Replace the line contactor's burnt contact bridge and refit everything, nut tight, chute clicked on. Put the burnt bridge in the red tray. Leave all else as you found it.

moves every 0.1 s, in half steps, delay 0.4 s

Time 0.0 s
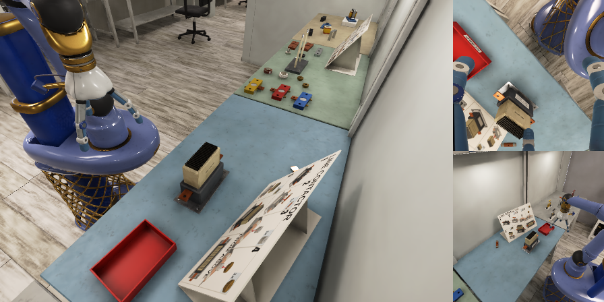C544 R427592367501600499517500598142t500418647i571541647m429541647e369533425

hold
R500496500
R500486500e500486500
R500474500e500472500
R500462500e500462500
R500452500e500460500
R500448500e500458500
R500454500e500458500
R500460500e500458500
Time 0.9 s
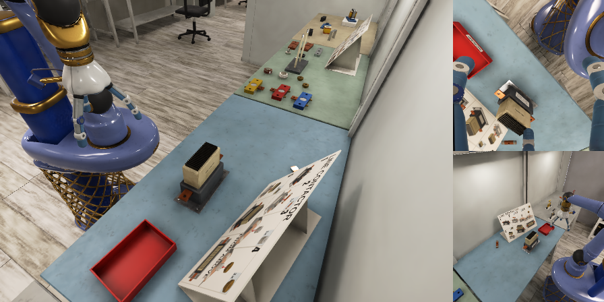C544 R427588367501600499517500598142t500418647i571541647m429541647e369530425

R500460500e500458500
R500458500e500458500
R500458500e500458500
R500460500e500458500
R500458500e500458500
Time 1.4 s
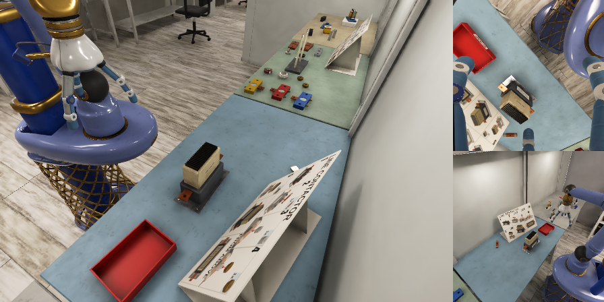C544 R427576367501600499517500598142t500418647i571541647m429541647e369519425

R500456500e500458500
R501458499e500458500
R501460499e501458499
R500460500e500458500
R500466500e499458501
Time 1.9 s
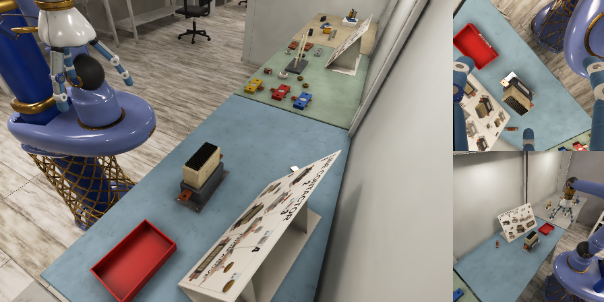C544 R427564367501600499517500598142t500418647i571541647m429541647e369508425

R500478500e500468500
R500492500
hold
hold
hold
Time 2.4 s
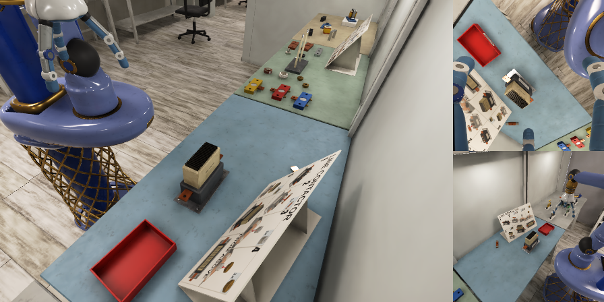C544 R427554367501600499517500598142t500418647i571541647m429541647e369496425

hold
B504502500
B512505500
B522510500
B531514500
B537517500
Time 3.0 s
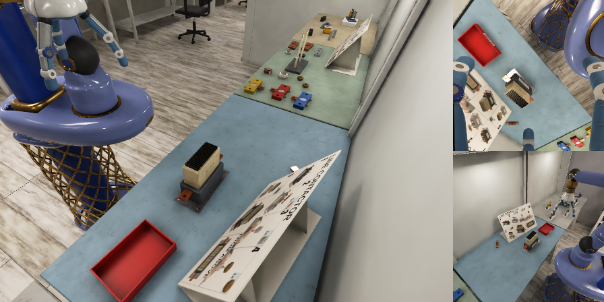C544 R427554367501600499517500598142t500418647i571541647m429541647e369494425

B540518500
B541518500
B537516500
B530513500
B521509500
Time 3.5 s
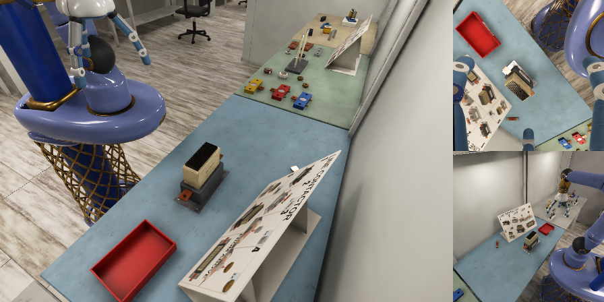C544 R443554371501600499517500598142t500418647i571541647m429541647e387494429

B511505500
hold
hold
hold
hold
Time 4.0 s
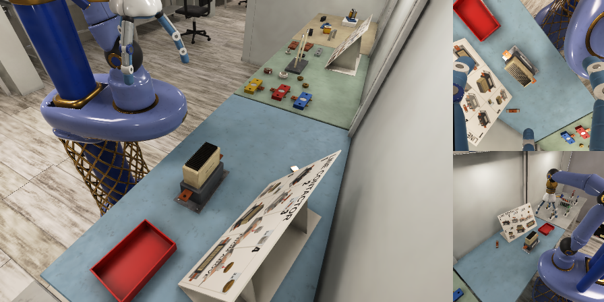C544 R460554375501600499517501598142t500418647i571541647m429541647e401494433

hold
hold
hold
hold
hold
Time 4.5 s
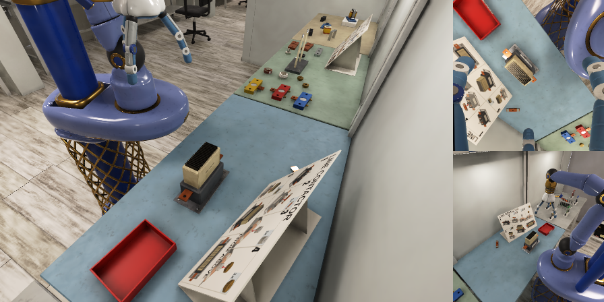C544 R461554376501600499517500598142t500418647i571541647m429541647e402494433

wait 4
R508518500500520500500t500504500i496498500m504498500
R518538499500542500500t500505500
R527556499500560500500t500505500i496498500m504498500
R533570499500572500500t500504500i497498500m503498500
R537578501500582500500t500503500i497498500m503498500
R540582501500590500500t500503500i497498500m503498500
R540582501499598499500t500499500i499500500m501500500
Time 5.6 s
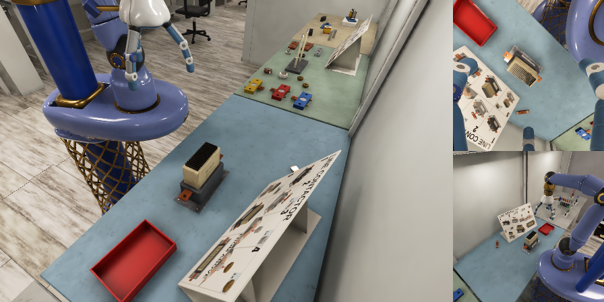C544 R463559375501600499537500593139t500423647i567539647m433539647e404494433

R540582501499600499500t500509502i486492503m514492503
R541582502499602499500t500501500i499500500m500500499
R541584502499604499500t500507501i491495501m509495501
R540578504499598499500t500497499i506503498m494503498
R537572503499592499500t500497499
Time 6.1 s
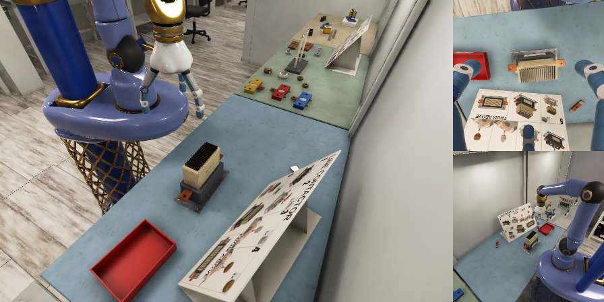C544 R473581375500600500594500535130t500426647i562536647m438536647e419492432

R532564502500588500500
R527552502499578499500
R521538502499564499500
R514526503499550499500
R508514500499528499500
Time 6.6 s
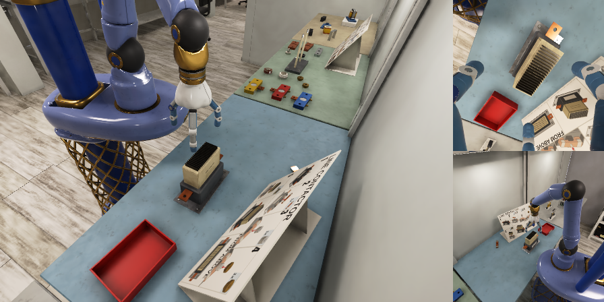C544 R484603376499600500585501447125t500429647i561535647m439535647e437494426

hold
R500498500500502500500
hold
hold
R496510493
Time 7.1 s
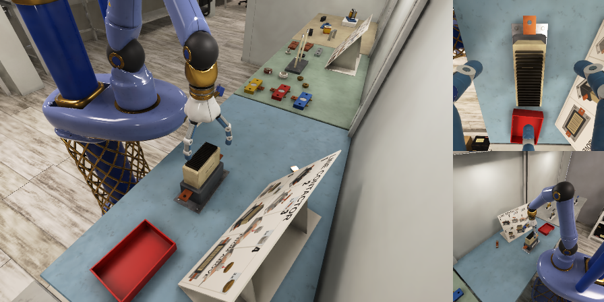C544 R488611376500600500553500415128t500428647i562536647m438536647e447496424

R493522484
R492536480
R492546483500498500500
R496558490
R500562497
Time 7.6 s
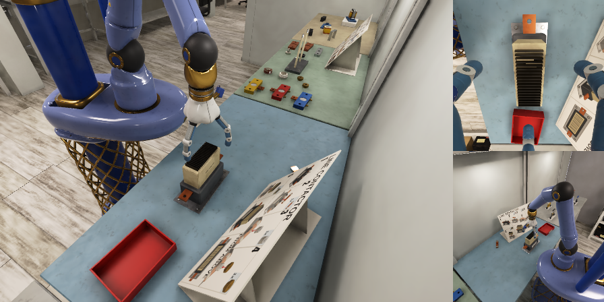C544 R487613375500600500552500415128t500428647i562536647m438536647e449497423

R500554500
R499538501
R499518501
hold
hold
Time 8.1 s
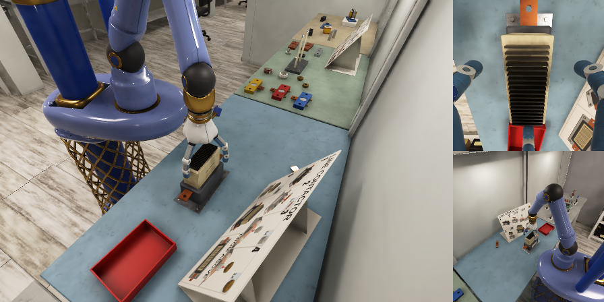C544 R487626372499600500553501415128t500428647i562536647m438536647e458501418

Rt500504500i498499500m502499500
Rt500507500i496498500m504498500
Rm504498500
Rt500503500i496498500m504498500
Ri496498500m504498500
Rt500501500i496498500m504497500
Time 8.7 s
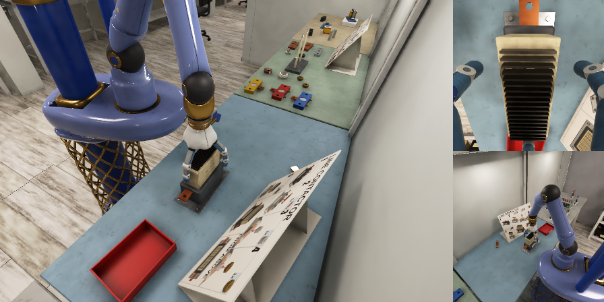C544 R486630373500600500553500415125t500430647i561535647m439535647e461503416

Rt500502500i496498500m504497500
Rt500503500i496498500m504497500
Rt500503500i496498500m501500500
R500500500t500503500i496497500m500501500
Rt500503500i496497500
Rt500503500i496497500
Rt500503500i496498500
Rt500503500i496498500
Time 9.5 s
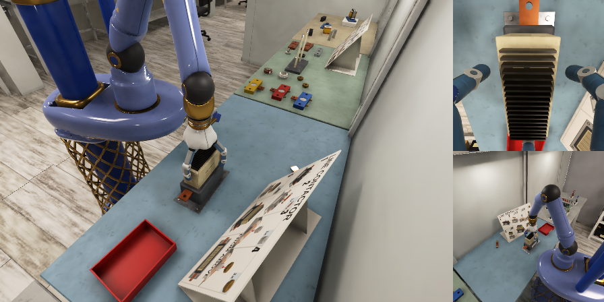C544 R486630372500600500553500415107t500439647i551530647m445532646e461503416

Rt500503500i496498500
Ri496498500
Rt500502500i496498500
Rt500502500i496498500
Rt500503500i496497500
Ri496497500
Rt500502500i496497500
Rt500502500i495498500
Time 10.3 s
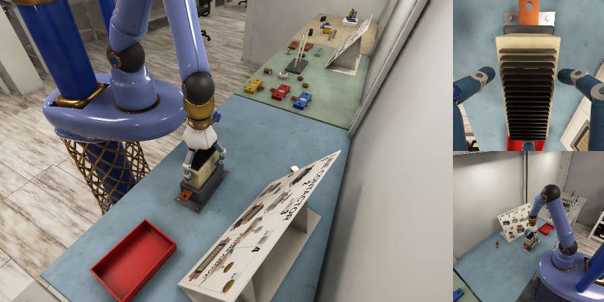C544 R486630372500600500553500415096t500445647i542525647m445532646e461503416

Rt500503500i495498500
Rt500504500i495498500
Rt500505500i496497500
Rt500505500i496497500
Rt500505500i500499500
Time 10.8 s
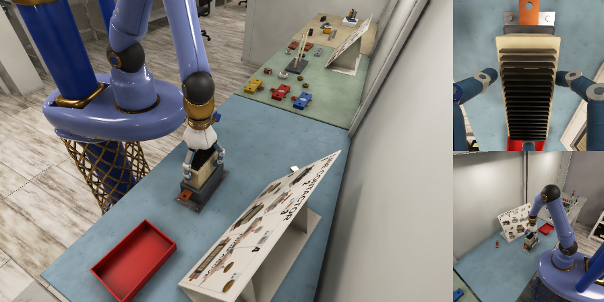C544 R486630372500600500553500415089t500448647i536521647m445532646e461503416

Rt500505500
Rt500505500
Rt500505500
Rt500505500
Rt500505500
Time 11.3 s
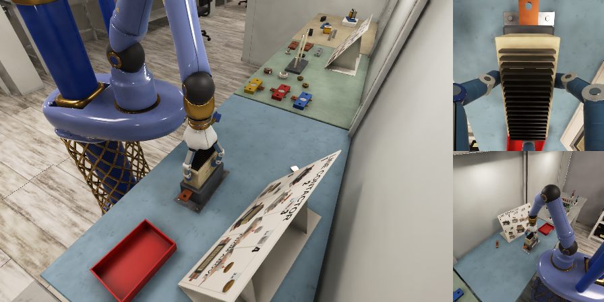C544 R487630372500600500553500415082t500456647i533519647m445532646e461503416

Rt500506499i492495498m508495501
Rt500516495i478487492m524486499
Rt500526490i467480484m538478494
Rt500528489i465479482m540477492
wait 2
R501488501
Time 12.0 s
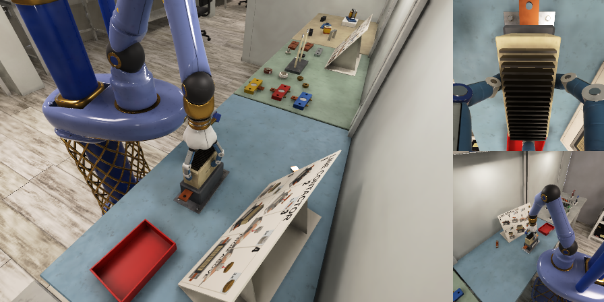C544 R486630372500600500553500415073t500463646i531519646m448530647e461503416

R501474501
R500456500
R500446500
R500434500
R503426506
R511436537
R523456570i467478482
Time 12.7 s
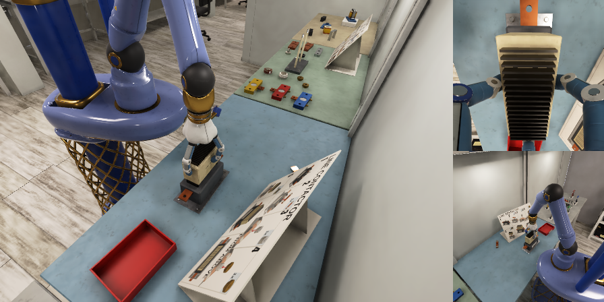C544 R486624372500600500553500415073t500463646i531519646m448530647e458501418

R529478594
R531494604
R532502605
R533504607
R532504605
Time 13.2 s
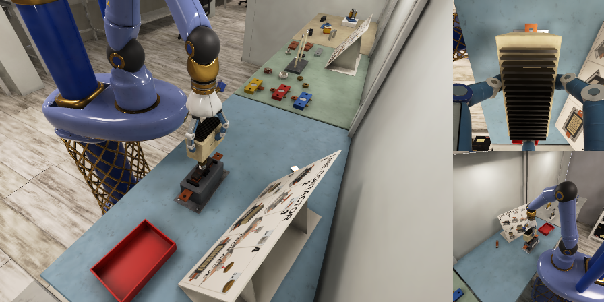C544 R491609386500600500553500415072t500463646i531518646m449530647e443495428

R533504604501500499500
R533508604
R532518602
R529538591
R524562574e562520535
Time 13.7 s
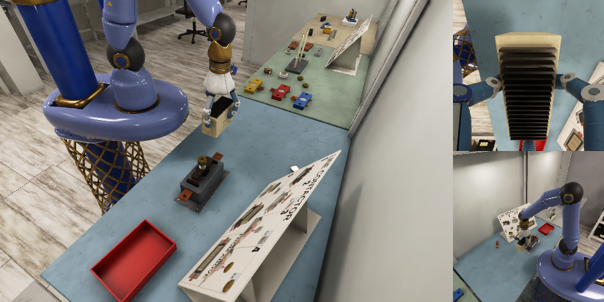C544 R499610411500600499553500415072t500463646i531518646m449530647e441494433

R513584543
R504600516
R499594499
R499580496
R499560499
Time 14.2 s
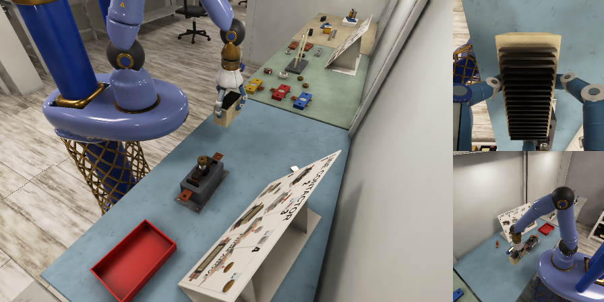C544 R506621435500600500553500415072t500463646i531518646m449530647e450496440

R499542499i467478482m538479492
R499522499
hold
hold
hold
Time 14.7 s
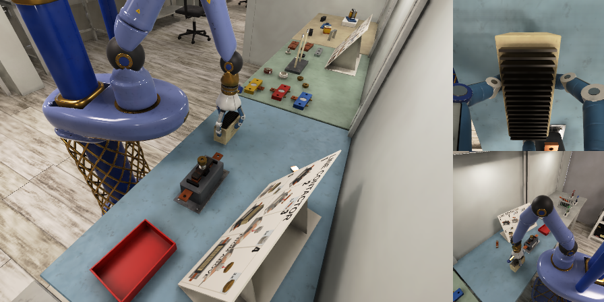C544 R506643436500600500553500415072t500463646i532518646m449531647e471507442

R500510500
R500520500
R501516499
hold
hold
R500500500t500521493i474483488m528483496
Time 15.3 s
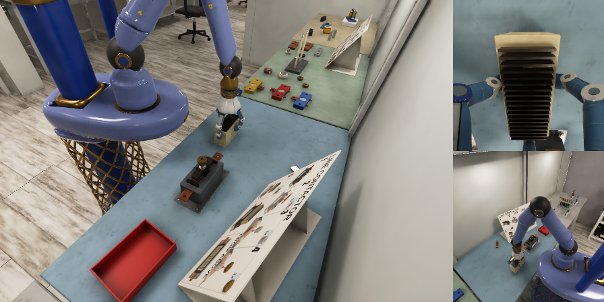C544 R506646436500600500553500415072t500463646i532518646m449531647e474509442

Rt500507498i491494497m510494500
Rt500499500i500500501m499500500
Rt500499500i501500500m499501500
Rt500499500i501501500m499501500
Rt500499500i501501500m499501501
Rt500493500i506503500m495502500
R500490500t500483500i515509500m491504500
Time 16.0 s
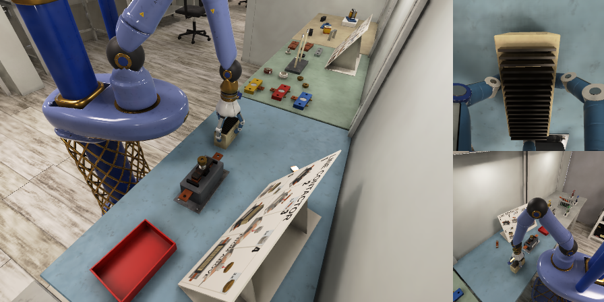C544 R506648436500600500553500415076t500461646i534519647m448532647e475510441

R499470499t500485500i513507500m494502500
R496446496t500508500i492496500m505496500
R497426494500504500500t500512500i490495500m509494500
R495420489499516501500t500511500i490495500m509494500
R492426477499534501500t500510500i492495500m509494500
R488440464499550501500t500511500i489493500m510494500
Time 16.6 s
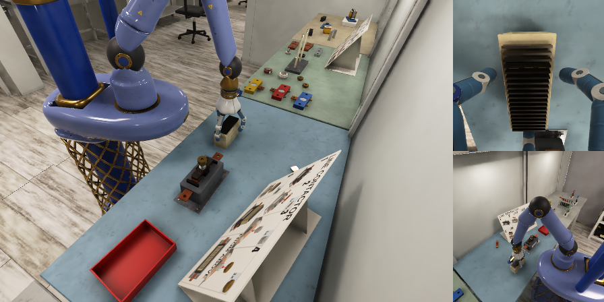C544 R506641435500600501553500415098t500448647i544525647m441534647e469506442

R484454449500564503500t500511500i495497500m510495500
R481468437499574501500t500506500i494497500m510495500
R479478432499582501500m510494500
R479486432499590501500m510494500
R480490428499596501500m511494500
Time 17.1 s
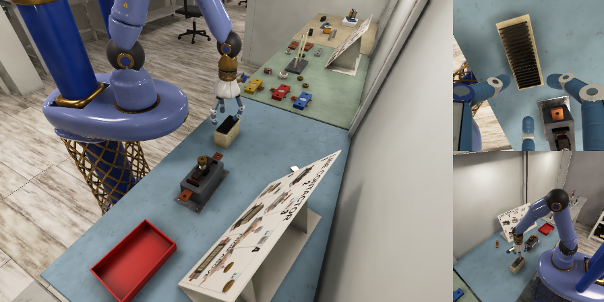C544 R503623427500600500520500402060t500468647i528516647m457525647e453498440

R480492428499600501500t500502499i497498498m502499499
R479494429499602501500t500508497i490494496m508496497
R479496429497604500500t500499500i501500500m504497500
R479498429499606501500t500497501
R479498429499604501500m501499501
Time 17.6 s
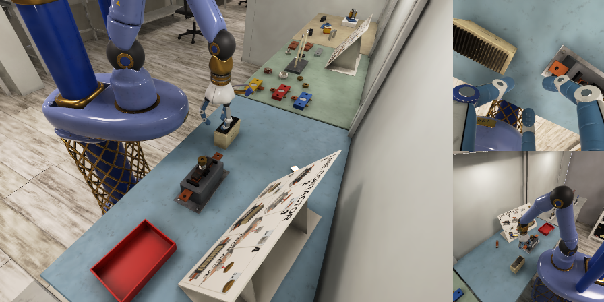C544 R498619410500600501447501415046t500471647i525515647m470517647e451496437

R481496429499600501500
R480498430499598501500
R480502433497592503500
R481510440497588503500
R488522453497580500500
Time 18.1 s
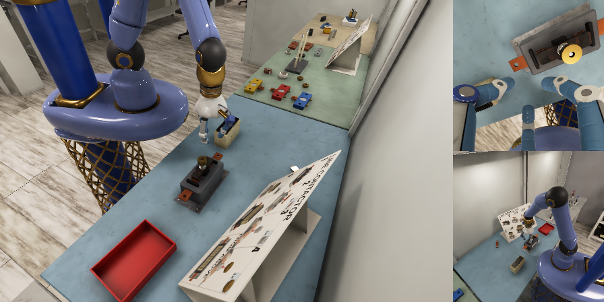C544 R492618389500600501400500506042t500471646i525514647m474514647e457499435

R492530469497568500500
R495530486499554501500
R497528497500542500500
R500524500499526499500
R500516500499514499500
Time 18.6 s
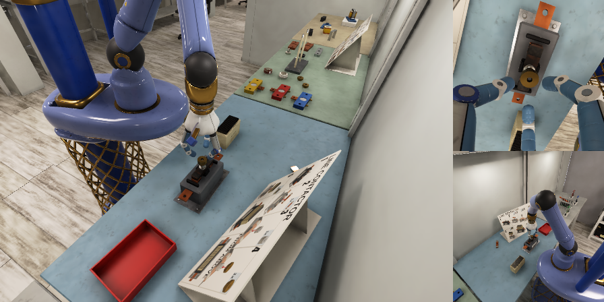C544 R488622375500600500429500571042t500471647i525514647m474514647e467504433

R500508500
hold
hold
hold
hold
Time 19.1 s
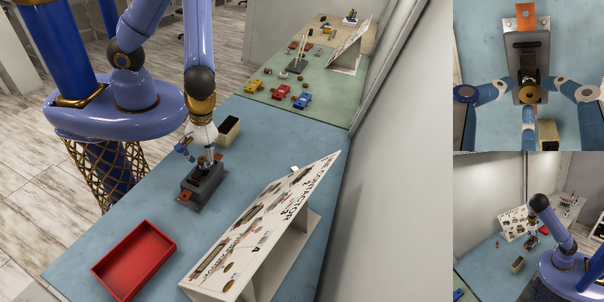C544 R488628374500600500452500588042t500471647i525514647m474514647e474509431

R499500501500536500500e517512517
R499500501500566500500t500503500i497499500m502499500e540532539
R500500503499550501500t500505500i495497500m504498500
Rt500505500m504498500
R499500499t500505500i495497500m504498500
Rt500505500i495497500m504498500
Rt500505500i495497500m504498500
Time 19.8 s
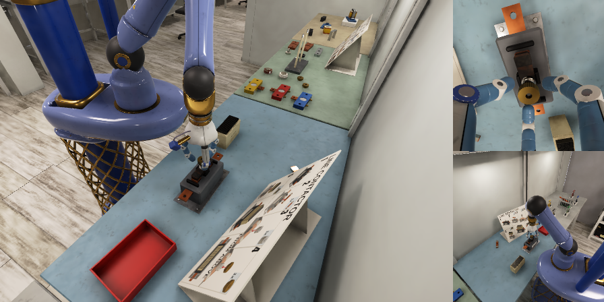C544 R487628374501600500475500597041t500472647i525514647m475514647e478512435

Rt500505500i499500500m504498500
Rt500499500m504497500
Rt500504498i494496497m504497498
Rt500510495i486492493m511494494
Rt500513494i482490491m514492492
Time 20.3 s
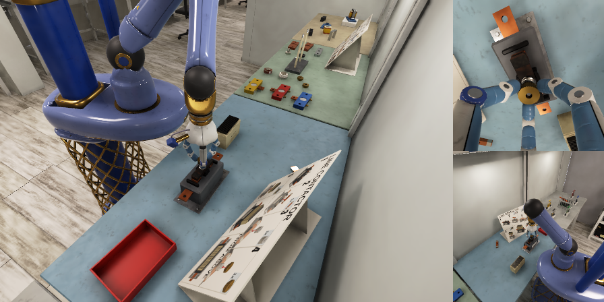C544 R487628374500600500482500598027t500479647i518510647m481511647e480514437

Rt500512495i484491492
R500498500i484491492
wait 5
R500496500
hold
hold
hold
R500498500501488499500e506506506
R500498500501472499500e508508509
R500496500500454500500
R500498500500438500500t500512494i484489491m514492492
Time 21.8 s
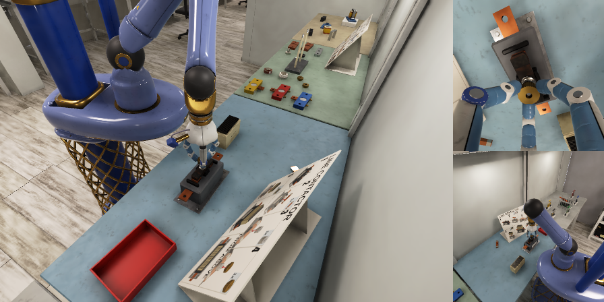C544 R487628374500600500482500598023t500481646i517510647m483510646e480514437

R500498500500420500500
R501498501500404500500t500514494i483488490m517492491e465470470
R501498501501396499500t500515493i481487489m519491490
R500496500501394499500t500516493i480486488m520490489
R500496500500396500500
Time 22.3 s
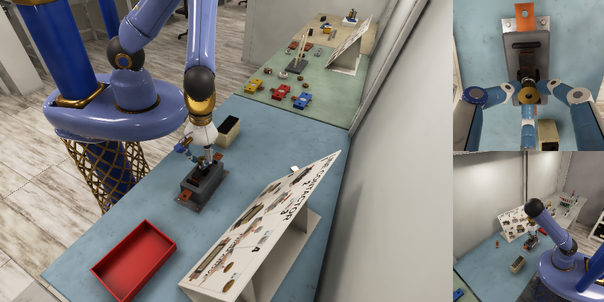C544 R487628374500600500445500584023t500481646i516510647m482509646e479513436

R500498500500396500500
R499498501501396499500
R499498501501396499500
R500498500501394499500
R500498500501396499500
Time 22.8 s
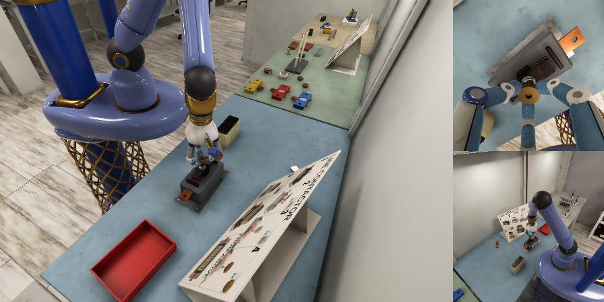C544 R487628374500600500400500502022t500481646i516510647m483509646e471507429

R500498500503396500500
R500498500500396500500
R500498500500396500500
R500498500501396499500
R500498500501396499500t500516492i481486488m520491489
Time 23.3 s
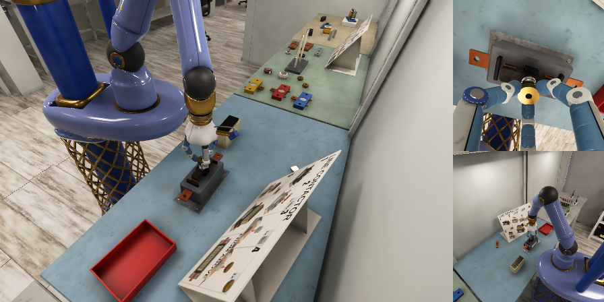C544 R487628374500600500443500418022t500481646i516510647m483509646e464503422

R500498500501396499500
R500498500500396500500
R500498500500396500500
R500498500500396500500
R500498500503396500500
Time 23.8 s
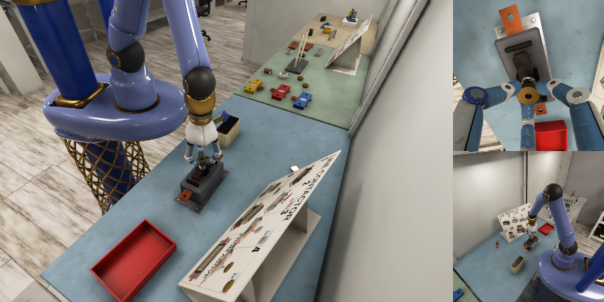C544 R487628374500600500536500407022t500481646i516510647m483509646e458502417

R500498500503396500500
R500498500500396500500
R501498501500396500500
R501498501501396499500
R501498501501396499500
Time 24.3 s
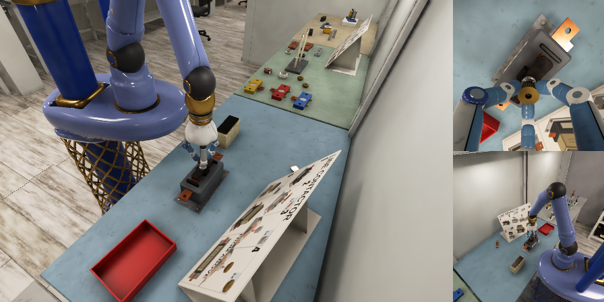C544 R487628374500600501599500487022t500481646i516509647m483509646e453501411

R500498500501396499500
R501498501500396500500i482486488m520492489
R501498501500394500500
R501498501501394499500
R500498500501396499500
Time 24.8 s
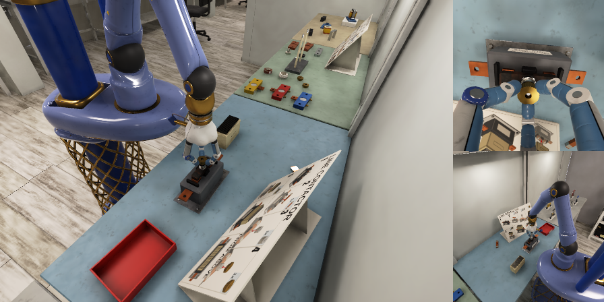C544 R487628374500600500566500575022t500481646i516509647m483509646e449501407

R500498500501396499500
R500498500501402499500
R500498500500440500500
R500498503500480500500
Rt500514493i483489490m515492491
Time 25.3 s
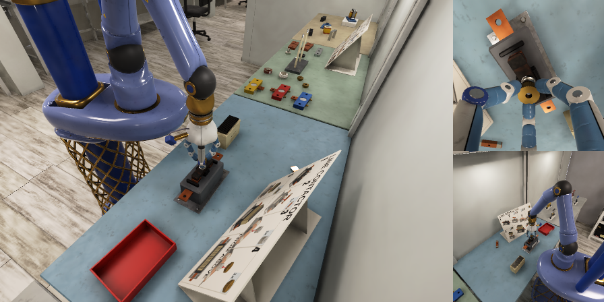C544 R487628374500600500474500597022t500481646i518508647m484510646e445502402

R500498500t500513494i484490492m513493493
Rt500510496i487492494m511494495
Rt500504498i495497498m504498498
Rt500499500i500500499m500500499
Rt500499500i501500500m499500500
R501500501500508500500t500498500i501500500m499501500
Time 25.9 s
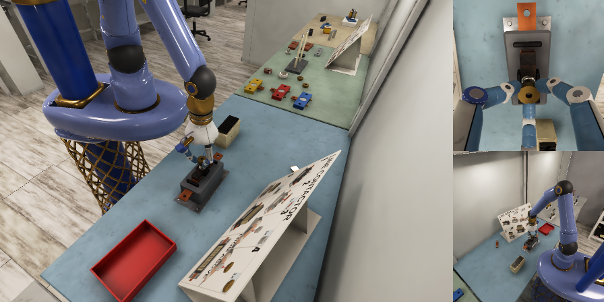C544 R487628374500600500449500586023t500481646i518509647m484510646e444502401

R500500500500546500500t500498500i502501500m498501500
R500500500500586500500t500496500i504503500m496502500
R500498500499606501500i503503499
R500498500499612501500
R500500500499610501500t500499500i500501500
R500500500500610500500m499500501
R500500500500612500500
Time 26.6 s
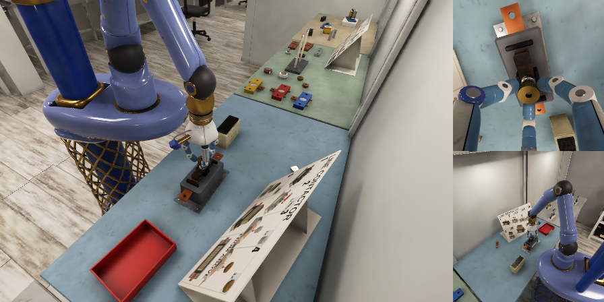C544 R488628374500600500480500598031t500477647i522510647m481512646e445501403

R500500500499610501500m499500500
R500500500499608501500
R500498500500610500500
R500498500500610500500
R500500500499610501500
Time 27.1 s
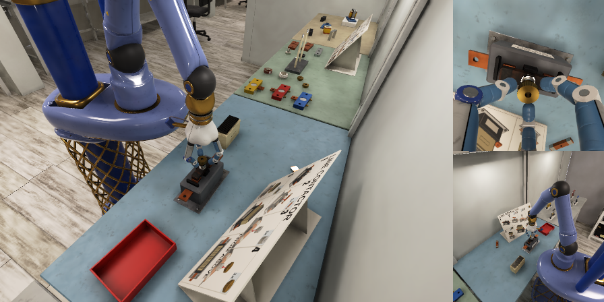C544 R488628374500600500575500566036t500474647i523513647m478513647e449501407

R500500500499610501500
R500500500500610500500
R500500500500610500500
R500500500499610501500e522504523
R500498500499610501500
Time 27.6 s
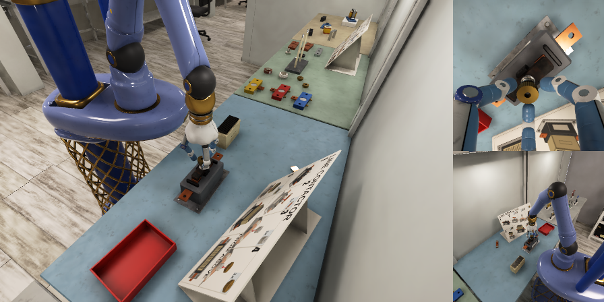C544 R488628374500600500592500460036t500474647i523513647m477513646e454501413

R500500500500610500500
R500500500500610500500
R500500500499610501500
R500500500499610501500
R500500500499610501500
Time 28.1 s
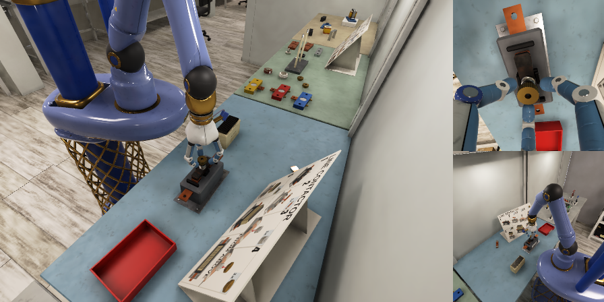C544 R488627374500600500512500401036t500474647i523513647m477513646e460502418

R500498500499610501500
R500500500499610501500
R500500500499610501500
R500500500499610501500
R500500500497610500500
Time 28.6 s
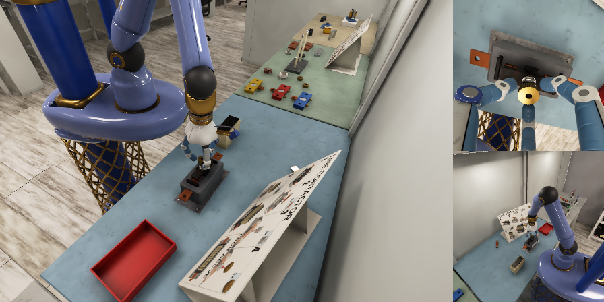C544 R488628374500600500421500439036t500474647i523513647m477513646e465504424

R500500500499612501500
R500500500500612500500
R500500500500610500500
R500500500499608501500
R500500500499604501500e542538538
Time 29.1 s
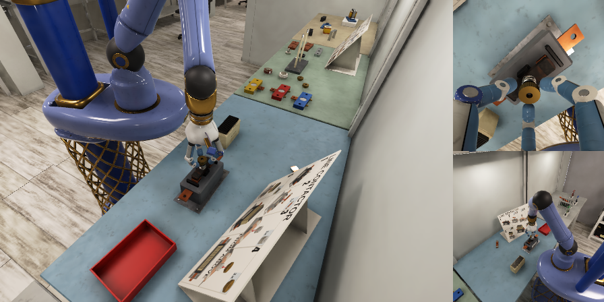C544 R488628374500600500404500527036t500474647i523513647m477513646e471507429

R500500500500564500500
R500500500500522500500
R499500499500504500500
Rt500503500i497499500m502499500
Rt500505500i495498500m504498500
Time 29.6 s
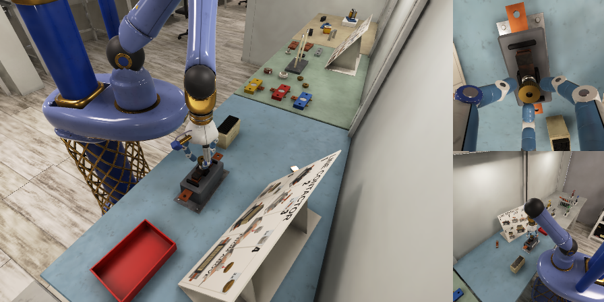C544 R488628374500600500473500596036t500474647i523513647m477513646e480514438

Rt500505500i495497500m504498500
Rt500505500i495497500m504498500
Rt500505500i499499499m504498500
Rt500500499m504498500
Rt500502499i497498499m501499500
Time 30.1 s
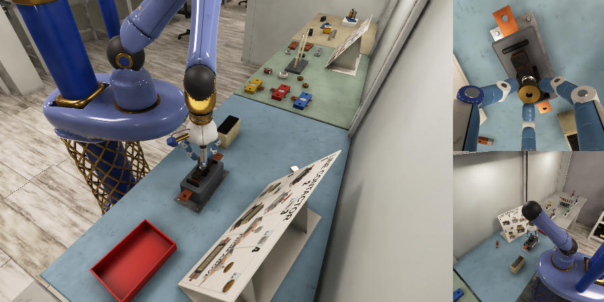C544 R488628374500600500483500598030t500478647i520511647m480512646e482516439

Rt500508496i489493495m507495496
Rt500514495i483490492m513492493
Ri483490492m513492493
Rt500513495
hold
Rm513492493
hold
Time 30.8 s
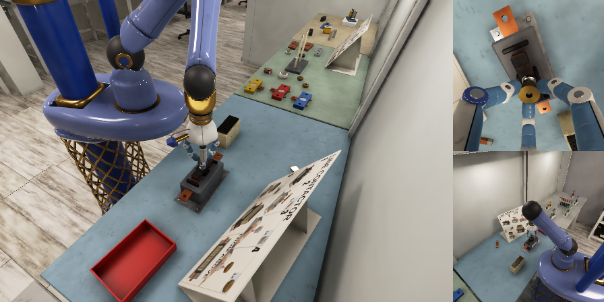C544 R487628374500600500482500598023t500481647i517510647m483510646e482516439

hold
R500498500500474500500
R500498500500430500500
R500498500501400499500t500513494i484489491m515492492
R500498500501390499500t500515493i482488490m517492491
R500500500500390500500t500516492i480486488m519491489
R500500500500390500500t500517491i479486487m520490488
R500498500501388499500
R500498500501388499500t500516492
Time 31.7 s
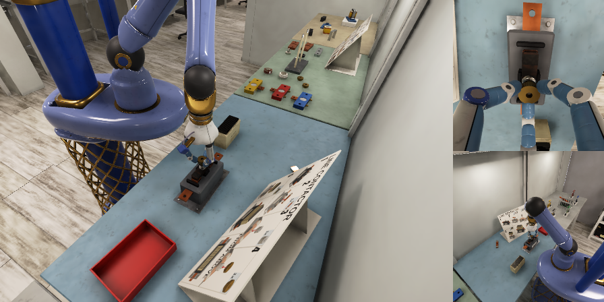C544 R488628374500600500427500568023t500482647i517511647m483510646e476511434

R500498500501390499500
R500498500501390499500
R500498500501390499500
R500498500501390499500
R501498499501388499500
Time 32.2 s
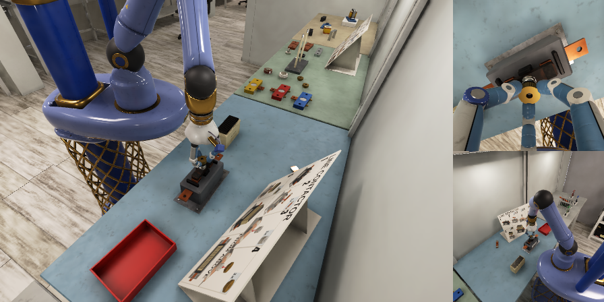C544 R488628374500600500402500481022t500482646i517511647m483510646e469506428

R501500499501388499500i480485488
R501500499500390500500
R501498499500390500500
R501498499501390499500
R501500499501390499500
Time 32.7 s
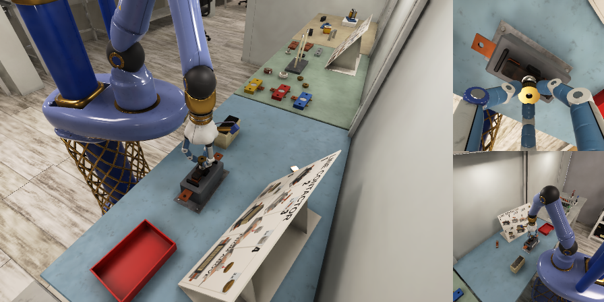C544 R487627374500600500466500406022t500482646i516511647m483510646e462503421

R501500499501390499500
R503498500503390500500
R503498500501390501500i481486489m521491489
R503500500500390500500
R501500501501390499500
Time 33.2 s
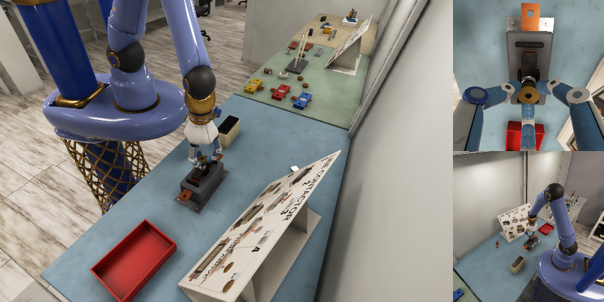C544 R487627374500600500564500423022t500481647i516510647m483509646e457501416

R501500501501390499500
R501500501501390499500
R501500501500390500500
R501500501501390501500
R501500501503390500500i479488487m518490489
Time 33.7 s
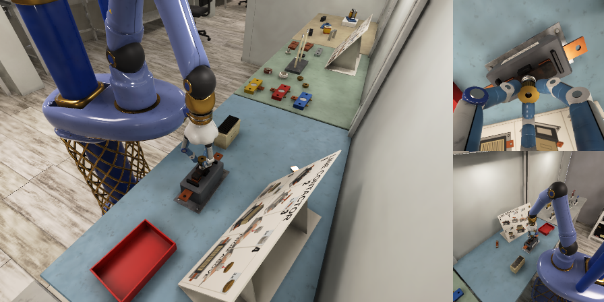C544 R487627374500600500599500516022t500481647i517509647m484509646e452501411

R500500503501390499500e489500488
R500500503501390499500
R501500501501388499500
R500500500501390499500
R500500500500414500500
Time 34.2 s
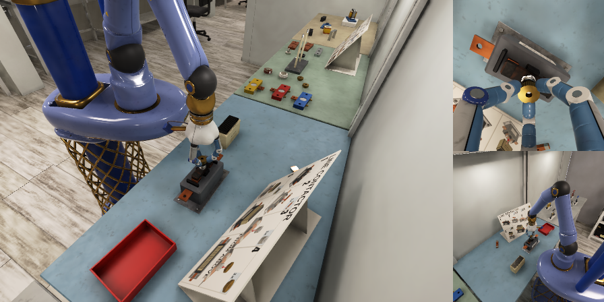C544 R488627374500600500537500593022t500481647i518509647m485510646e448501406

R500500500500458500500
hold
hold
hold
hold
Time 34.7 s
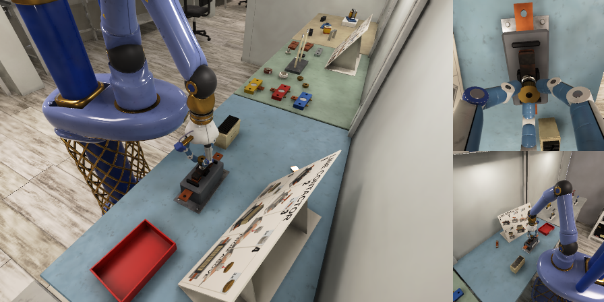C544 R488627374499600500449500586022t500481646i518509647m484510646e445501402

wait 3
Rt500509496i489493494m509494495
Rt500499500i499500500m501500500
Ri501500500m499500500
R500500500500510500500t500499500i501500500m499501500
R500502500500546500500t500498500i501501500m499501500
R500502500500586500500t500497500i502501500m498501500
R500500500500606500500t500495500i504503500m495502500
R500498500499610501500i503503499
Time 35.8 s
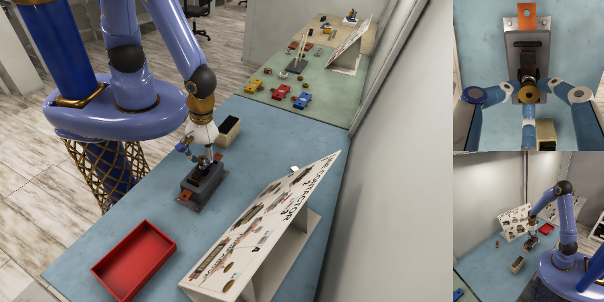C544 R488627374500600500450500587026t500479647i519510647m483511646e445501402

R500498500499610501500i501502499m497501500
R500500500499610501500
R500500500499612501500
R500500500500610500500
R500500500500610500500
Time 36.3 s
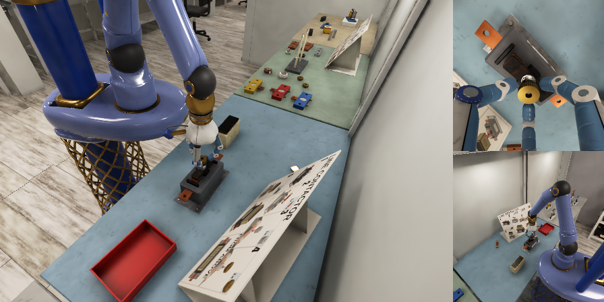C544 R488627374500600500531500595036t500474647i523513647m478513646e448501406

R500500500499610501500
R500500500499612501500
R500500500500610500500
R500500500500610500500
R500498500499610501500
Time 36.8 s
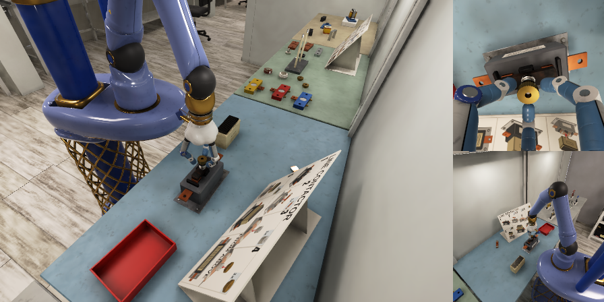C544 R488627374500600500598500521036t500474647i523513646m478513646e452501410

R500498500499610501500
R500500500500612500500
R500500500500610500500
R500500500499610501500
R500500500499610501500
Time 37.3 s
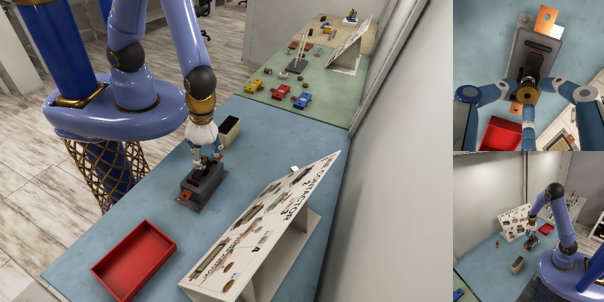C544 R488627374500600500560500420036t500474647i523513646m478513646e457501416

R500500500499612501500
R499500499499610501500
R500500500499610501500e525512529
R500500500500612500500
R500500500497610500500
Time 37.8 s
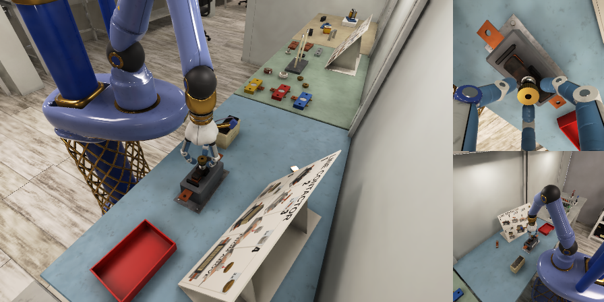C544 R488627374500600500461500408036t500474647i523513646m478513646e462503421

R500498500499610501500
R500500500499610501500
R500500500499612501500
R500500500499610501500
R500500500500610500500
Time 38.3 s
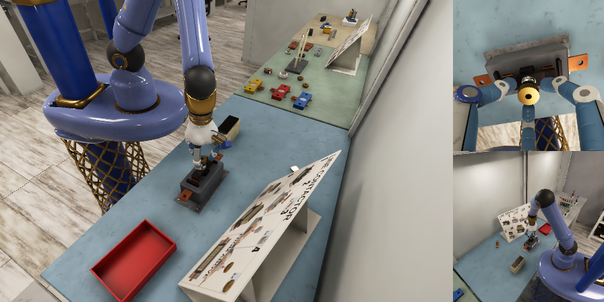C544 R488627374500600500401500486036t500474647i523513646m478513646e469506428

R500500500500610500500
R500500500499610501500
R500500500499604501500
R500500500500566500500
R500500500500524500500
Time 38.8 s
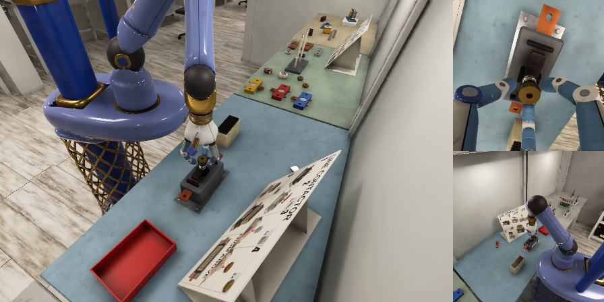C544 R488627374500600500430500571036t500474647i523513646m478513646e476511434

hold
Rt500504499i498499500m502499500
Rt500506499i496498500m504498500
Rt500505500i496498500
Rt500504500i496498500m504498500
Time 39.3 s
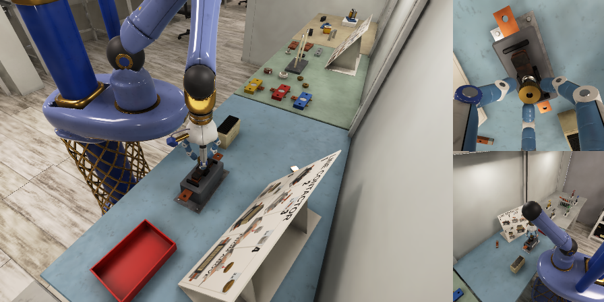C544 R488627374500600500483500599036t500474647i523513646m478513646e482516439

Rt500504500i500499500m504498500
Rt500499500m504498500
Rt500501499i498499499m501499499
Rt500507497i490494496m507495496
Rt500513495i484491492m513492493
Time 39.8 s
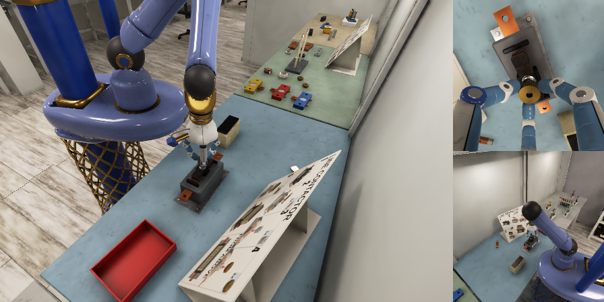C544 R488627374500600500482500598027t500479647i519512647m482511646e482516439

hold
Ri485491493m513493493
Rt500511495m514493493
Rt500512495
Ri485490492
Rt500512494m515492492
R500500500500492500500t500513494i484489491
R500500500500454500500m516491492
R500498500500412500500i483489490m516491491
R500498500501394499500t500514493i482488489m517491490
R500500500501390499500t500515493i481487489m519490490
R500500500500388500500
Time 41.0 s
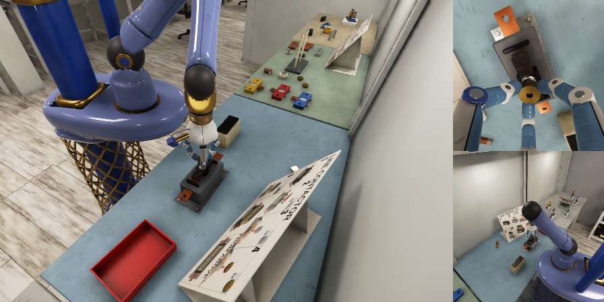C544 R488627374500600500480500598023t500481646i518511646m484509646e482516439

R499498499500390500500m519490489
R499500499501390499500
R499500499501388499500
R500498497501388499500
R501500499501390499500
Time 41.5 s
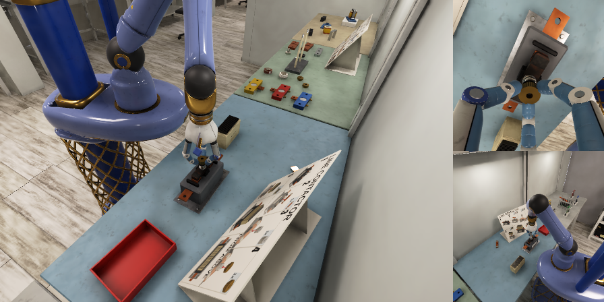C544 R488627374500600500409500542023t500482646i518511646m484510646e473509432

R501500499500390500500
R501500499500390500500
R501500499501388499500
R501500499501390499500
R501500499501390499500
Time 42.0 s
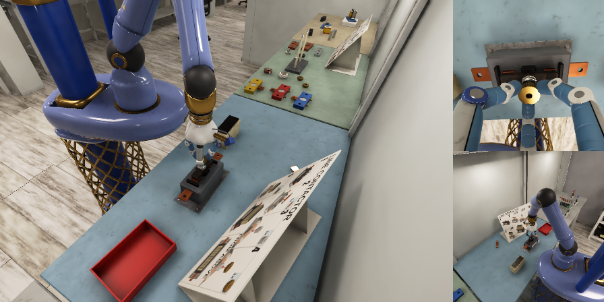C544 R487627375500600500424500436023t500481646i517511646m483509646e464504423

R501500499501390499500
R501500499501390499500
R503500500501388499500
R503500500500390500500
R503500500500388500500
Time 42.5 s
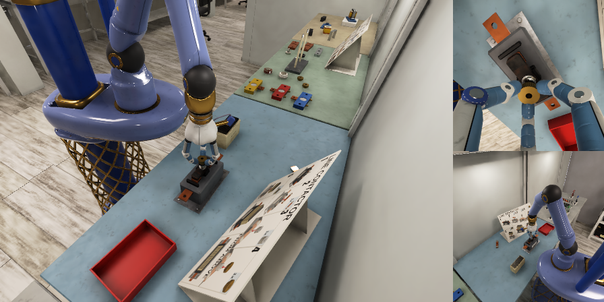C544 R487627374500600500517500401023t500481646i517510646m483509646e458502417

R503500500503390500500
R503500500503392500500
R503500500501390499500
R501500501501388499500
R501500501500390500500
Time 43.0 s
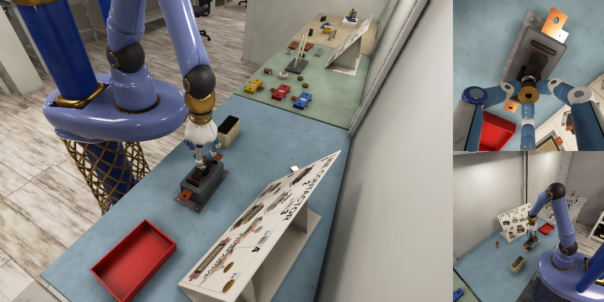C544 R487627374500600499590500455023t500481646i517510646m483509646e454501414

R501500501500390500500
R501500501501390499500
R501498501503390500500
R500498500503390500500
R500498500501390499500
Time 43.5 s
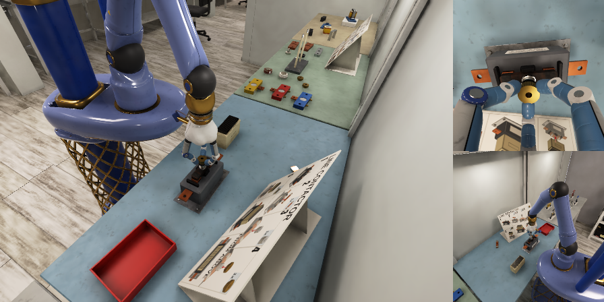C544 R488627374500600500584500554023t500481646i518509646m484509645e450501409

R499498501501390499500t500517491i481490489m517490490
R499496501500396500500
R500498500500434500500
hold
Rt500515493i480489489m517488490
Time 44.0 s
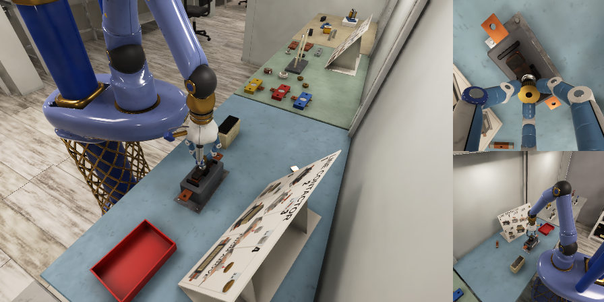C544 R488627374500600500497500600023t500481646i518509646m485510645e446501405

R500498500
hold
hold
R500486500
R496474499
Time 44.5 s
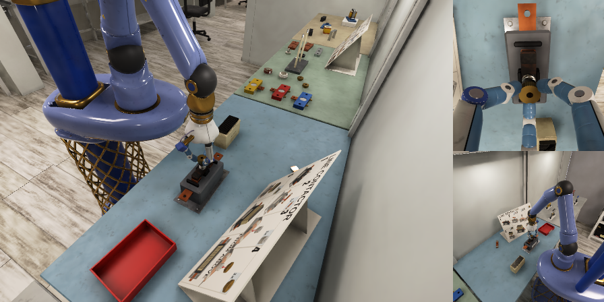C544 R488626374500600500449500586022t500482646i518510646m485510645e444501403

R482472490
R464476480500506500500
R443492469500524500500
R426506460500542500500
R417514455500558500500i479490489m516488490
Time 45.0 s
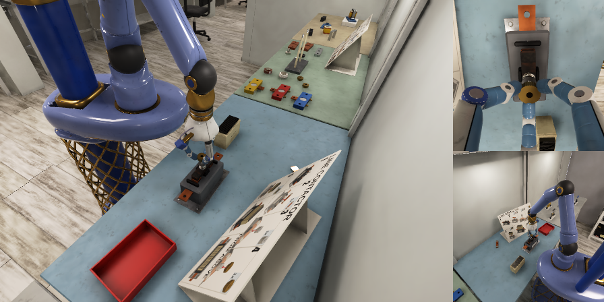C544 R487624374500600500450500586022t500481646i518510646m485510645e442500405

R415516452500570500500
R415524452500578500500
R422536456500582503500
R436556465500584503500e515522452
R454574475499584501500
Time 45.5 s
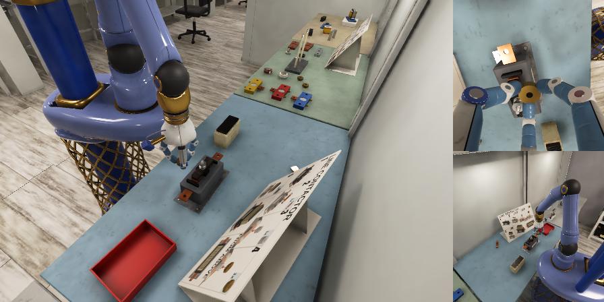C544 R469623364501600500483500599022t500481646i518510646m484509645e435499405

R476586487499580501500
R493588496499574501500
R500578500497562503500
R501562501499546501500
R500546503499524501500
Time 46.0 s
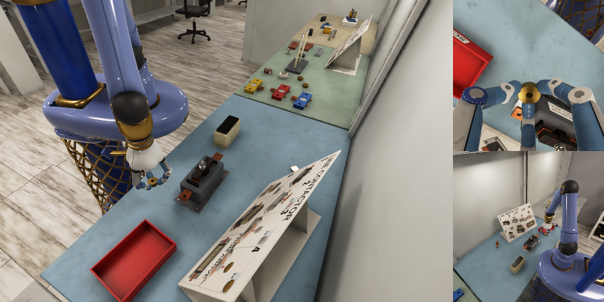C544 R452635354501600501550499586022t500481646i517511646m484509646e436504394

R501532501500508500500
R501516501
Ri481488489m518490490
hold
hold
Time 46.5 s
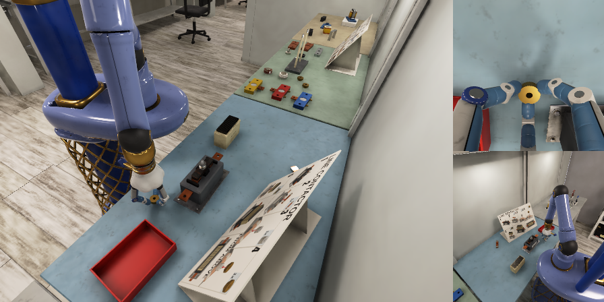C544 R451655354500600500585500552022t500481646i517511646m484509646e444516380

Rt500508497i490494496m509494496
R500500500t500499500i499500500m500499500
Ri500501500m499500500
Rt500499500i501501500m499500500
Rt500498500i501501500m498501500
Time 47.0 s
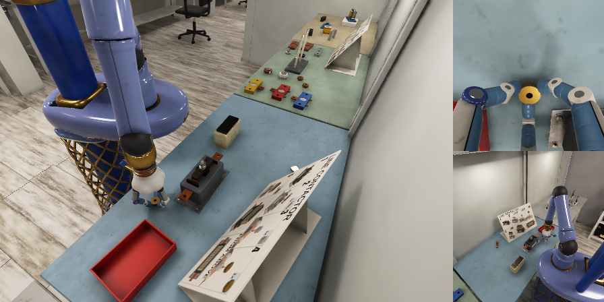C544 R451656354500600500586500552023t500481646i518510646m484509646e444517379

Rt500497500i502501500
Rt500495500i504502500m495503500
R500482500
R500456500500502500500t500497500
R500426500499516501500
R501404501499538501500
R511398506500556500500
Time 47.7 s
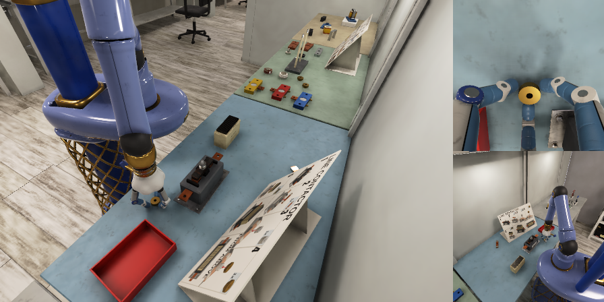C544 R451655354500600500585500552035t500475646i522513647m478512646e444516380

R524408513501564501500
R545426523501570501500
R563446534501576501500
R576462541501580501500
R580474542500578500500
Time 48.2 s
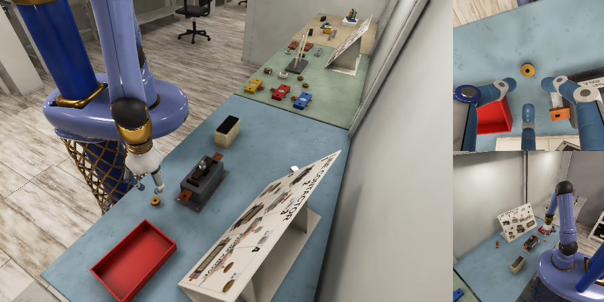C544 R453634355500600499597500523038t500473646i524514647m477513646e442504396

R581482544500576500500
R581486547500572500500
R576498544501564499500
R566514537501558499500
R545534523500542500500
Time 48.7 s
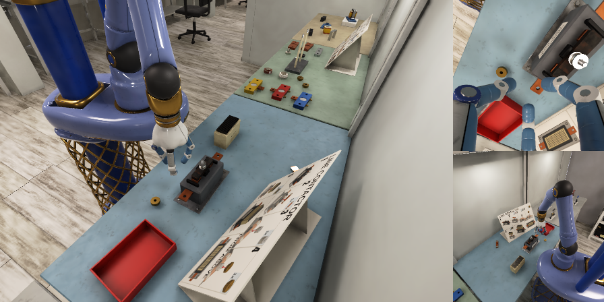C544 R471622365500600499589500455038t500473646i524514647m477513646e446498413

R521550510500524500500
R503550503501512499500
R497538500i499499499
R497522500t500504500i495497499m504498500
R500508500499500499500i496497500
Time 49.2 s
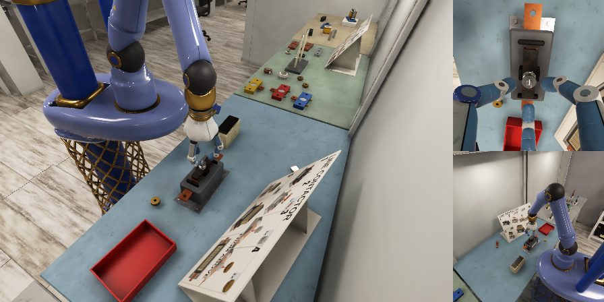C544 R488626374499600500556500417038t500473646i524514647m477513646e456501418

Rt500504500i496498500
Rt500504500i496498500m504498500
Rt500504500i496498500m504498500
Rt500504500i496498500m504498500
Rt500504500i496498500m504498500
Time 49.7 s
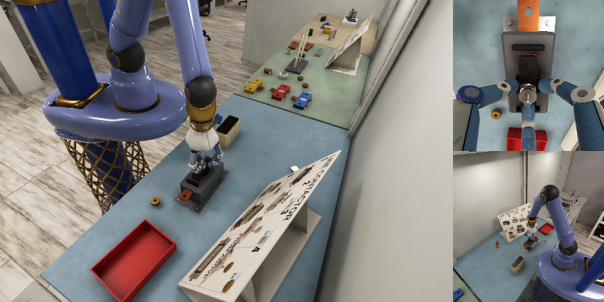C544 R488633374500600500553500415030t500477646i519511646m480512646e462504414

Rt500504500i496497500m504498500
Rt500502499i498498499m502498499
Rt500505497i493496496m507495496
Rt500510495i488493493m512492493
Rt500511495i487493493m513492493
hold
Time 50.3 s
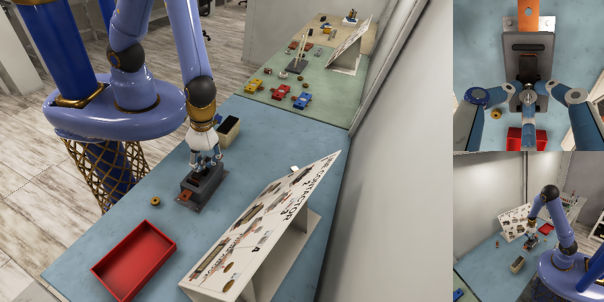C544 R488633374500600500553500415020t500482647i515509647m484510647e462504414

hold
R500486500
R500470500
R500454500
R504448504
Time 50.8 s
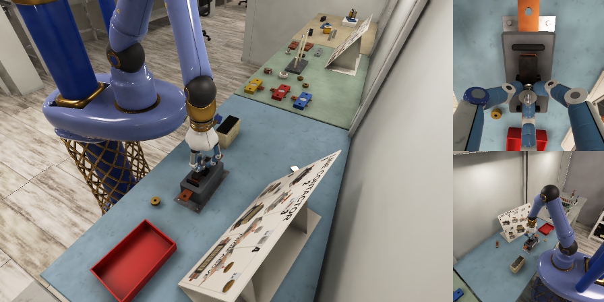C544 R488633374500600500553500415018t500483646i514508646m485509646e462504414

R525456520
R547474540
R565492556
R570506563
R571514565
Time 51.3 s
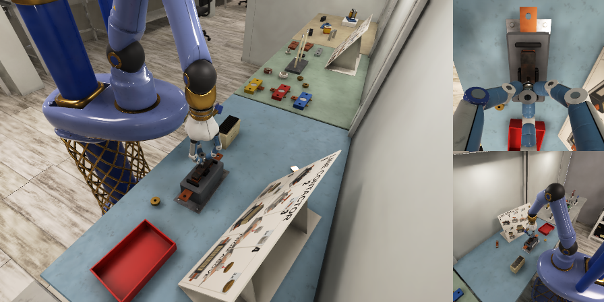C544 R488623375500600500553500415018t500483646i514508646m485509646e456500418

R572518566
R572526564
R565536559
R553556549
R539572535
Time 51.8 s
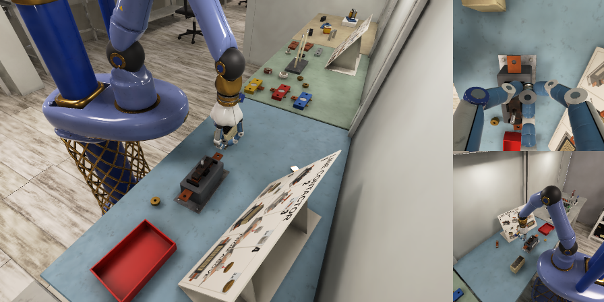C544 R506623391500600500553500415018t500483646i514508646m485509646e461501425

R522584517
R506588506
R497580500
R497564497
R499546499
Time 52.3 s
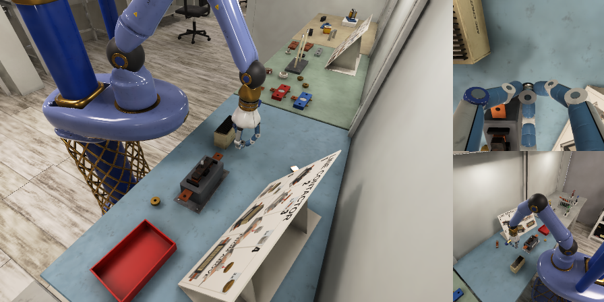C544 R521640405499600500553501415018t500483646i514508646m485509646e478513429

R499530499
R499516499
hold
hold
Rt500507497i491495496m509493495
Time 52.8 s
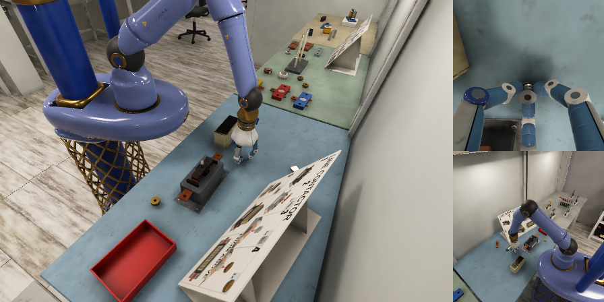C544 R521656405500600500553501415018t500483646i514508646m485509646e487522425

R500500500t500502499i497498499m503498499
Rt500499500i501500500m499500500
Rt500499500i501501500m499501500
Rt500498500i501501500m499501500
Rt500498500i502501500m498501500
Rt500495500i506503500m495503500
R500484500t500489500i510506500m491505500
R500458500t500491500i509505500
R500428500t500498500i503502500m498501500
R500404500t500496500i505503500m496502500e447446534
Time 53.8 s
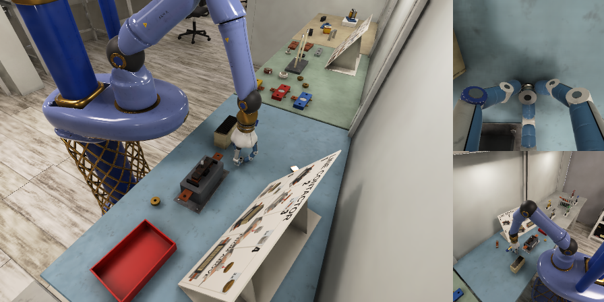C544 R521657405500600500553500415024t500479646i516509646m482511647e487523425

R492398494t500491500i509505500m491505500e440444530
R481404483t500485500i513508500m487508500
R464424468t500483500i515509500m485509500
R447444454t500483500i516509500m484509500
R436460445t500483500i516509500m484509500
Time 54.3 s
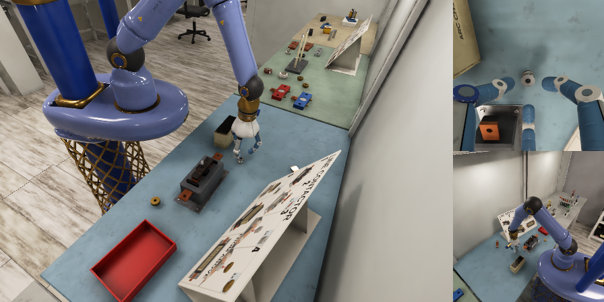C544 R521643404501600500553500415042t500471646i525514646m475515647e479514429

R430472439t500483500i516509500m484509500
R429480438t500483500i516509500m484509500
R430484439
R433496442
R439512448
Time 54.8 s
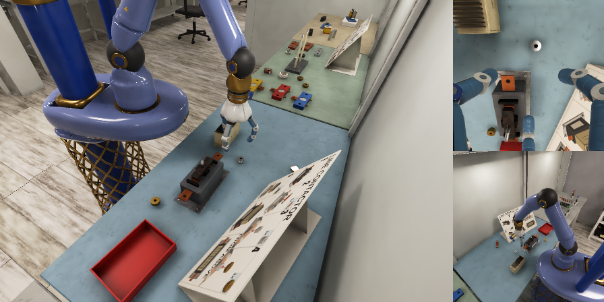C544 R508623394501600500553500415098t500442647i549528647m451529647e461501427

R457532464
R482550484
R497556497
R500550500
R499538501
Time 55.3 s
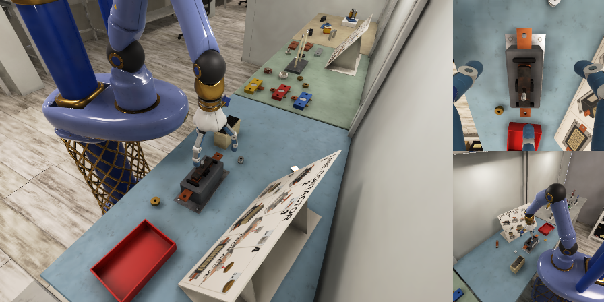C544 R491622379501600500553500415128t500428647i562536647m438536647e456500422

R499526501
R500516500
R500508500
R500502500
hold
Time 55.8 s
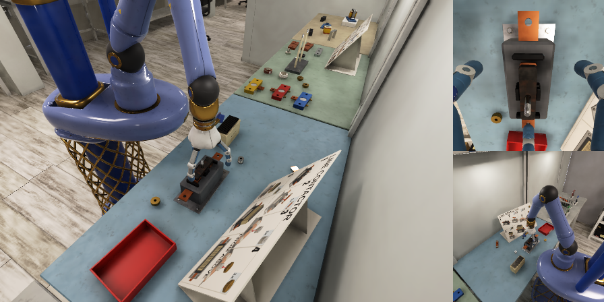C544 R489635377500600500553500415128t500428647i562536647m438536647e463505415

hold
Rt500506500i496498500m503498500
hold
Rm503498500
Ri496498500m503498500
Rt500501500m503498500
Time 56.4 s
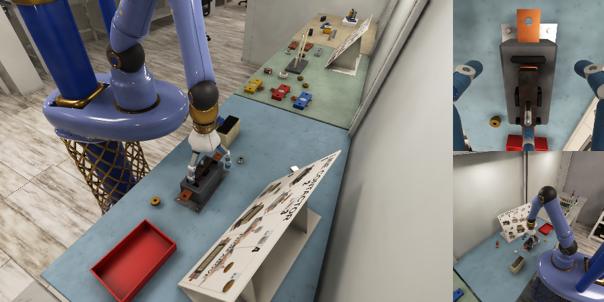C544 R489637377500600500553500415128t500428647i562536647m438536647e465506414

Rt500501500i496498500m503498500
Rt500502500i496498500m499501500
Rt500503500i496498500
Rt500503500i496498500
Rt500503500i496498500
Rt500503500i496497500
Ri496497500m499500500
Rt500502500i496497500
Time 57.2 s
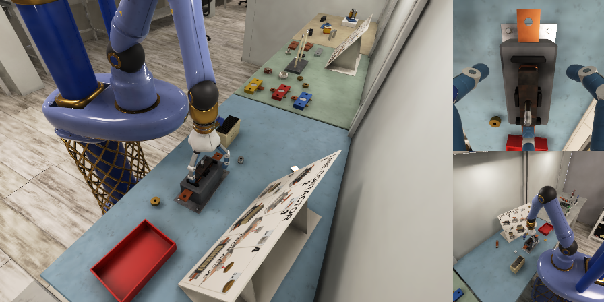C544 R489637377500600500553500415112t500437647i552531647m441534647e465506414

Rt500502500i496498500
Rt500502500i496498500m499501500
Rt500502500i496498500
Rt500502500i496498500
Rt500502500i496497500
Rt500502500i496497500m499501500
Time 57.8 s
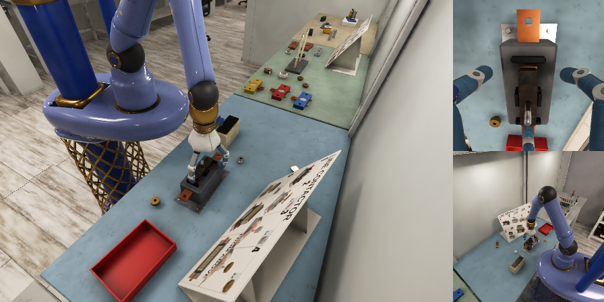C544 R489637377500600500553500415104t500442647i545526647m440534647e465506414

Rt500502500i496497500
Rt500502500i496498500
Rt500502500i495498500m499500500
Rt500502500i495498500
Rt500502500i495497500
Rt500502500i495497500m499501500
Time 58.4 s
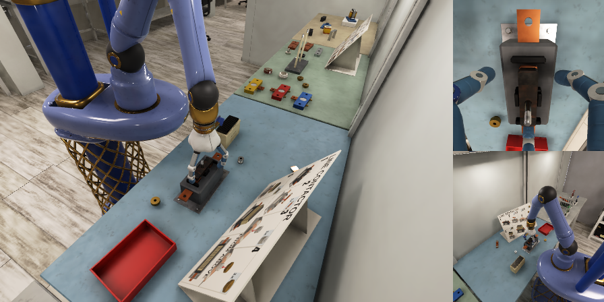C544 R489637377500600500553500415098t500445647i540522647m439535647e465506414

Ri495497500
Rt500503500i495497500
Rt500504500i495497500m499500500
Rt500505500i495497500
Rt500505500i495497500
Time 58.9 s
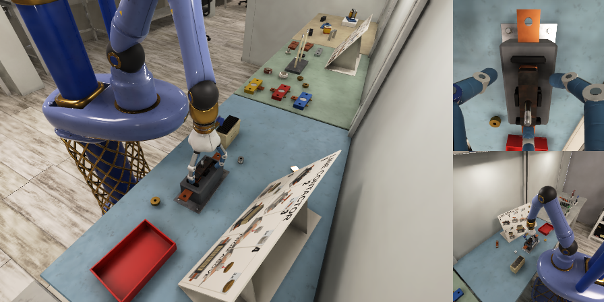C544 R489637377500600500553500415092t500448647i533519647m438536647e465506414

Rt500505500i495497500m499501500
Rt500505500i495497500
Rt500505500i495497500
Rt500505500i495497500m499500500
Rt500505500i495497500
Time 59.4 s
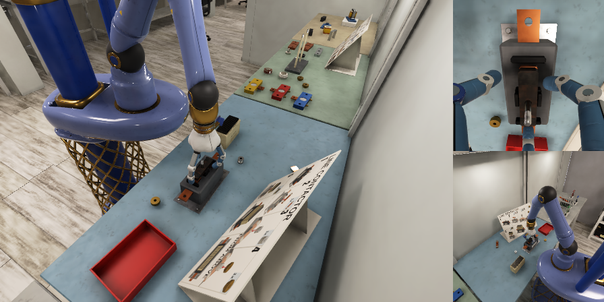C544 R489637377500600500553500415083t500453647i525515647m437536647e465506414

Rt500505500i495497500
Rt500505500i499499500
Rt500505500i500500499m500501500
Rt500505500
Rt500505500
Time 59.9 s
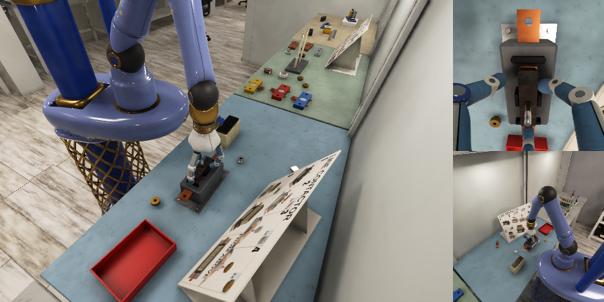C544 R489637377500600500553500415073t500462647i518510647m435537647e465506414

Rt500505500
Rt500505500m499500500
Rt500505500
Rt500505500
Rt500505500
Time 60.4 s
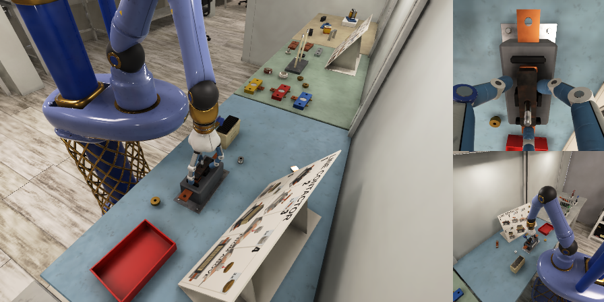C544 R489637377500600500553500415069t500469647i518510647m435538647e465506414

Rt500505500
Rt500505498i493496497m508496502
Rt500509495i486491493m516490503
Rt500513493i481487489m523487503
Rm517490502
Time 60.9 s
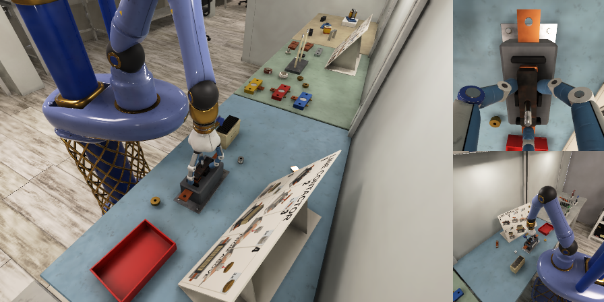C544 R489637377500600500553500415064t500477647i518511647m434538647e465506414

Rt500514494i482487489
Ri482486489
Ri483486489m515493501
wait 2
R500488500i483485489
R500476500
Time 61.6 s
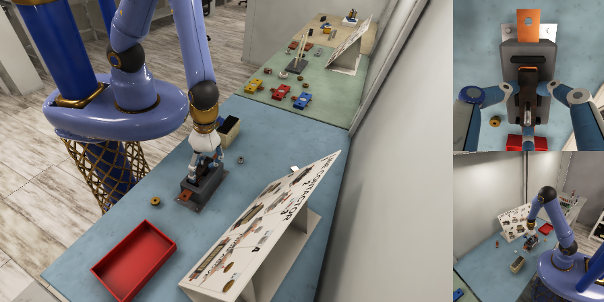C544 R489637377500600500553500415054t500479645i515510646m442533649e465506414

R500466500
R500456500i484484489
R501444499
R497440494
R482452470
R466468439i484484489m512493501
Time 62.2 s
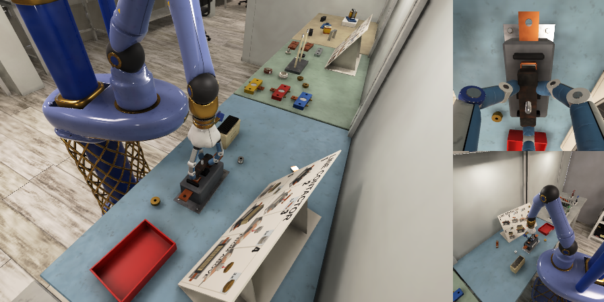C544 R489632377500600500553500415054t500479646i515510646m443533648e462504416

R452486413500504500500
R444502404
R444514404500504500500
R444522404500506500500
R445532406499506501500
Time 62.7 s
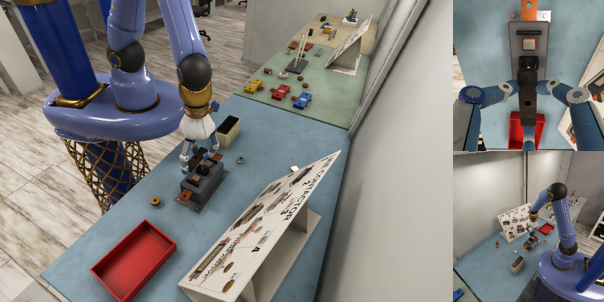C544 R484619368500600500553500415054t500479646i516509646m444533648e454499419

R447540407499506501500t501514494i485484489m510493501
R449544413497506500500
R453544420497506500500
R456544426497506500500
R460542430t501514494i485483489m509495501
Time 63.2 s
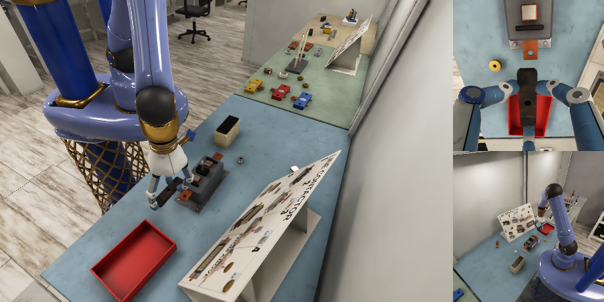C544 R469626342500600501549501413054t500479646i516509646m444533648e456506402

R466536439497504500500
R471528450497504500500
R478520463497504500500
R485514473
R492508486t501514494m507495501
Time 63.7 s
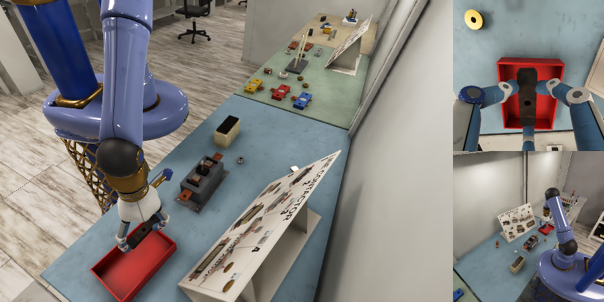C544 R456638321500600501545501411054t500478646i516509646m443533648e456519382

hold
hold
hold
hold
R499518499
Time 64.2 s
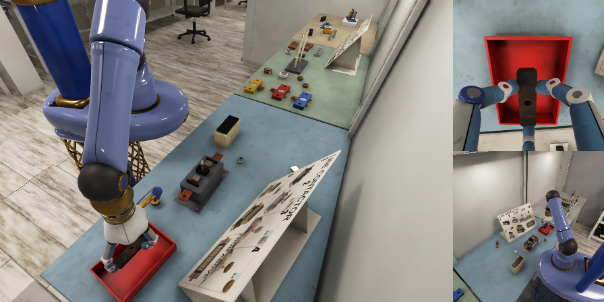C544 R452643313500600500543500410054t500478646i516509646m443533648e453526375

R497536497
R500542497
R500538500
R499532501
R499526501t501514494i486483490m506496501
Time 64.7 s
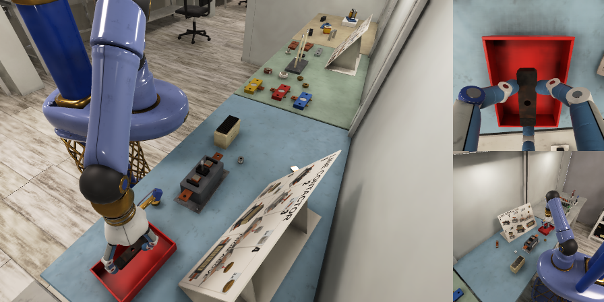C544 R452646313500600500543500409054t500478646i516509646m443533648e454528373

R500520500
R500514500500498500500
R500506500
hold
hold
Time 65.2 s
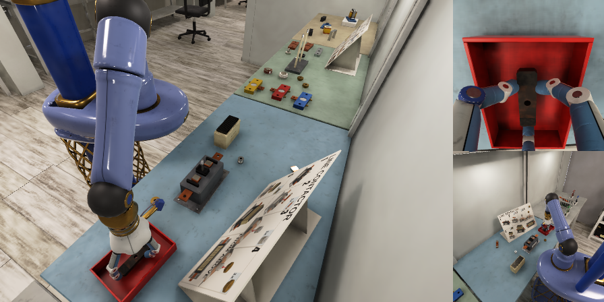C544 R452655313500600500543500409054t500478646i516509646m443533648e454533370

R500498500500500500500
Rt501514495
Rt501514495
Rt501515494i485483489m506496501
R500500500t501509496i490491494m504498500
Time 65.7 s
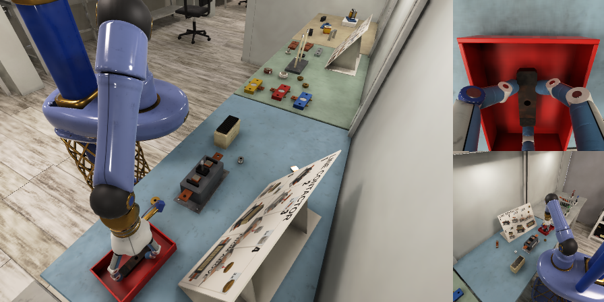C544 R452656313499600499543499410055t500478646i516509646m443533648e454534369

R500500500501500499500t500502499i498498499m501500500
R501500501t500499500i501500500m499500500
Rt500499500i501500500m499501501
Rt500498500i501500500m498501501
Ri501500499
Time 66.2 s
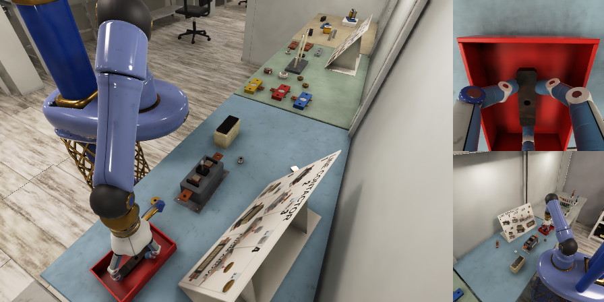C544 R452656313500600500543500410056t500477647i516509646m442533648e454534369

hold
R499494499m499501500
R499474499
R499450499t500494499i505503500m495503499
R499428499t500483500i515509501m491505499
R501414501501498501500t500475500i524514501m491505499
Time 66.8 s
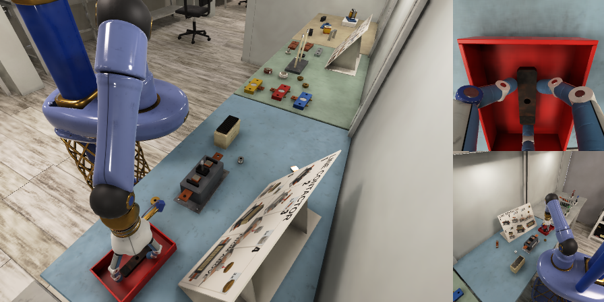C544 R452656313500600500543500410061t500475647i518510646m440534649e454534369

R510408516501494501500t500475500i526516500m494504498
R523412536500492500500t500478500i524514500
R536428557501490499500t500481499i520512499m499501499
R547446574503488500500t500482500i517510500
R554462584501488501500
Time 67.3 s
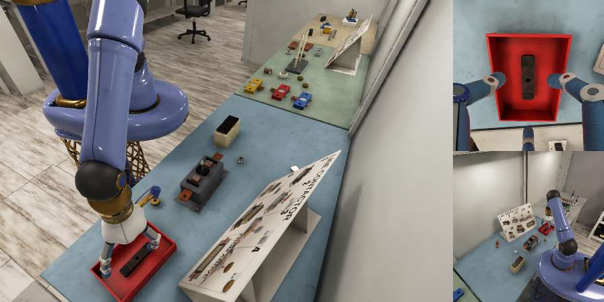C544 R452636314500600500545500411102t500450647i540523647m430540648e453522378

R555474589501486501500t500494500
R555482592501484501500
R556486590503484500500
R558490592503484500500
R558494592503484500500
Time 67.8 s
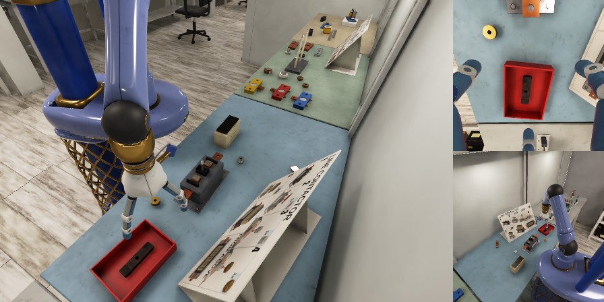C544 R463623331500600499553499415137t500426647i564537647m429541647e453510392

R556494590500482500500
R556494590500482500500
R558496589503482500500
R561498586503480500500
R564498583501480499500
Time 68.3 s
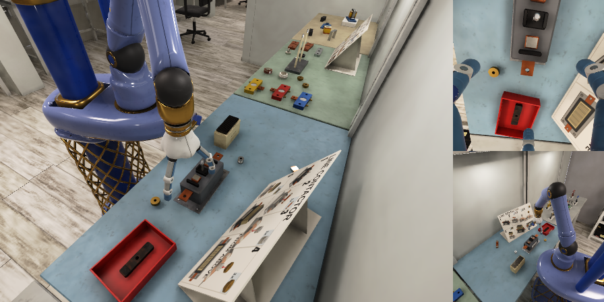C544 R480620358500600499567499426138t500425647i565537647m429541647e453501411

R565498582501480499500
R569500578501480501500
R576502574501480501500
R581506569501480499500
R584508561501482499500
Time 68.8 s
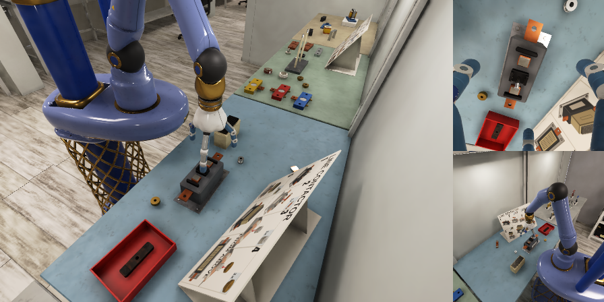C544 R497619382500600500579500439138t500425647i565537647m429541647e454499421

R591510551501482499500
R598514539501482499500
R601518522500482497500
R603522506500482497500
R602526488501482499500
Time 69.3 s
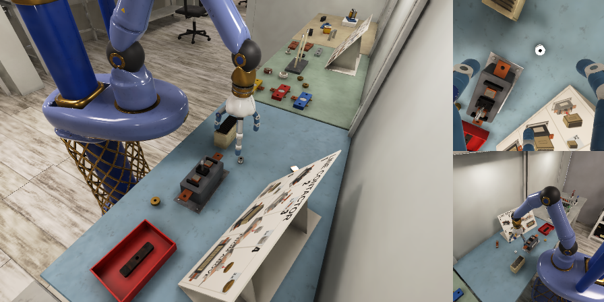C544 R519621400499600500589501454138t500425647i565537647m429541647e465504426

R601528475501484499500
R600530468500484497500m501499500
R595532466499486496500m502499500
R591538465500486497500m503498500
R581542466500488497500m503498500
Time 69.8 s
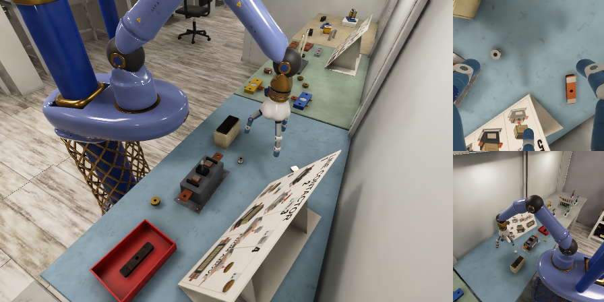C544 R547627401499600501595502469138t500425647i565537647m429541647e484519423

R567546472500488497500m503498500
R548546481499490496500
R527540488499492496500
R511530492499494499500
R503514494499496499500
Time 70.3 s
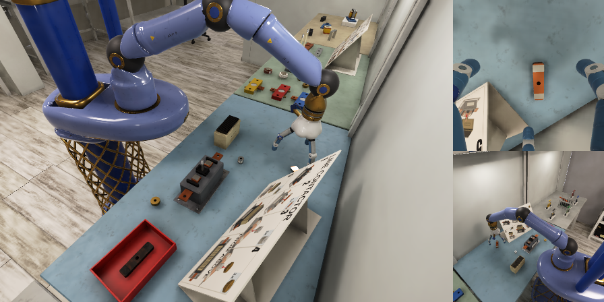C544 R569637393499600501598502481135t500425647i565537647m434538647e498543416

hold
hold
hold
R499512501
R496524504
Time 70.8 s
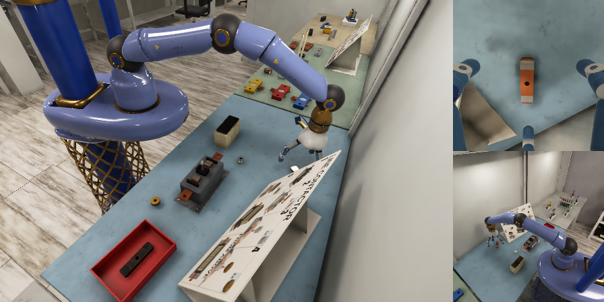C544 R573644392500600500599500486134t500425647i565537647m435537647e501551415

R496540504
R497550503500502500500
R500548500
R500534500
R499516499
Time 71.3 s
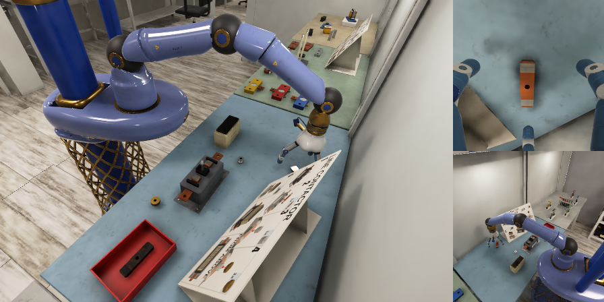C544 R572647392500600500599500486134t500425647i565537647m435537647e501552415

R500504500
R500500500
hold
Rt500502500i499499500m502499500
Rt500504500i497498500m504498500
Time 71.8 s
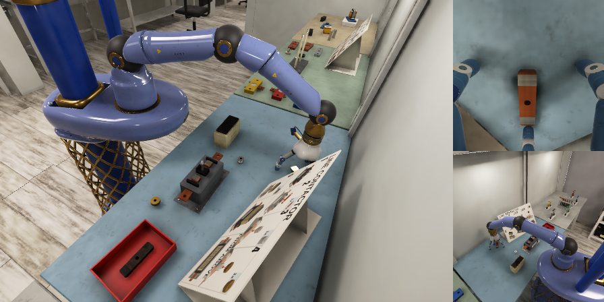C544 R572656392500600500599500485134t500425647i565537647m435537647e503558415

Rt500504500
Rt500503500i497498500m503498500
Rt500502500i497499500m503498500
Rt500502500i497499500m499501500
Rt500503500i497499500
Rt500503500i497498500
Rt500503500
Rt500503500i497498500
hold
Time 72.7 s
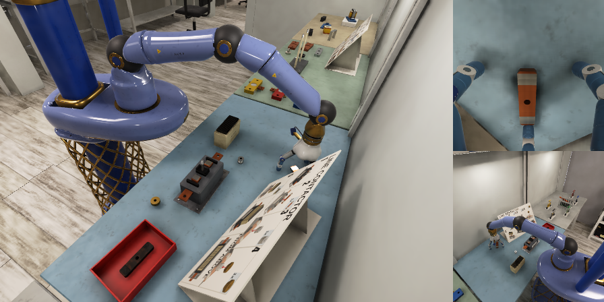C544 R572656392500600500599500485123t500431647i559534647m439535647e503558415

Rt500502500i497498500
Ri497498500
Rt500501500
Rt500502500i497498500
Ri497498500
Rt500502500i497498500
Ri497498500
Rt500502500i497498500
Ri497498500
Rt500502500i496498500
Ri496498500
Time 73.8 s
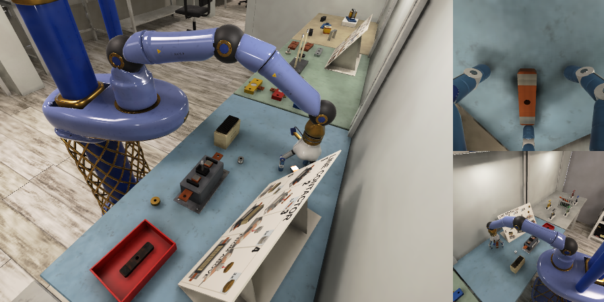C544 R572656392500600500599500485112t500439647i550529647m437536647e503558415

Rt500502500i496498500
Ri496498500
Rt500502500i496498500
Ri496498500
Rt500502500i496498500
Rt500502500i496497500
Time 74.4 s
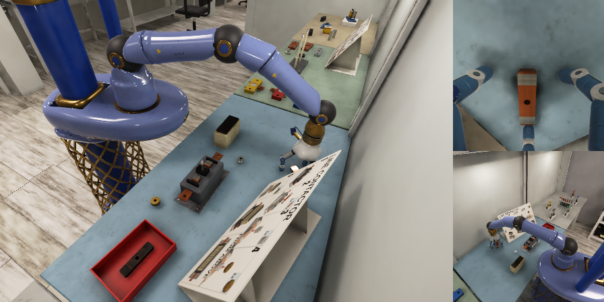C544 R572656392500600500599500485105t500442647i544525647m437536647e503558415

Rt500502500i496497500
Rt500502500i495497500
Rt500502500i495497500
Rt500502500i495497500
Rt500502500i495497500
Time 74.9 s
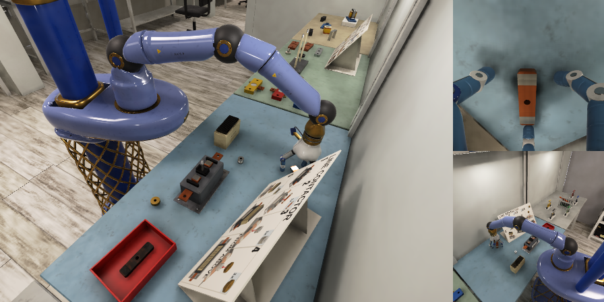C544 R572656392500600500599500485098t500445647i538522647m437536647e503558415

Rt500502500i495497500
Ri495497500
Rt500503500i495497500
Rt500504500i495497500
Rt500505500i495497500
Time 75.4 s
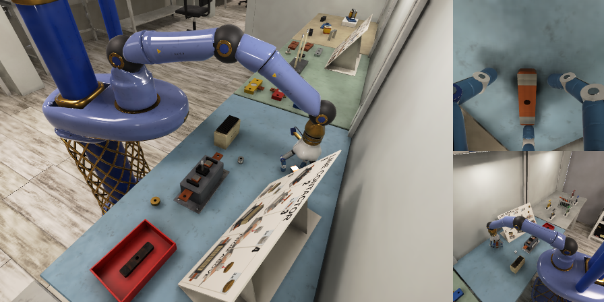C544 R572656392500600500599500485091t500447647i531518647m437536647e503558415

Rt500505500i495497500
Rt500505500i494497500
Rt500505500i494497500
Rt500505500i494497500
Rt500505500i494497500
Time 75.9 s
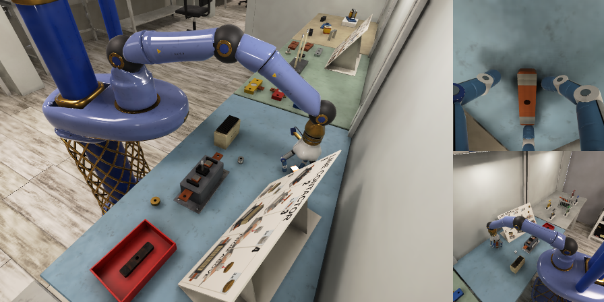C544 R572656392500600500599500485081t500453647i523513647m437536647e503558415

Rt500505500i494497499
Rt500505500i499499499
Rt500505500
Rt500505500
Rt500505500
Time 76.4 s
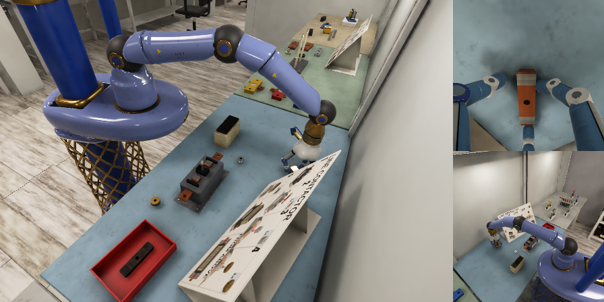C544 R572656392500600500599500485070t500461647i515509647m437536647e503558415

Rt500505500
Rt500505500
Rt500505500
Rt500505500
Rt500503500
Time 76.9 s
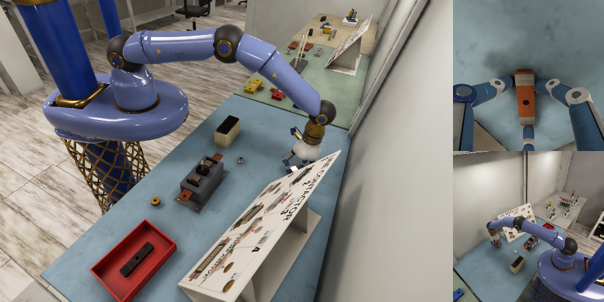C544 R572656392500600500599500485065t500468647i515509647m437536647e503558415

Rt500503499i496498498m504497501
Ri495497498m505497501
Rt500503498
hold
hold
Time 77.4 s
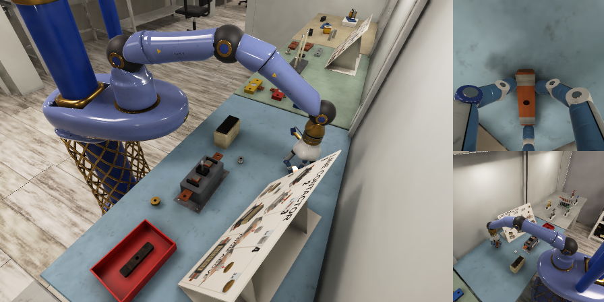C544 R572656392500600500599500485061t500474647i515509646m438536647e503558415

hold
R500504500i496497499
R500510500
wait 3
Rt500506498i493494496m508495501
Rt500512496i487490492m516491502
Rt500515495i483488489m521488502
R499502501i483488489
R499492501i484487489
R499478501
R500458500
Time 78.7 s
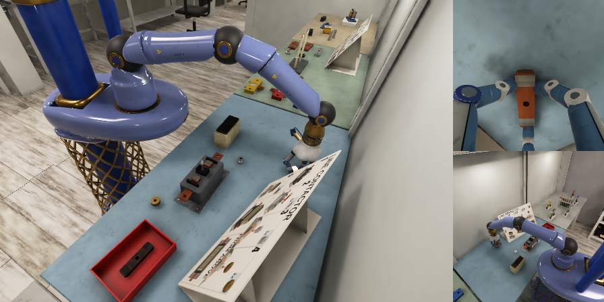C544 R572657392500600500599500485056t500476646i513508646m441534647e503558415

R500442500
R500426500500504500500
R497416500500510500500
R482410495500516500500
R463412491500520500500m517490501e469422514
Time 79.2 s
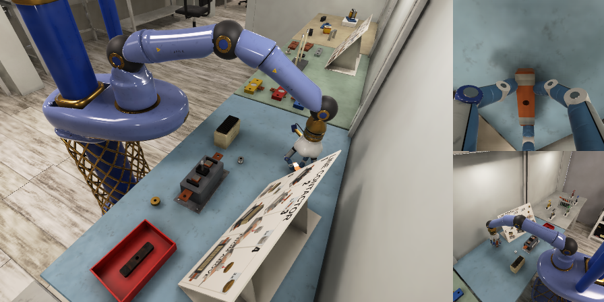C544 R572651392500600500599500485055t500476646i514508646m442533648e502555415

R439426489501522501500
R420442486501526501500
R404460481499528501500
R398470481499530501500
R397480483500530503500
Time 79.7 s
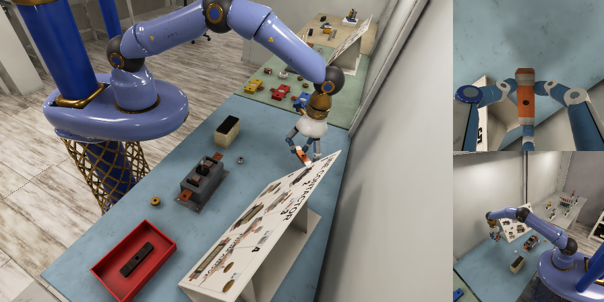C544 R567629391501600500596499473055t500476646i514507646m442533648e496539417

R398486481501532501500
R397492480501532501500i484487489
R398494481500532503500
R398494481500530503500
R396494481500530503500
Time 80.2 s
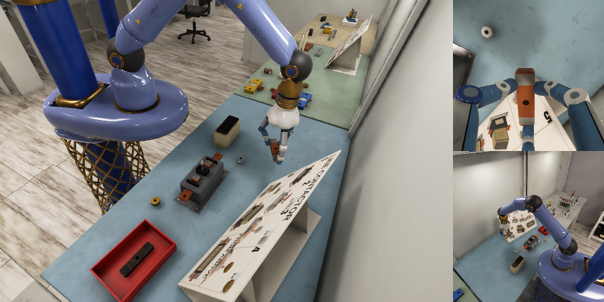C544 R541621387501600500586499448055t500475646i514507646m442533648e481517420

R396496481500528503500
R400496483500526503500
R406496483500524503500
R415500484501520501500
R432510487501516501500i485486490m516490501
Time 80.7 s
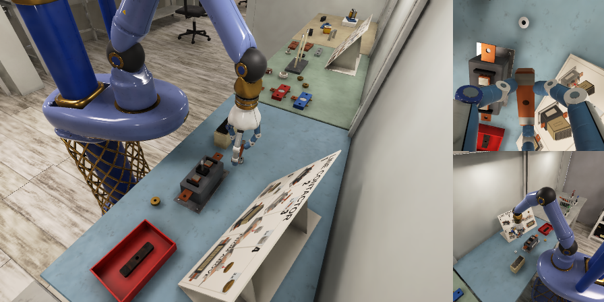C544 R511619381501600500566499425055t500475646i514507646m442533648e463504421

R452518491500512503500
R476520495
R493516498
R499510499
R500502500
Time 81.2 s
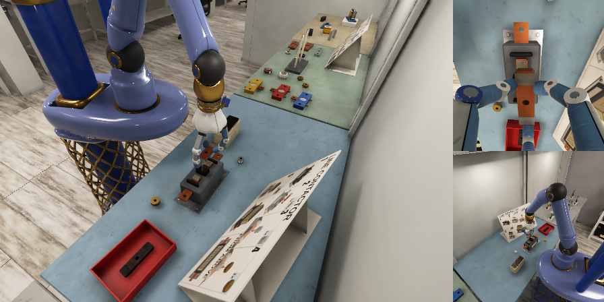C544 R492621377501600501552500415055t500475646i514507646m442533648e455499420

hold
hold
hold
R500502500
R499506501
R499508501
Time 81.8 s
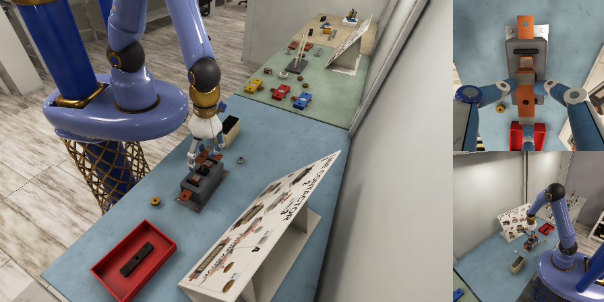C544 R490624377500600500551500414055t500475646i514507646m443533648e456500419

R500508500m514491501
R500510500
R500510500
R500510500
R500510500
R500510500
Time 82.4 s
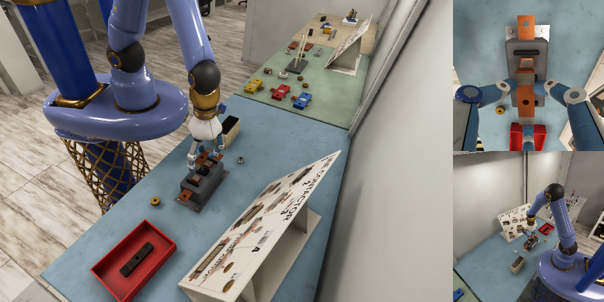C544 R490626377500600500551501414055t500475646i514507646m442533648e457501418

R500510500
R500508500
R499508501
R499510501
R500510500t501514494i484486489m513492500
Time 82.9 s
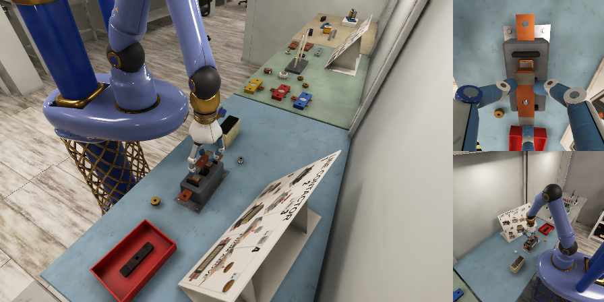C544 R490629377500600500551501414055t500475646i514507646m442532648e459502417

R500510500
R499510499
R499510499
R500510500
R500510500
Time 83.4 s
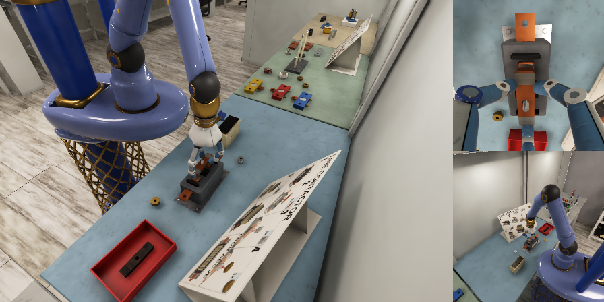C544 R490632377500600500551501414055t500475646i514507646m442532647e461504415

R500510500
R500508500t501514494m512492501
R499506501
hold
R500500500
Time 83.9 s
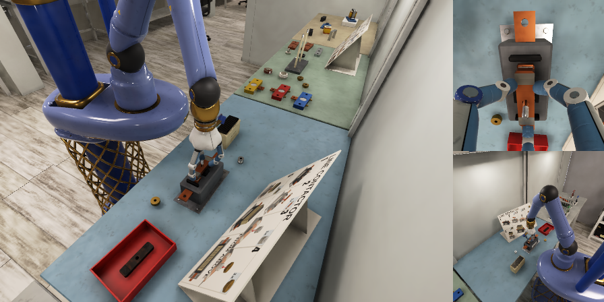C544 R490635377500600500551501414055t500475646i514507646m442532647e463505413

R500500500
hold
Rt500507498i492492495m506497501
Rt500500501i499500500m500500501
Rt500499500i501500500m499500500
Rt500499500i501500500m499500500
Rt500498499i502500499m499501500
Rt500498500i502501500m498501500
Rt500497500i503501500m498501500
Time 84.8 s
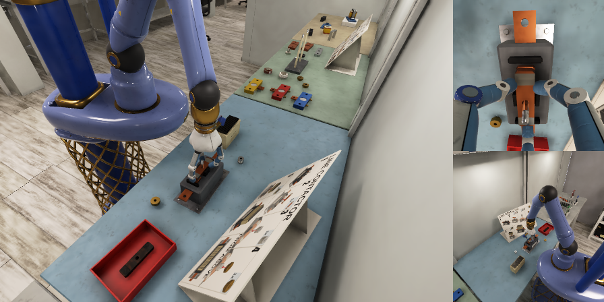C544 R490637377500600501551501414058t500474647i515508647m440533647e464506413

R500496500t500498500m499500500
R499482499t500493500i506503500m501500500
R499462496t500503500i505504500m502500499
R497442494m507498499
R500430497t500505500m510495500
R522444517i501501500m511494500
R549466539m511494500
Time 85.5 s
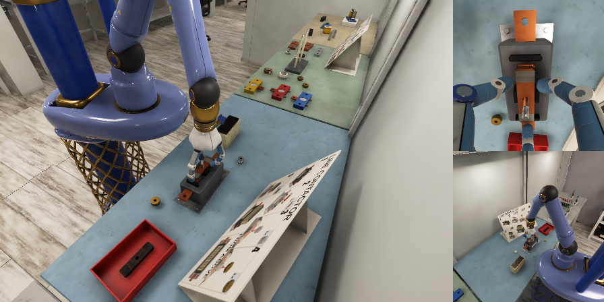C544 R490634377500600500551500414068t500467647i520511646m439534647e463505414

R565490556m511494500
R570504563m511494500
R570512563m511494500
R570516563499498499500m510494500
R567524561m510494500
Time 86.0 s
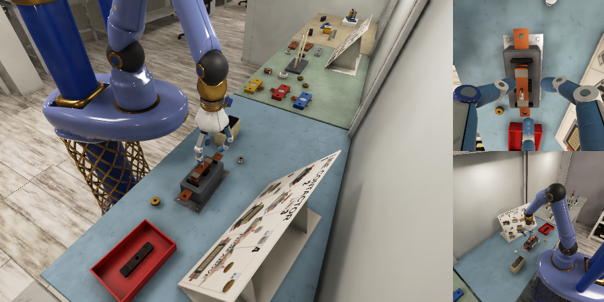C544 R498621384500600500551500414055t500473647i523513646m455526646e457500423

R563534556m510494500
R552554545501498499500t500501500i499499500m501499500
R535568533t500505499i494496498m504498499
R517576517t500499500i500501500m502499500
R504574504t500498500m504498500
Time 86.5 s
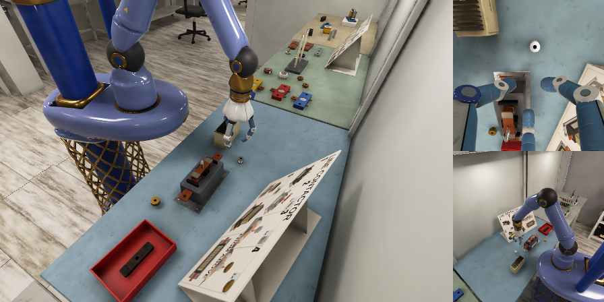C544 R516627400500600499552500414043t500473647i523513646m471517647e468505429

R499560499i503502501m503498500
R499542499m503498500
R499520499
R499506499500498500500
hold
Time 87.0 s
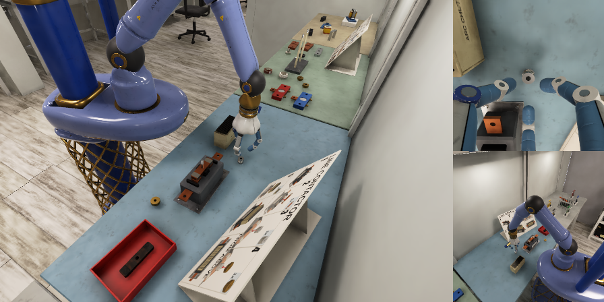C544 R521644405499600500553500415039t500473646i522513646m474515646e479514428

hold
R500508500
R499516499
R499526499
R499532499
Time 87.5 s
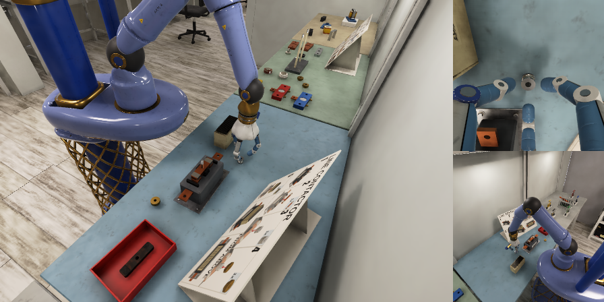C544 R521648405500600500553500415038t500473646i523513646m477514646e483517426

R500528500
R500520500
R500510500
hold
hold
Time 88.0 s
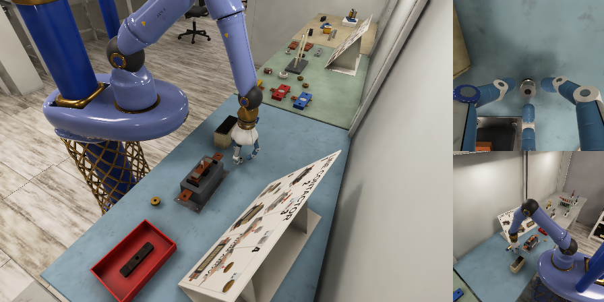C544 R521654405499600500553501415038t500473646i523513646m477513646e485520425

Rt500502500i498499500m502499500
Rt500504500i496498500m504498500
Rt500504500
Rt500504500i496497500m504498500
Rt500504500i496497500m504498500
Rt500504500i496497500m504498500
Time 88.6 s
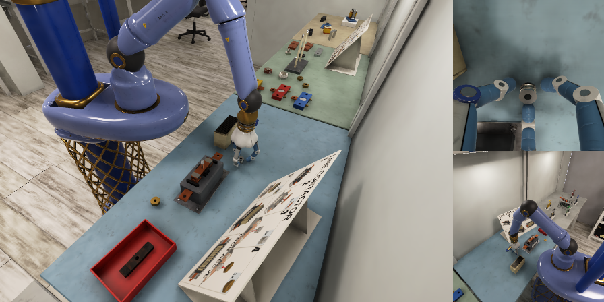C544 R521656405500600500553500415035t500475646i521513647m478513646e487522424

Rt500504500i496498500m504498500
Rt500504500i496498500m504498500
Rt500502500i495498500m500499500
Rt500503499i495497498m504497498
Rt500507496i490494494m510494494
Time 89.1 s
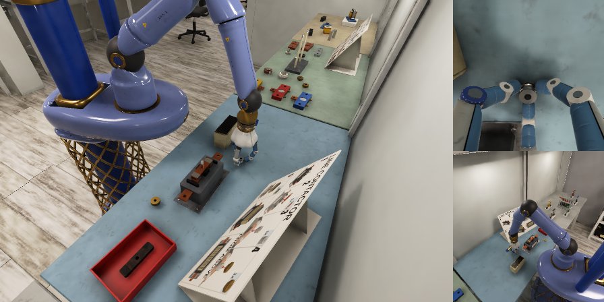C544 R521656405500600500553500415023t500480646i516509647m483510646e487522424

hold
Ri492495495m510495495
Rm509495496
Ri492496496
hold
hold
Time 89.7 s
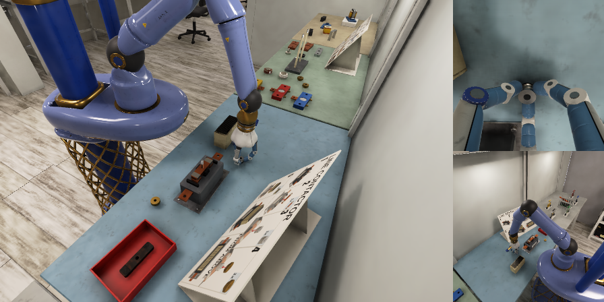C544 R521656405500600500553500415018t500482646i514507646m485509646e487522424

R500472500
R500442500
R500414500
R497398497t500508497i491495495m510493495
R485396484500500500500t500509496i489494494m511492494
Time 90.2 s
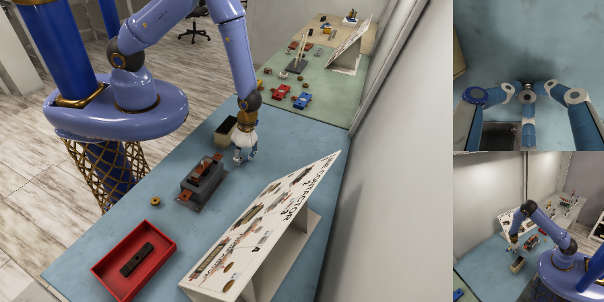C544 R521656405499600500553500415018t500482646i514508646m485509646e487522424

R467406468t500510496i488493493m512492493
R447428451
R430450437
R422468428
R421478426
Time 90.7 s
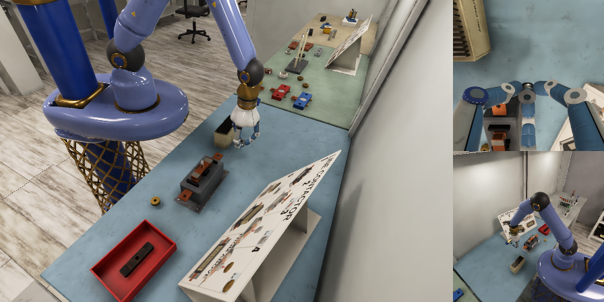C544 R518631402501600500553500416018t500482646i513507646m485509646e473509428

R422484428
R429490435
R443502449
R461512463
R479516481
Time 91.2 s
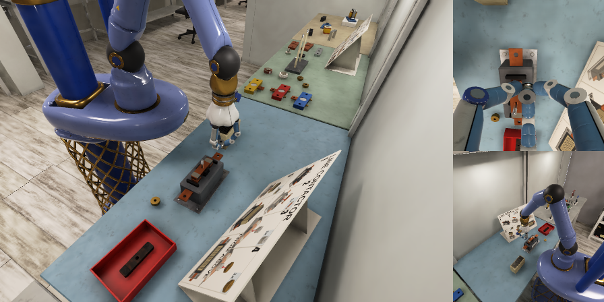C544 R497620383501600500553500415018t500482646i513507646m485509646e455499422

R493516493
R500510500500500500500
hold
hold
hold
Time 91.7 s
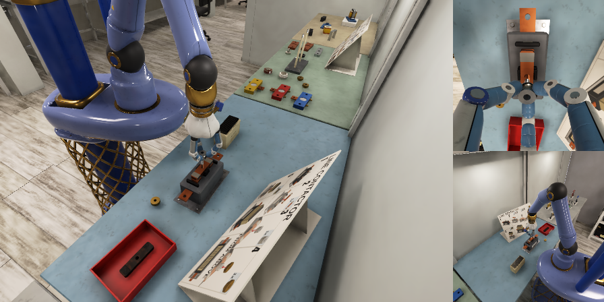C544 R488623374500600500553500415018t500482646i513507646m485509646e454500418

R499502499
R499506499
R499510499
R500512500
R500512500
R500510500
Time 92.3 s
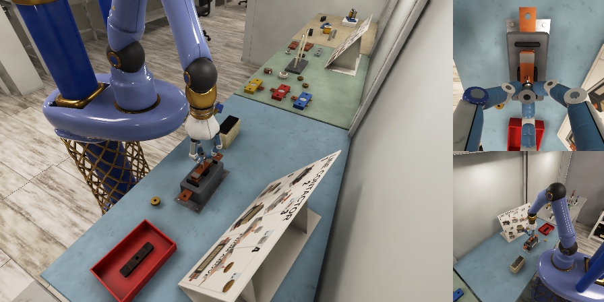C544 R488624374500600500553500415018t500482646i513507646m485509646e455500417

R499510501
R499510501
R500510500t500511495i489494494m511492494
R500510500
R500512500
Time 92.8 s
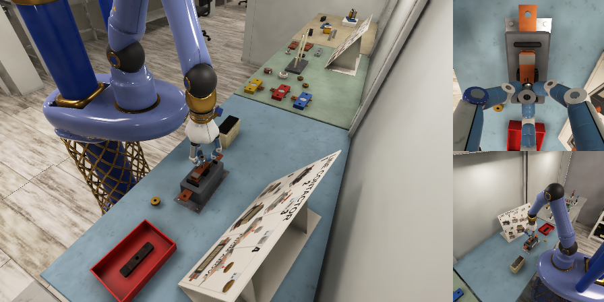C544 R488626374500600500553500415018t500482646i513507646m485509646e457501416

R500512500
R500510500
R500510500
R500510500
R500510500
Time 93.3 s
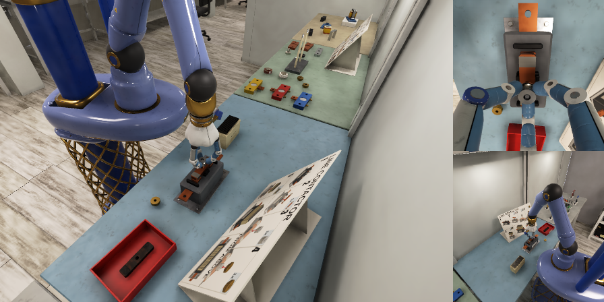C544 R488630374500600500553500415018t500482646i513507646m485508646e459503415

R500510500e511506500
R500506500
R500502500
hold
hold
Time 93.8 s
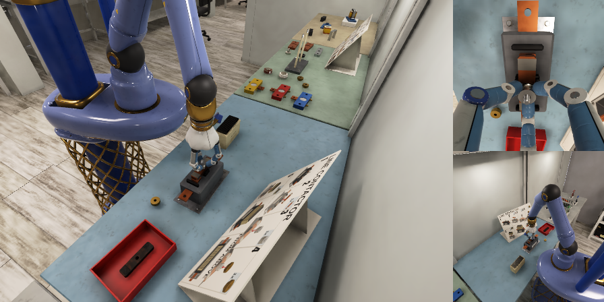C544 R488633374500600500553500415018t500482646i513507646m485508646e461504413

Rt500506497i494496497m506495497
R500500500t500501500i499500500m501499500
Rt500499500i501500500m499500500
Rt500498500i501501500m499501500
Rt500498500i501501500m498501500
Rt500498500i502501500
Rt500494500i507504500m494503500
R500494500i507504500m495503500
R500480500t500496500
R500464500t500498500i503502500
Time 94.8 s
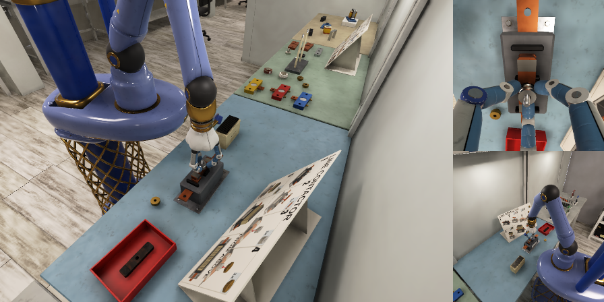C544 R488633374500600500553500415023t500480646i515509646m482510646e461504414

R500450500m499501500
R483450491500496500500
R448464472500486500500
R419482453501470501500
R405500447501450501500
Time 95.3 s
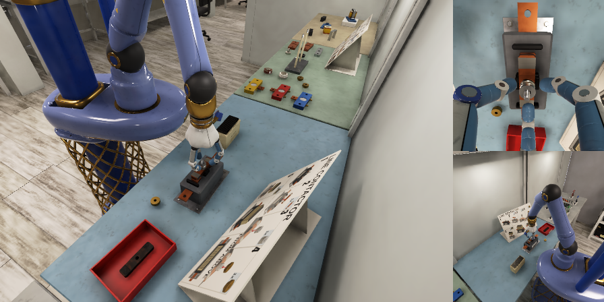C544 R488629374500600500553500415036t500474646i522513646m477513646e459502416

R402514447500434500500
R403526449500422500500
R413542453500414500500
R431566461500410500500
R454580475500412500500
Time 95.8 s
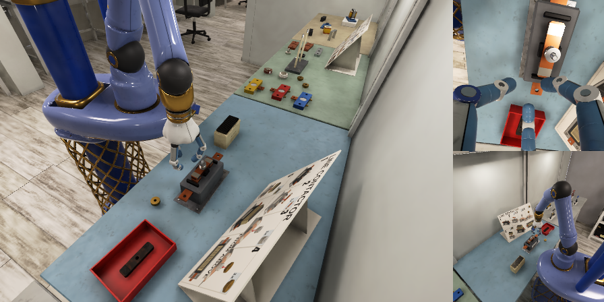C544 R473622366500600500571500429038t500473646i523513646m477513646e448498414

R479582490499416501500
R496570499497426500500
R503554500499440499500
R501534501500458500500
R501516501500480500500
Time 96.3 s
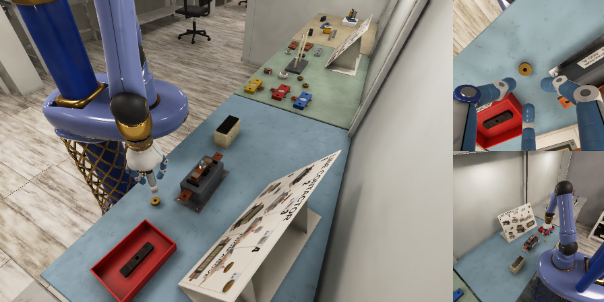C544 R452636354500600501600500500038t500473646i523513646m477513646e443504396

hold
hold
R500506500
R501516501
R501526501
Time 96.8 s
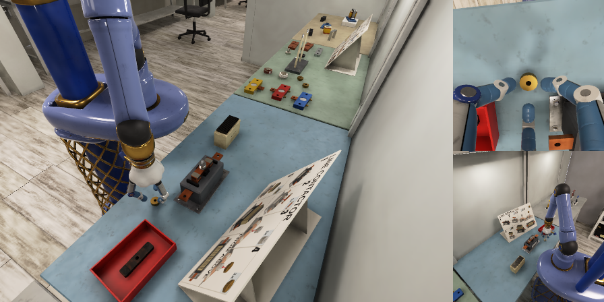C544 R451648354500600501589500546038t500473646i523513646m477513646e442511385

R500530500
R499528501
R500520500
R500510500
hold
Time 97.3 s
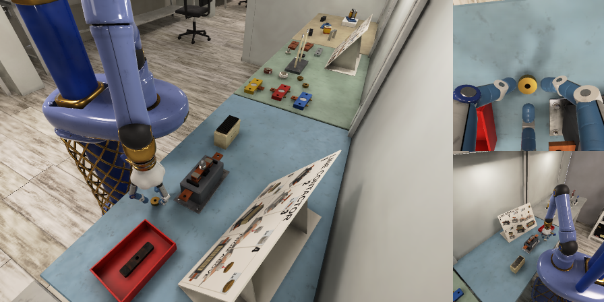C544 R452652354500600501589500545038t500473646i523513646m477513646e443513383

hold
Rt500502500i498499500m502499500
Rt500504500i496498500m504498500
Rt500504500
Rt500504500i496498500m504498500
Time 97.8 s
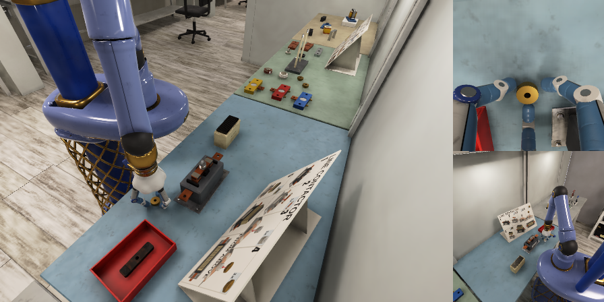C544 R452656354500600500589500545038t500473646i523513646m477513646e444517379

Rt500504500i496498500m504498500
Rt500504500i496498500m504498500
Rt500499500i496498500m501499500
Rt500505498i494496497m507496497
Rt500512495i486492492m514492492
Rt500517492i481489488m520489488
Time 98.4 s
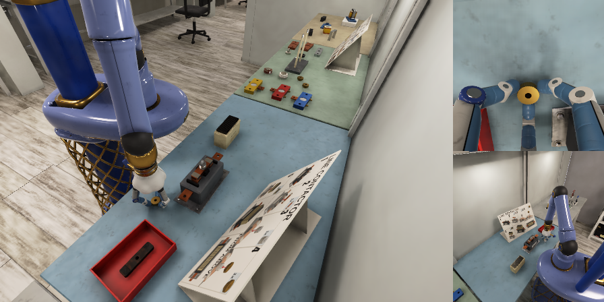C544 R452656354500600500589500545026t500479647i518511647m482511647e444516380

hold
hold
R500472500t500515493
R500442500500494500500
R500414500500476500500
R501400501500456500500
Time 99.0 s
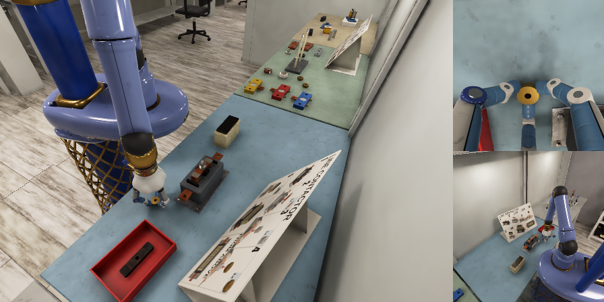C544 R452656354500600500589500545022t500480646i516509646m484510646e444517379

R515398507500440500500
R535406519500430500500
R559428532503422500500
R576452541503418500500
R587468547501416499500m518488490
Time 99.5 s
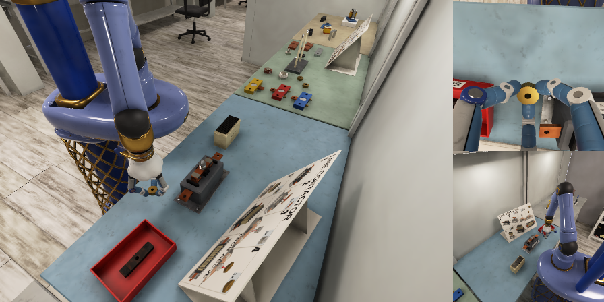C544 R452637355500600500577500564022t500480646i516509646m484510646e437503396

R590478550501418499500
R584484547501424499500
R577490542501434499500
R563500534501448499500
R543512525501462499500
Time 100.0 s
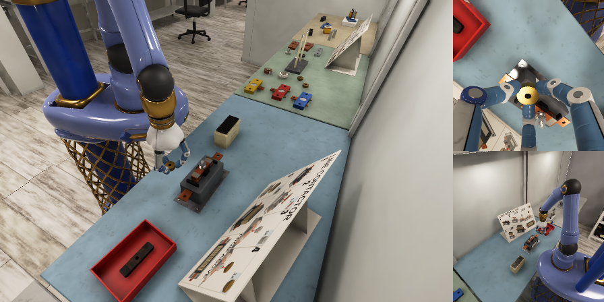C544 R470621365500600500513500599022t500480646i516509646m483509646e437498408

R522516512501478499500
R507514504
R501508501
R500504500
hold
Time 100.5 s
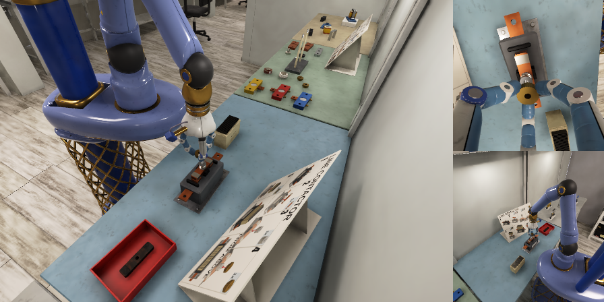C544 R487622374500600500464500593022t500480646i516509646m483509646e442499406

hold
hold
R499502499i483489490m519489489
R499506499
R499510499
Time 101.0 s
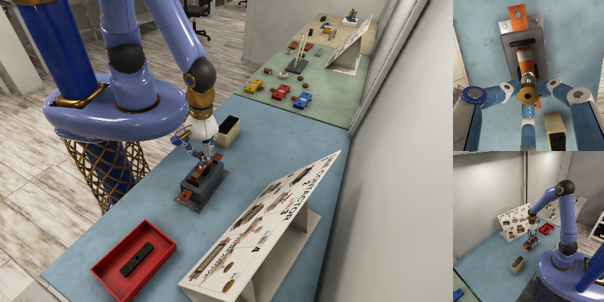C544 R487623375500600500463500593022t500480646i516509646m483509646e442500405

R500510500
R500510500
R500512500
R500512500
R500510500
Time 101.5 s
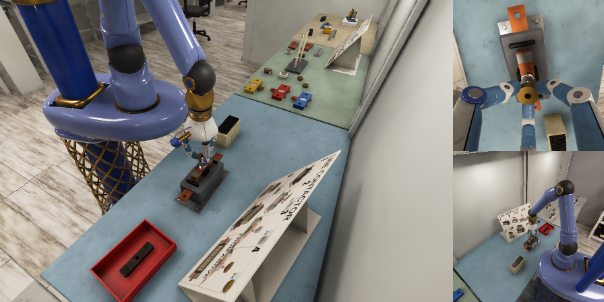C544 R487625374500600500463500593022t500480646i516509646m483509646e443501404

R500504500
hold
hold
R500502500500510500500
R500502500499548501500
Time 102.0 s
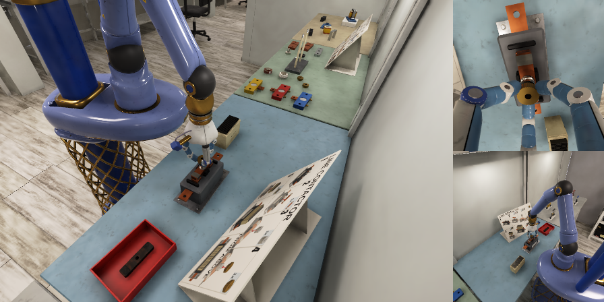C544 R487627374500600500463500593022t500481646i516509646m483510646e444502402

R500504500499588501500
R500504500500604500500
R500502500500608500500
R500502500499608501500
R500502500499608501500
R500502500500608500500
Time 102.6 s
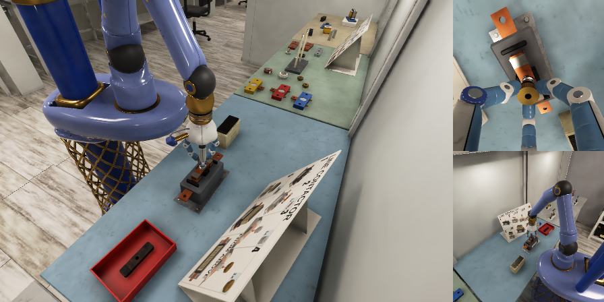C544 R487627374500600500505500600022t500480646i517509646m484510646e447501405

R499504499500608500500
R500502500501610501500
R499502501501610501500i482490490m517487490
R499504501500608500500
R499502501499608501500e524504522
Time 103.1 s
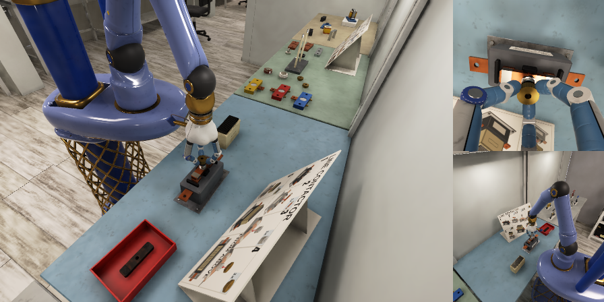C544 R487627374500600500587500550022t500481646i517509646m484510646e451501409

R499502501499608501500
R499504501499608501500
R499502501500610500500
R499502501500608500500
R499502501500608500500
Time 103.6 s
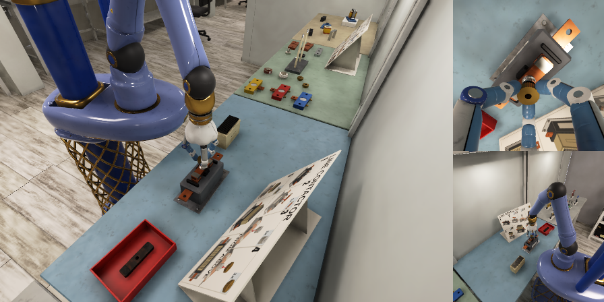C544 R487628374500600500593500463022t500481646i516509646m484510646e454501413

R499502501499608501500
R499502501499608501500
R499502501500610500500
R499502501500610500500
R500502500499608501500
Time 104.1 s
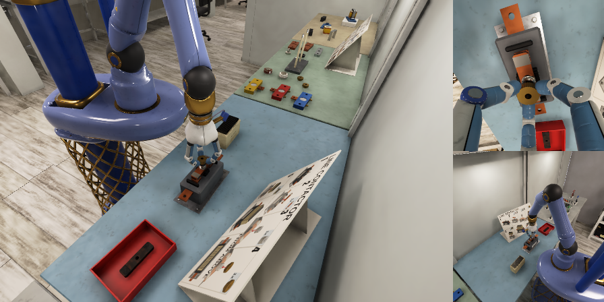C544 R487628374500600500519500402022t500481646i516509646m484510646e459502418

R500502500499608501500i481491490
R500502500500608500500
R500502500500608500500
R500502500499598501500
R500502500499560501500
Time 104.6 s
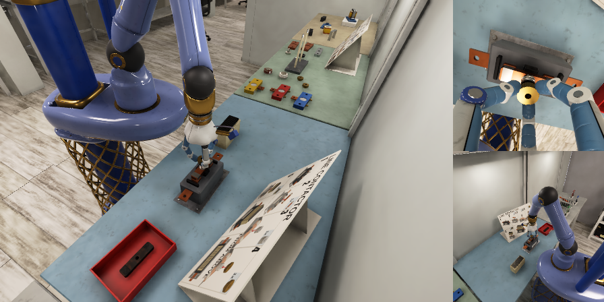C544 R487628374500600500427500431022t500480646i516509646m484510646e465504423

R500502500500522500500
hold
hold
R501502501t500511495i488493493m513491493
R503502500t500503499i496498499m504497499
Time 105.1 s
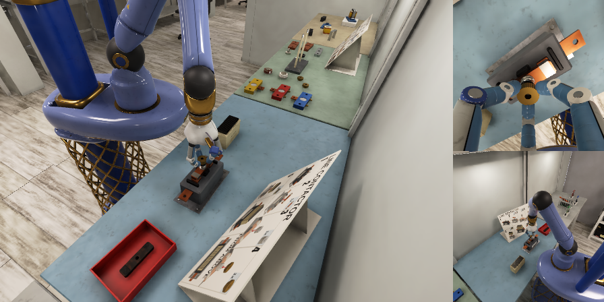C544 R487628374500600500400500509022t500481646i516510646m483509646e471507429

Rt500499500i501500500m499500500
R503502500500492500500t500498500i501500500m499500500
R501502501500456500500t500498500i501500500m499500500
R501502501500416500500t500497500i501501500m498500500
R500500500501396499500i502501499m498501499
R500500500503394500500i502500499m498502499
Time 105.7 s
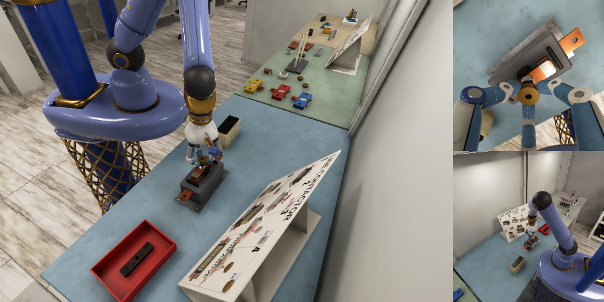C544 R487628374500600500400500510026t500479646i517511646m482511647e471507429

R500500500501394499500
R500498500501394499500t500499500i502500500
R499498499500394500500i502501501m499501501
R500500500500394500500t500498501
R500500500501394499500
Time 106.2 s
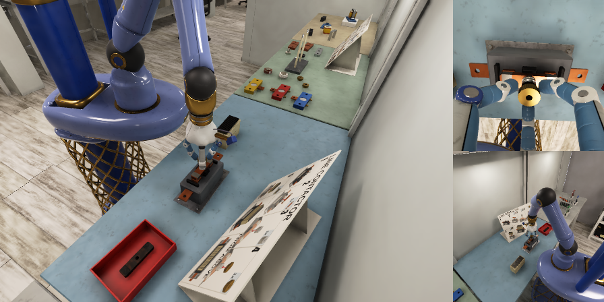C544 R488628374500600500425500434031t500476646i520512646m479512646e466505424

R500500500501392499500
R500498500501394499500
R500498500501394499500
R500500500500394500500
R500500500500394500500
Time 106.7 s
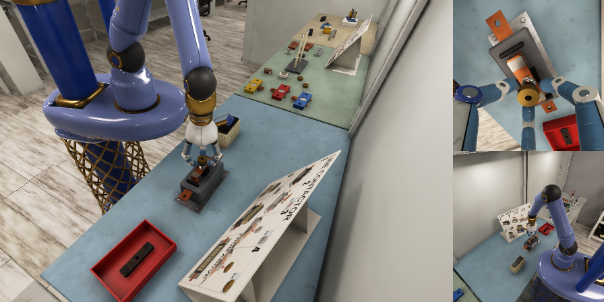C544 R488628374500600500524500403036t500474647i522513646m478513647e459502417

R500500500501394501500
R500500500503394500500
R500500500501392499500
R500498500501394499500
R500498500500394500500
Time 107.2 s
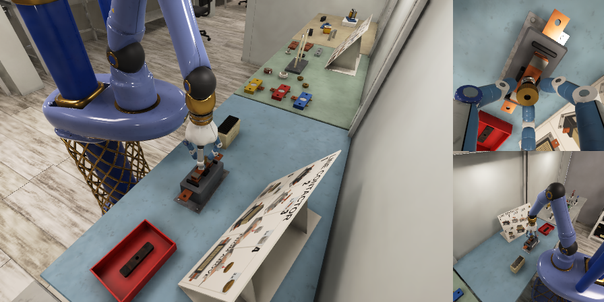C544 R488628374500600500591500458036t500474647i522513646m478513647e455501413

R500500500500394500500
R500500500501394499500
R500500500501394499500
R500500500500394500500
R500500500500394500500
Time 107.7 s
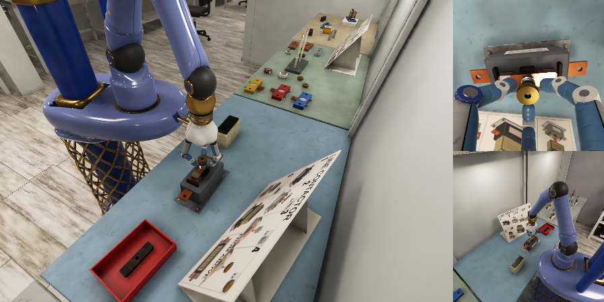C544 R488628374500600500584500554036t500474647i522513646m478513647e451501409

R500500500501394499500e489502488
R500500500501400499500
R500500500500436500500
R500498500500478500500
hold
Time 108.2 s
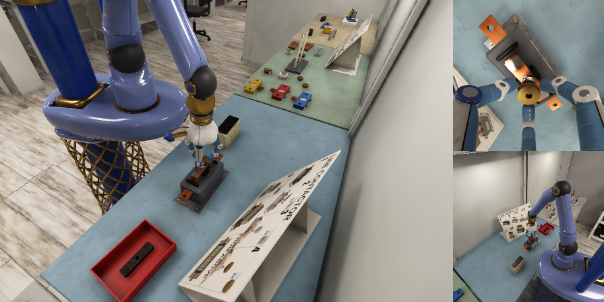C544 R488628374500600500500500600036t500474647i522513646m478513647e447501404

R500500500t500504500i498499500m503498500
Rt500506500i496498500m505497500
Rt500506500i496497500
Rt500506500i496497500m505497500
Rt500501500i501500500m505497500
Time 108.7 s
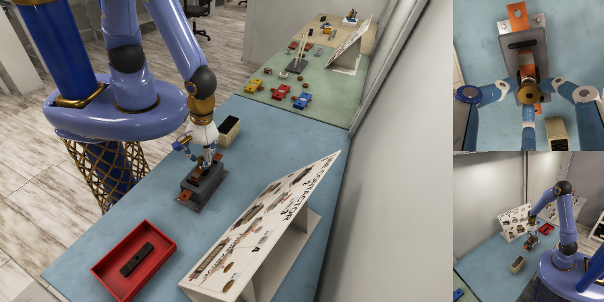C544 R488628374500600500462500593035t500474647i522513646m478513647e445502403

Rt500502499i499499499m501499499
Rt500508497i491495496m508495496
Rt500513494i484491493m514492492
Rt500513494i484491492m514492492
Rm514492492
Ri486491493
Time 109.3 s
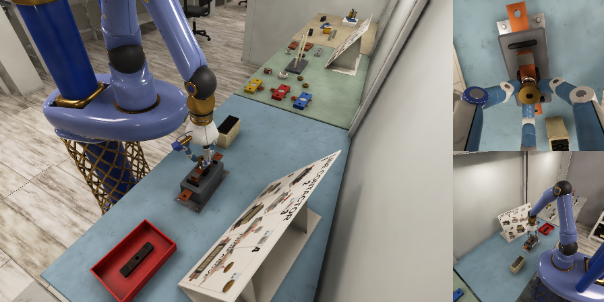C544 R488628374500600500463500593025t500480647i519511646m483510647e445502403

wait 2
R500498500500524500500
R500498500500566500500
R499500501499596501500
R499500501499606501500t500513494i484491492m514491492
R499498501500606500500t500515493i482491491m516490491
R499498501500608500500t500517492i480490489m518489489
R500498503499608501500i480489489m519488489
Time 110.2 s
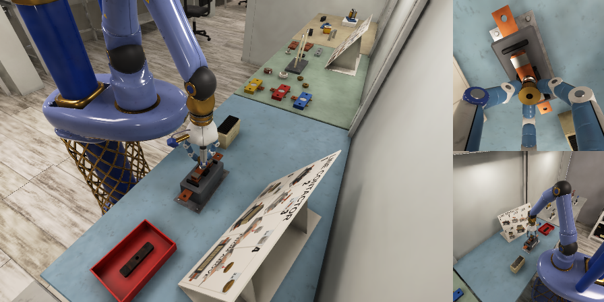C544 R488628374500600500494500600023t500481647i518510646m485510646e446502404

R501498501499606501500
R501498501500606500500
R501498501500608500500
R501500501500608500500
R501498501499606501500
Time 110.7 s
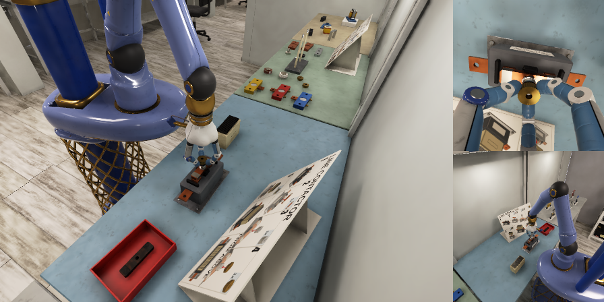C544 R487628374500600500581500559022t500481647i517510646m484509646e450501408

R501498501499606501500
R501500501500606500500
R501498501500606500500
R501498501499606501500
R503498500499608501500
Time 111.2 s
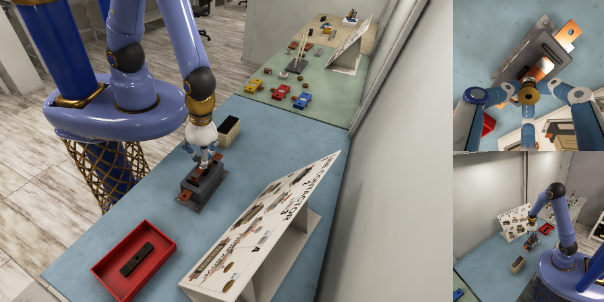C544 R487628374500600500593500464022t500481647i517510646m484509646e454501412

R503498500500608500500
R503498500499608499500
R503498500497606500500t500518491i482488489
R503498500499606501500m521490487
R503500500499606501500
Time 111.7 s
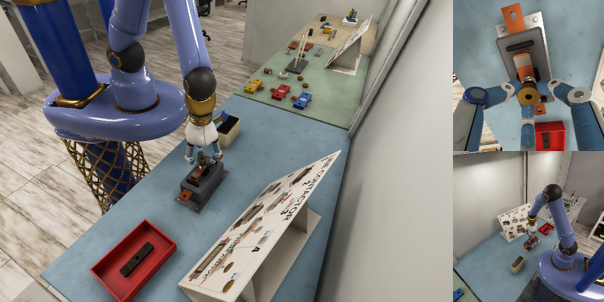C544 R487628374500600500520500402022t500481647i517510646m483509647e459502417

R501498499499606501500
R501498499500608500500e529512527
R501498499500608500500
R501498499499608501500
R501498499499582501500t500517492m520488488
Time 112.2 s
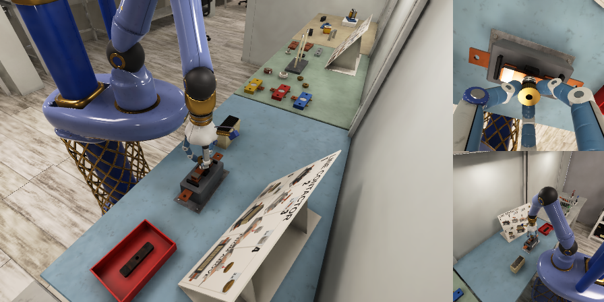C544 R487628375500600500422500437022t500482647i517510646m484510646e466504423

R501498499499538501500
R500498497500510500500
hold
hold
Rt500508496i490494495m510493495
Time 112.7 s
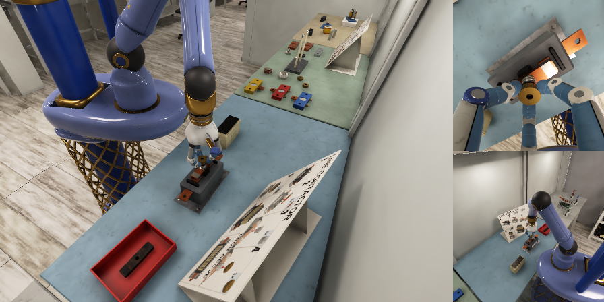C544 R488628375500600500401500510022t500482646i518510646m484510646e472508429

Rt500501500i499500500m501500500
R499498499500496500500t500499500i501500500m499500500
R500498500500490500500t500499500i501500500m499501500
R500500500500456500500t500498499i502500499m499501499
R500500500500416500500t500498499i502501499m499501499
R500500500500396500500t500494500i505502500m496502499
R499500499501392499500i504502500m496502499
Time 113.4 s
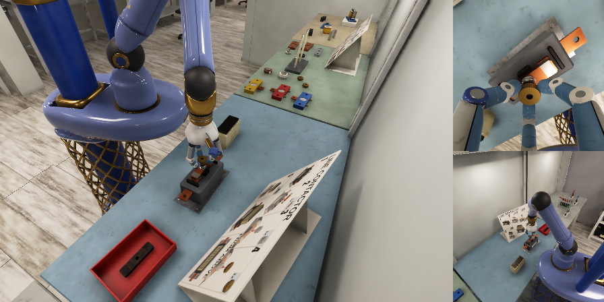C544 R488628374500600501400500508027t500480647i519512647m482511647e472508429

R500500500501392499500t500497500i501500500m497501500
R500498500501394499500
R500498500501394499500i499500501
R500500500501394499500
R500500500501394499500
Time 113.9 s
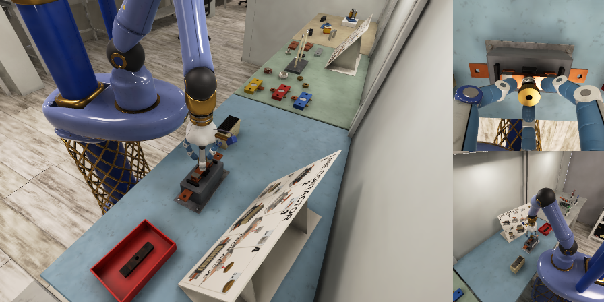C544 R488628374500600500425500434036t500474647i523513646m478513646e467505424

R499500501500392500500
R500498500500392500500
R500498500501394499500
R500500500501394499500
R500500500501396499500
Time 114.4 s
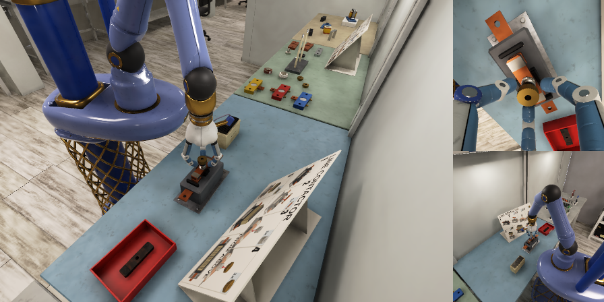C544 R488628374500600500525500403036t500474646i523513647m477513646e459502417

R500500500501394501500
R500500500500394500500
R500500500501394499500
R500498500501394499500
R500500500500394500500
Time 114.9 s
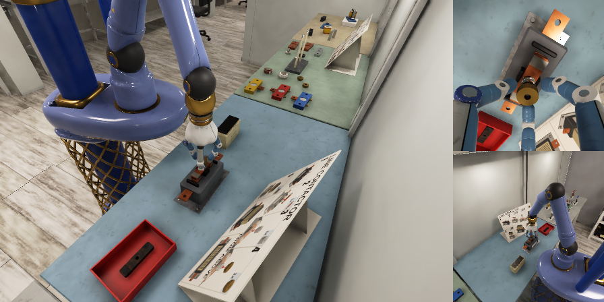C544 R488628374500600500595500468036t500474646i523513647m477513646e455501412

R500500500500392500500
R500500500501392499500
R500500500501394499500
R500500500500394500500
R500500500500394500500
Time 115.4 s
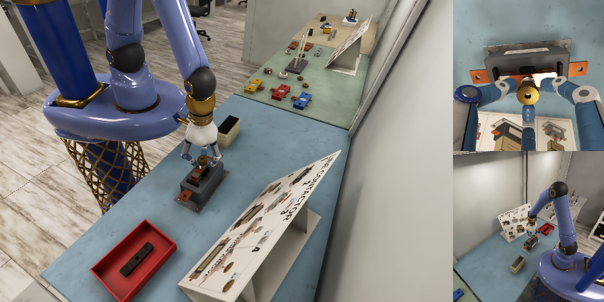C544 R488628374500600500578500562036t500474646i523513647m477513646e450501408

R500498500501394499500
R500498500501402499500
R500500500500438500500
R500500500500478500500
hold
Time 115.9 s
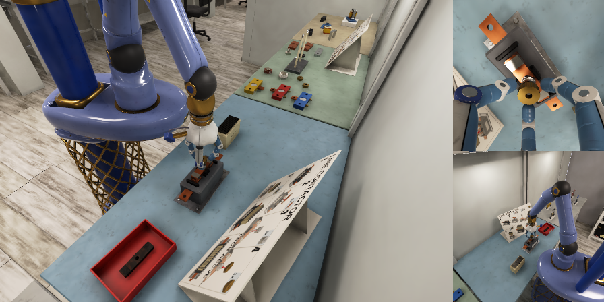C544 R488628374500600500499500600036t500474646i523513647m477513646e447502404

Rt500502500i497498499m502499500
Rt500504500i495497499m504498500
Rt500504500
Rt500504500i496497500m504498500
R500500500t500504500i501500500m504498500
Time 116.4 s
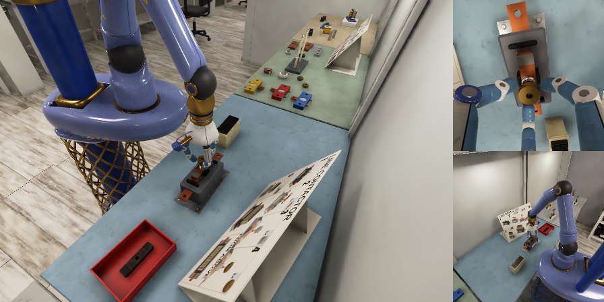C544 R488628374500600500463500593035t500475646i522513647m478513646e445502402

Rt500504500m504498500
Rt500499500m504498500
Rt500503498i494496498m503497498
Rt500510495i487492494m510493494
Rt500513495i485491493m513492493
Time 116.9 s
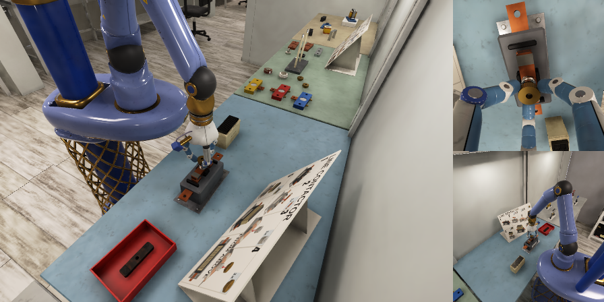C544 R488628374500600500463500593026t500480647i520512647m483510647e445502402

hold
hold
Rt500511495
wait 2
R500500500500524500500
R500500500500566500500
R499500501499596501500
R499500501499606501500t500512494i484491492m514490492
R499500501500608500500t500514494i482490491m516489491
R500500500500606500500t500516492i481490489m518489489
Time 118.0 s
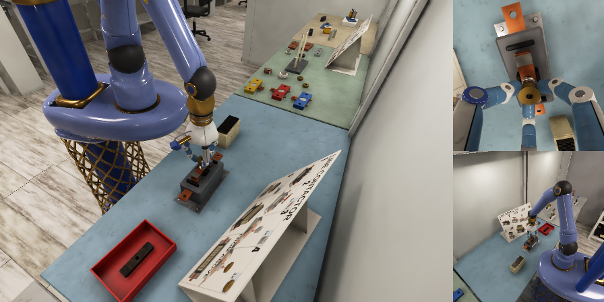C544 R488628374500600500485500599023t500481646i518510646m484510646e446502403

R501500501499606501500i482490490
R501500501499608501500
R501498501500606500500
R501498501500606500500
R501500501500608500500
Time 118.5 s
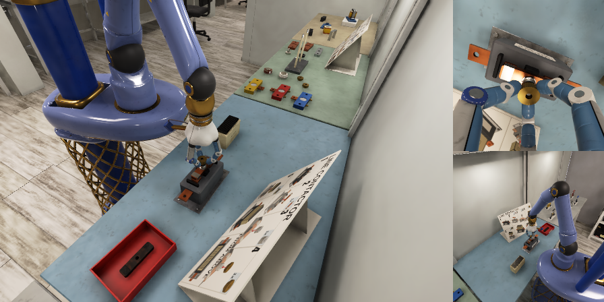C544 R488628374500600500567500574022t500481646i517510646m484509646e449501406

R501500501499608501500
R501498501499606501500e522502523
R501498501500606500500
R503500503500606500500
R501500501500608500500
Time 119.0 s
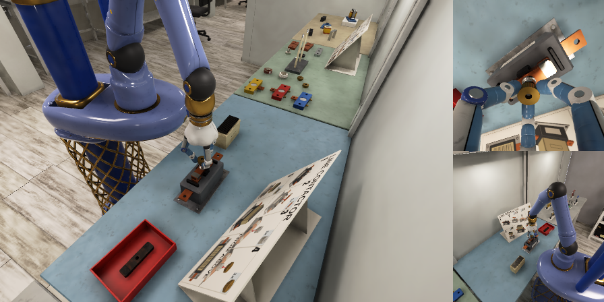C544 R487628374500600500599500483022t500481646i517510646m484509646e453501411

R503498500499606501500
R503498500499606501500i483488490m519489489
R503500500499608501500
R503500500499608501500
R503498500497608500500
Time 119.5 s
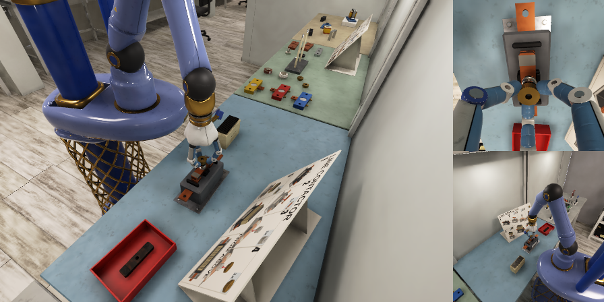C544 R487628374500600500539500408022t500481646i517510646m483509646e458502416

R503498500497606500500
R503500500500606500500
R503500500500606500500
R501498499499606501500
R501498499499606501500
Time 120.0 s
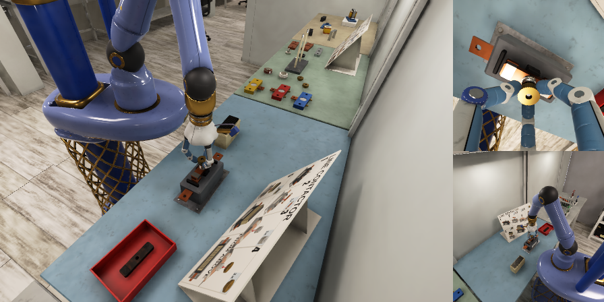C544 R487628374500600500443500418022t500481646i517510646m484509646e464504421

R501498499499582501500
R501498499500542500500
hold
hold
Rt500512495i487491493m514490492
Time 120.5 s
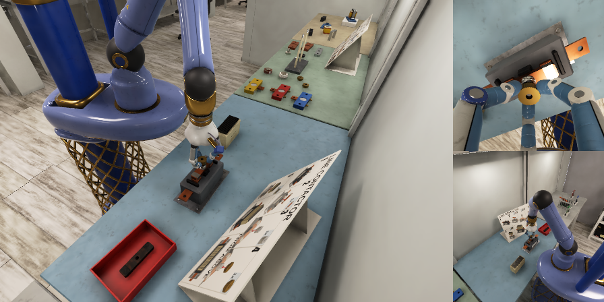C544 R487628375500600500400500501022t500481646i517510646m484509646e470507427

Rt500504499i495497498m505497498
R501498499499496501500t500499500i501500500m499500500
R501500499500488500500t500499500i501500500m499501500
R500500500500454500500t500498500i501500500m499501500
R500500500500416500500t500498499i502500499m499501499
R500500500501398499500t500497499i503501499m498501499
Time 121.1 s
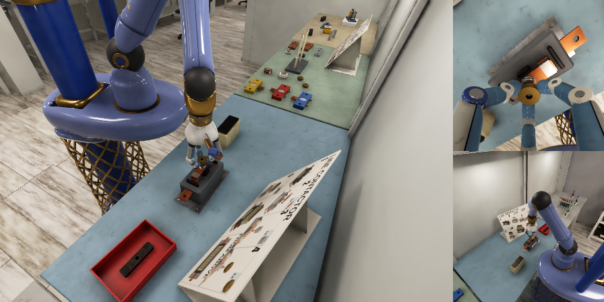C544 R488628374500600501401500511024t500481646i518511646m483510646e472507429

R500500500501394499500
R499498499501394499500t500498500i501501500m498501500
R500498500501392499500
R500500500501394499500t500498501i500500501
R500500500500394500500
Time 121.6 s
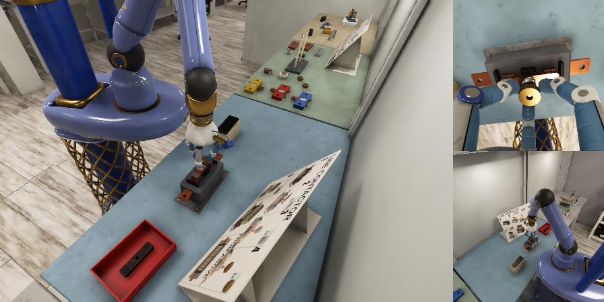C544 R488629374500600500413500451031t500477645i521512646m480511646e468505425

R500500500500394500500i501500501m499501501
R500500500501394499500
R500500500501394499500
R500498500501394499500
R499498501503392500500
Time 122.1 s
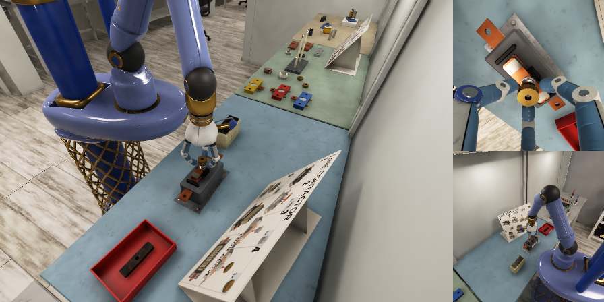C544 R488628374500600500505500400034t500475646i522513647m478512646e460503418

R500500500500392500500t500499500
R500500500500392500500
R500500500501394499500
R500500500501394499500
R500500500500394500500
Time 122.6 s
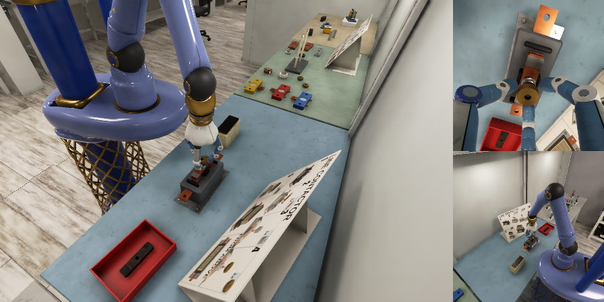C544 R488628374500600500581500442035t500475646i522512647m478513647e456502414

R500498500500394500500
R500498500501394499500
R500500500501392499500
R500500500500394500500e492502489
R500500500500394500500
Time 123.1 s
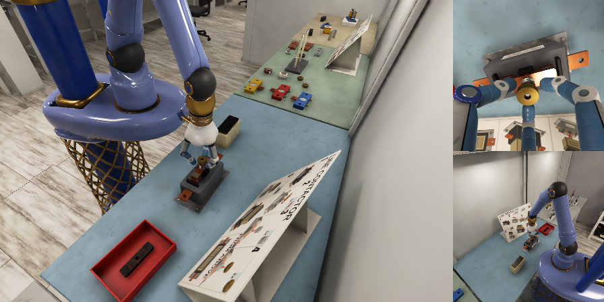C544 R488628374500600500593500536036t500474646i522512647m478513647e452501409

R500500500501392499500
R499500499501394499500
R500500500500402500500
R501500501500438500500
R500500500500478500500
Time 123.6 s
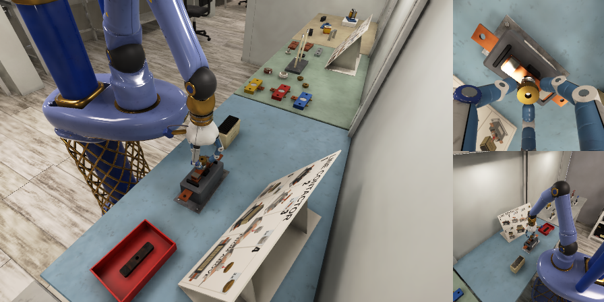C544 R488628374500600500519500598036t500474646i522512647m478513647e448501405

hold
Rt500502500i497499500m503498500
Rt500505500i495498500m505497500
hold
Rt500505500i495497500m505497500
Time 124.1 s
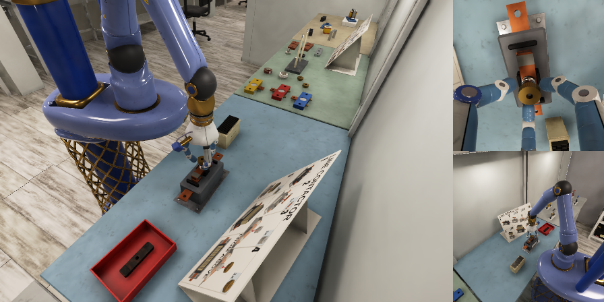C544 R488628374500600500463500593036t500474646i522512647m478513647e445502402

Rt500505500i499500499m505497499
Rt500505500i500500499m501499499
Rt500507496i488493494m511494494
Rt500513493i479488489m519489489
Rt500514492i478487488m521488488
hold
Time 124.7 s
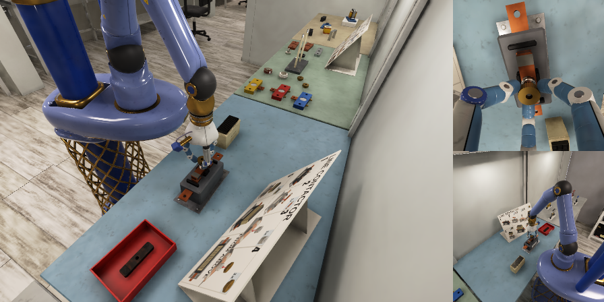C544 R488628374500600500463500593026t500480647i519511647m483510647e445502402

Rt500514493
Ri479489489m519489489
R500498500
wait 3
R500496500
hold
hold
R500498500500506500500
R500498500500544500500
R500496500500584500500
R499498501500600500500t500515492i477488487m521488487
R500498503499604501500t500518491i475487485m523487485
R501496501499606501500t500520489i473486483m526486483
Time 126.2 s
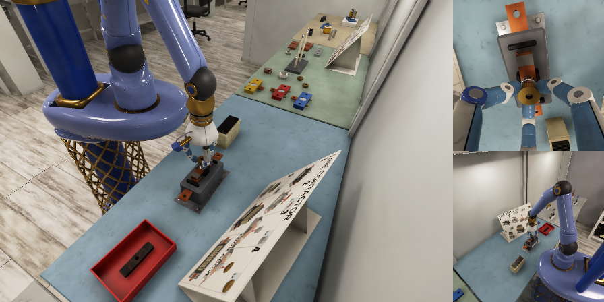C544 R488629374500600500469500595022t500481646i518510646m484509646e446502402

R500496500499606501500t500521488i472486482m527486482
R500496500500606500500
R501496501500604500500
R501496501499606501500
R501496501499606501500
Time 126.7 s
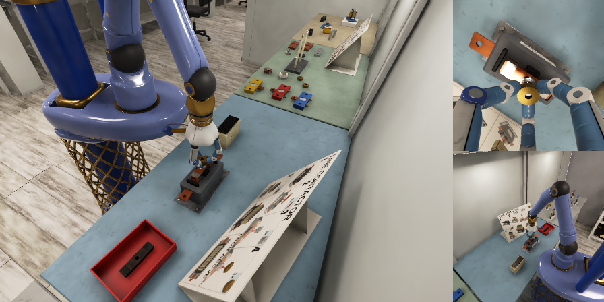C544 R488629374500600500550500586022t500481646i517509646m484509646e449501406

R501496501499606501500
R501496501499604501500
R501496501499604501500
R501496501500606500500
R501496501500606500500
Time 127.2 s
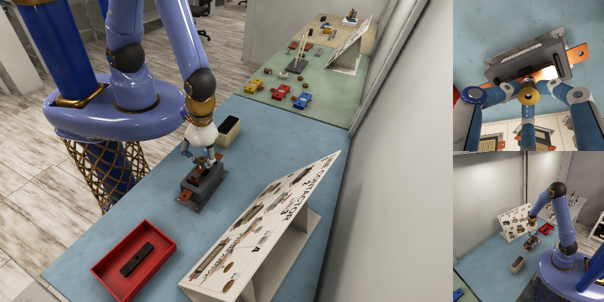C544 R487629374500600500600500505022t500481646i516509646m484508646e453501410

R501496501499604501500i474485483m528486482
R501496501499604501500
R501496501499604501500
R501496501500594500500
R501496501500584500500
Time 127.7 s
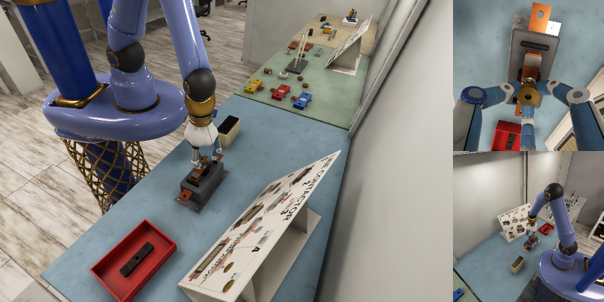C544 R487629374500600500552500414022t500481646i516510646m483508646e458502416

R501496501500570500500
R501496501499558501500e515506519
R501496501499548501500
R503496500500542500500
R501496499500540500500
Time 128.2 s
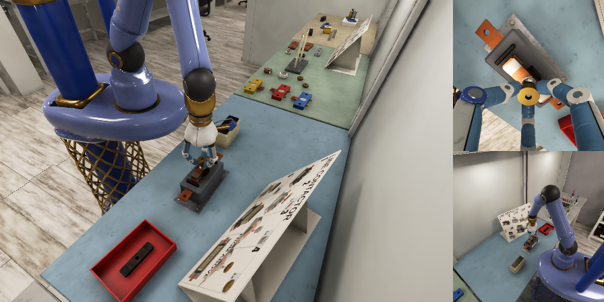C544 R487629374500600500474500403022t500481645i516510646m484509646e462503419

R501496499500540500500
R503496500500540500500
R501496499500540500500
R501496499500540500500t500520490i472487482m526482481
R501496499500540500500
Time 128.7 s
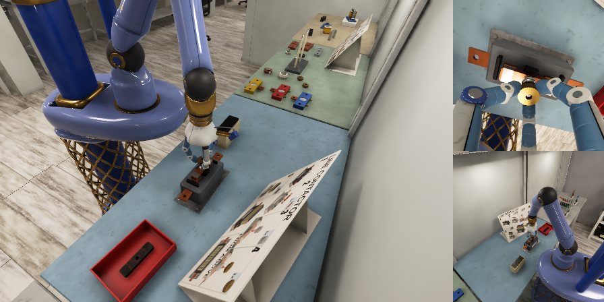C544 R487629374500600500431500428022t500481645i517509646m484510646e466504423

R501496499500540500500
R501496499500538500500i470488481m525481481
R501496499500530500500
R501496499500520500500
R501496499500514500500t500520489i469490481m524479481
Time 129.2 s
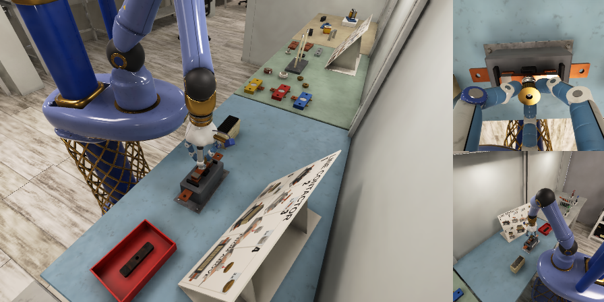C544 R487629375500600500411500455022t500481645i518508647m485511646e468505425

R500500500500496500500
hold
Ri468491481m523477481
hold
hold
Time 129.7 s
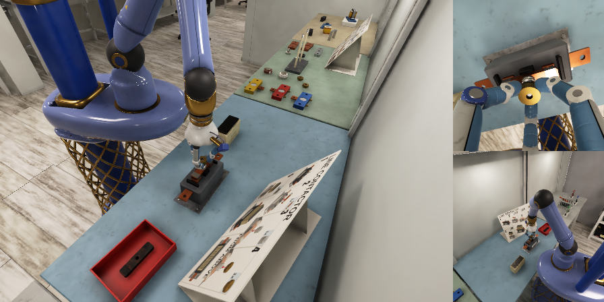C544 R487629375500600500403500477022t500482646i519507647m486513646e469506426

Rt500513493i479492489m517486489
Rt500503499i494499498m504496498
Rt500499500i500501500m499500500
Rt500499500i500501500m499500500
Rt500498500i501501500m498500500
Rt500498500i501501500m498500500
Rt500493500i506505500m492503500
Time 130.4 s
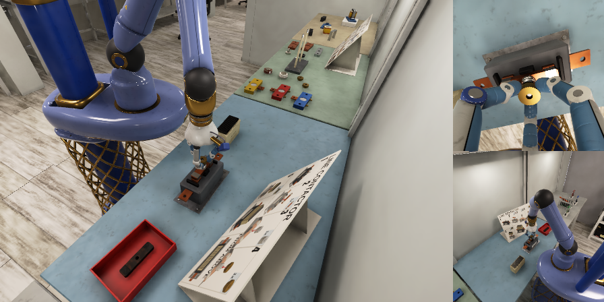C544 R487629375500600500404500473023t500481646i519508647m486512646e469506426

Rt500488500i509508499m487505499
Rt500483500i512510499m485506499
Rt500482501i514510500m484507500
Rt500482500i515509500m484508500
Rt500482500i516509500m484509500
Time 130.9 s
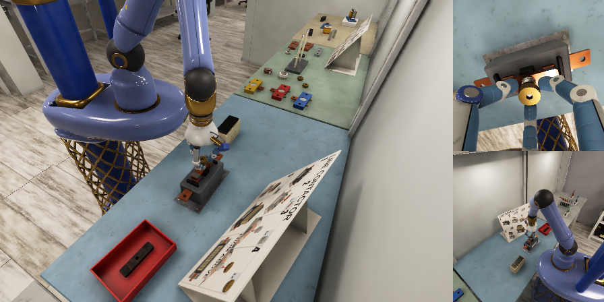C544 R488629375500600500404500473036t500474646i524511647m479515647e469506426

Rt500482500i516509500m484509500
Rt500483500i516510500m484509500
R500498500t500485500i515509500m485508500
R500476500500498500500
R500452503500492500500
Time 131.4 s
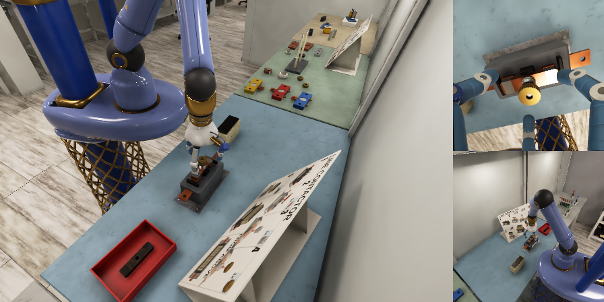C544 R487629375500600500404500473090t500446647i545526647m455526647e469506426

R508448531500478500500
R521460565500462500500
R530480588500446500500
R532496600501436501500
R531504601501428501500
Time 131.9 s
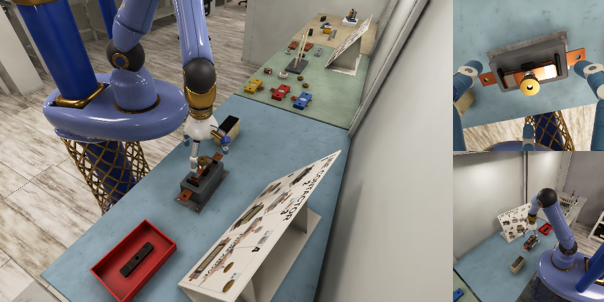C544 R488622376500600500405500469128t500428647i562536647m438536647e465504428

R532506602503422500500
R532508602501418499500
R534512601501416499500
R532520600503416500500
R531526595503418500500
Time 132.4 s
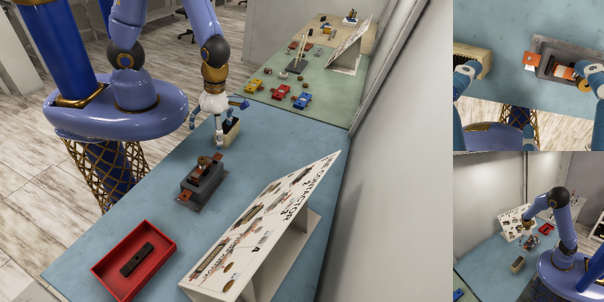C544 R497619404500600500443500418128t500428647i562536647m438536647e453497438

R531530590503420500500
R528530581503422500500
R524524563504434499500
R516518546504446499500
R507510524501470499500
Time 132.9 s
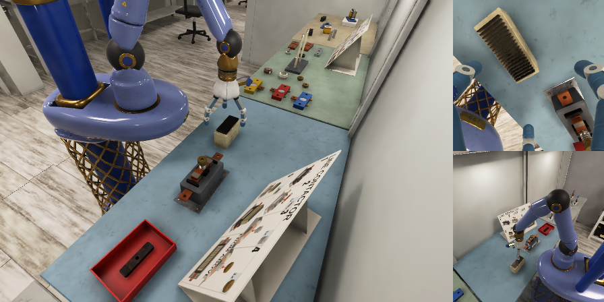C544 R505625430499600499517499402128t500428647i562536647m438536647e456499444

R503504509501490499500
hold
hold
hold
hold
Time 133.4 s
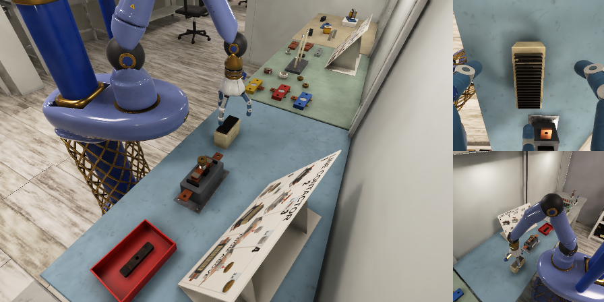C544 R509629441500600500554500416128t500428647i562536647m438536647e460501447

R496508490
R492516480
R489528477
R490542481
R493556490500498500500
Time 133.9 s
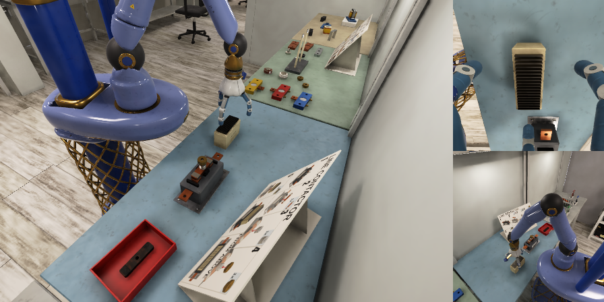C544 R509629441500600501554501416128t500428647i562536647m438536647e460501447

R497564497
R500554500
R500538500
R500518500
hold
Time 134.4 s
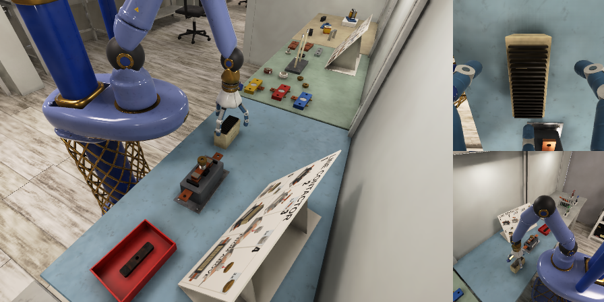C544 R507641436500600501555501416128t500428647i562536647m438536647e468505445

hold
Rt500504500i499499500m502499500
Rt500506500i497498500m504498500
Ri497498500m504498500
Rt500503500i497498500m504498500
Ri497498500m504498500
Rt500501500i497498500m504498500
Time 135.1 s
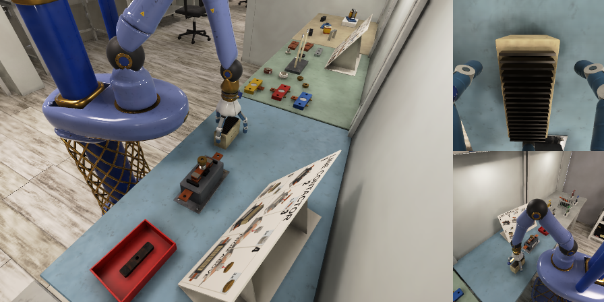C544 R507648436500600501555501416125t500430647i562536647m439535647e475510443

Rt500502500i496498500m504497500
Rt500503500i496498500m499500500
Rt500503500i496498500m499500500
Rt500503500i496498500
Rt500503500i496498500
Rt500503500i496498500
Rt500503500i496498500
Ri496498500
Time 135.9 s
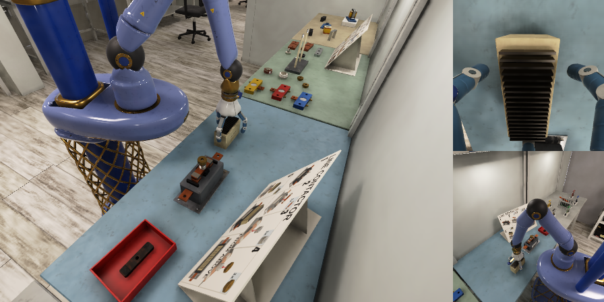C544 R507648436500600501555501416110t500437647i553531647m444532647e475510443

Rt500502500i496498500
Rt500502500i496498500
Rt500502500i496498500
Rt500502500i496497500
Rt500502500i496497500
Rt500503500i496497500
Ri496498500
Rt500502500i496498500
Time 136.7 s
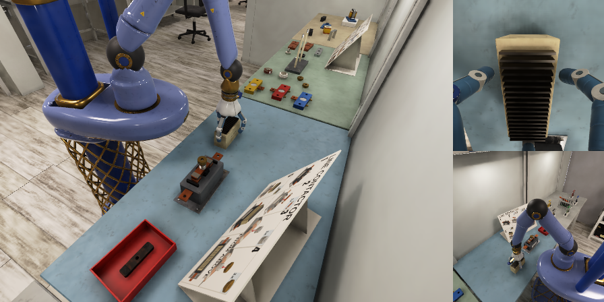C544 R507648436500600501555501416100t500443647i544526647m444532647e475510443

Rt500502500i496498500
Rt500502500i496497500
Rt500503500i495497500
Rt500504500i495497500
Rt500504500i495498500
Rt500505500i495497500
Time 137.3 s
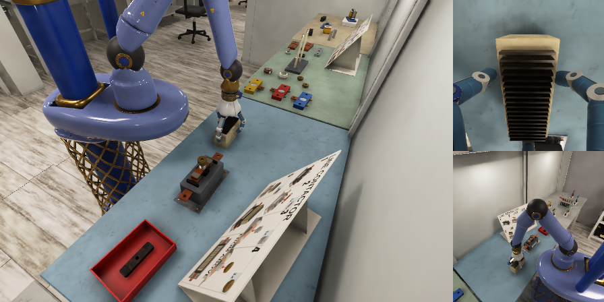C544 R507648436500600501555501416091t500447647i537522647m444532647e475510443

Rt500505500i500500499
Rt500505500
Rt500505500
Rt500505500
Rt500505500
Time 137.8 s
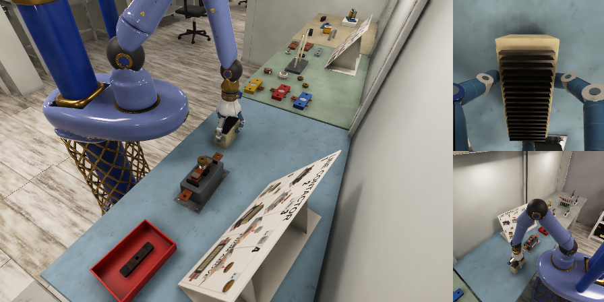C544 R507648436500600501555501416084t500453647i533519647m443532647e475510443

Rt500502500
Rt500510498i487493497m515492501
Rt500521493i474485490m531483498
Rt500529489i466480483m541476493
hold
Rm539478493
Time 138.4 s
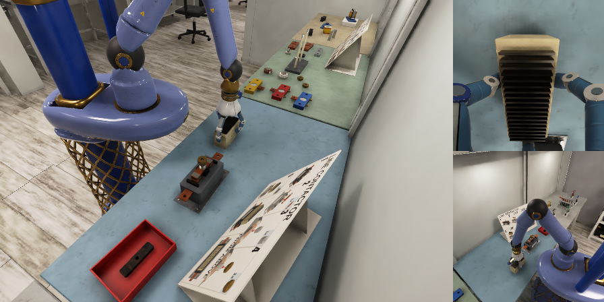C544 R507648436500600501555501416080t500460647i533519646m444532647e475510443

hold
Ri468480483
R500496500
R500474500
R499448499
R499422499
R500404500
R501392501
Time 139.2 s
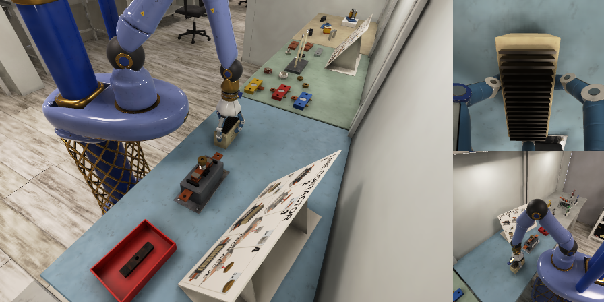C544 R507646436500600501555501416073t500463646i531518646m447530647e474509444

R500392494
R492406469
R483426439i468479483m537477493
R475450413
R469472399499502501500
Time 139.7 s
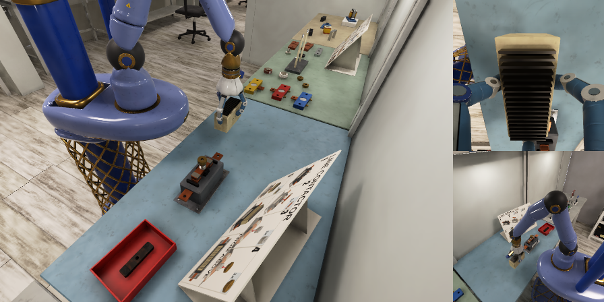C544 R507623436500600501555501416073t500463646i531518646m448531647e457499444

R467488393
R467494393500502500500
R465496392
R465496392
R467496390
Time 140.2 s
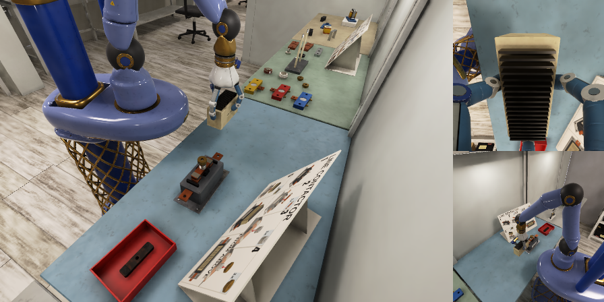C544 R500609413500600501554500416073t500462646i531518646m447530647e441494435

R467498393
R469512402
R473528415
R484544449
R495552480t500527490i469478483
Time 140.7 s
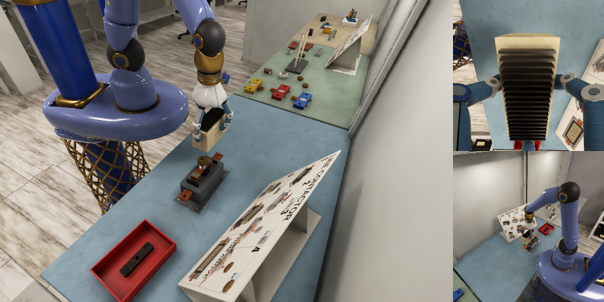C544 R490608385500600501554501416073t500462646i531518646m447530647e445495429

R499552499e543520489
R500544500
R500532500
R497524500
R499512501
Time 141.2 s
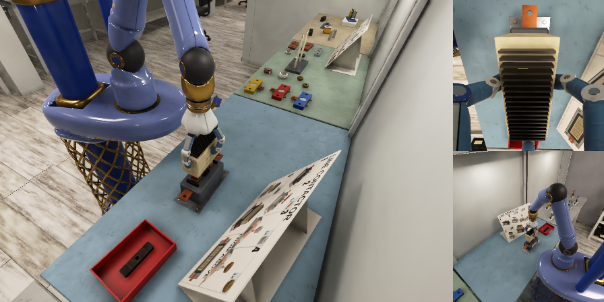C544 R487619373500600501554501416073t500462646i531518646m447530647e455499423

hold
hold
hold
R500500497500502500500
R500502494
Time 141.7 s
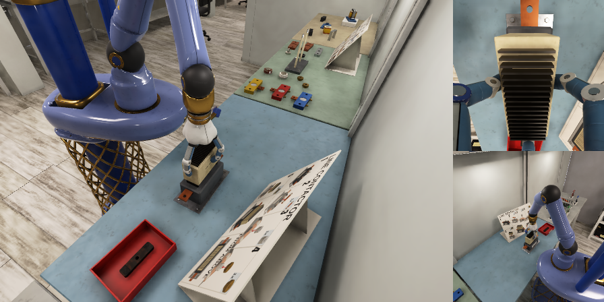C544 R487626373500600500554500416073t500462646i531518646m448530647e461502420

R500506497500502500500i469478483m536477493
R499508499
R499510501
R500510500
R500510500
R500512500
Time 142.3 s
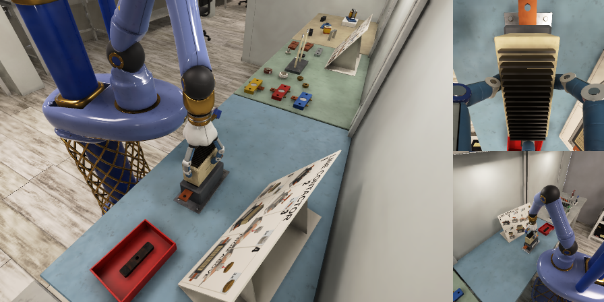C544 R487627372500600500553500415073t500462646i531518646m448530647e462503420

R500512500
R500514500
R500518500
R499520501i467482484m539478493
hold
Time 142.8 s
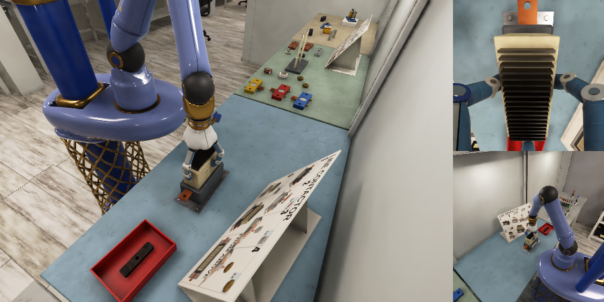C544 R487630372500600500552500415073t500462646i531517646m448530647e464504418

hold
R500510500
R500504500
R500498500
R500494500
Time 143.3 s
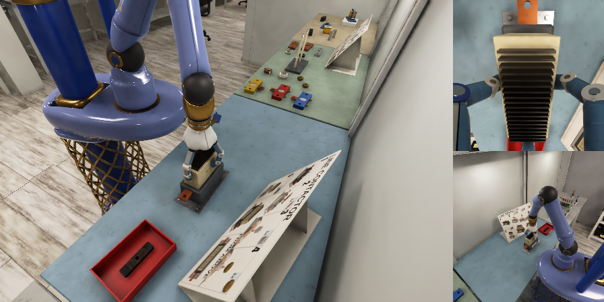C544 R487631372500600500553500415073t500462646i531518645m448530647e464505418

R500494500
R500494500
hold
hold
R500498500t500514496i482490494m520489499
R500500500t500501500i499500500m500500501
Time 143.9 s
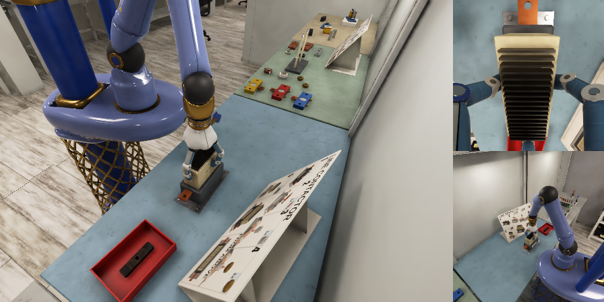C544 R487630372500600500553500415073t500462646i531518646m448530647e464504418

Rt500499500i501500500m499500500
Rt500499500i501501500m499500500
Rt500499500i501500500m499501500
Rt500498500i502501500m499501500
Rt500486500i512507500m493504500
R500488500t500480500i519511500m489507500
R500468500t500479500i521512500m486508499
R500446500t500482500i518511500
R499428499t500484500i516509500m495503500
R488416484t500485500i515509499
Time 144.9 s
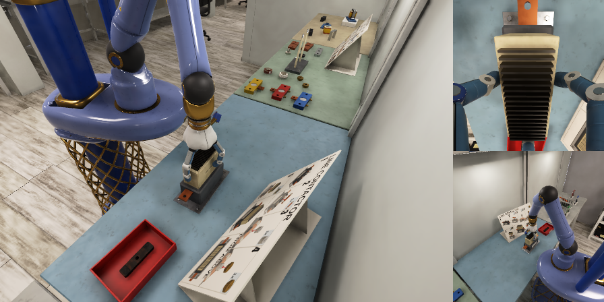C544 R487629372500600500553500415100t500447646i543525647m439535647e463504419

R465408461t500491501i510506500
R449424444501500501500t500495500
R442454440t500498500
R446478444
R453486451
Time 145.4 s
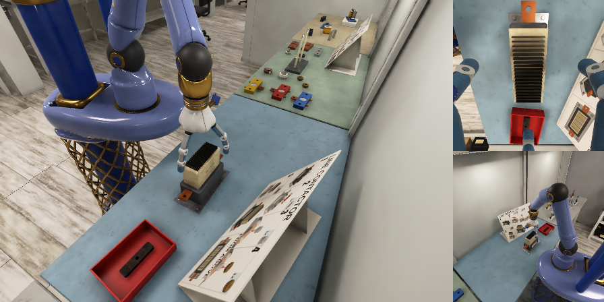C544 R485612370500600500553500415142t500421647i568540646m428541647e453498423

R463488461
R472490471
R485494481
hold
R499500499
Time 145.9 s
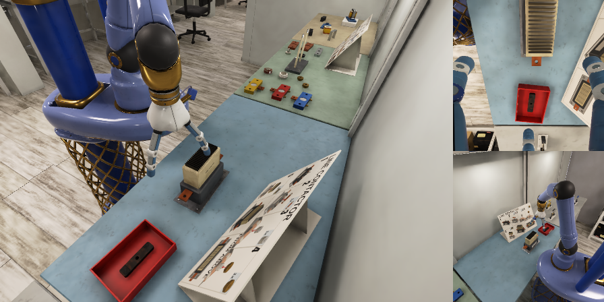C544 R470602355500600501553501415142t500418647i571541647m429541647e446496420

hold
hold
hold
hold
hold
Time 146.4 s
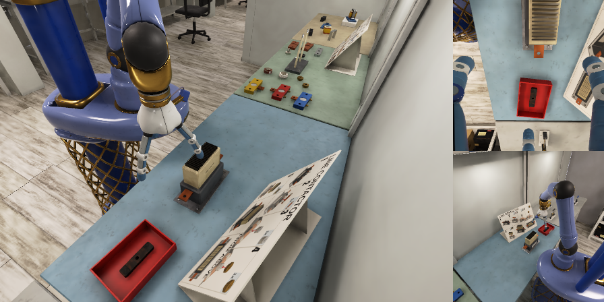C544 R467601352500600500552501415142t500418647i571541647m429541647e446497419

hold
hold
hold
hold
hold
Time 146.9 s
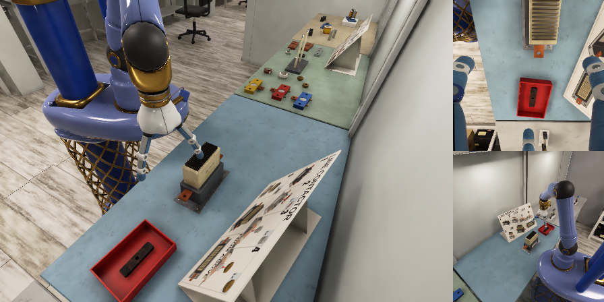C544 R467601352500600500553501415142t500418647i571541647m429541647e446497419

done
